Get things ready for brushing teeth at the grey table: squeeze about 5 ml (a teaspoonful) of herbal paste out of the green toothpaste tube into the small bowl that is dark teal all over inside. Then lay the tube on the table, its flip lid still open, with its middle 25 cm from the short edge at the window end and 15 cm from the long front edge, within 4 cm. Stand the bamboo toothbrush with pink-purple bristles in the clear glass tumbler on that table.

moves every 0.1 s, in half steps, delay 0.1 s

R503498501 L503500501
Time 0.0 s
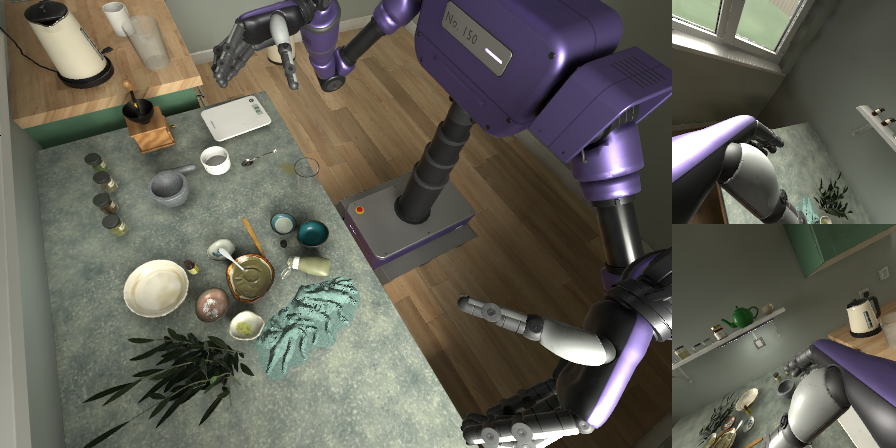C561 R457644441497545411400495500168t526482716i537682718m507683719r478684713l451681680e513721562 L568636258410541514498464593168t526518716i537318718m507317719r478316713l451319680e712686299

Li499500500m500503500
Li496500500m500534497r500518502l500504502
L504496502i493500499m501577474r501572489l503539511
Li492500499m503594433r503603448l510593492
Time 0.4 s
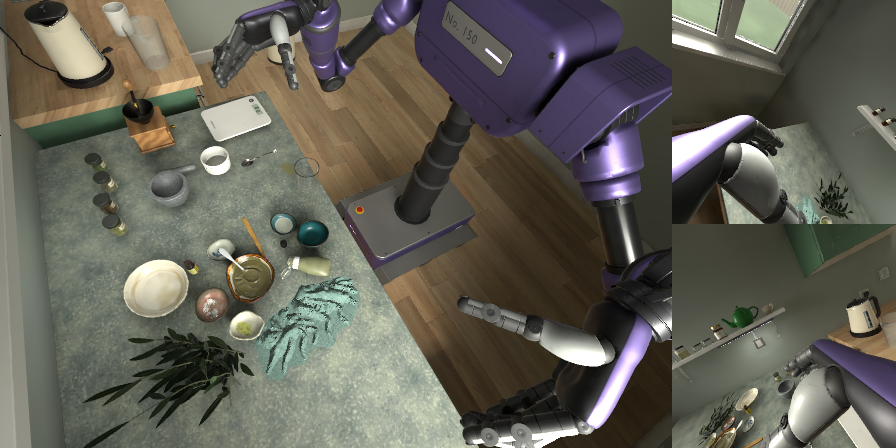C561 R457644441497545411400495500168t526482716i537682718m507683719r478684713l451681680e513721562 L568636258410541514498463593164t526518716i534318718m507339718r478328714l451323682e712687299

Li494499499m503567425r504587407l513606444
Lm503528447r504539419l509567421
Ll502518438
Lm501502489l500499476
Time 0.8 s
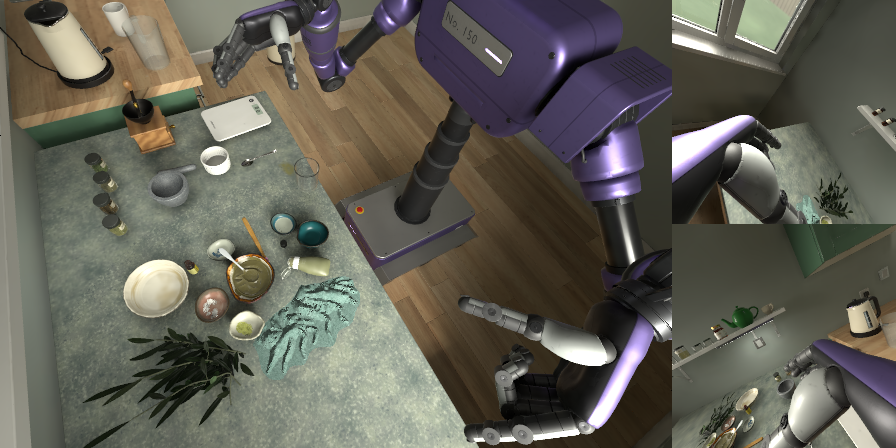C561 R457644441497545411400495500168t526482716i537682718m507683719r478684713l451681680e513721562 L568636258410541514498463593122t526519716i527317717m510424639r482430621l463435621e712686299

Lm500500492r500500497l500497492
Ll501499495
Ri499500500m500495500 Ll501500497
Ri496500500m500466495r500478502l501494503 Ll501500498
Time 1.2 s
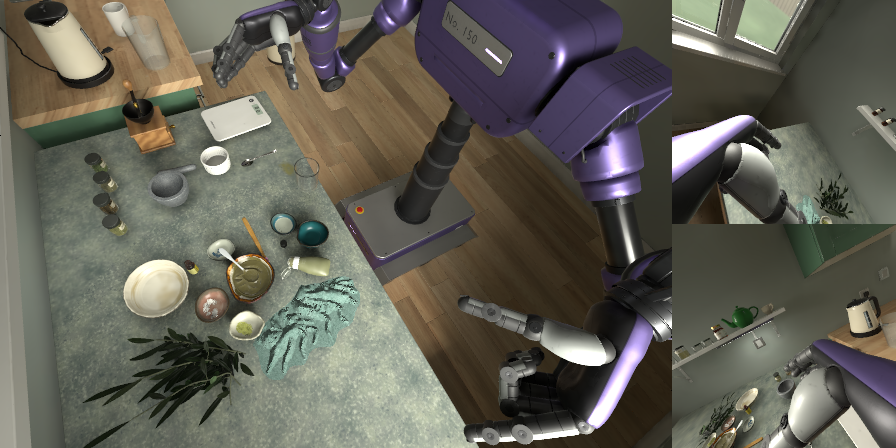C561 R457644441497545411400495500168t526482716i537682718m507683719r478684713l451681680e513721562 L568636258410541514498463593122t526519716i527317717m511424630r483430616l462432606e712686299

Ri493500499m501417469r500432488l504453511
Ri491500499m503405428r503394443l511403488
Rm504435421r505414413l512397438
Rm503477446r503460421l507442417
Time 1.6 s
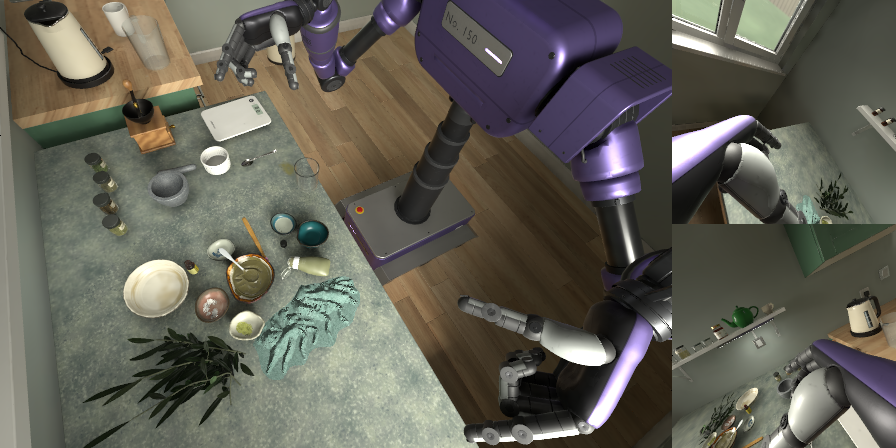C561 R457644441498545411400495500126t526481716i528682717m509586666r480588678l459602682e513720562 L568636258410541514498463593122t526519716i527317717m511424630r483430616l463432605e712686299

Rr501494459l503485444
Rm500499494r500501488l500503478
Rm500500498r501500496l500502494
Rr500501498l500501495
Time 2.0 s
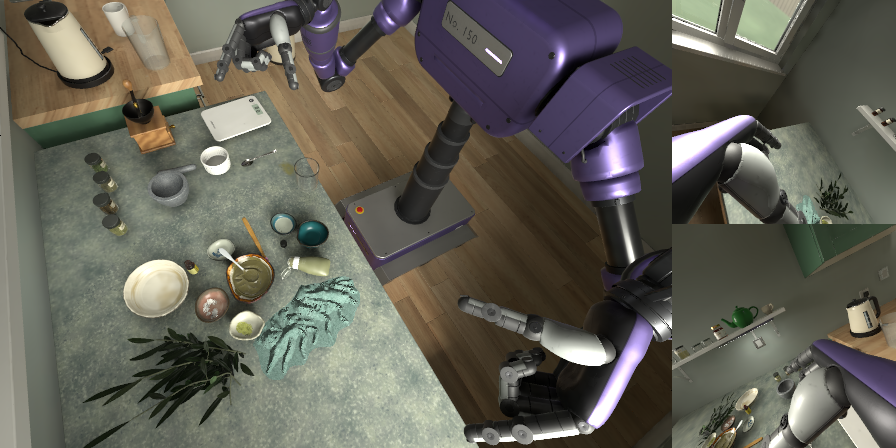C561 R457644441497545411400495500122t526481716i527682717m511576631r482570618l463568608e513720562 L568636258410541514498463593122t526519716i527317717m511424630r483430616l463432605e712686299

hold
Rt500506502i500486502 L502498503t500494501i499514502
Rt500512501i500481502 L498502508t500488501i499519502
Rt500511501i500484501 L493506514497502499500t500487501i500517501
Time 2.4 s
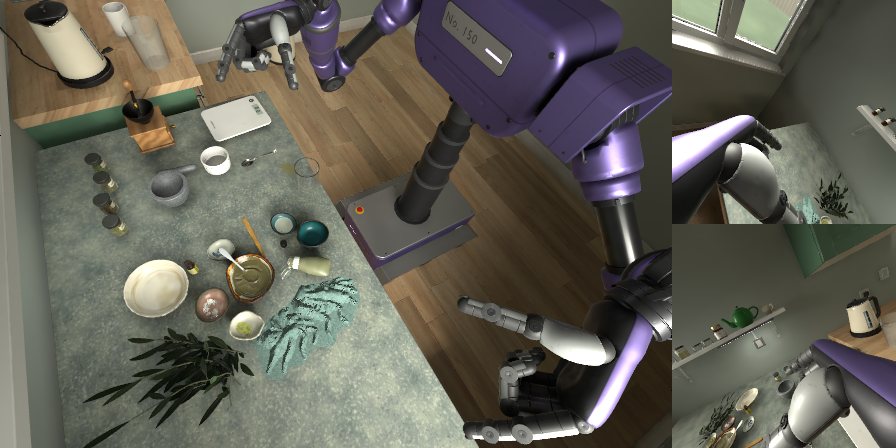C561 R457644441497545411400495500119t526482716i527679718m511576630r482570616l462568605e513721562 L568636258410541514498463593119t526517717i527321718m511424630r483430616l463432605e712686299

Rt500512500i500488500 L487510520496504498500t500487500i500513500
Rt500511500i500488500 L481514526496504498500t500487500i500513500
Rt500512500i500487500 L473520536494506499500t500487500i500513500
Rt500512500i500488500 L465526546492506498500t500487500i500513500
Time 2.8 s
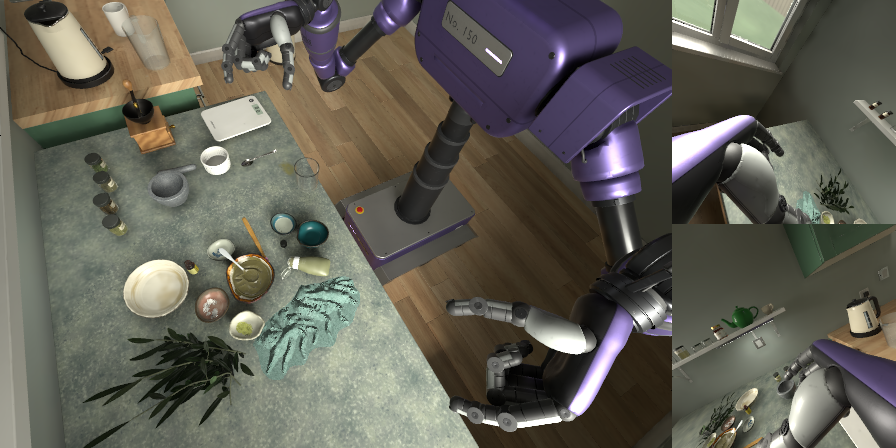C561 R457644441497545411400495501088t527501718i527654719m511576630r482570616l462568605e513721562 L564639263411543515499466594086t527497717i526346719m511424630r483430616l463432605e712686299

Rt500512500i500488500 L460530552491508497500t500488500i500513500
Rt500511500i500488500 L457530556491508497500t500488500i500513500
Rt500511500i500488500 L460530557493508497500t500489500i500512500e489480483
Rt500511500i500488500 L462530555493510497500t500489500i500512500e486480483
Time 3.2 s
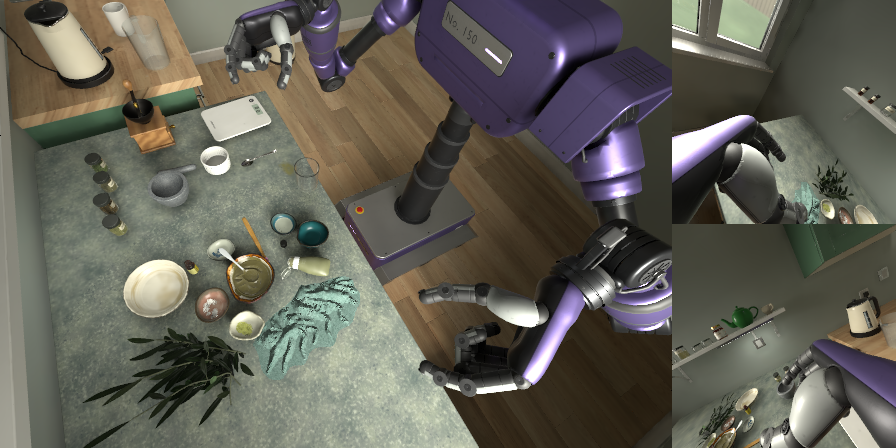C561 R457644441497545411400495501066t527515718i527639719m511576630r482570616l462568605e513720562 L555646274413547516503473596063t527482718i526363719m511424630r483430616l463432605e711686298

Rt500511500i500488500 L459532555492510498500t500490500i500505500e481482481
Rt500510500i500488500 L457534556491510497500t500490500i500505500e474484479
R501498502t500510500i500495500 L459534558491510497500t500490500e467486478
Rt500510500i500496500 L460530557493510497500t500498500i500506500m500500499r500500499l500500499e461490480
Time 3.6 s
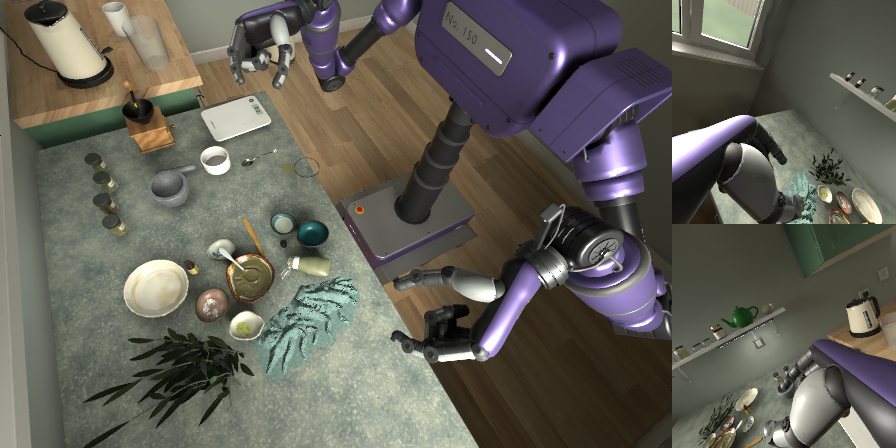C561 R457644441497545411400495501048t527527718i527626719m511576630r482570616l462568605e513721562 L546653284415550518508479597048t527471718i526370719m511424630r483430616l463432605e709683295

Rt499511500i499498500 L461530554493510497500i500501500m500500501r500500499e456494483
Rt500501500 L460530552493510497500t500498500i500503500m500499500e451502486
Rt501509498i501488498m500500497r500501497l501501497 L459530555493510497500t500485498i501512498m500500497r500499497l501499497e443512489
Rt500504500i500498500m499500500r500500499l501500500 L457532556492510498500t500496500i499500500m500499500r500500501l501500500e435522495
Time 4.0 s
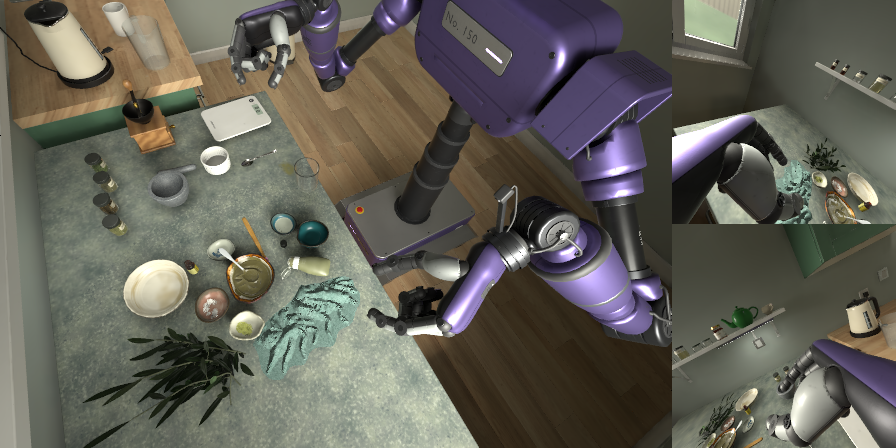C561 R457644441497545411400495501036t526537718i526623720m511576630r482570616l462568605e513720562 L536661297419555520514485598041t527466718i527374719m511424629r483430615l462432604e703681292

Rt501513498i501492498m500500497r500500497l501500498 L456532557491510497500i499497500e430528498
Rt500500501i499505501m500500502r500500502l500499501 L457532556493510497500i499493501m500500503
L460530552493510497500
Rr500500502 L462530548494510494500
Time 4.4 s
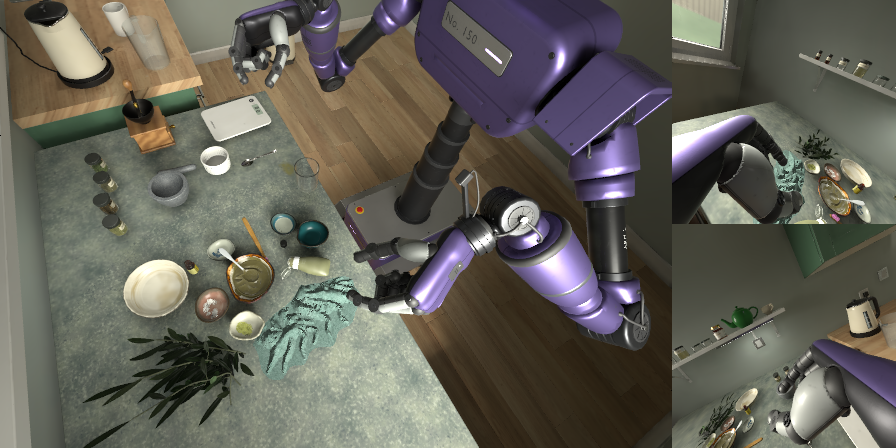C561 R457644441497545411400495501025t527545717i527618719m511576629r482570615l462568603e513720562 L526669309422559521519491598039t527463718i527374719m511424630r483430616l463432604e691685291

L463532545493510493500
L465534542493508493500
L467534538495506492500
L470532531495506489500e434516509
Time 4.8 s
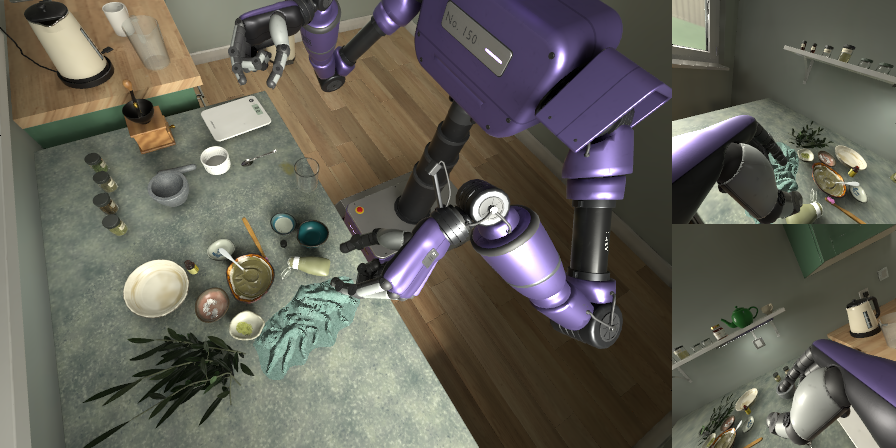C561 R457644441497545411400495501030t527542718i527621720m511576630r482570616l462568604e513720562 L518677318426564521524496597039t527463718i527373719m511424630r483430616l463432604e678691293

L472532527495506489500e439508506
L475532523494504487500
L476534522494504487500
L475532523494504487500
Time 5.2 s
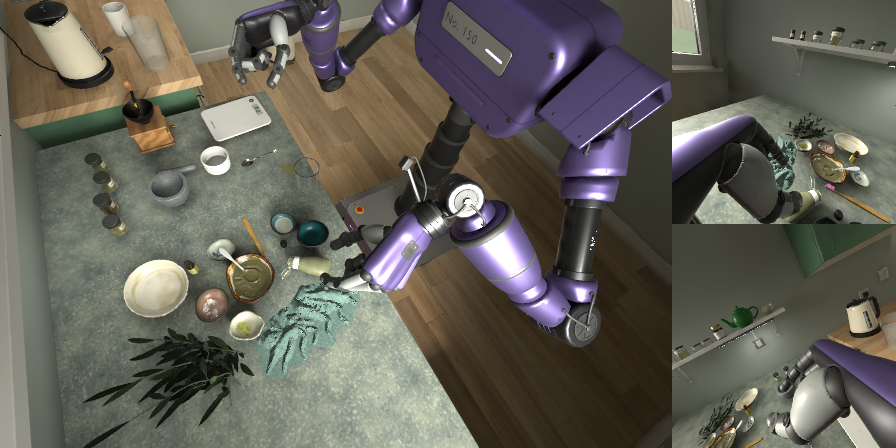C561 R457644441497545411400495501030t527542718i527621720m511576630r482570616l462568604e513721562 L512685323433572519526499596039t527463718i527373719m511424630r483430616l463432604e666694295

L476532522497504488500
L481528522496504491500
L485520517496502493500
L490514514496502493500
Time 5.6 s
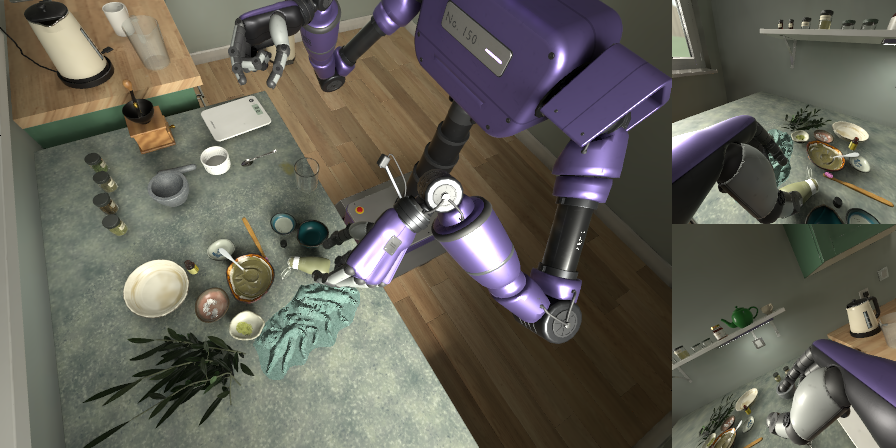C561 R457644441497545411400495501030t527542718i527621720m511576630r482570616l462568604e513721562 L507692328440578518529500596039t527463718i527373719m511424630r483430616l463432604e656696297

L493508507
L496504505501502497500
hold
hold
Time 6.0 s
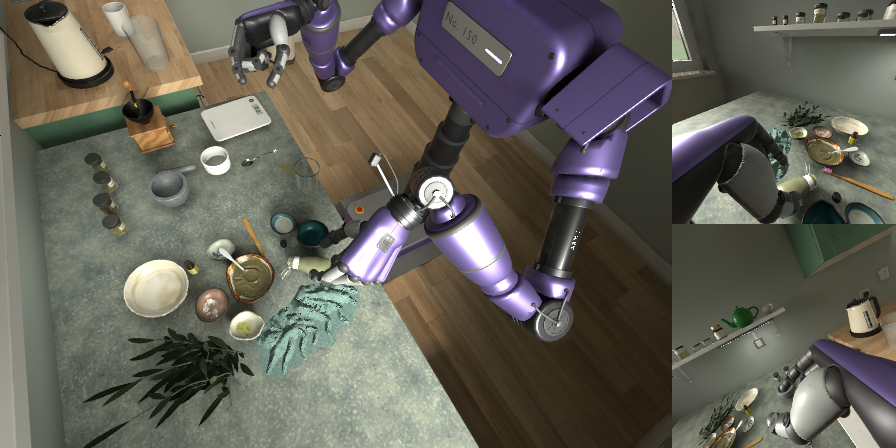C561 R457644441497545411400495500030t527542718i527621720m511576630r482570616l462568604e513721562 L506695329443580518530500596039t527463718i527373719m511424630r483430616l463432604e652696298

hold
hold
hold
R504496502 L504496502
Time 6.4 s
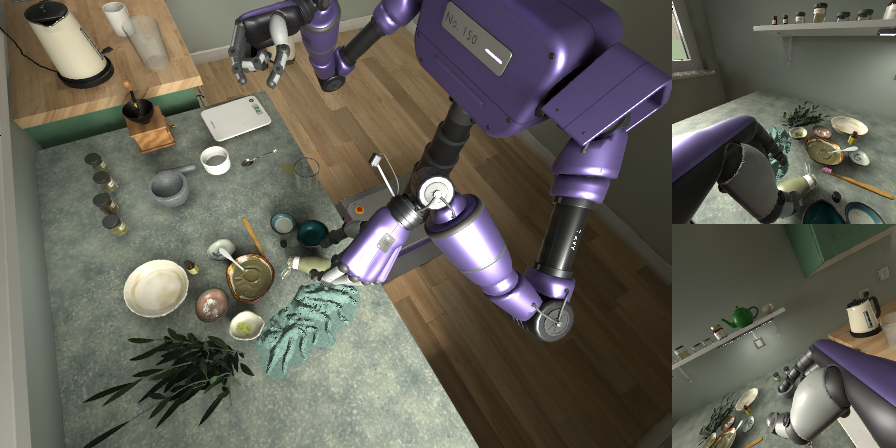C561 R457644441497545411400495500030t527542718i527621720m511576630r482570616l462568604e513721562 L506695329443580518530500595039t527463718i527373719m511424630r483430616l463432604e652696298

hold
hold
hold
R503498501 L501506502
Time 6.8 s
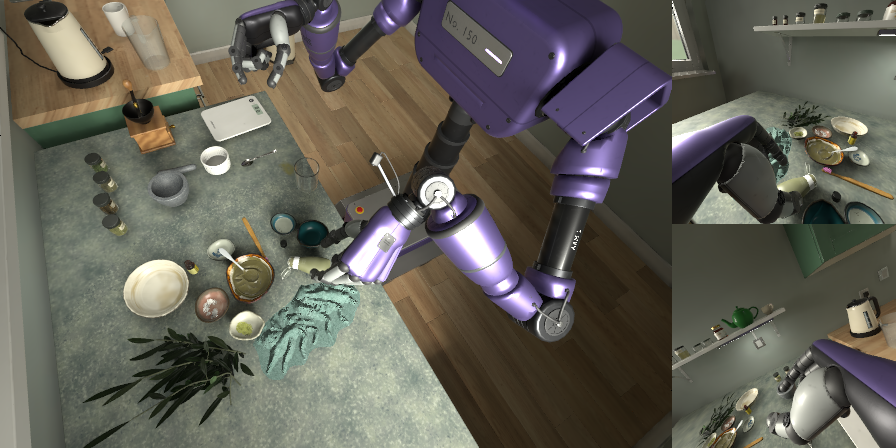C561 R457644441497545411400495500030t527542718i527621720m511576630r482570616l462568604e513720562 L506694329443580518530500595039t527463718i527373719m511424630r483430616l463432604e652696298

L498512501e495504503
L497524502e500508507
L494534502e502512511
L492540503e504518514
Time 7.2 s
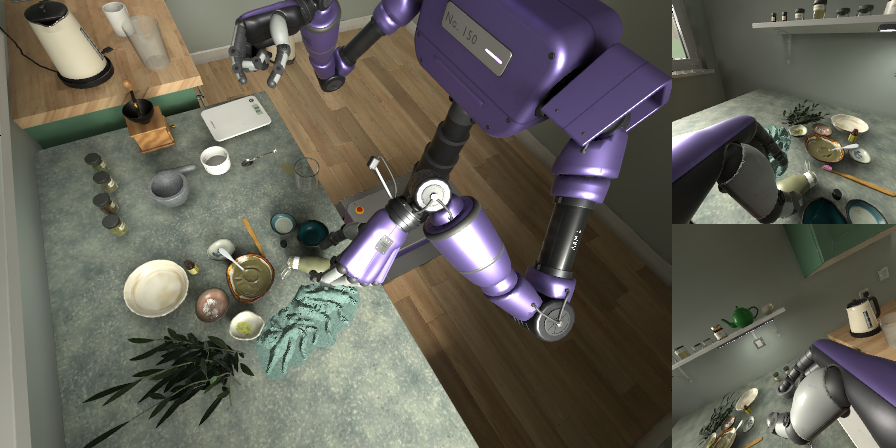C561 R457644441497545411400495500030t527542718i527621720m511576630r482570616l462568604e513721562 L505699329443580518530500595039t527463718i527373719m511424630r483430616l463432604e653697298

L492542503e504518514
L495536503e501516513
L498528504e500514512
L501522502498498501500e499512510
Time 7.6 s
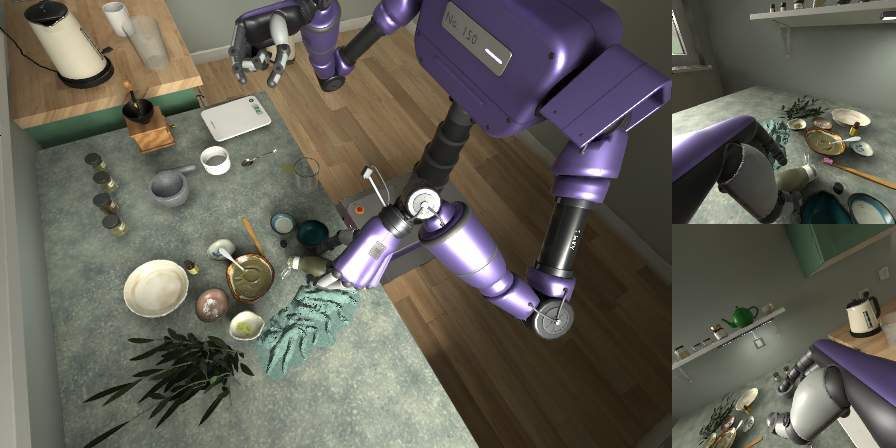C561 R457644441497545411400495500030t527542718i527621720m511576630r482570616l462568604e513720562 L503707330443580518530500595039t527463718i527373719m511424630r483430616l463432604e656700300

L501520502
L499514503
L501508502
hold
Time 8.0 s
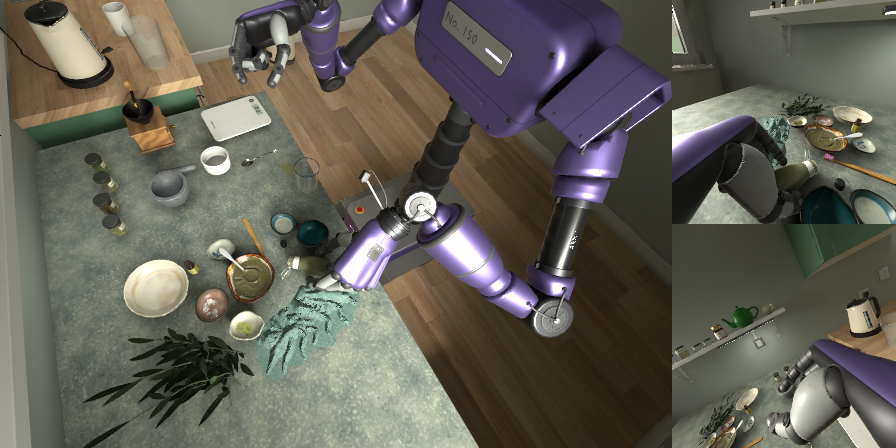C561 R457644441497545411400495500030t527542718i527621720m511576630r482570616l462568604e513720562 L503711330442580517529500596039t527463718i527373719m511424630r483430616l463432604e657701302

L503498501
Lt499500500
hold
Lt500494500i500504500
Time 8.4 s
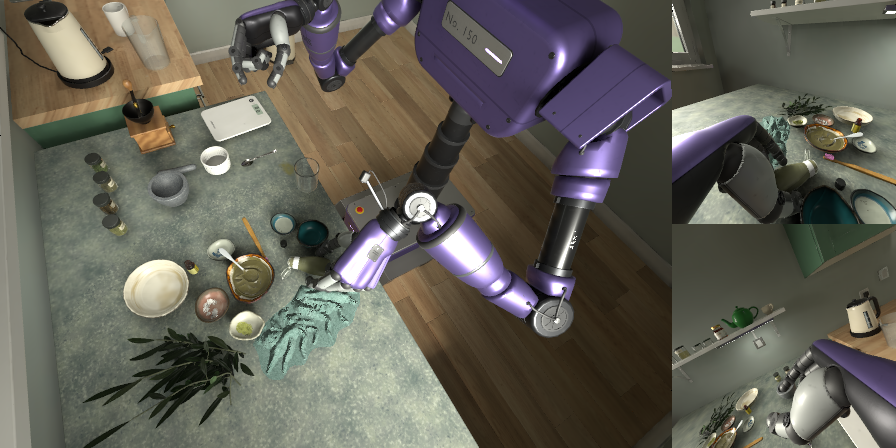C561 R457644441497545411400495500030t527542718i527621720m511576630r482570616l462568604e513720562 L503711330442580517529500596039t527463718i527373719m511424630r483430616l463432604e658701302

Lt500492500i500505500
Lt500492500
Lt500498500i500505500
Li499505500
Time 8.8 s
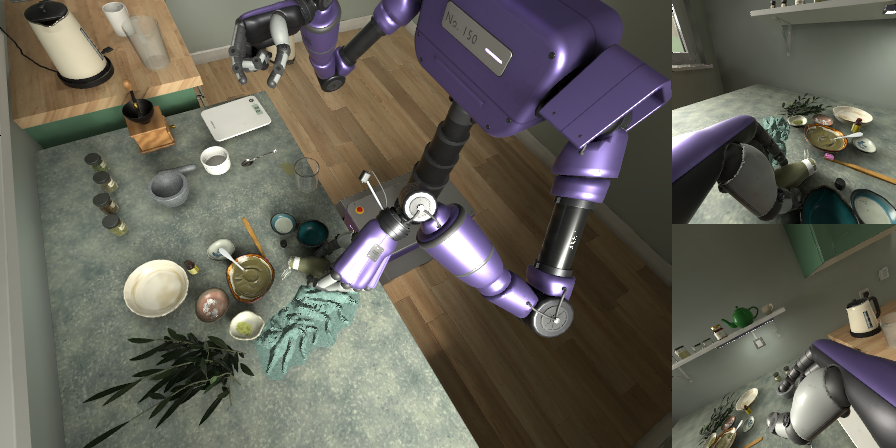C561 R457644441497545411400495500030t527542718i527621720m511576630r482570616l462568604e513720562 L503711330442580517529500596030t527457718i527377720m511424630r483430616l463432604e657701302

Li499505500
Lt500496499i500502499
Lt500491498i501507498m500500496r500499497l500500497
Lt501486497i502511497m500501494r500500495l501499495
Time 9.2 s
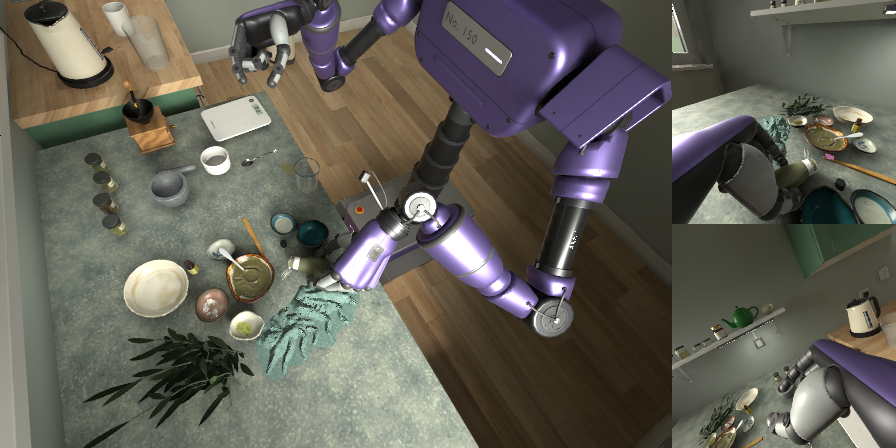C561 R457644441497545411400495500030t527542718i527621720m511576630r482570616l462568604e513720562 L503711330442580517529500596029t527457717i527380719m511424630r483430616l463432604e657701302

Lt500486497i501513497m500501494r500500495
Lt501487498m500500494r500500495l501499496
Lm500500494r500499495l501499496
Lm500500494r500499495l501499496
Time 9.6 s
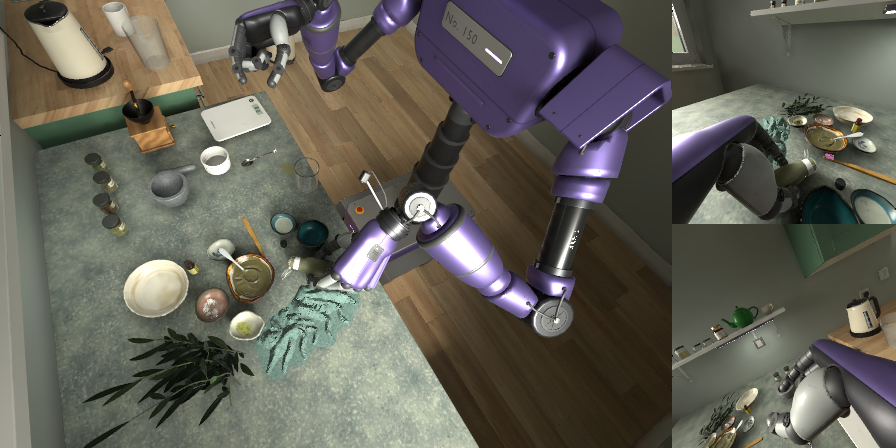C561 R457644441497545411400495500030t527542718i527621720m511576630r482570616l462568604e513720562 L503711330442580517529500596024t526453717i527381719m511425622r483430609l463430598e657702302

Lm500500495r500499495l501499496
Lm500500495r499499495l500499496
Lm500500495r499499495l500499496
R503498498 L503490501m500499496r499499496l500499496
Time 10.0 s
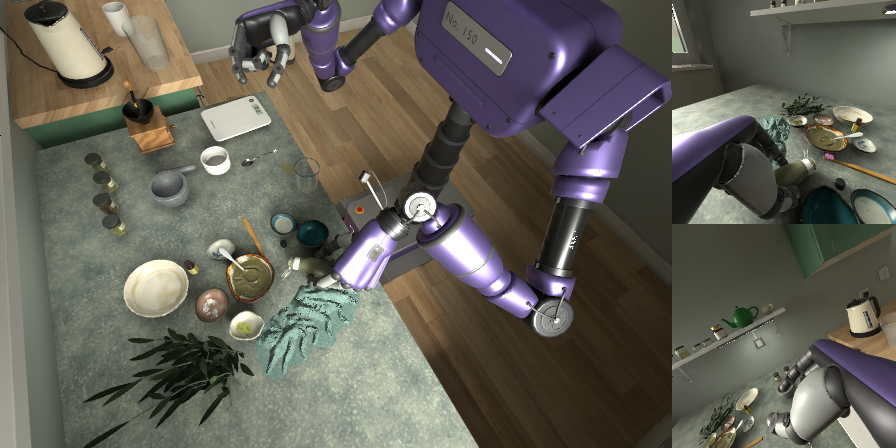C561 R457644441497545411400495500030t527542718i527621720m511576630r482570616l462568604e513720562 L503711330442580517529500596024t526453717i526381719m511425615r483429603l463429593e658701302

R507498493498498501500 L503482501498502501500m500498497r500498497l500499497
R512502485499494503500 L501468502497502502500
R516504480499494503500 L501456502495504503500m500498498r500498498l500499499
R518508472498492504500 L503450505491506504500r499498498e481482489
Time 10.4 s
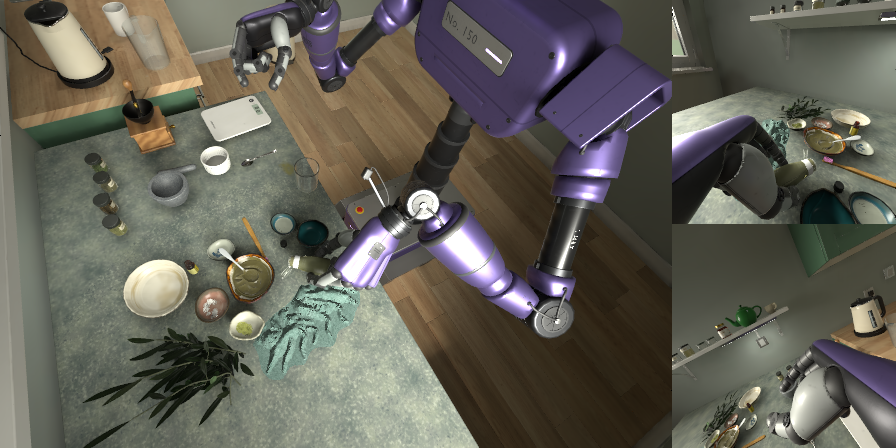C561 R458644439499545411400494498030t527542718i527621720m511576630r482570616l462568604e514721562 L503707330442580517530502595024t526452717i526382719m511423611r483427599l462427590e657701301

R522508464498490504500 L505452508486510504500e489478483
R525510458498488504500 L509458513479514509500
R527510457496486505500 L510464515475518509500
R530512454496486505500 L511470517472520511500
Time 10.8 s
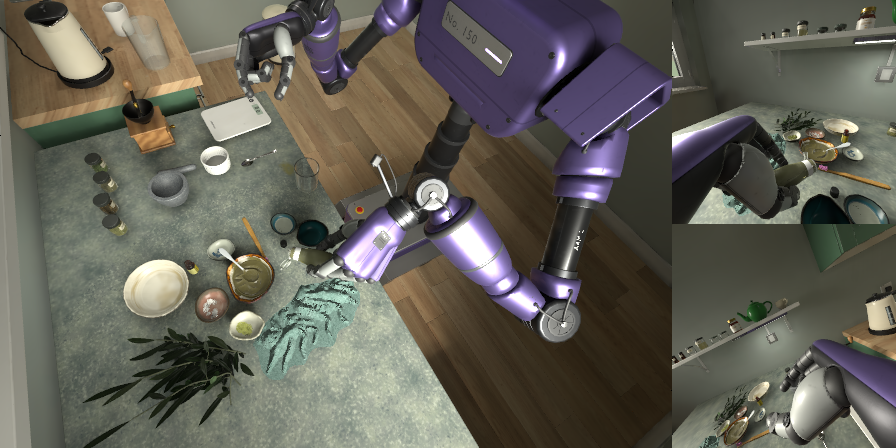C561 R463647431505544410401491490030t527542718i527621720m511576630r482570616l462568604e516722560 L504698331440579511538516591024t526452717i526382719m511422610r482426598l461427589e657696298

R528512456496488505500 L509472518471520514500
R528512456496488505500 L512476518474520515500
R529510453496486505500 L512474518474522515500
R527510454496486505500 L512474518473522513500e545474481
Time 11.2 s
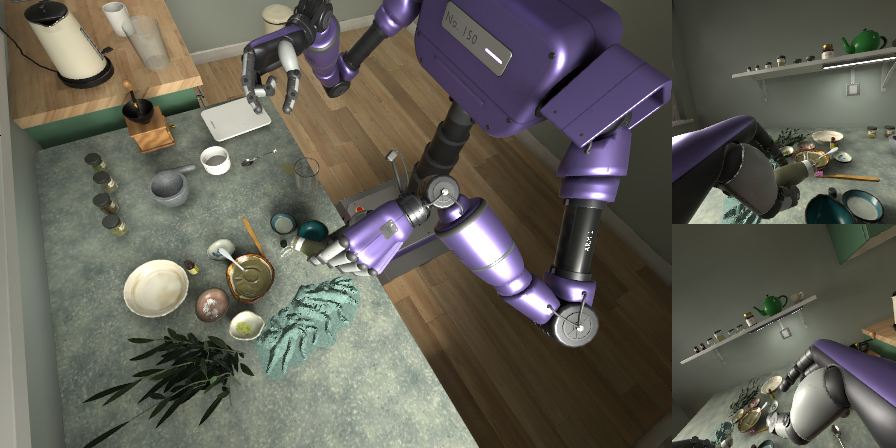C561 R469650420513543411403487479030t527542718i527621720m511576630r482570616l462568604e519724558 L505692334435576503548539579024t526452717i526382719m511422610r482426598l461427589e664693295

R527512454496488505500 L514476517473522513500e543472482
R528512456496488505500 L513476516473522513500e544474484
R528512456496488505500 L513474516474522515500e543474486
R526510455496488505500 L511472517474522515500e541472486
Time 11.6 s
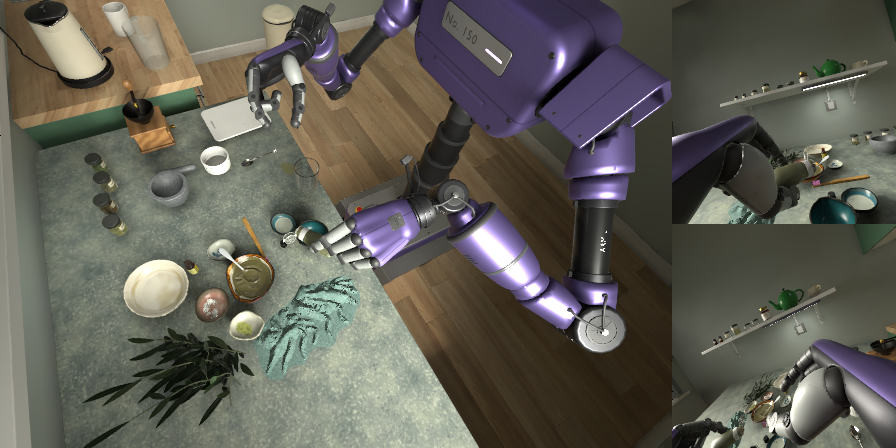C561 R475653410521542412406483469030t527542718i527621720m511576630r482570616l462568604e520725555 L507686337429570496555559559024t526452717i526382719m511422610r482426598l461427589e674687290

R527512454496488505500 L514476517473522513500e539472487
R529512453496488505500 L513478516473520513500e535472487
R529512453496488505500 L511476514473520513500
R527510457496488505500 L510480512473520510500
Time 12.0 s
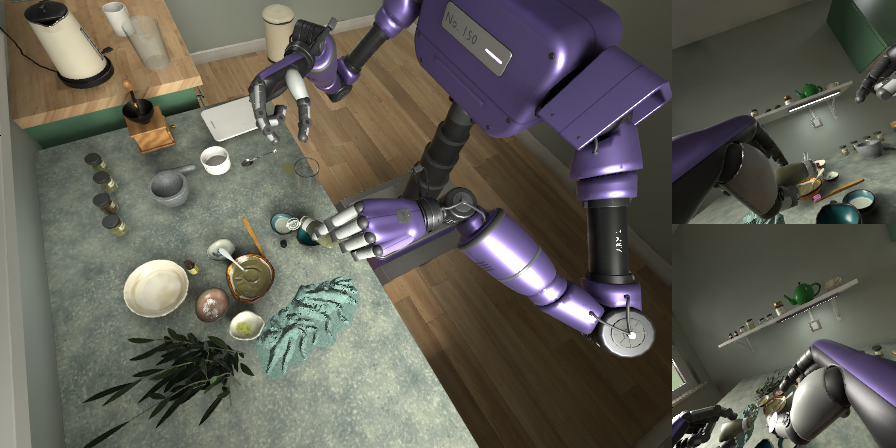C561 R481656400528542414411479460030t527542718i527621720m511576630r482570616l462568604e520726552 L509680340422562492556575536024t526452717i526382719m511422610r482426598l461427589e684680287

R524510460496490505500 L510486512474518507500
R525510458496490505500 L508492512472514504500
R527510454496488505500 L506496513468512502500t501489498i502511498r500499499
R527510454496488505500 L506498513467510500500
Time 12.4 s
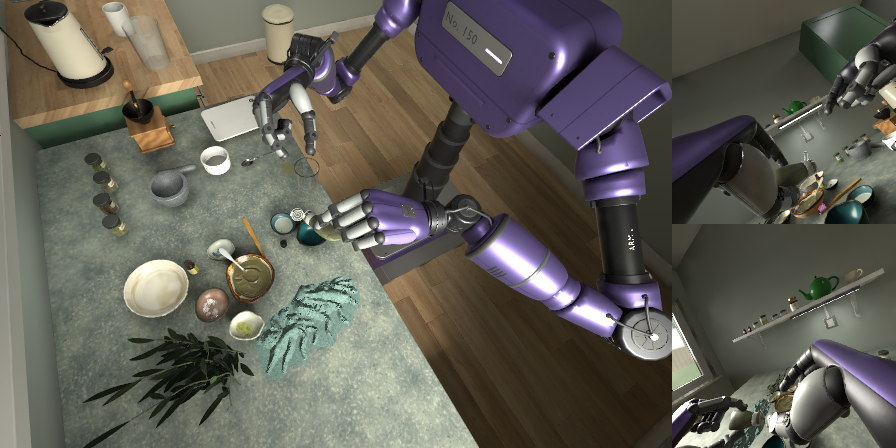C561 R487659390535542416416474452030t527542718i527621720m511576630r482570616l462568604e520725549 L510677343419557487556582511024t526452717i526382719m511422610r482426598l461427589e690674285

R527512454498488504500 L506500513466510498500
R527512457498490504500 L508498512466510498500
R523510459498492504500 L506500510466510498500
R522514464498494504500 L506502510466510498500e489480490
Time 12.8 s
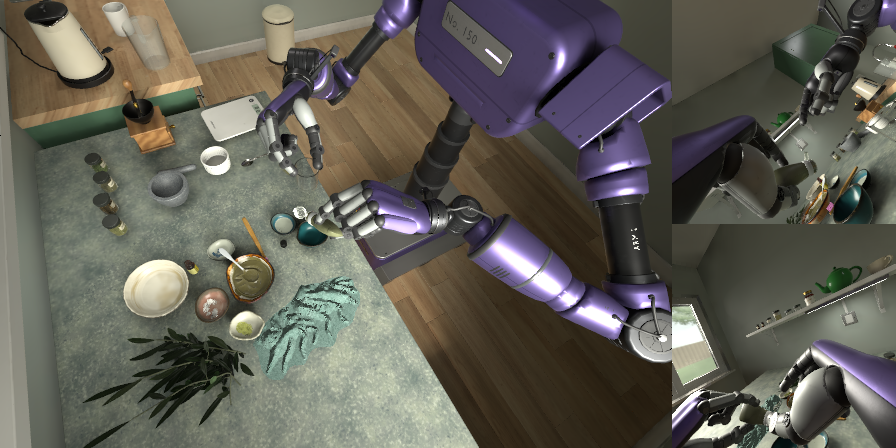C561 R492661381541542419421472445030t527542718i527621720m511576630r482570616l462568604e518724545 L511677344418554478557581488024t526452717i527383719m511422610r483425598l461427589e690670283

R522516467497496502500 L506500513465510497500e484478489
R519518474498498501500 L506500513465508497500e485482488
R517518475498498501500e490492499 L508500512465510497500e485482491
R515518479e477486512 L506502510467510497500e487480491
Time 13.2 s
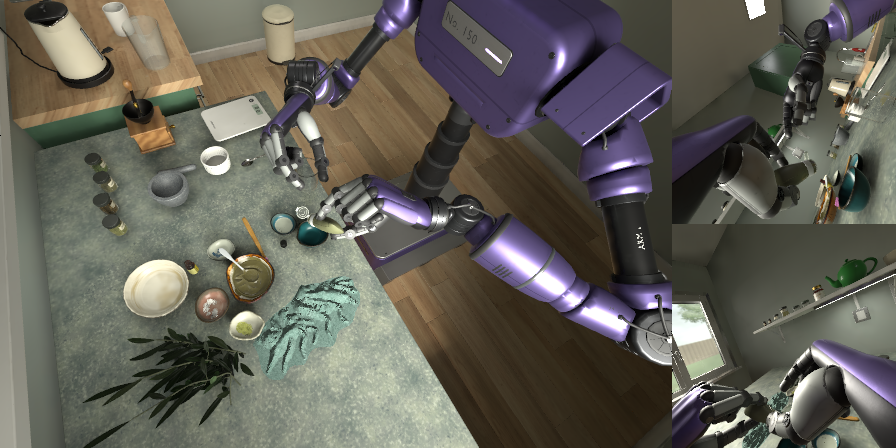C561 R497666373544542421425469441030t527542718i527621720m511576630r482570616l462568604e519724541 L512678346418547468557572460024t526452717i527383719m511422610r483425598l461427589e690666281

R513520480e485492507 L506500510467510497500
R512520482e503502493 L508502512465510497500
R514520481e510506486 L508502512465510497500
R514518481e509504485 L508502512466510496500
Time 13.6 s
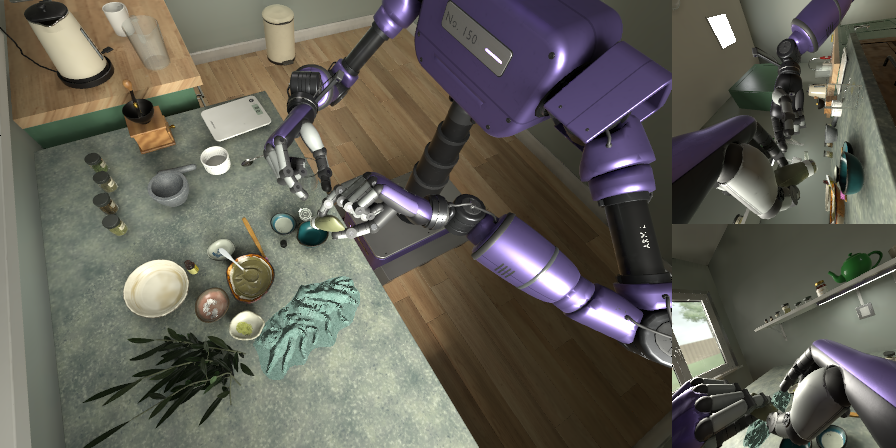C561 R499670369545542421425469441030t527542718i527621720m511576630r482570616l462568604e517723542 L512678348417539461555559441024t527452717i527383719m511422610r483425598l461427589e689661279

R514518484e506502487 L506502510467510497500
R513514487e496498493 L505500508470510498500
R510510489e486492500 L505500508473508496500
R506506494e479486504 L504500507481506496500
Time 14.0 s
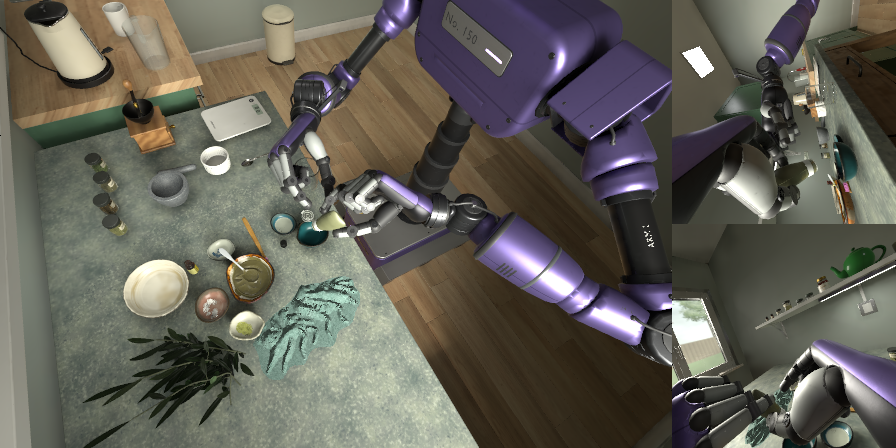C561 R501674365545542421425469441030t527542718i527621720m511576630r482570616l462568604e519724541 L513678349414528457551538423024t527452717i527382719m511422610r483425598l461427589e688657278

R503502498e477482508 L505500504489504498500
R504500500e480486506
Re486490500
L501498502
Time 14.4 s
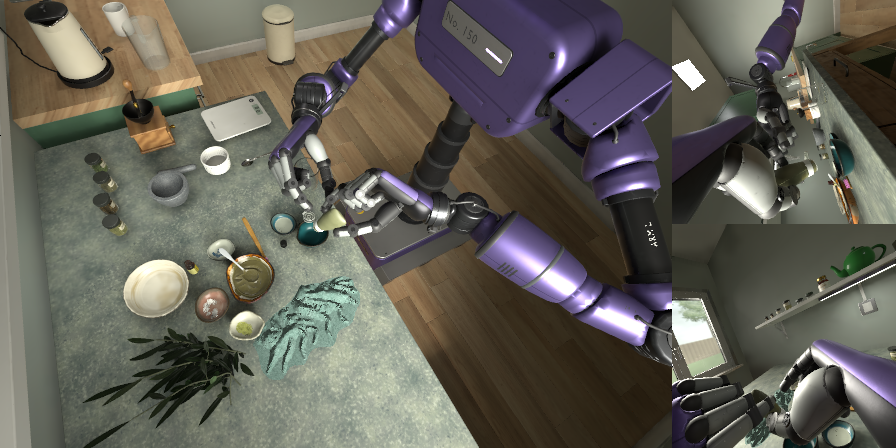C561 R502675364544542421425469442030t527542718i527621720m511576630r482570616l462568604e517723542 L514678350414526456550531419024t527452717i527382719m511422610r483425598l461427589e688654277

hold
hold
R505500497
R507504493
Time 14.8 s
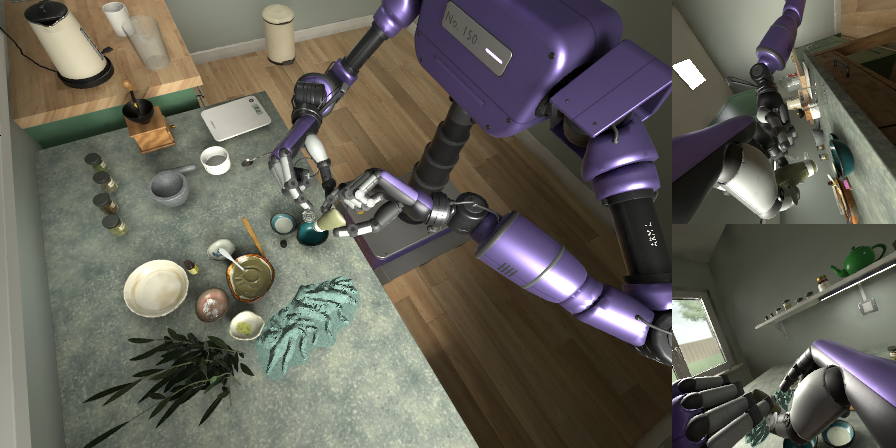C561 R502675364544542421425469442030t527542718i527621720m511576630r482570616l462568604e517723543 L513678350414527457550531419024t527452717i527382719m511422610r483425598l461427589e688654277

R514508484
R517512475
R520516468e491492479
R522516467e480484487
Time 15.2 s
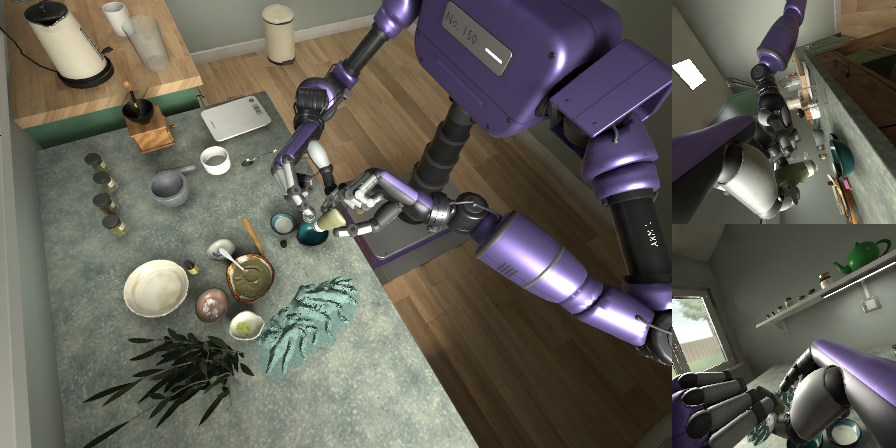C561 R504677359545542421425469441030t527542718i527621720m511576630r482570616l462568604e518723540 L513678350414527457550531419024t527452717i527382719m511422610r483425598l461427589e688654277

R519516471e486488485
R518514476e499496479
R514508481e503500482
R510504489
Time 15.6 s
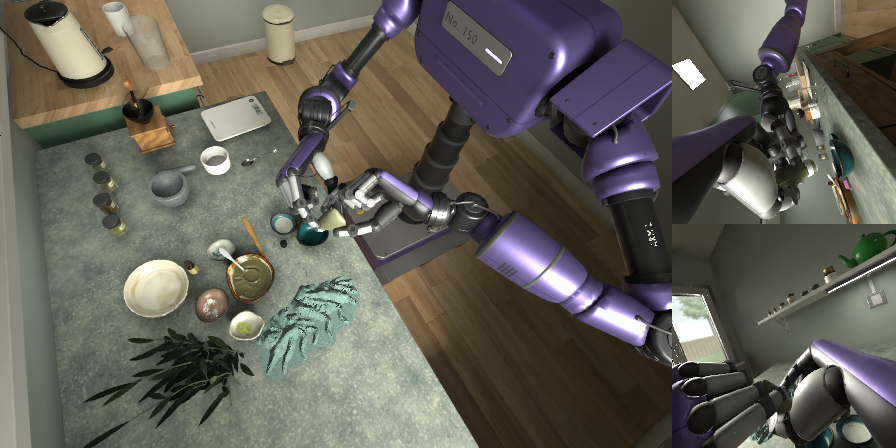C561 R508681353545542421425469441030t527542718i527621720m511576630r482570616l462568604e517722537 L513678350414527457550531419024t527452717i527382719m511422610r483425598l461427589e688654277

R507502496
hold
R503498501
hold
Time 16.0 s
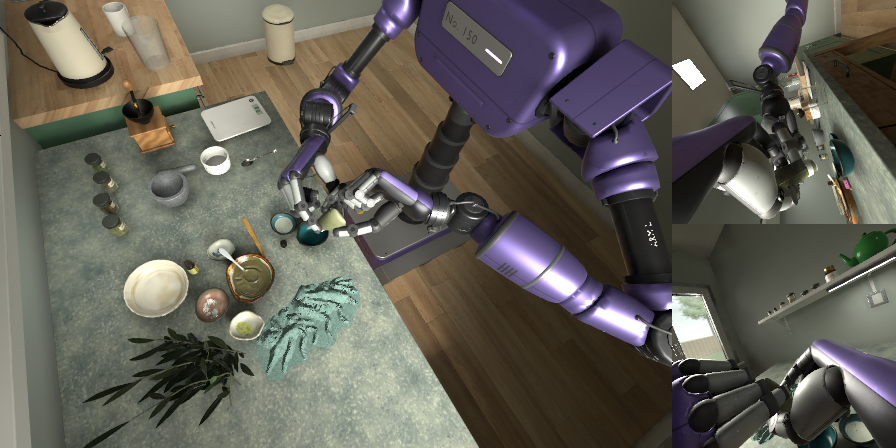C561 R508682352544542421425469442030t527542718i527621720m511576630r482570616l462568604e518723535 L513678350414527457550531419024t527452717i527382719m511422610r483425598l461427589e688654277

Rt499506500i499496500
Ri499495500
Rt500506500i500494500
Rt500505500i500494500
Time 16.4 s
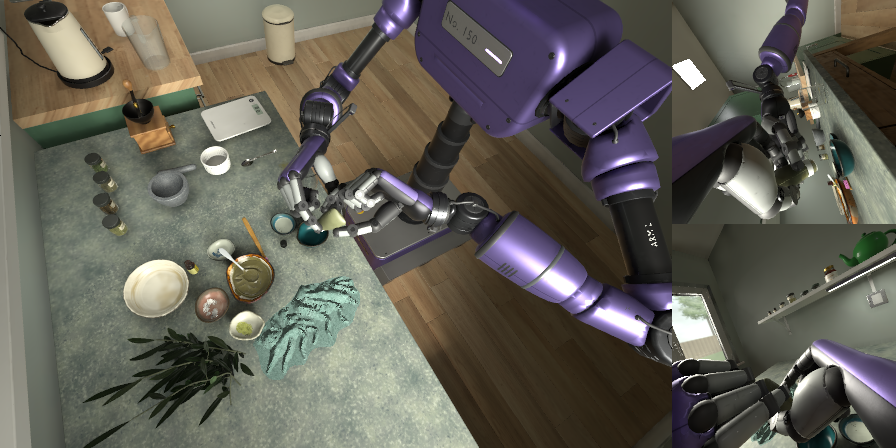C561 R508682352544542421425469442023t526547718i526618720m511576630r482570616l462568604e518723535 L513678350414527457550531419024t527452717i527382719m511422610r483425598l461427589e688654277

Rt500504500i500494500
Rt500504500i501494500m499500500l501500500
Rt500504500i501493500
Rt500504499i501494499r500500499
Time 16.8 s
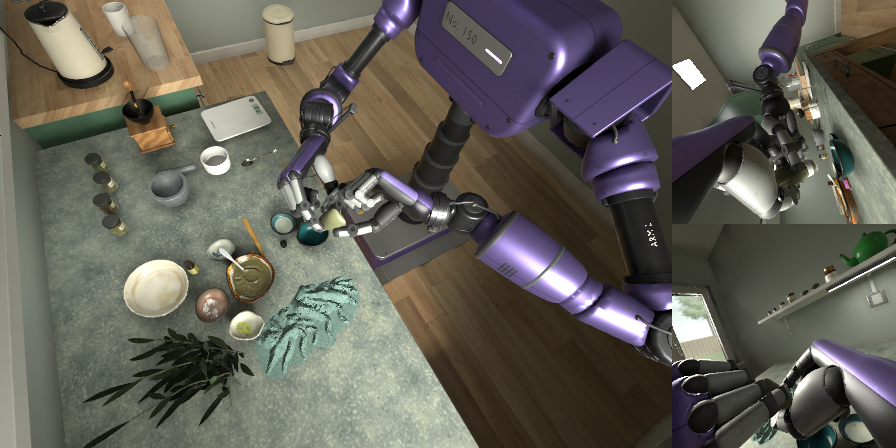C561 R508682352544542421425469442017t526551718i527612720m511576630r482570616l462568604e518723535 L513678350414527457550531419024t527452717i527382719m511422610r483425598l461427589e688654277

Rt501513496i501486495m500500495r500501496l501501497
Rt502522493i503478492m501499494r500500495l501501495
Rt502524493i503477492m501499494r500500495
Ri503481494m500500494r500500495l501501496
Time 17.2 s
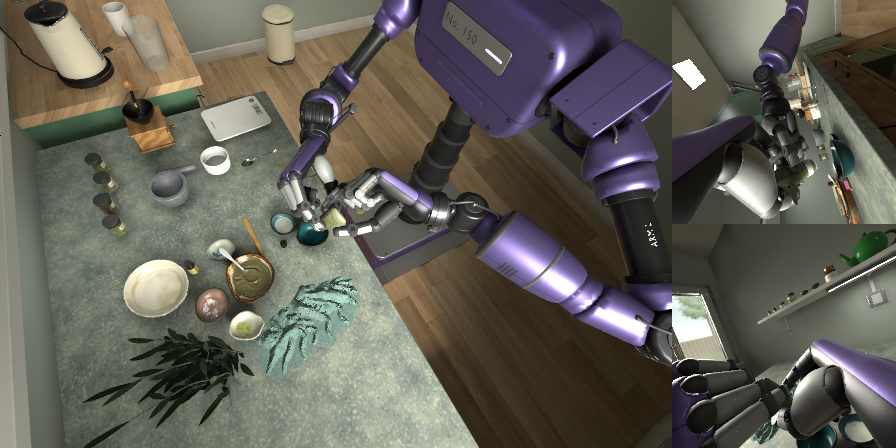C561 R508682352544542421425469442008t527556716i528605718m511576625r483570612l463569600e518723535 L514678350414527457550531419023t527451717i527382719m511422610r483425598l461427589e688654277

Ri502483495m500500494r500501495l501501496
Rt501521494m500500494r500501495l501501496
Ri502483495m500500495r500501495l501501496
Rt502522494i503482495m500500495r500501495l500501496
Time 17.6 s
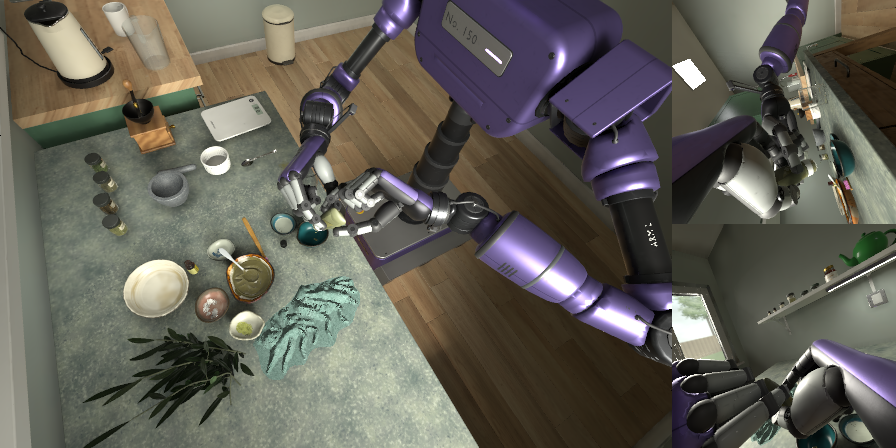C561 R508682352544542421425469442006t527557717i528603718m511576618r483571606l463570595e518723535 L513678350414527457550531419023t527451717i527382719m511422610r483425598l461427589e688654277

Rm500500495r499501495l500501496
Rt502522493i503481494m500501495r499501496l500501496
Rr499502497l500501497
Rm500502497r500502498l500502498
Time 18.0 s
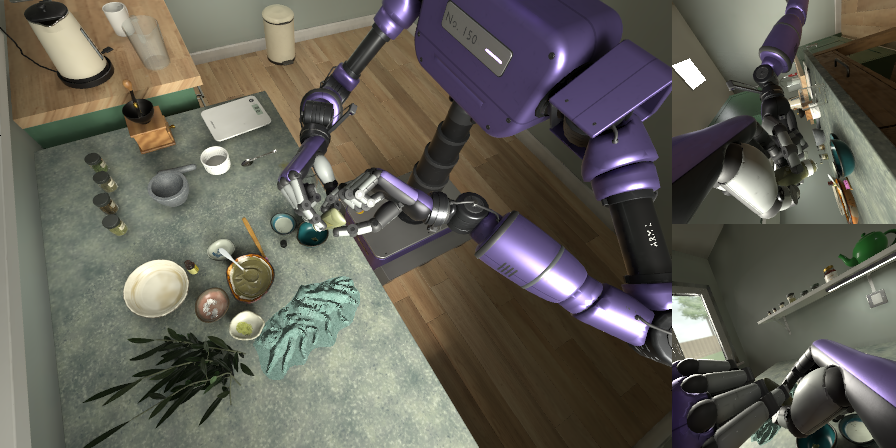C561 R508682352544542421425469442006t527557717i528603718m512577612r483572600l462572590e518723535 L513678350414527457550531419023t527451717i527382719m511422610r483425598l461427589e688654277

hold
Rm500502499r500503498
hold
hold
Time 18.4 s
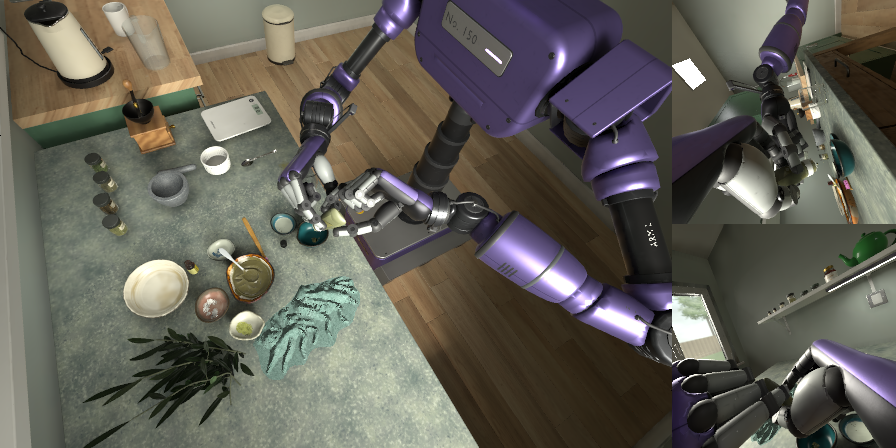C561 R508682352544542421425469442007t527558717i528603718m512579610r483575598l462574589e518723535 L513678350414527457550531419023t527451717i527382719m511422610r483425598l461427589e688654277

hold
hold
hold
hold
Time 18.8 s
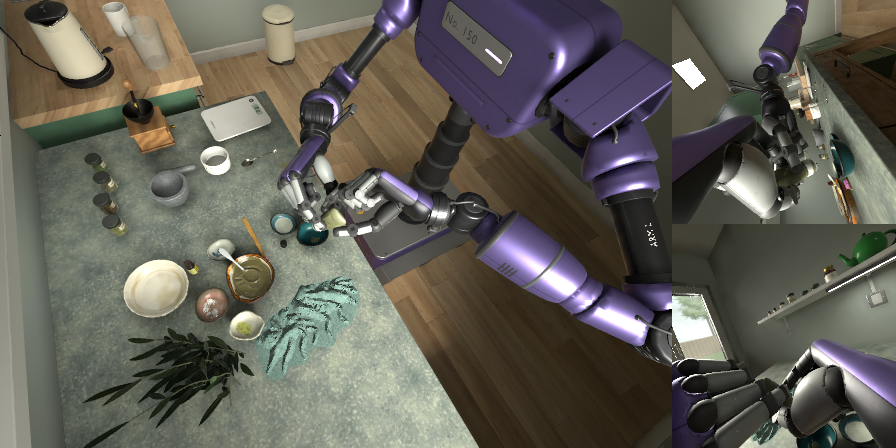C561 R508682352544542421425469442008t527558717i528603718m512579610r483575598l461574589e518723535 L513678350414527457550531419023t527451717i527382719m511422610r483425598l461427589e688654277

hold
hold
hold
hold
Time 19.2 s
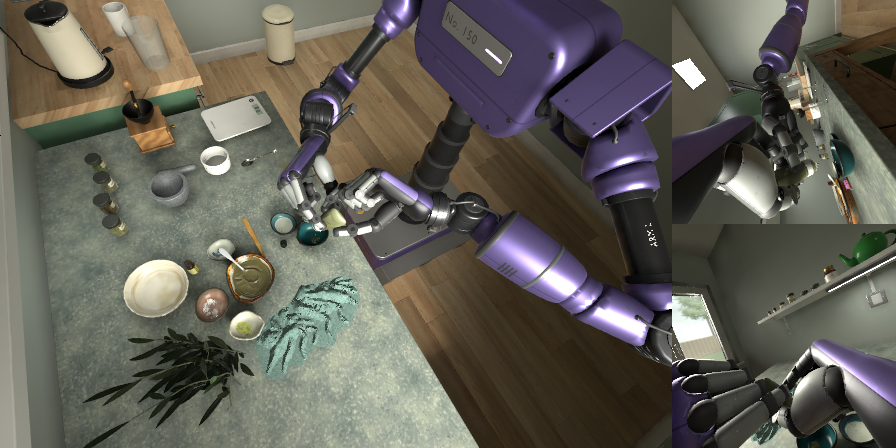C561 R508682352544542421425469442007t527558717i528603718m512579610r483575598l461574589e518723535 L513678350414527457550531419023t527451717i527382719m511422610r483425598l461427589e688654277

hold
hold
hold
hold
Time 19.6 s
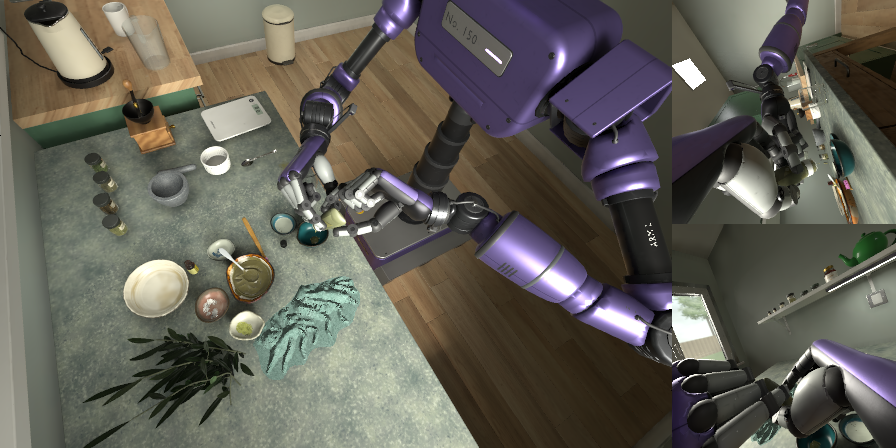C561 R508682352544542421425469442007t527558717i528603718m512579610r483575598l461574589e518723535 L513678350414527457550531419023t527451717i527382719m511422610r483425598l461427589e688654277

hold
hold
hold
hold
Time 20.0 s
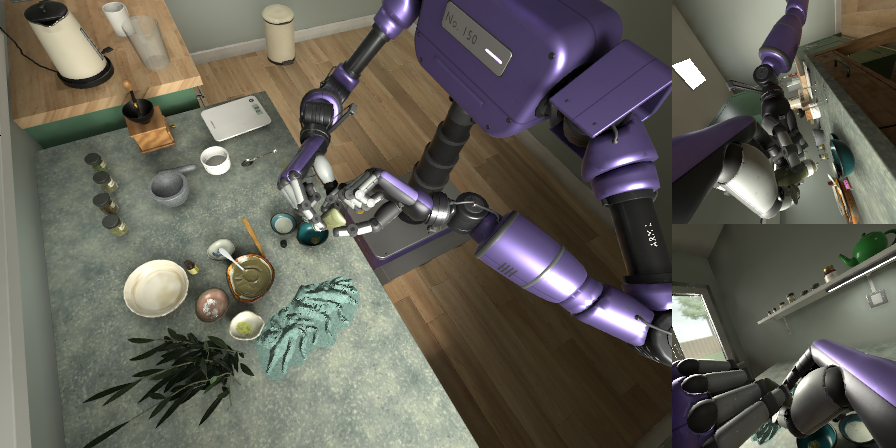C561 R508682352544542421425469442007t527558717i528603718m512579610r483575598l461574589e518723535 L513678350414527457550531419023t527451717i527382719m511422610r483425598l461427589e688654277

hold
hold
hold
hold
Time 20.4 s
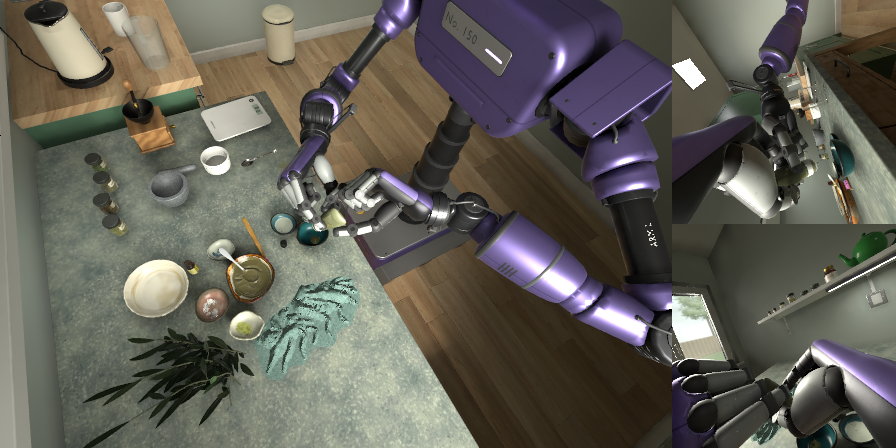C561 R508682352544542421425469442008t527558717i528603718m512579610r483575598l461574589e518723535 L513678350414527457550531419023t527451717i527382719m511422610r483425598l461427589e688654277

hold
hold
Rt502519495i502485496r499500500
Rt501503500i499506502m499499502
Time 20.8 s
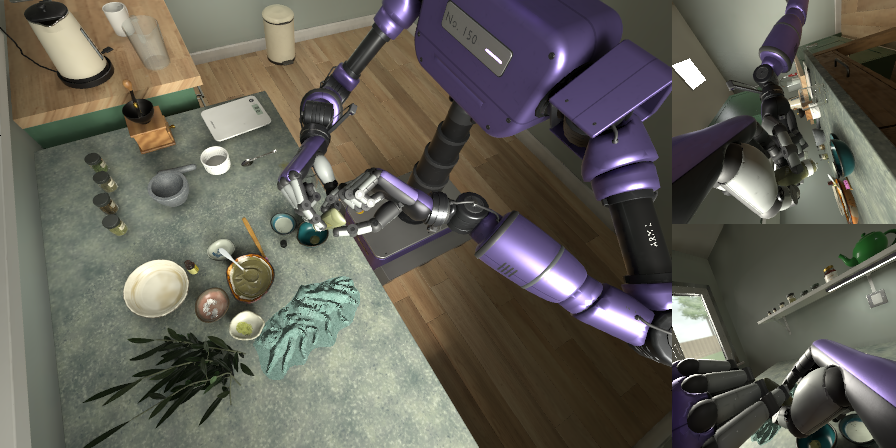C561 R508682352544542421425469442008t527558717i528603718m512579610r483575598l461574589e518723535 L513678350414527457550531419023t527451717i527382719m511422610r483425598l461427589e688654277

Rt500469506i497541506m499496506r500499503l501499502
Rt497442503i498562502m499498514r500496511l502497505
Rt500435498i498562496m500499515r500496514l501498508
Rt501454494i502536494m500500511r500498507l501497507
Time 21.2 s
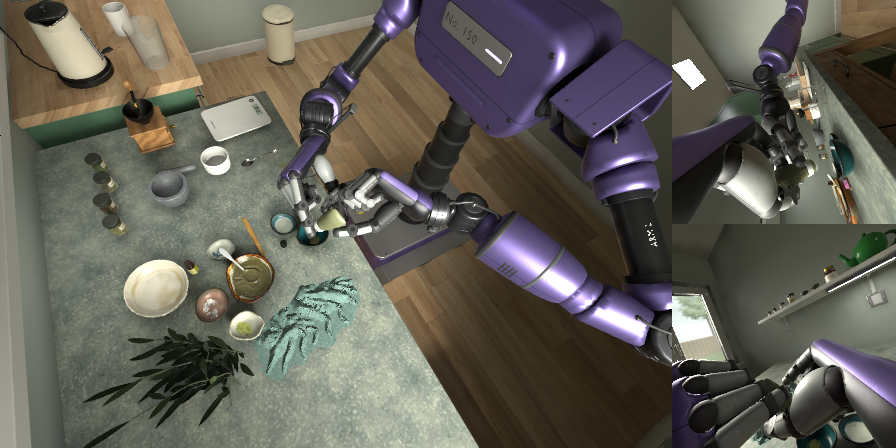C561 R508682352544542421425469442075t525515723i525656724m511576620r483572605l462571592e518723535 L513678350414527457550531419023t527451717i527382719m511422610r483425598l461427589e688654277

Rt502477495i502517496m500500507r500500504
Rr500500504l500499503
Rr500500504l500500503 Lr500500499
Rr500500504l500500503
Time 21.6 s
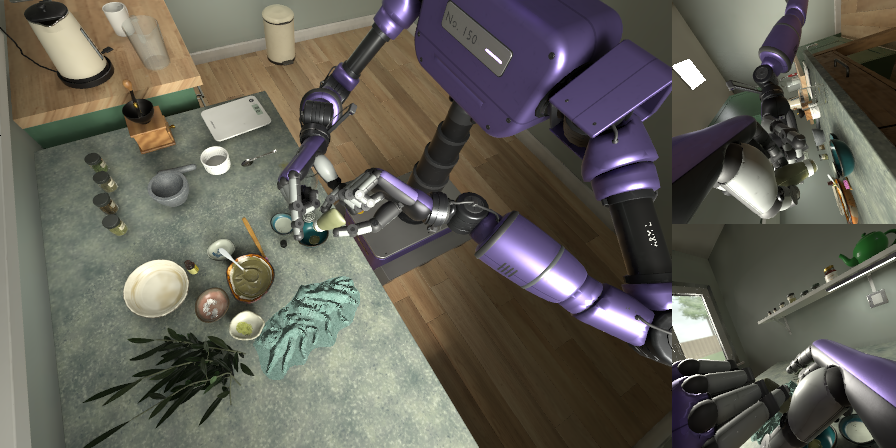C561 R508682352544542421425469442121t527481716i527681718m511576630r483571613l462569599e518723535 L513678350414527457550531419023t527451717i527382719m511422610r483425598l461427589e688654277

Rr500499502l501500503
Rl501500503
hold
Rl501499502
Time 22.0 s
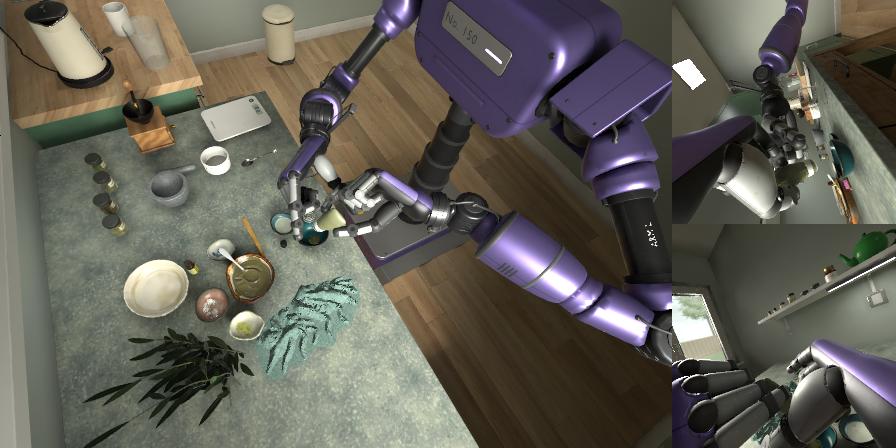C561 R508682352544542421425469442122t527481716i527682717m511576630r483570616l462569603e518723535 L513678350414527457550531419023t527451717i527382719m511422610r483425598l461427589e688654277

hold
hold
hold
hold
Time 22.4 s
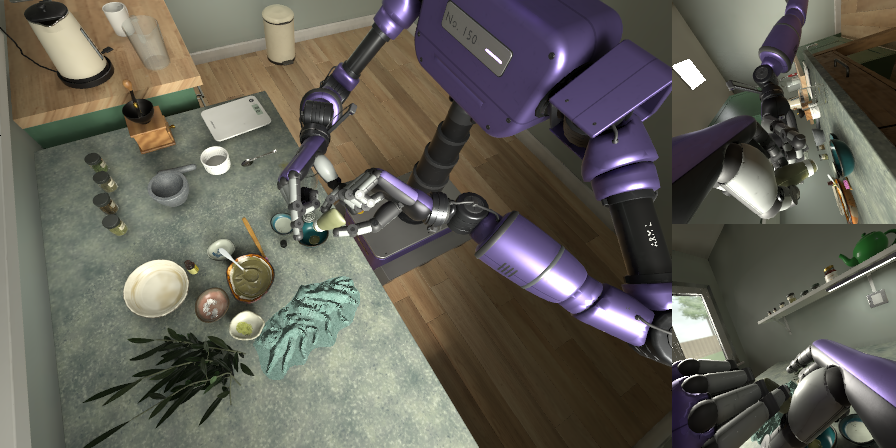C561 R508682352544542421425469442122t527481716i527682717m511576630r483570616l463568604e518723535 L513678350414527457550531419023t527451717i527382719m511422610r483425598l461427589e688654277

hold
hold
hold
Lt502489498r499499500
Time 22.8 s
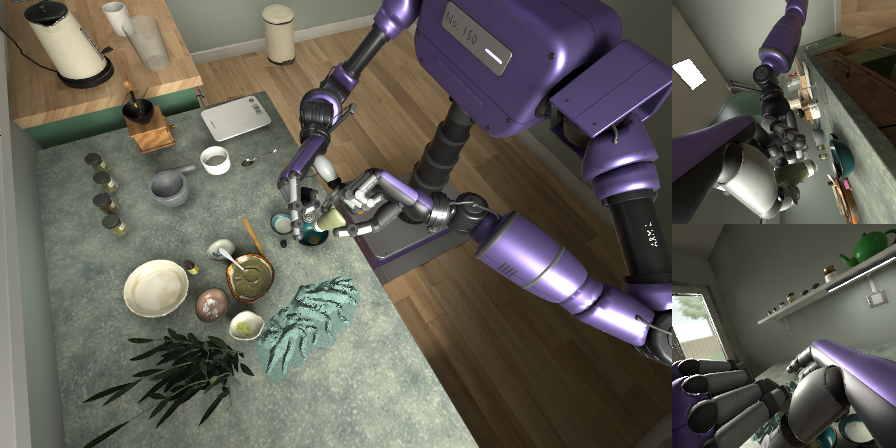C561 R508682352544542421425469442122t527481716i527682717m511576630r483570616l463568604e518723535 L513678350414527457550531419023t527451717i527382719m511422610r483425598l461427589e688654277

Rt500506502i500487502 L504498500
R502496503t500512502i500481502 L506496494503498501500
R502494506502500499500i500483501 L509492485508498502500
R498490511503502501500t499512500i499488500e474482505 L516488473514496503500
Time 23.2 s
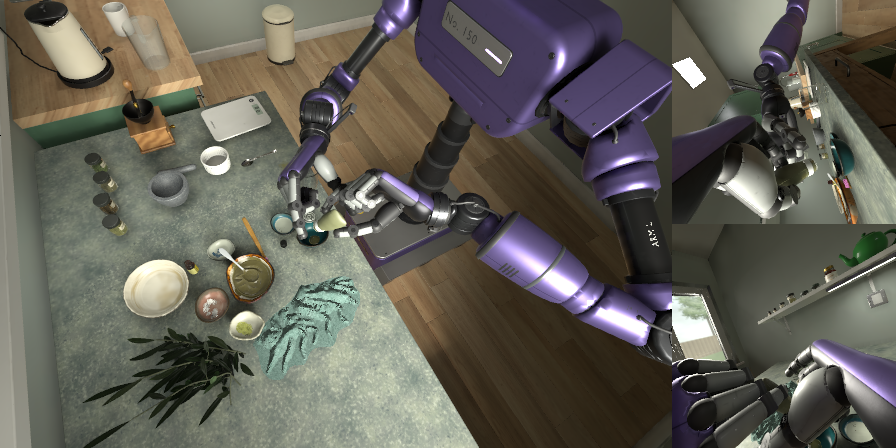C561 R508681352544542421425469442105t527490718i527666719m511576630r483570616l463568604e518723535 L514677349414527457551533420023t528451717i527382719m511422610r482425598l461427589e688654277

R497488514504502502500t499509499i499488500e466476510 L523488462518494503500
R495484518506502501500t500510499i500487500 L523488454522490505500
R494482520506500501500t500511500i500488500 L524492452527488504500
R491482523507500503500t500513500i500488500 L521498448530488507500
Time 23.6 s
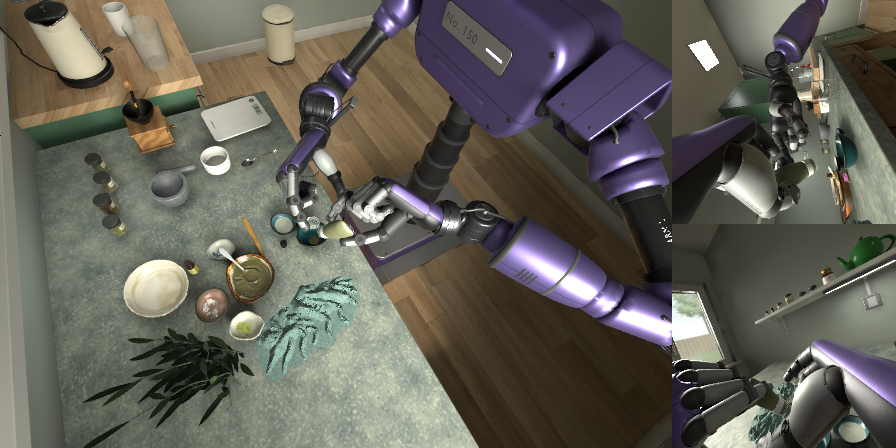C561 R506679355543544421424471443084t527503717i526650719m511576630r483570616l463568604e515721537 L518675341415533458553546429023t528451717i527382719m511422610r482425598l461427589e698649278

R489480524508500502500t500513500i500488500 L521502444531486508500
R490478525508502502500t500511500i500488500 L521506444532484506500
R489478524508502502500t500511500i500488496 L521506444532484506500
R488480522509502503500t500511500i501488489 L519504445530484507500
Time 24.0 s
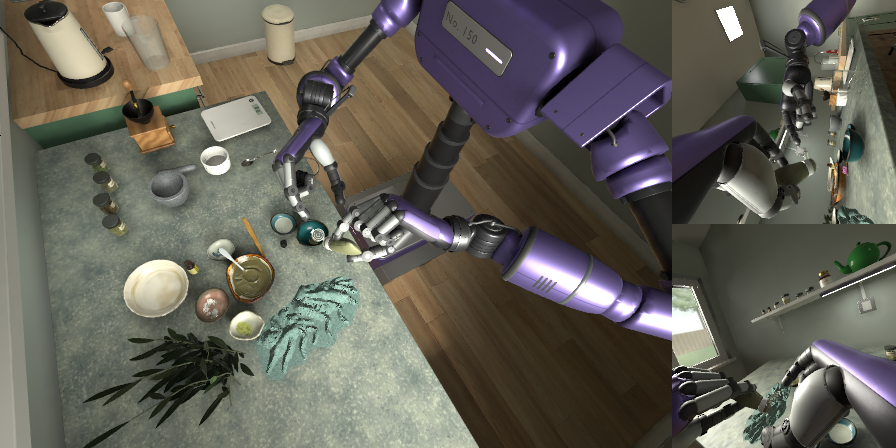C561 R504675361541549423423473443061t526518718i526635719m511576630r483570616l463568604e511718539 L522676329417540461556564447023t528451717i527382719m511422610r482425598l461427589e707645279

R484484520509502503500t500511500i502488482 L518506446530484507500
R483488514511502502500t500510499i502489483 L519508445531484504500
R480492506514502503500t500510492i502490490 L520506442533484503500
R477496498515502505500t501511486i502490497 L521506441534484504500
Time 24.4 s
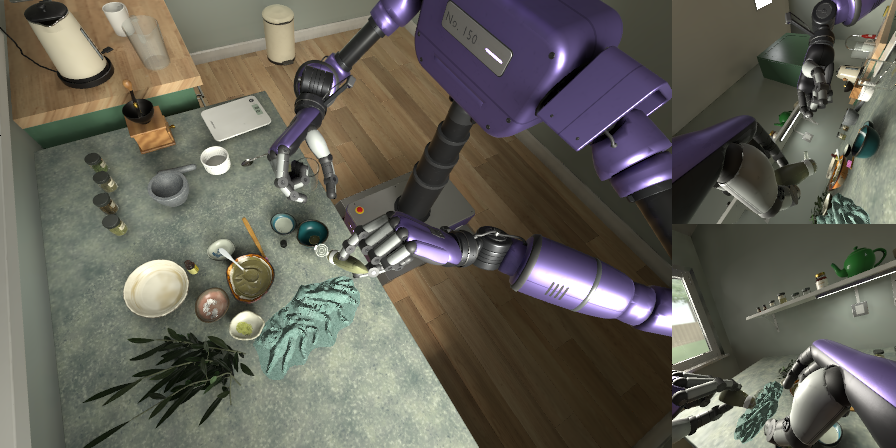C561 R499673364538554425421476443039t527532717i528618699m511576630r483570616l463568604e507714539 L526678318419547465557576470023t528451717i527382719m511422610r482425598l461427589e713640280

R475500495518504505500t501510483i501489500 L523506440532484506500
R472504490518506505500t502512486i501495500 L523506440532484506500
R468504487518508505500t501510492i500494500 L521506441534482504500
R467506486520508506500t501509496e460450464 L521508441534482504500
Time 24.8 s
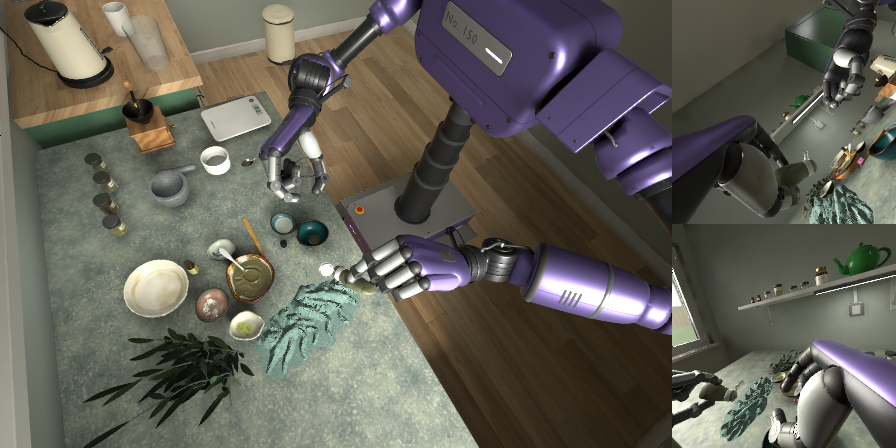C561 R493675363533564431420481443020t529546698i530609699m511576630r483570616l463568604e500708534 L530680306420553471556583497023t528451717i527382719m511422610r482425598l461427589e717634281

R467506486520508506500e452438469 L521508441531482504500
R467506486520508506500t500504499i500498499e458440468 L520508447530482502500
R467506486519508507500t500504500 L521508451529482500500
R467506486519506507500t500502500 L519514452528478499500
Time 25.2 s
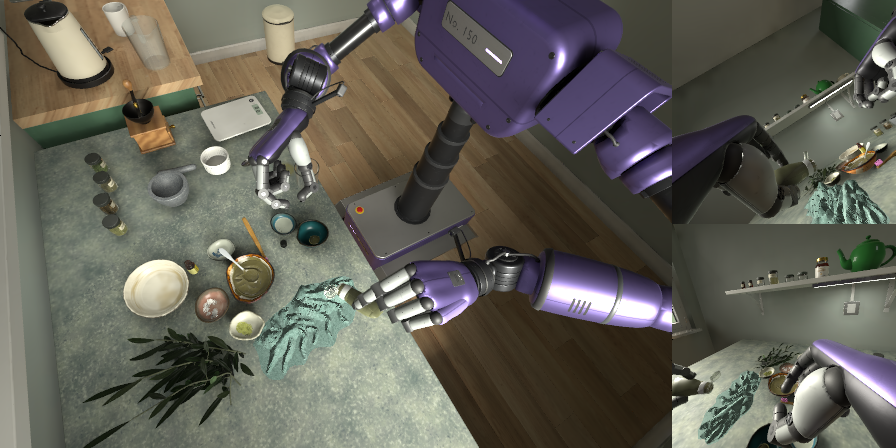C561 R485677360528574439417486446011t529554695i530606698m511576629r483570616l463568604e492697527 L534682295422557476553582524023t528451717i527382719m511422610r482425598l461427589e719628282

R469508485519506507500t501505499i501495498m500500498r500501498l500500498 L519516452526474500500t500489497
R470508486519508507500t501504500i501499500m499500501r500501500l501500500 L518518455526472500500
R471506488518508505500t500504499i501496498m499500499r500500499l500500499 L517518456527474497500
R470504486518508505500t500499501i500501501m499501501r500500501l500500501 L515516457527474497500
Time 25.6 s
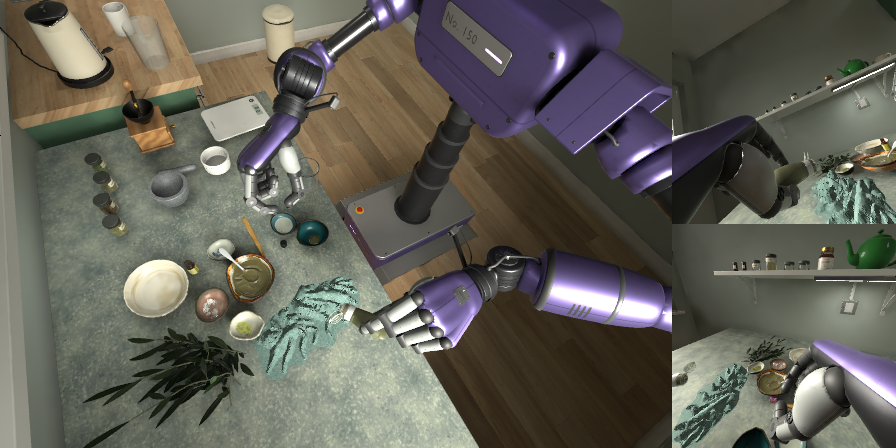C561 R478680357523582448415491447005t530558695i531603697m511576628r483571615l463568603e488688519 L537685286425562477547575547023t527451717i527382719m511422610r482425598l461427589e720627282

R469508485519508507500t500501499i501498499r499500500 L516514459524474496500
R468508483519508507500t500499501i500502501m499500502r500500501 L518516458524474496500
R468506483519510507500t500501500 L518518458527474497500
R469506485519510507500 L517518456527474497500
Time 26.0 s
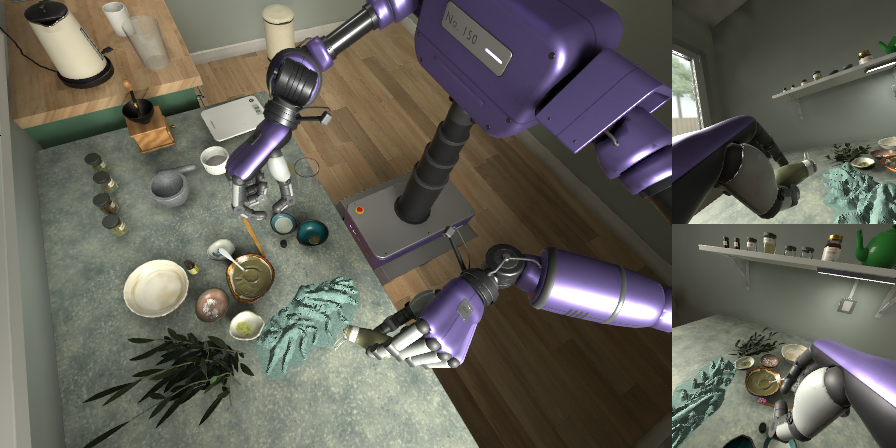C561 R469683354518590460413496451005t530559695i532604697m510576630r483570616l462568604e486679509 L541690275431569478536560571023t527451717i527382719m511422610r482425598l461427589e719629281

R470510483517508508500t500501500l501500500 L517516453527474497500e471536492
R471510485517508508500 L517516453527476497500
R474510488516508506500e502460458 L517514456527476497500
R478512488514506507500i501500500e504464462 L517516456527474497500
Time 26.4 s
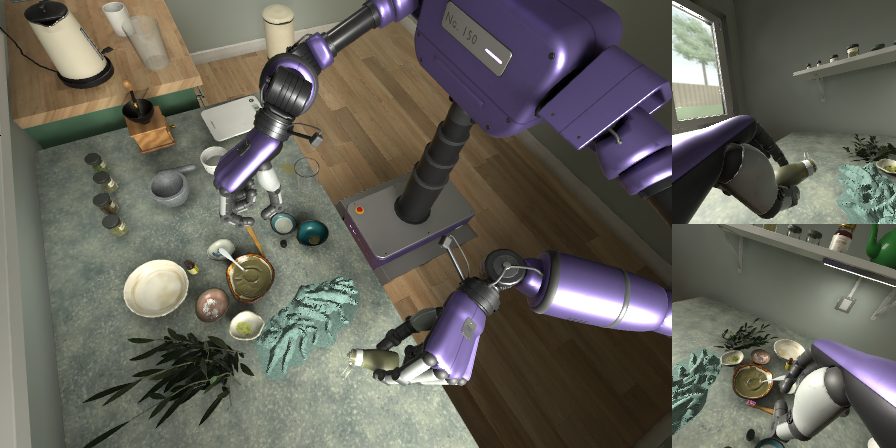C561 R462686352513595473410500456004t530560695i532604698m510576630r483570616l463568604e486670499 L544695266435574482523542588023t527451717i527382719m511422610r482425598l461427589e717629281

R482518490514506507500 L517516456527474497500
R490522492513506506500m499500500 L517516456524478496500
R496526493512508507500 L517514456524478496500
R501528494512506507500e507474474 L518514458524476496500
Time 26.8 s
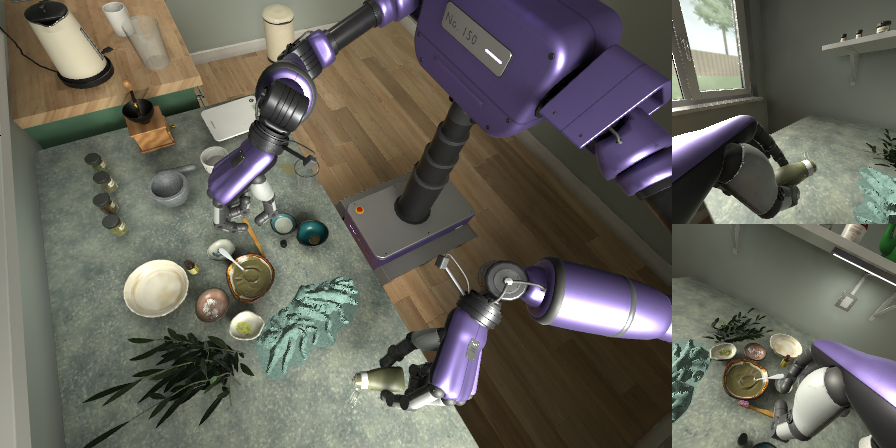C561 R457691350510598484408502460004t530560695i533604698m509576630r483570616l463568604e487663492 L547699256439578487507521597023t527451717i527382719m511422610r482425598l461427589e715631280

R505532497512506507500e499460479 L516514459524478496500
R502532499513506506500e499456479 L514518462521480499500
R504530500512504504500e502462477 L512522471516484499500
R503526498511504502500e506468477 L510522482507490500500
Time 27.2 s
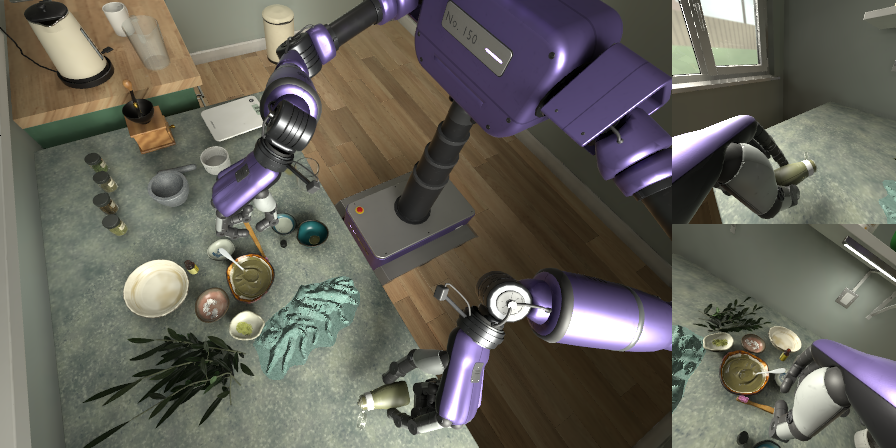C561 R457698350505600492407502464004t530560695i533604698m509576630r483570616l463568604e487655488 L550703249442581492493504600023t527451717i527382719m511422610r482425598l461427589e713632279

R502520499508504502500e510476475 L506522491502496499500
R504516500506502501500e510480475 L505522497
R503512501506500501500e509482480 L503520501
R503508501504500502500e508484483 L503514501
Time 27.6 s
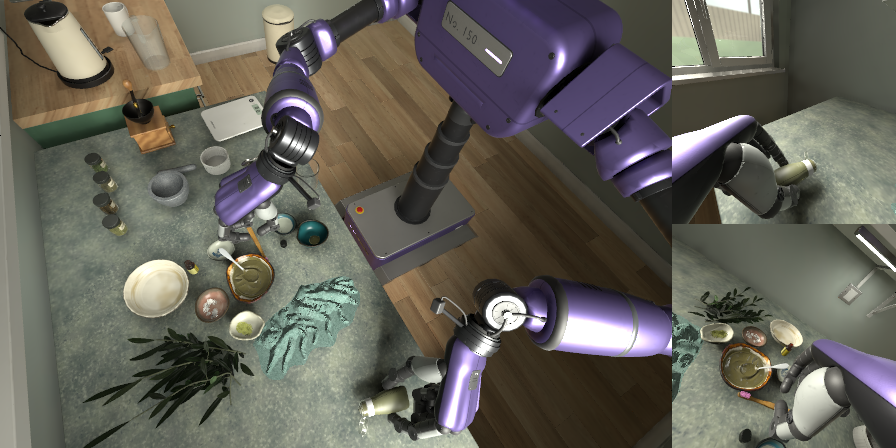C561 R457704349504600499406503467004t530560695i533604698m509576630r483570616l463568604e487649484 L551709246442582493488500599023t527451717i527382719m511422610r482425598l461427589e712635279

R501504502e505486485 L504508502
R504500502500500500500
L503500501500498500500
L503498501
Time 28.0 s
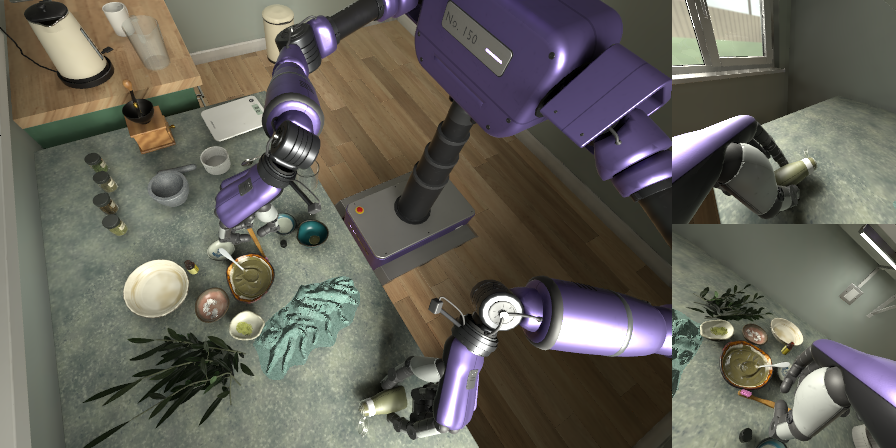C561 R457705350503600501406503467004t530560695i533604698m509576630r483570616l463568604e487646483 L551711246442581493488501599023t527451717i527382719m511422610r482425598l461427589e712635279

hold
R503500501 L503498501t501493499i501508499
R503502501e507496488 Lt500498500i500502500
R501510502e503492491 Lt500501500i500499500l500500501
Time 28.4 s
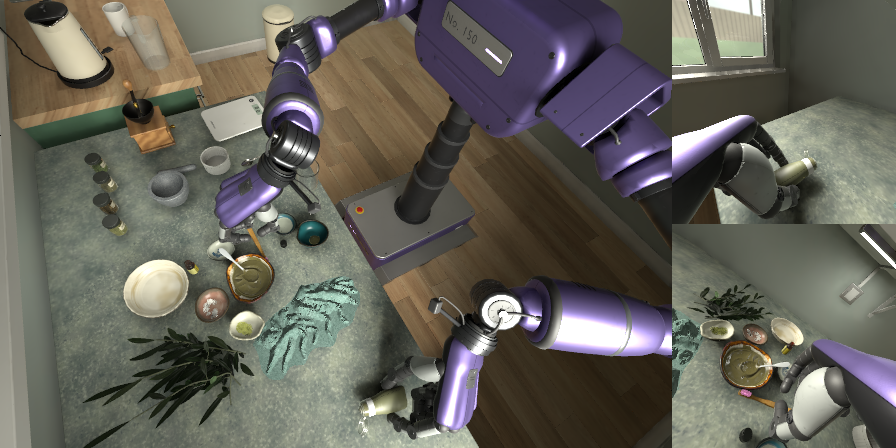C561 R457705350504600501406504467004t530560695i533604698m509576630r483570616l463568604e487646483 L551711246442581492488501599024t527452717i527381719m511422610r482425598l461427589e712636279

R501516502e503492491 Lt500502500i500498500l500500501
R501524502498502501500e505498492 Lt500502499i500498499l501500500
R500528500e503494493 Lt500506500i500496500m500501502r500501502l501501501
R501530502e501488494 Lt500515500i500487500m500501509r501504505l502503505
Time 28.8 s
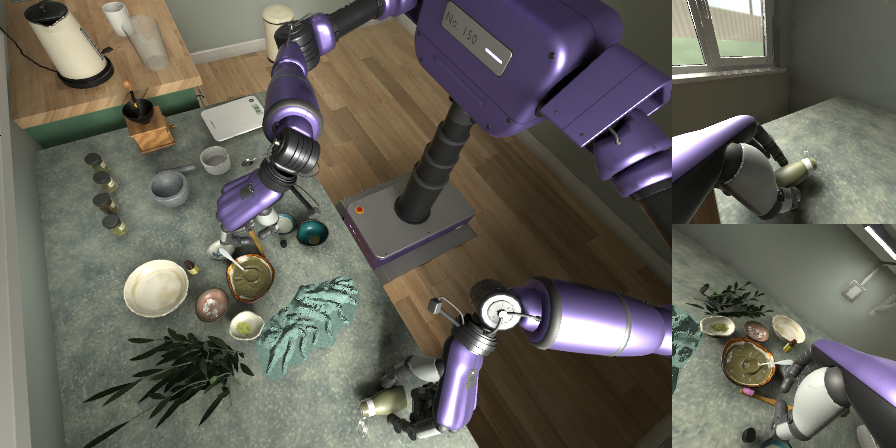C561 R457710349503600501405503468004t530560695i533604698m509576630r483570616l463568604e486644484 L551711246442581492488501599029t526455717i527379719m511422610r482425598l461427589e711636279

R502526503e503494491 L503494501i500490500m500501510r501505507l502505507
R502518503e505496490 L504486502t500508500m500500511r500502510l501501507
R504512502e505494490 L506476506m499500510r500501507l501501505
R503508501e507496488 L507466507m499501509
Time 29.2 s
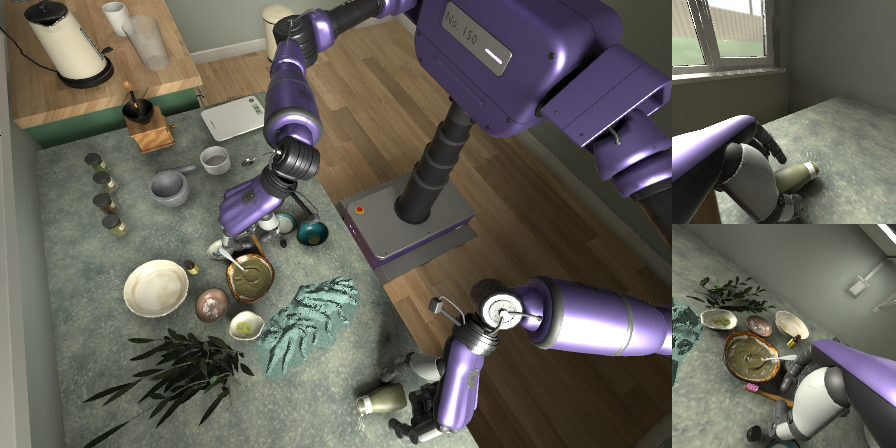C561 R457716349502600501405503468004t530560695i533604698m509576630r483570616l463568604e485641484 L551709246442581492488500599047t526469717i527368719m511423622r483429608l462430597e712635279

R503504501 L510458508r500500504l500500503
L510458508r500500504l500500503
L508474505i499500500l501500503
Lm500500501r500500503l501500503
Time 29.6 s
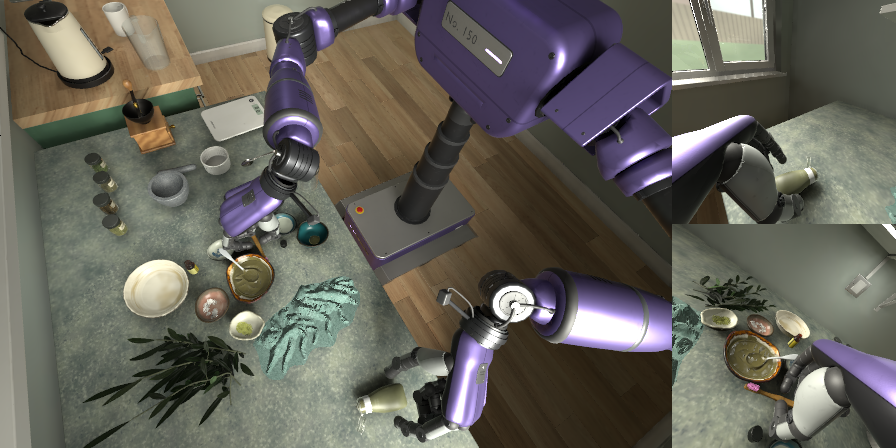C561 R457717349503600501405503468004t530560695i533604698m509576630r483570616l463568604e485639484 L552701248442581492487501599047t526469717i527368719m510424629r483430613l462431601e713632279

Ll501500502
Rt499500501i499500501 Ll500501502
Rt499505501i499496501 L505490504499500503500
Rt500505500 L512470511495498508500
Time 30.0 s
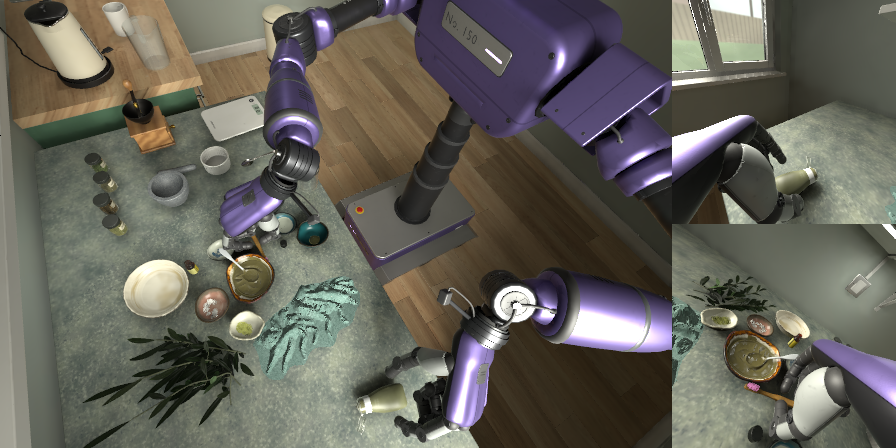C561 R457717349503600500405503468004t529560696i533604698m509576630r483570616l463568604e485639484 L552701248442581493488500599047t526469717i526368719m510424630r483430615l463432604e713632279

Ri500495500 L519450519493498512500
Rt500504500i501495500m500501500 L523442525491496515500l501500500
Rt500503500i501495500 L525444527490496521500
Rt500503500i501495500 L525448527489496524500
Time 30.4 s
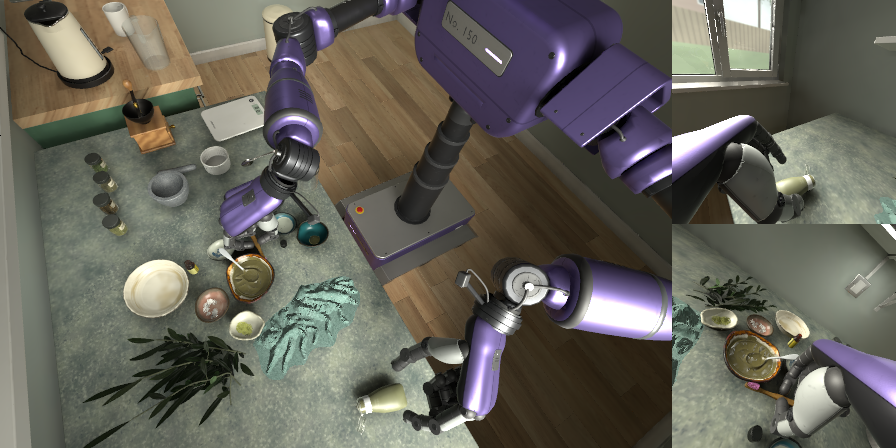C561 R457717349503600501405503468000t529566696i533599698m509576630r483570616l463568604e485639484 L555691252435574486485505599047t526469717i526367719m510424630r483430615l463432604e718624281

Rt500499500i500499500 L526448526489496524500
Rt501501498i500498498m500500499r500500498l500500499 L525452524490494521500
Rt500502498i499497498m501500495r500500495l500501496 L520458520492496517500
Rt500504498m501499494r500500495l501501495 L514474515495498510500
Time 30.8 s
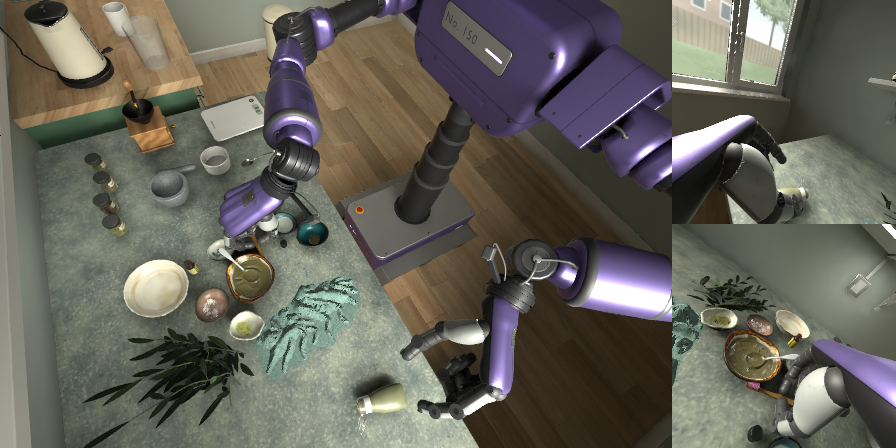C561 R457717349503600501405503468000t529566695i533597698m509576629r483570615l463568604e485639484 L559679257424561478480511597047t526469717i526367719m510424630r483430615l463432604e724614284

Rm501500494r500500495l501501496 L508484509497500507500
Ri500497499m501500495r500501495l501501496 L504494502499500503500
Rm501501496 L503498501
Ri499497499m501501497r499502497l500501497
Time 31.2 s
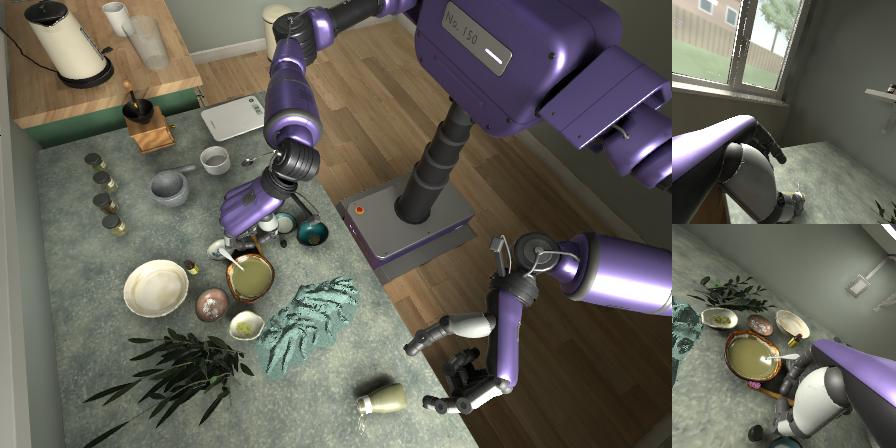C561 R457717349503600500405503468000t529566695i532597698m510576621r483571608l463570597e485639485 L560676258421557476479512597047t526469717i526367719m510424630r483430615l463432604e725612284

Rt501504499i500496499m500501497r499502497
R501498502500498500500i500496498m500501497r499502497l500500498
R501496502500494500500t502505499i501495498m500501496r500501496l500501497
R502494503500488500500t502506498i501494497m500501496r500501496l501501497
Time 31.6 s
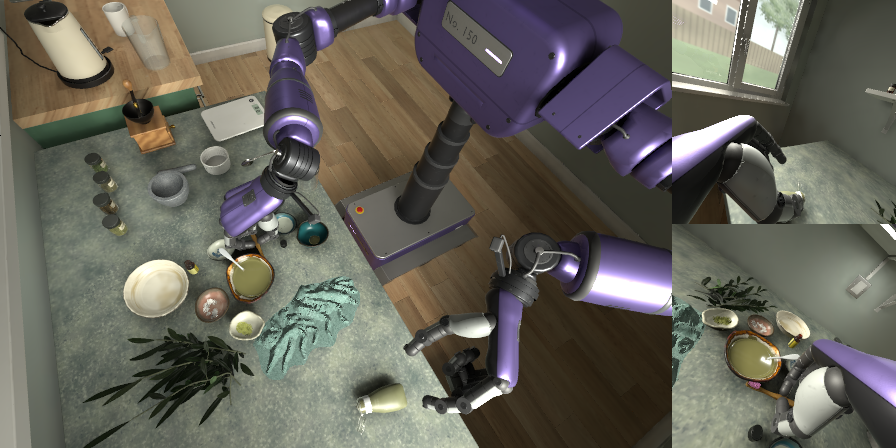C561 R457717349503600500406503467000t529566695i532597698m511577617r482573605l462571595e484639485 L560676258421557476479512597047t526469717i526367719m510424630r483430615l463432604e725612284

R502490503500482500500t501507498m500501495r500501496l501501496
R501488502500476500500m500500496r499502496l500501497
R503488501500472500500
R503490501499470498500i501493497m500500498r499502498l500501499
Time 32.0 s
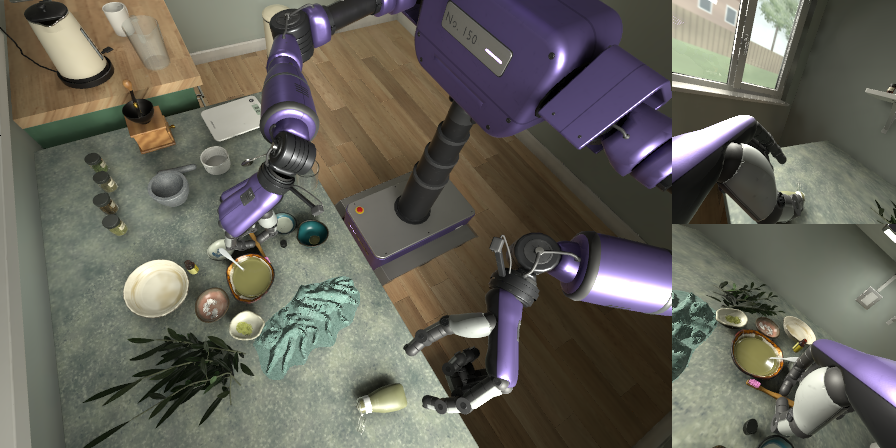C561 R457715349502600502412502453000t529566696i532597698m511578612r482574600l462573590e482639488 L560676258421557476479512597047t526469717i526367719m510424630r483430615l463432604e726611285

R501488502499470498500e490504518
R501484502497474499500e491500515
R501474502497480499500
R502462503496488498500
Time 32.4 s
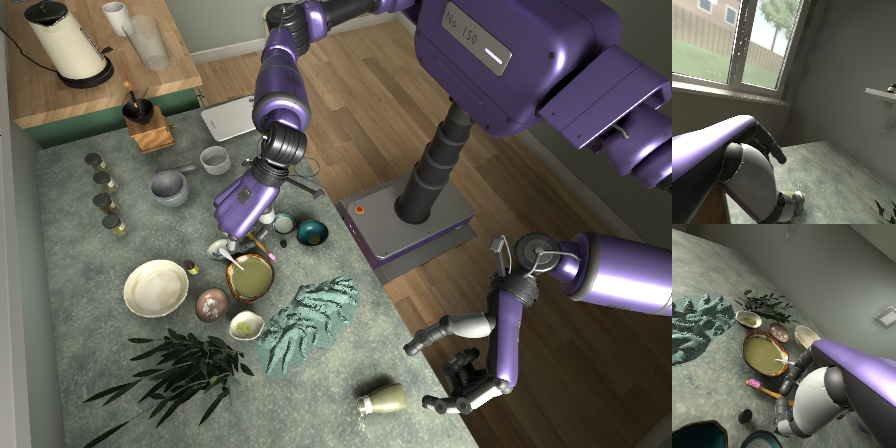C561 R457713349501600503424503435000t529566696i532597698m511578610r482575599l461573590e479637494 L560676258422557476479512597047t526469717i526367719m510424630r483430615l463432604e726611285

R502450503497494495500
R502442503495496492500
R499434506489496483500
R499432513485494476500e486504533
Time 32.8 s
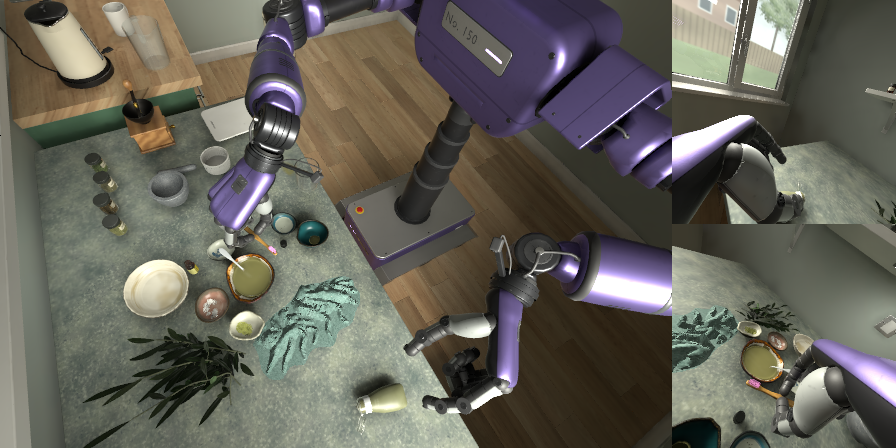C561 R457702350505600500428503431000t529566696i532597698m511578610r482575599l461573590e477634497 L560676258421557476479512597047t526469717i526367719m510424630r483430615l463432604e726611285

R503438527482492471500e480512546
R514444541481492470500
R526448555479492468500
R529450564480490465500
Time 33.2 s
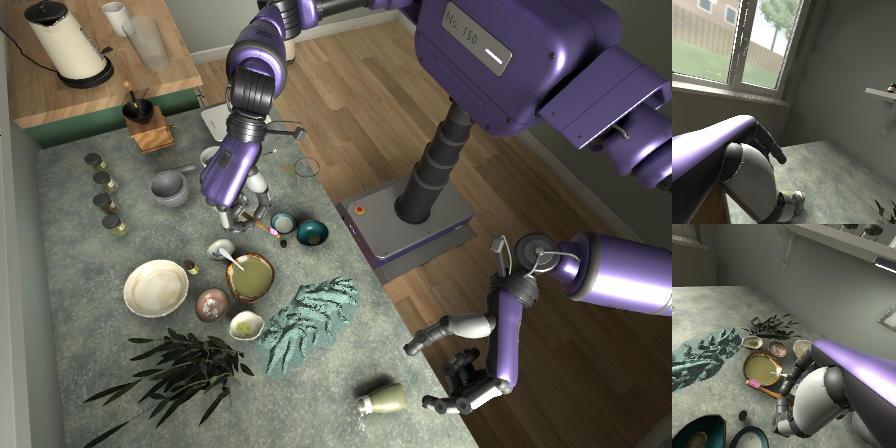C561 R460690355524596487433507426000t529566696i532597698m511578610r482575599l461573590e471635510 L560676258421557476479512597047t526469717i526367719m510424630r483430615l463432604e726611285

R530452569480488465500
R532454568482488464500
R532458565482490464500e497548562
R533458562484488465500
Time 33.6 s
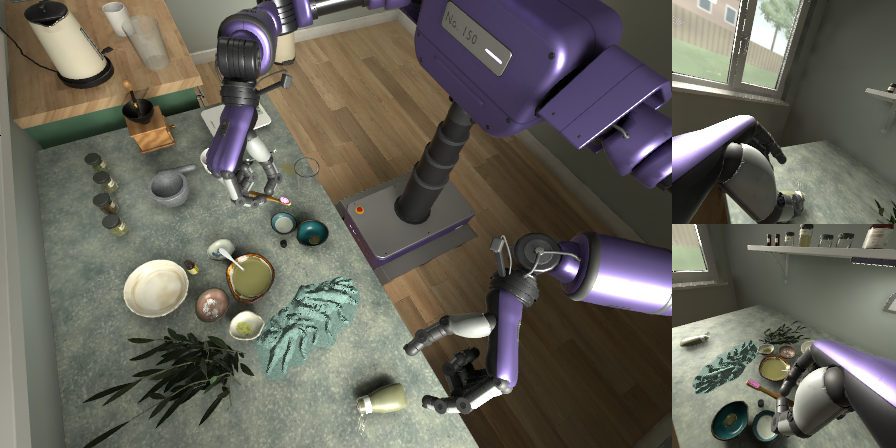C561 R468679368545586475440508420000t529566696i532597698m511578610r482575599l461573590e467645530 L560676258421557476479512597047t526469717i526367719m510424630r483430615l463432604e726611285

R532458565483488463500
R533458562482488464500
R530468562483488466500
R530476557483488466500
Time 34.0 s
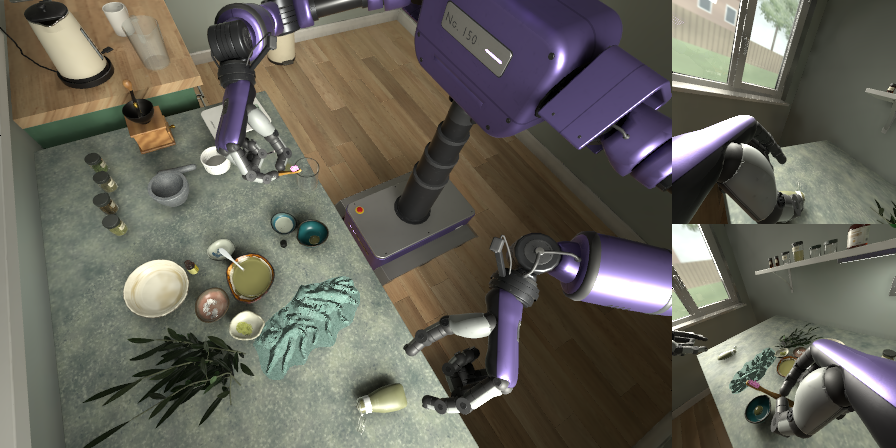C561 R476669381564570468448509415000t529566696i532597698m511578610r482575599l461573590e467655547 L560676258421557476479512597047t526469717i526367719m510424630r483430615l463432604e726611285

R530490554482486464500
R531502552482486464500t499506497i501493496r500501499l501500499
R527510549482486464500
R526510548482488464500
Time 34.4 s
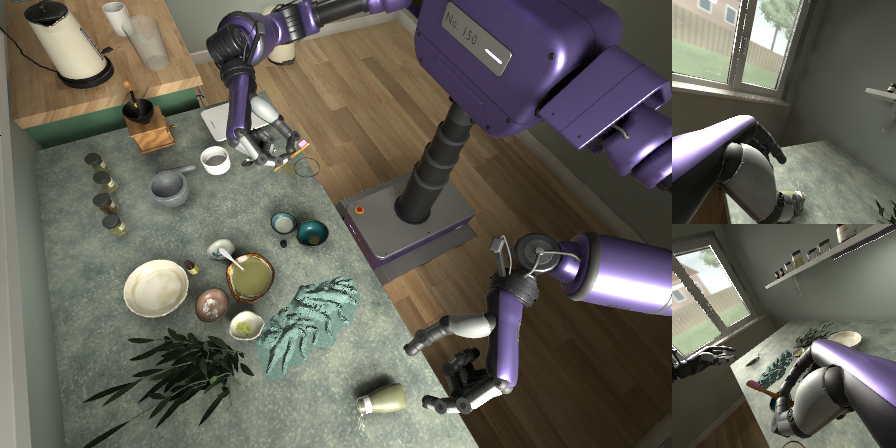C561 R482666391578552465455507411000t529566696i532597698m511578610r482575599l461573590e472669558 L560676258422557476479512597047t526469717i526367719m510424630r483430615l463432604e726611285

R529510548482488464500e540576507
R530510550483486466500
R529510545481486467500
R527510538483488470500
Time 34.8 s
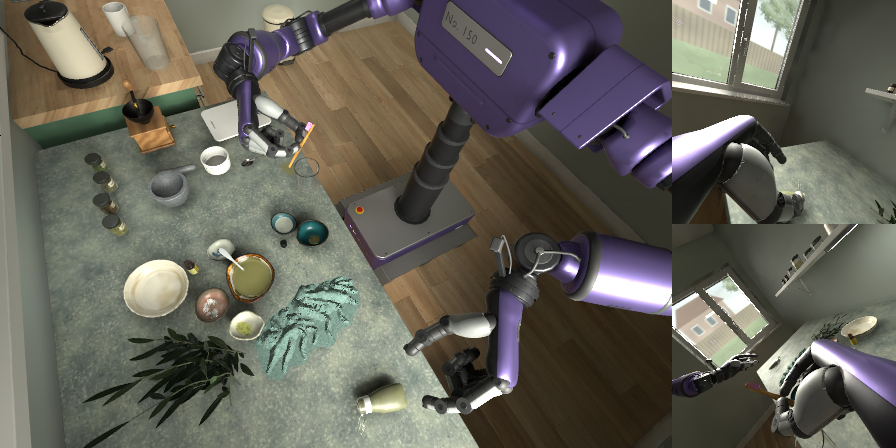C561 R490666403590525465464503407000t528566695i531597698m511578610r482575598l461573589e481684566 L560676258422557476479512597047t526469717i526367719m510424630r483430615l463432604e726611285

R521510529488490477500
R513504520492492484500
R506502510
hold
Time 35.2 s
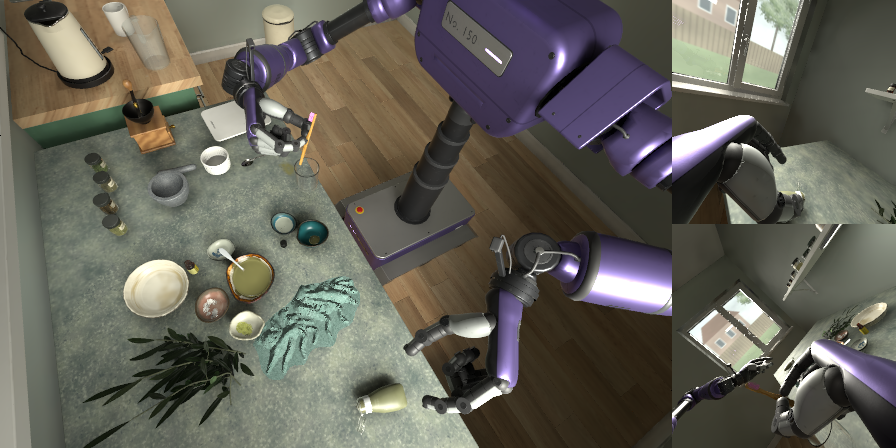C561 R493666408594510467467499405000t528566695i531597698m511578610r482575598l461573589e489695568 L560676258422557476479512597047t526469717i526367719m510424630r483430615l463432604e726611285

hold
hold
R503502505
R501508509
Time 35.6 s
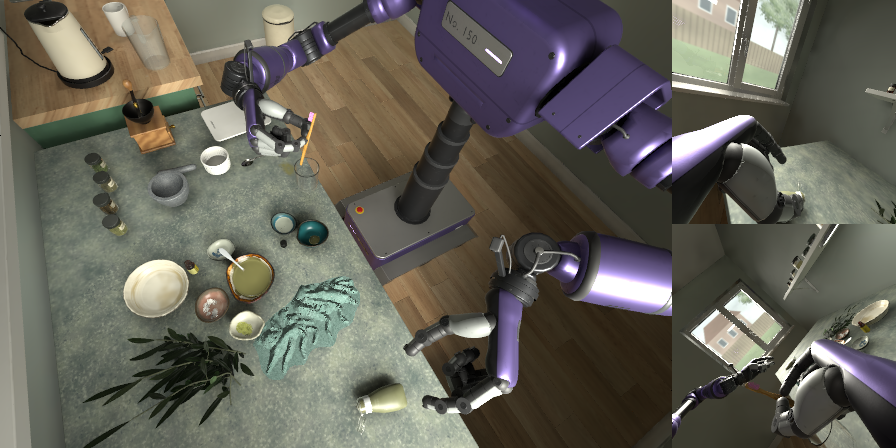C561 R493666408595509469469500405000t528566695i531597698m511578610r482575598l461573589e489696567 L560676258422557476479512597047t526469717i526367719m510424630r483430615l463432604e725612284

R498514511
R498520511
R497526509
R496530505
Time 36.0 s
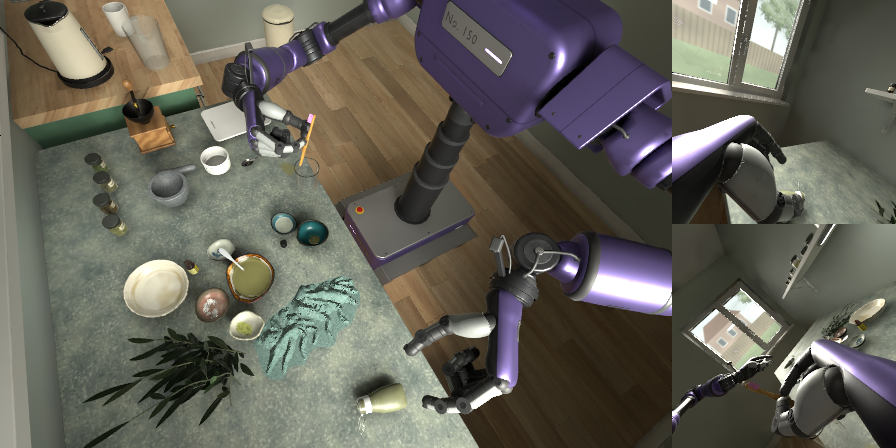C561 R493670410595509469469500405000t528566695i531597698m511578610r482575598l461573589e490697569 L560676258422557476479512597047t526469717i526367719m510424630r483430615l463432604e725612284

R493532504
R493534504
R493536504e501506480
R497540502
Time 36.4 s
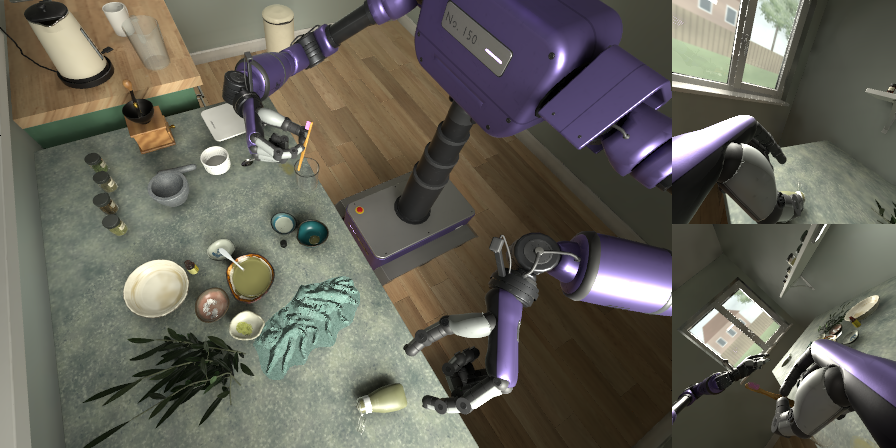C561 R491678411595509469469499405000t528566695i531597698m511578610r482575598l461573589e492700569 L560676258422557476479512597047t526469717i526367719m510424630r483430615l463432604e725612284

R498538501
R503534501
R503526501
R504520502
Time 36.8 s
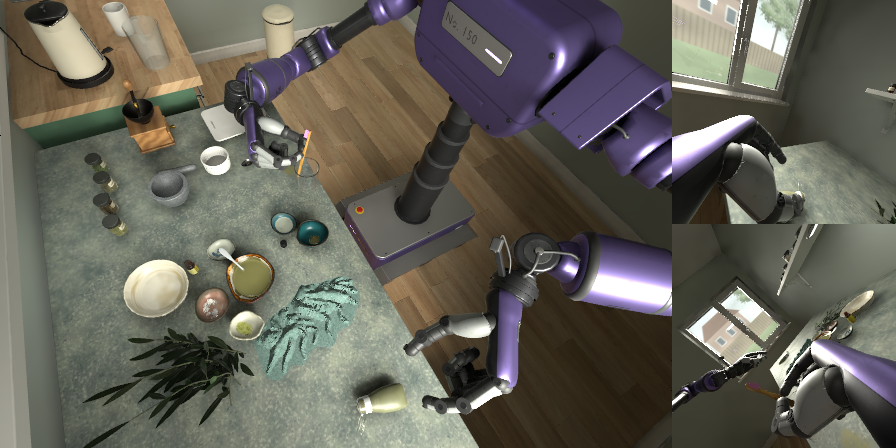C561 R490686411595508469469499405000t528566695i531597698m511578610r482575598l461573589e494702568 L560676258422557476479512597047t526469717i526367719m510424630r483430615l463432604e725612284

R501512502
R501508502
hold
hold
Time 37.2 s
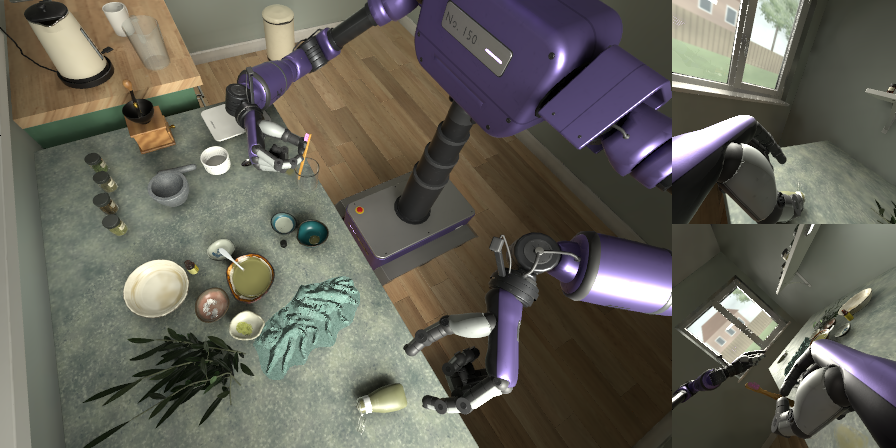C561 R490688411595508469469499405000t528566695i531597698m511578610r482575598l461573589e495703568 L560676258422557476479512597047t526469717i526367719m510424630r483430615l463432604e725612284

hold
Rt500503499i501496498
Rt500500501i500499500l500500501
Rt500498500i500502500l500500501
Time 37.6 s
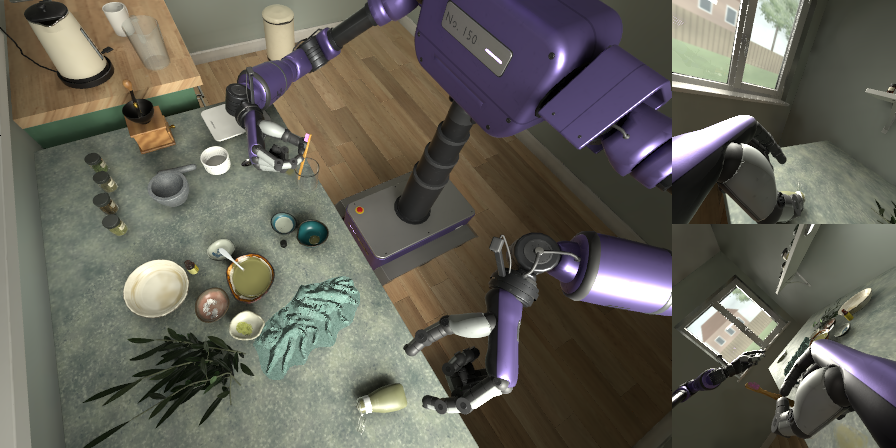C561 R490689411595509469469500405000t528566695i532597698m511578610r482575598l461573589e495703568 L560676258422557476479512597047t526469717i526367719m510424630r483430615l463432604e725612284

Rt500497500i499503500l501500500
Rt500495500i499506500m500499502r500499502l501499501
Rt501487501i498513500m500499504r500496505l502497505
Rt501485502i498515500m500498512r501494508l502495507
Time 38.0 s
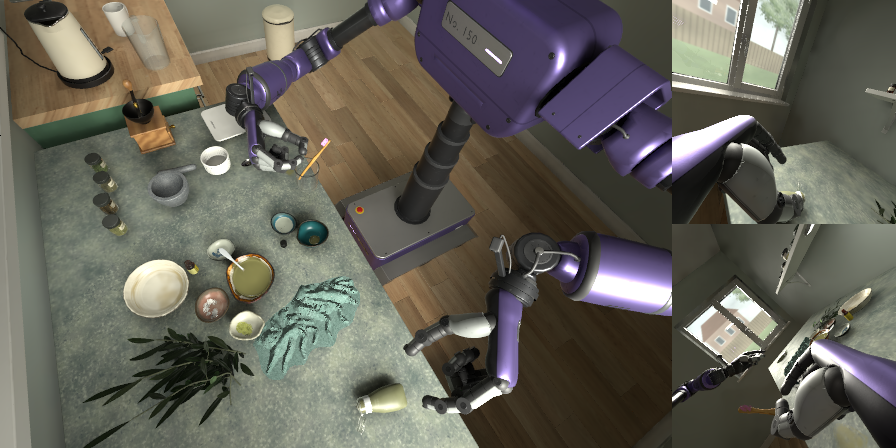C561 R490689411595509469469500405001t528562696i531602698m511578611r482575599l461573590e495703568 L560676258422557476479512597047t526469717i526367719m510424630r483430615l463432604e725612284

Rt501488501m500497513r500497510l501499507
Rt500495500m500499513r500499508l500499504
Rt500499499m500501508r500500507l500500503
R499498503t500500499m500501504l500500503
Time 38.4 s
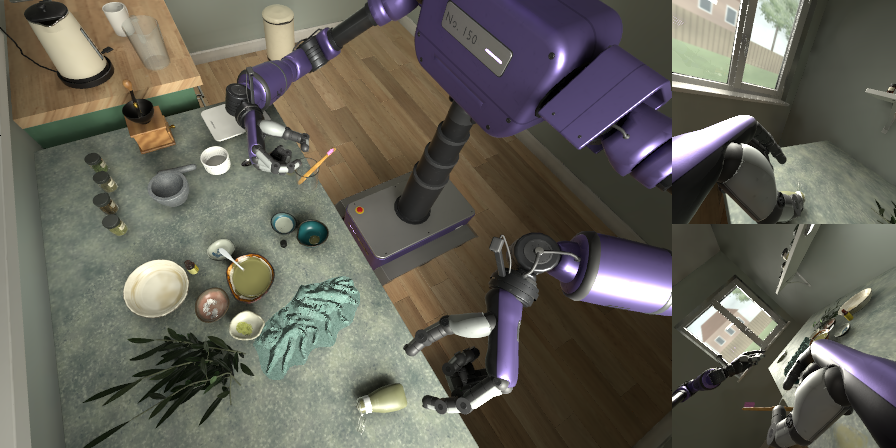C561 R490689411595509469469500405020t529549697i529615698m511575625r483570610l462570598e495703568 L560676258422557476479512597047t526469717i526367719m510424630r483430615l463432604e725612284

R495496503i500500499m500501502r500500504l501500503
R485492507l501500503
R475488509l501500503
R465484513l501500502
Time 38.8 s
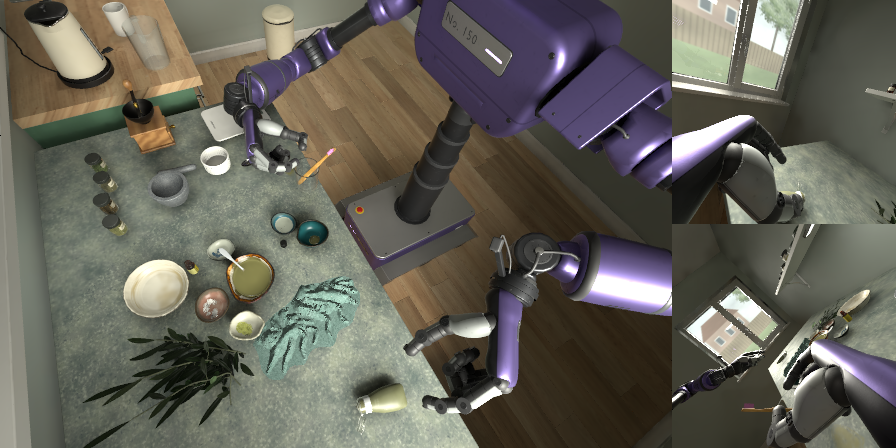C561 R488688412595509469469500405021t529549696i529616698m511576629r483570615l462569602e495703568 L560676258422557476479512597047t526469717i526367719m510424630r483430615l463432604e725612284

R462480515l501499502
R462474515
R464466514
R467456512e472468475
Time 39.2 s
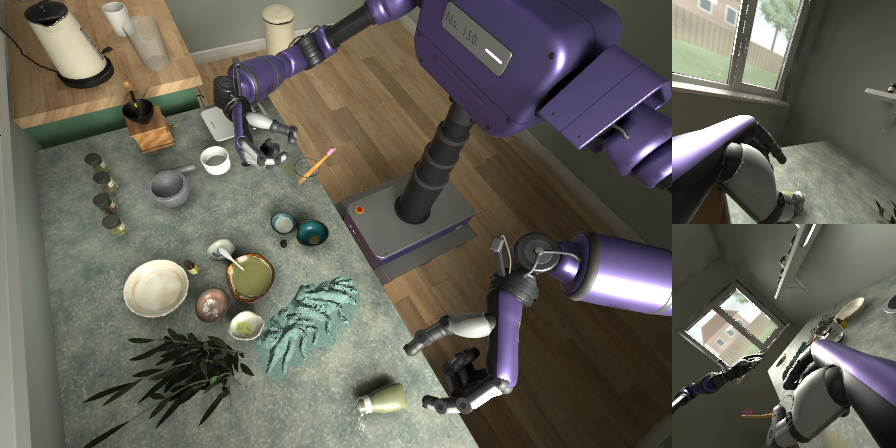C561 R479684415595508469469500405021t529549696i529616698m511576629r483570616l463568604e492700567 L560676258421557476479512597047t526469717i526367719m510424630r483430615l463432604e725612284

R473446510e470464476
R478438510e472466475
R481440507e475470476
R485450507
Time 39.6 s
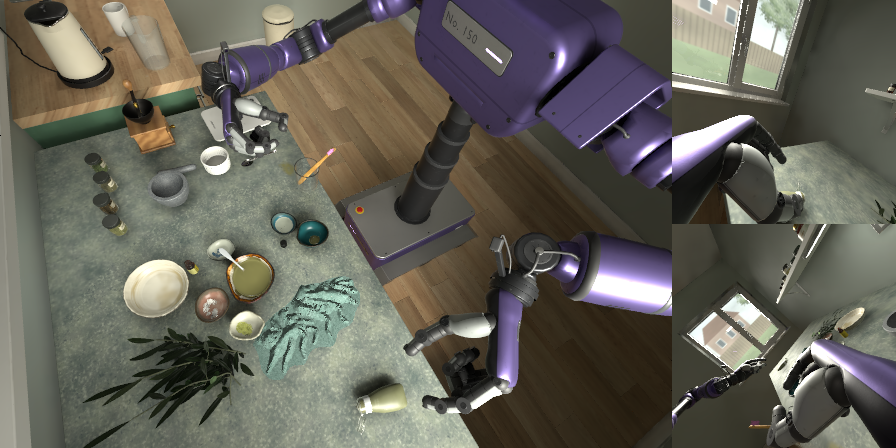C561 R473672417595509469469500405021t529549696i529616698m511576629r483570616l463568604e487693567 L560676258421557476479512597047t526469717i526367719m510424630r483430615l463432604e725611284

R492468505
R498482504
R501492502
hold
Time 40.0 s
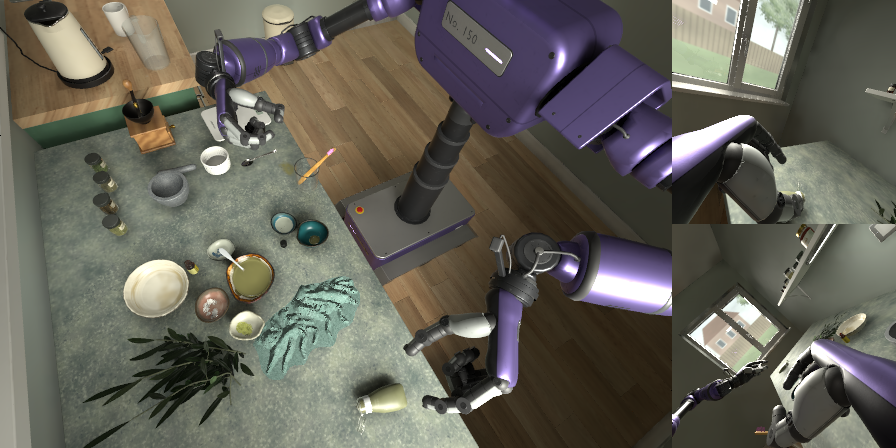C561 R471666417595509469469500405021t529549696i529616698m511576629r483570616l463568604e484689567 L560676258422557476479512597047t526469717i526367719m510424630r483430615l463432604e725612284

hold
hold
hold
hold
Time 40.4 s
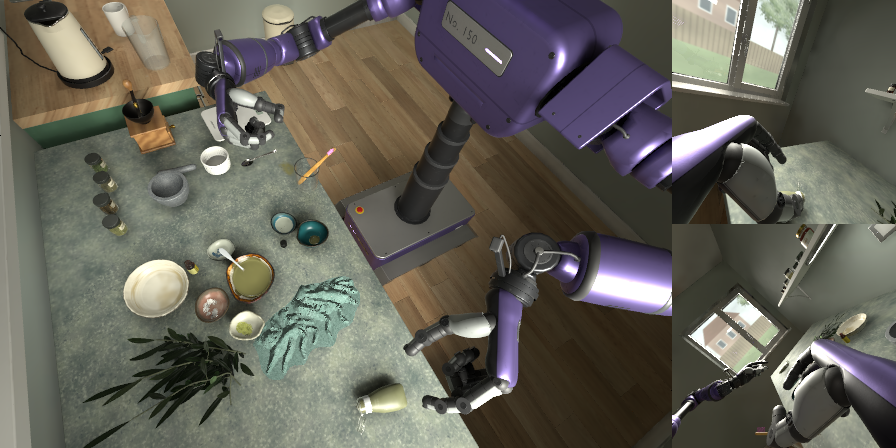C561 R471666417595509469469500405021t529549696i529616698m511576629r483570616l463568604e484690567 L560676258422557476479512597047t526469717i526367719m510424630r483430615l463432604e725612284

hold
hold
hold
hold
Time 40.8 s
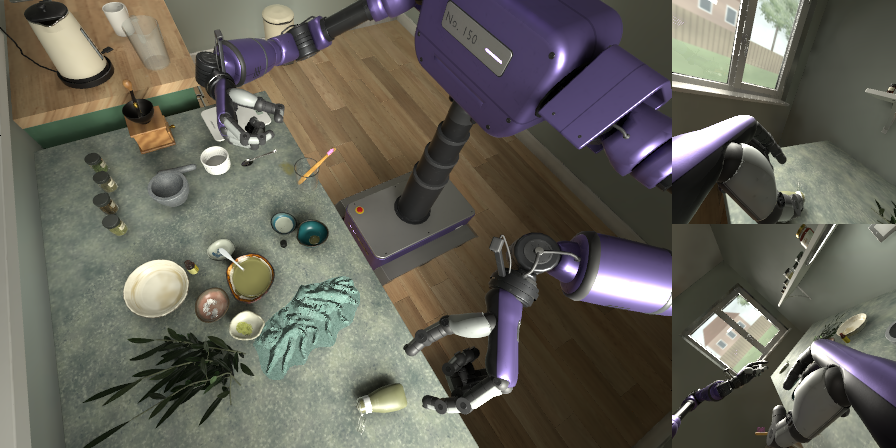C561 R471666417595509469469500405021t529549696i529616698m511576629r483570616l463568604e484690567 L560676258422557476479512597047t526469717i526367719m510424630r483430615l463432604e725612284

hold
hold
hold
hold
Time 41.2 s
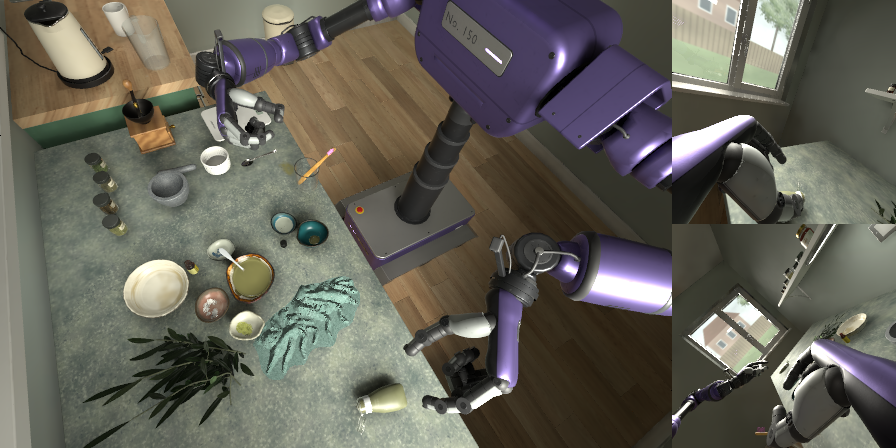C561 R471666417595509469469500405021t529549696i529616698m511576629r483570616l463568604e484690567 L560676258422557476479512597047t526469717i526367719m510424630r483430615l463432604e725612284

hold
hold
hold
hold
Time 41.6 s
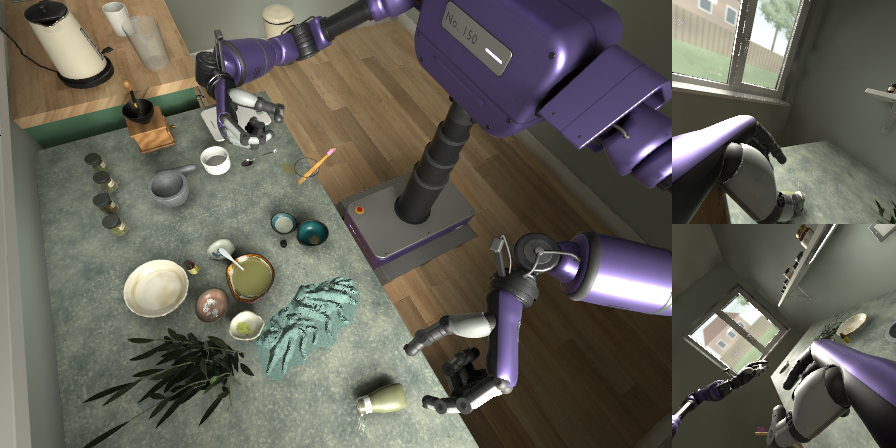C561 R471666417595509469469500405021t529549696i529616698m511576629r483570616l463568604e484690567 L560676258422557476479512597047t526469717i526367719m510424630r483430615l463432604e725612284

done
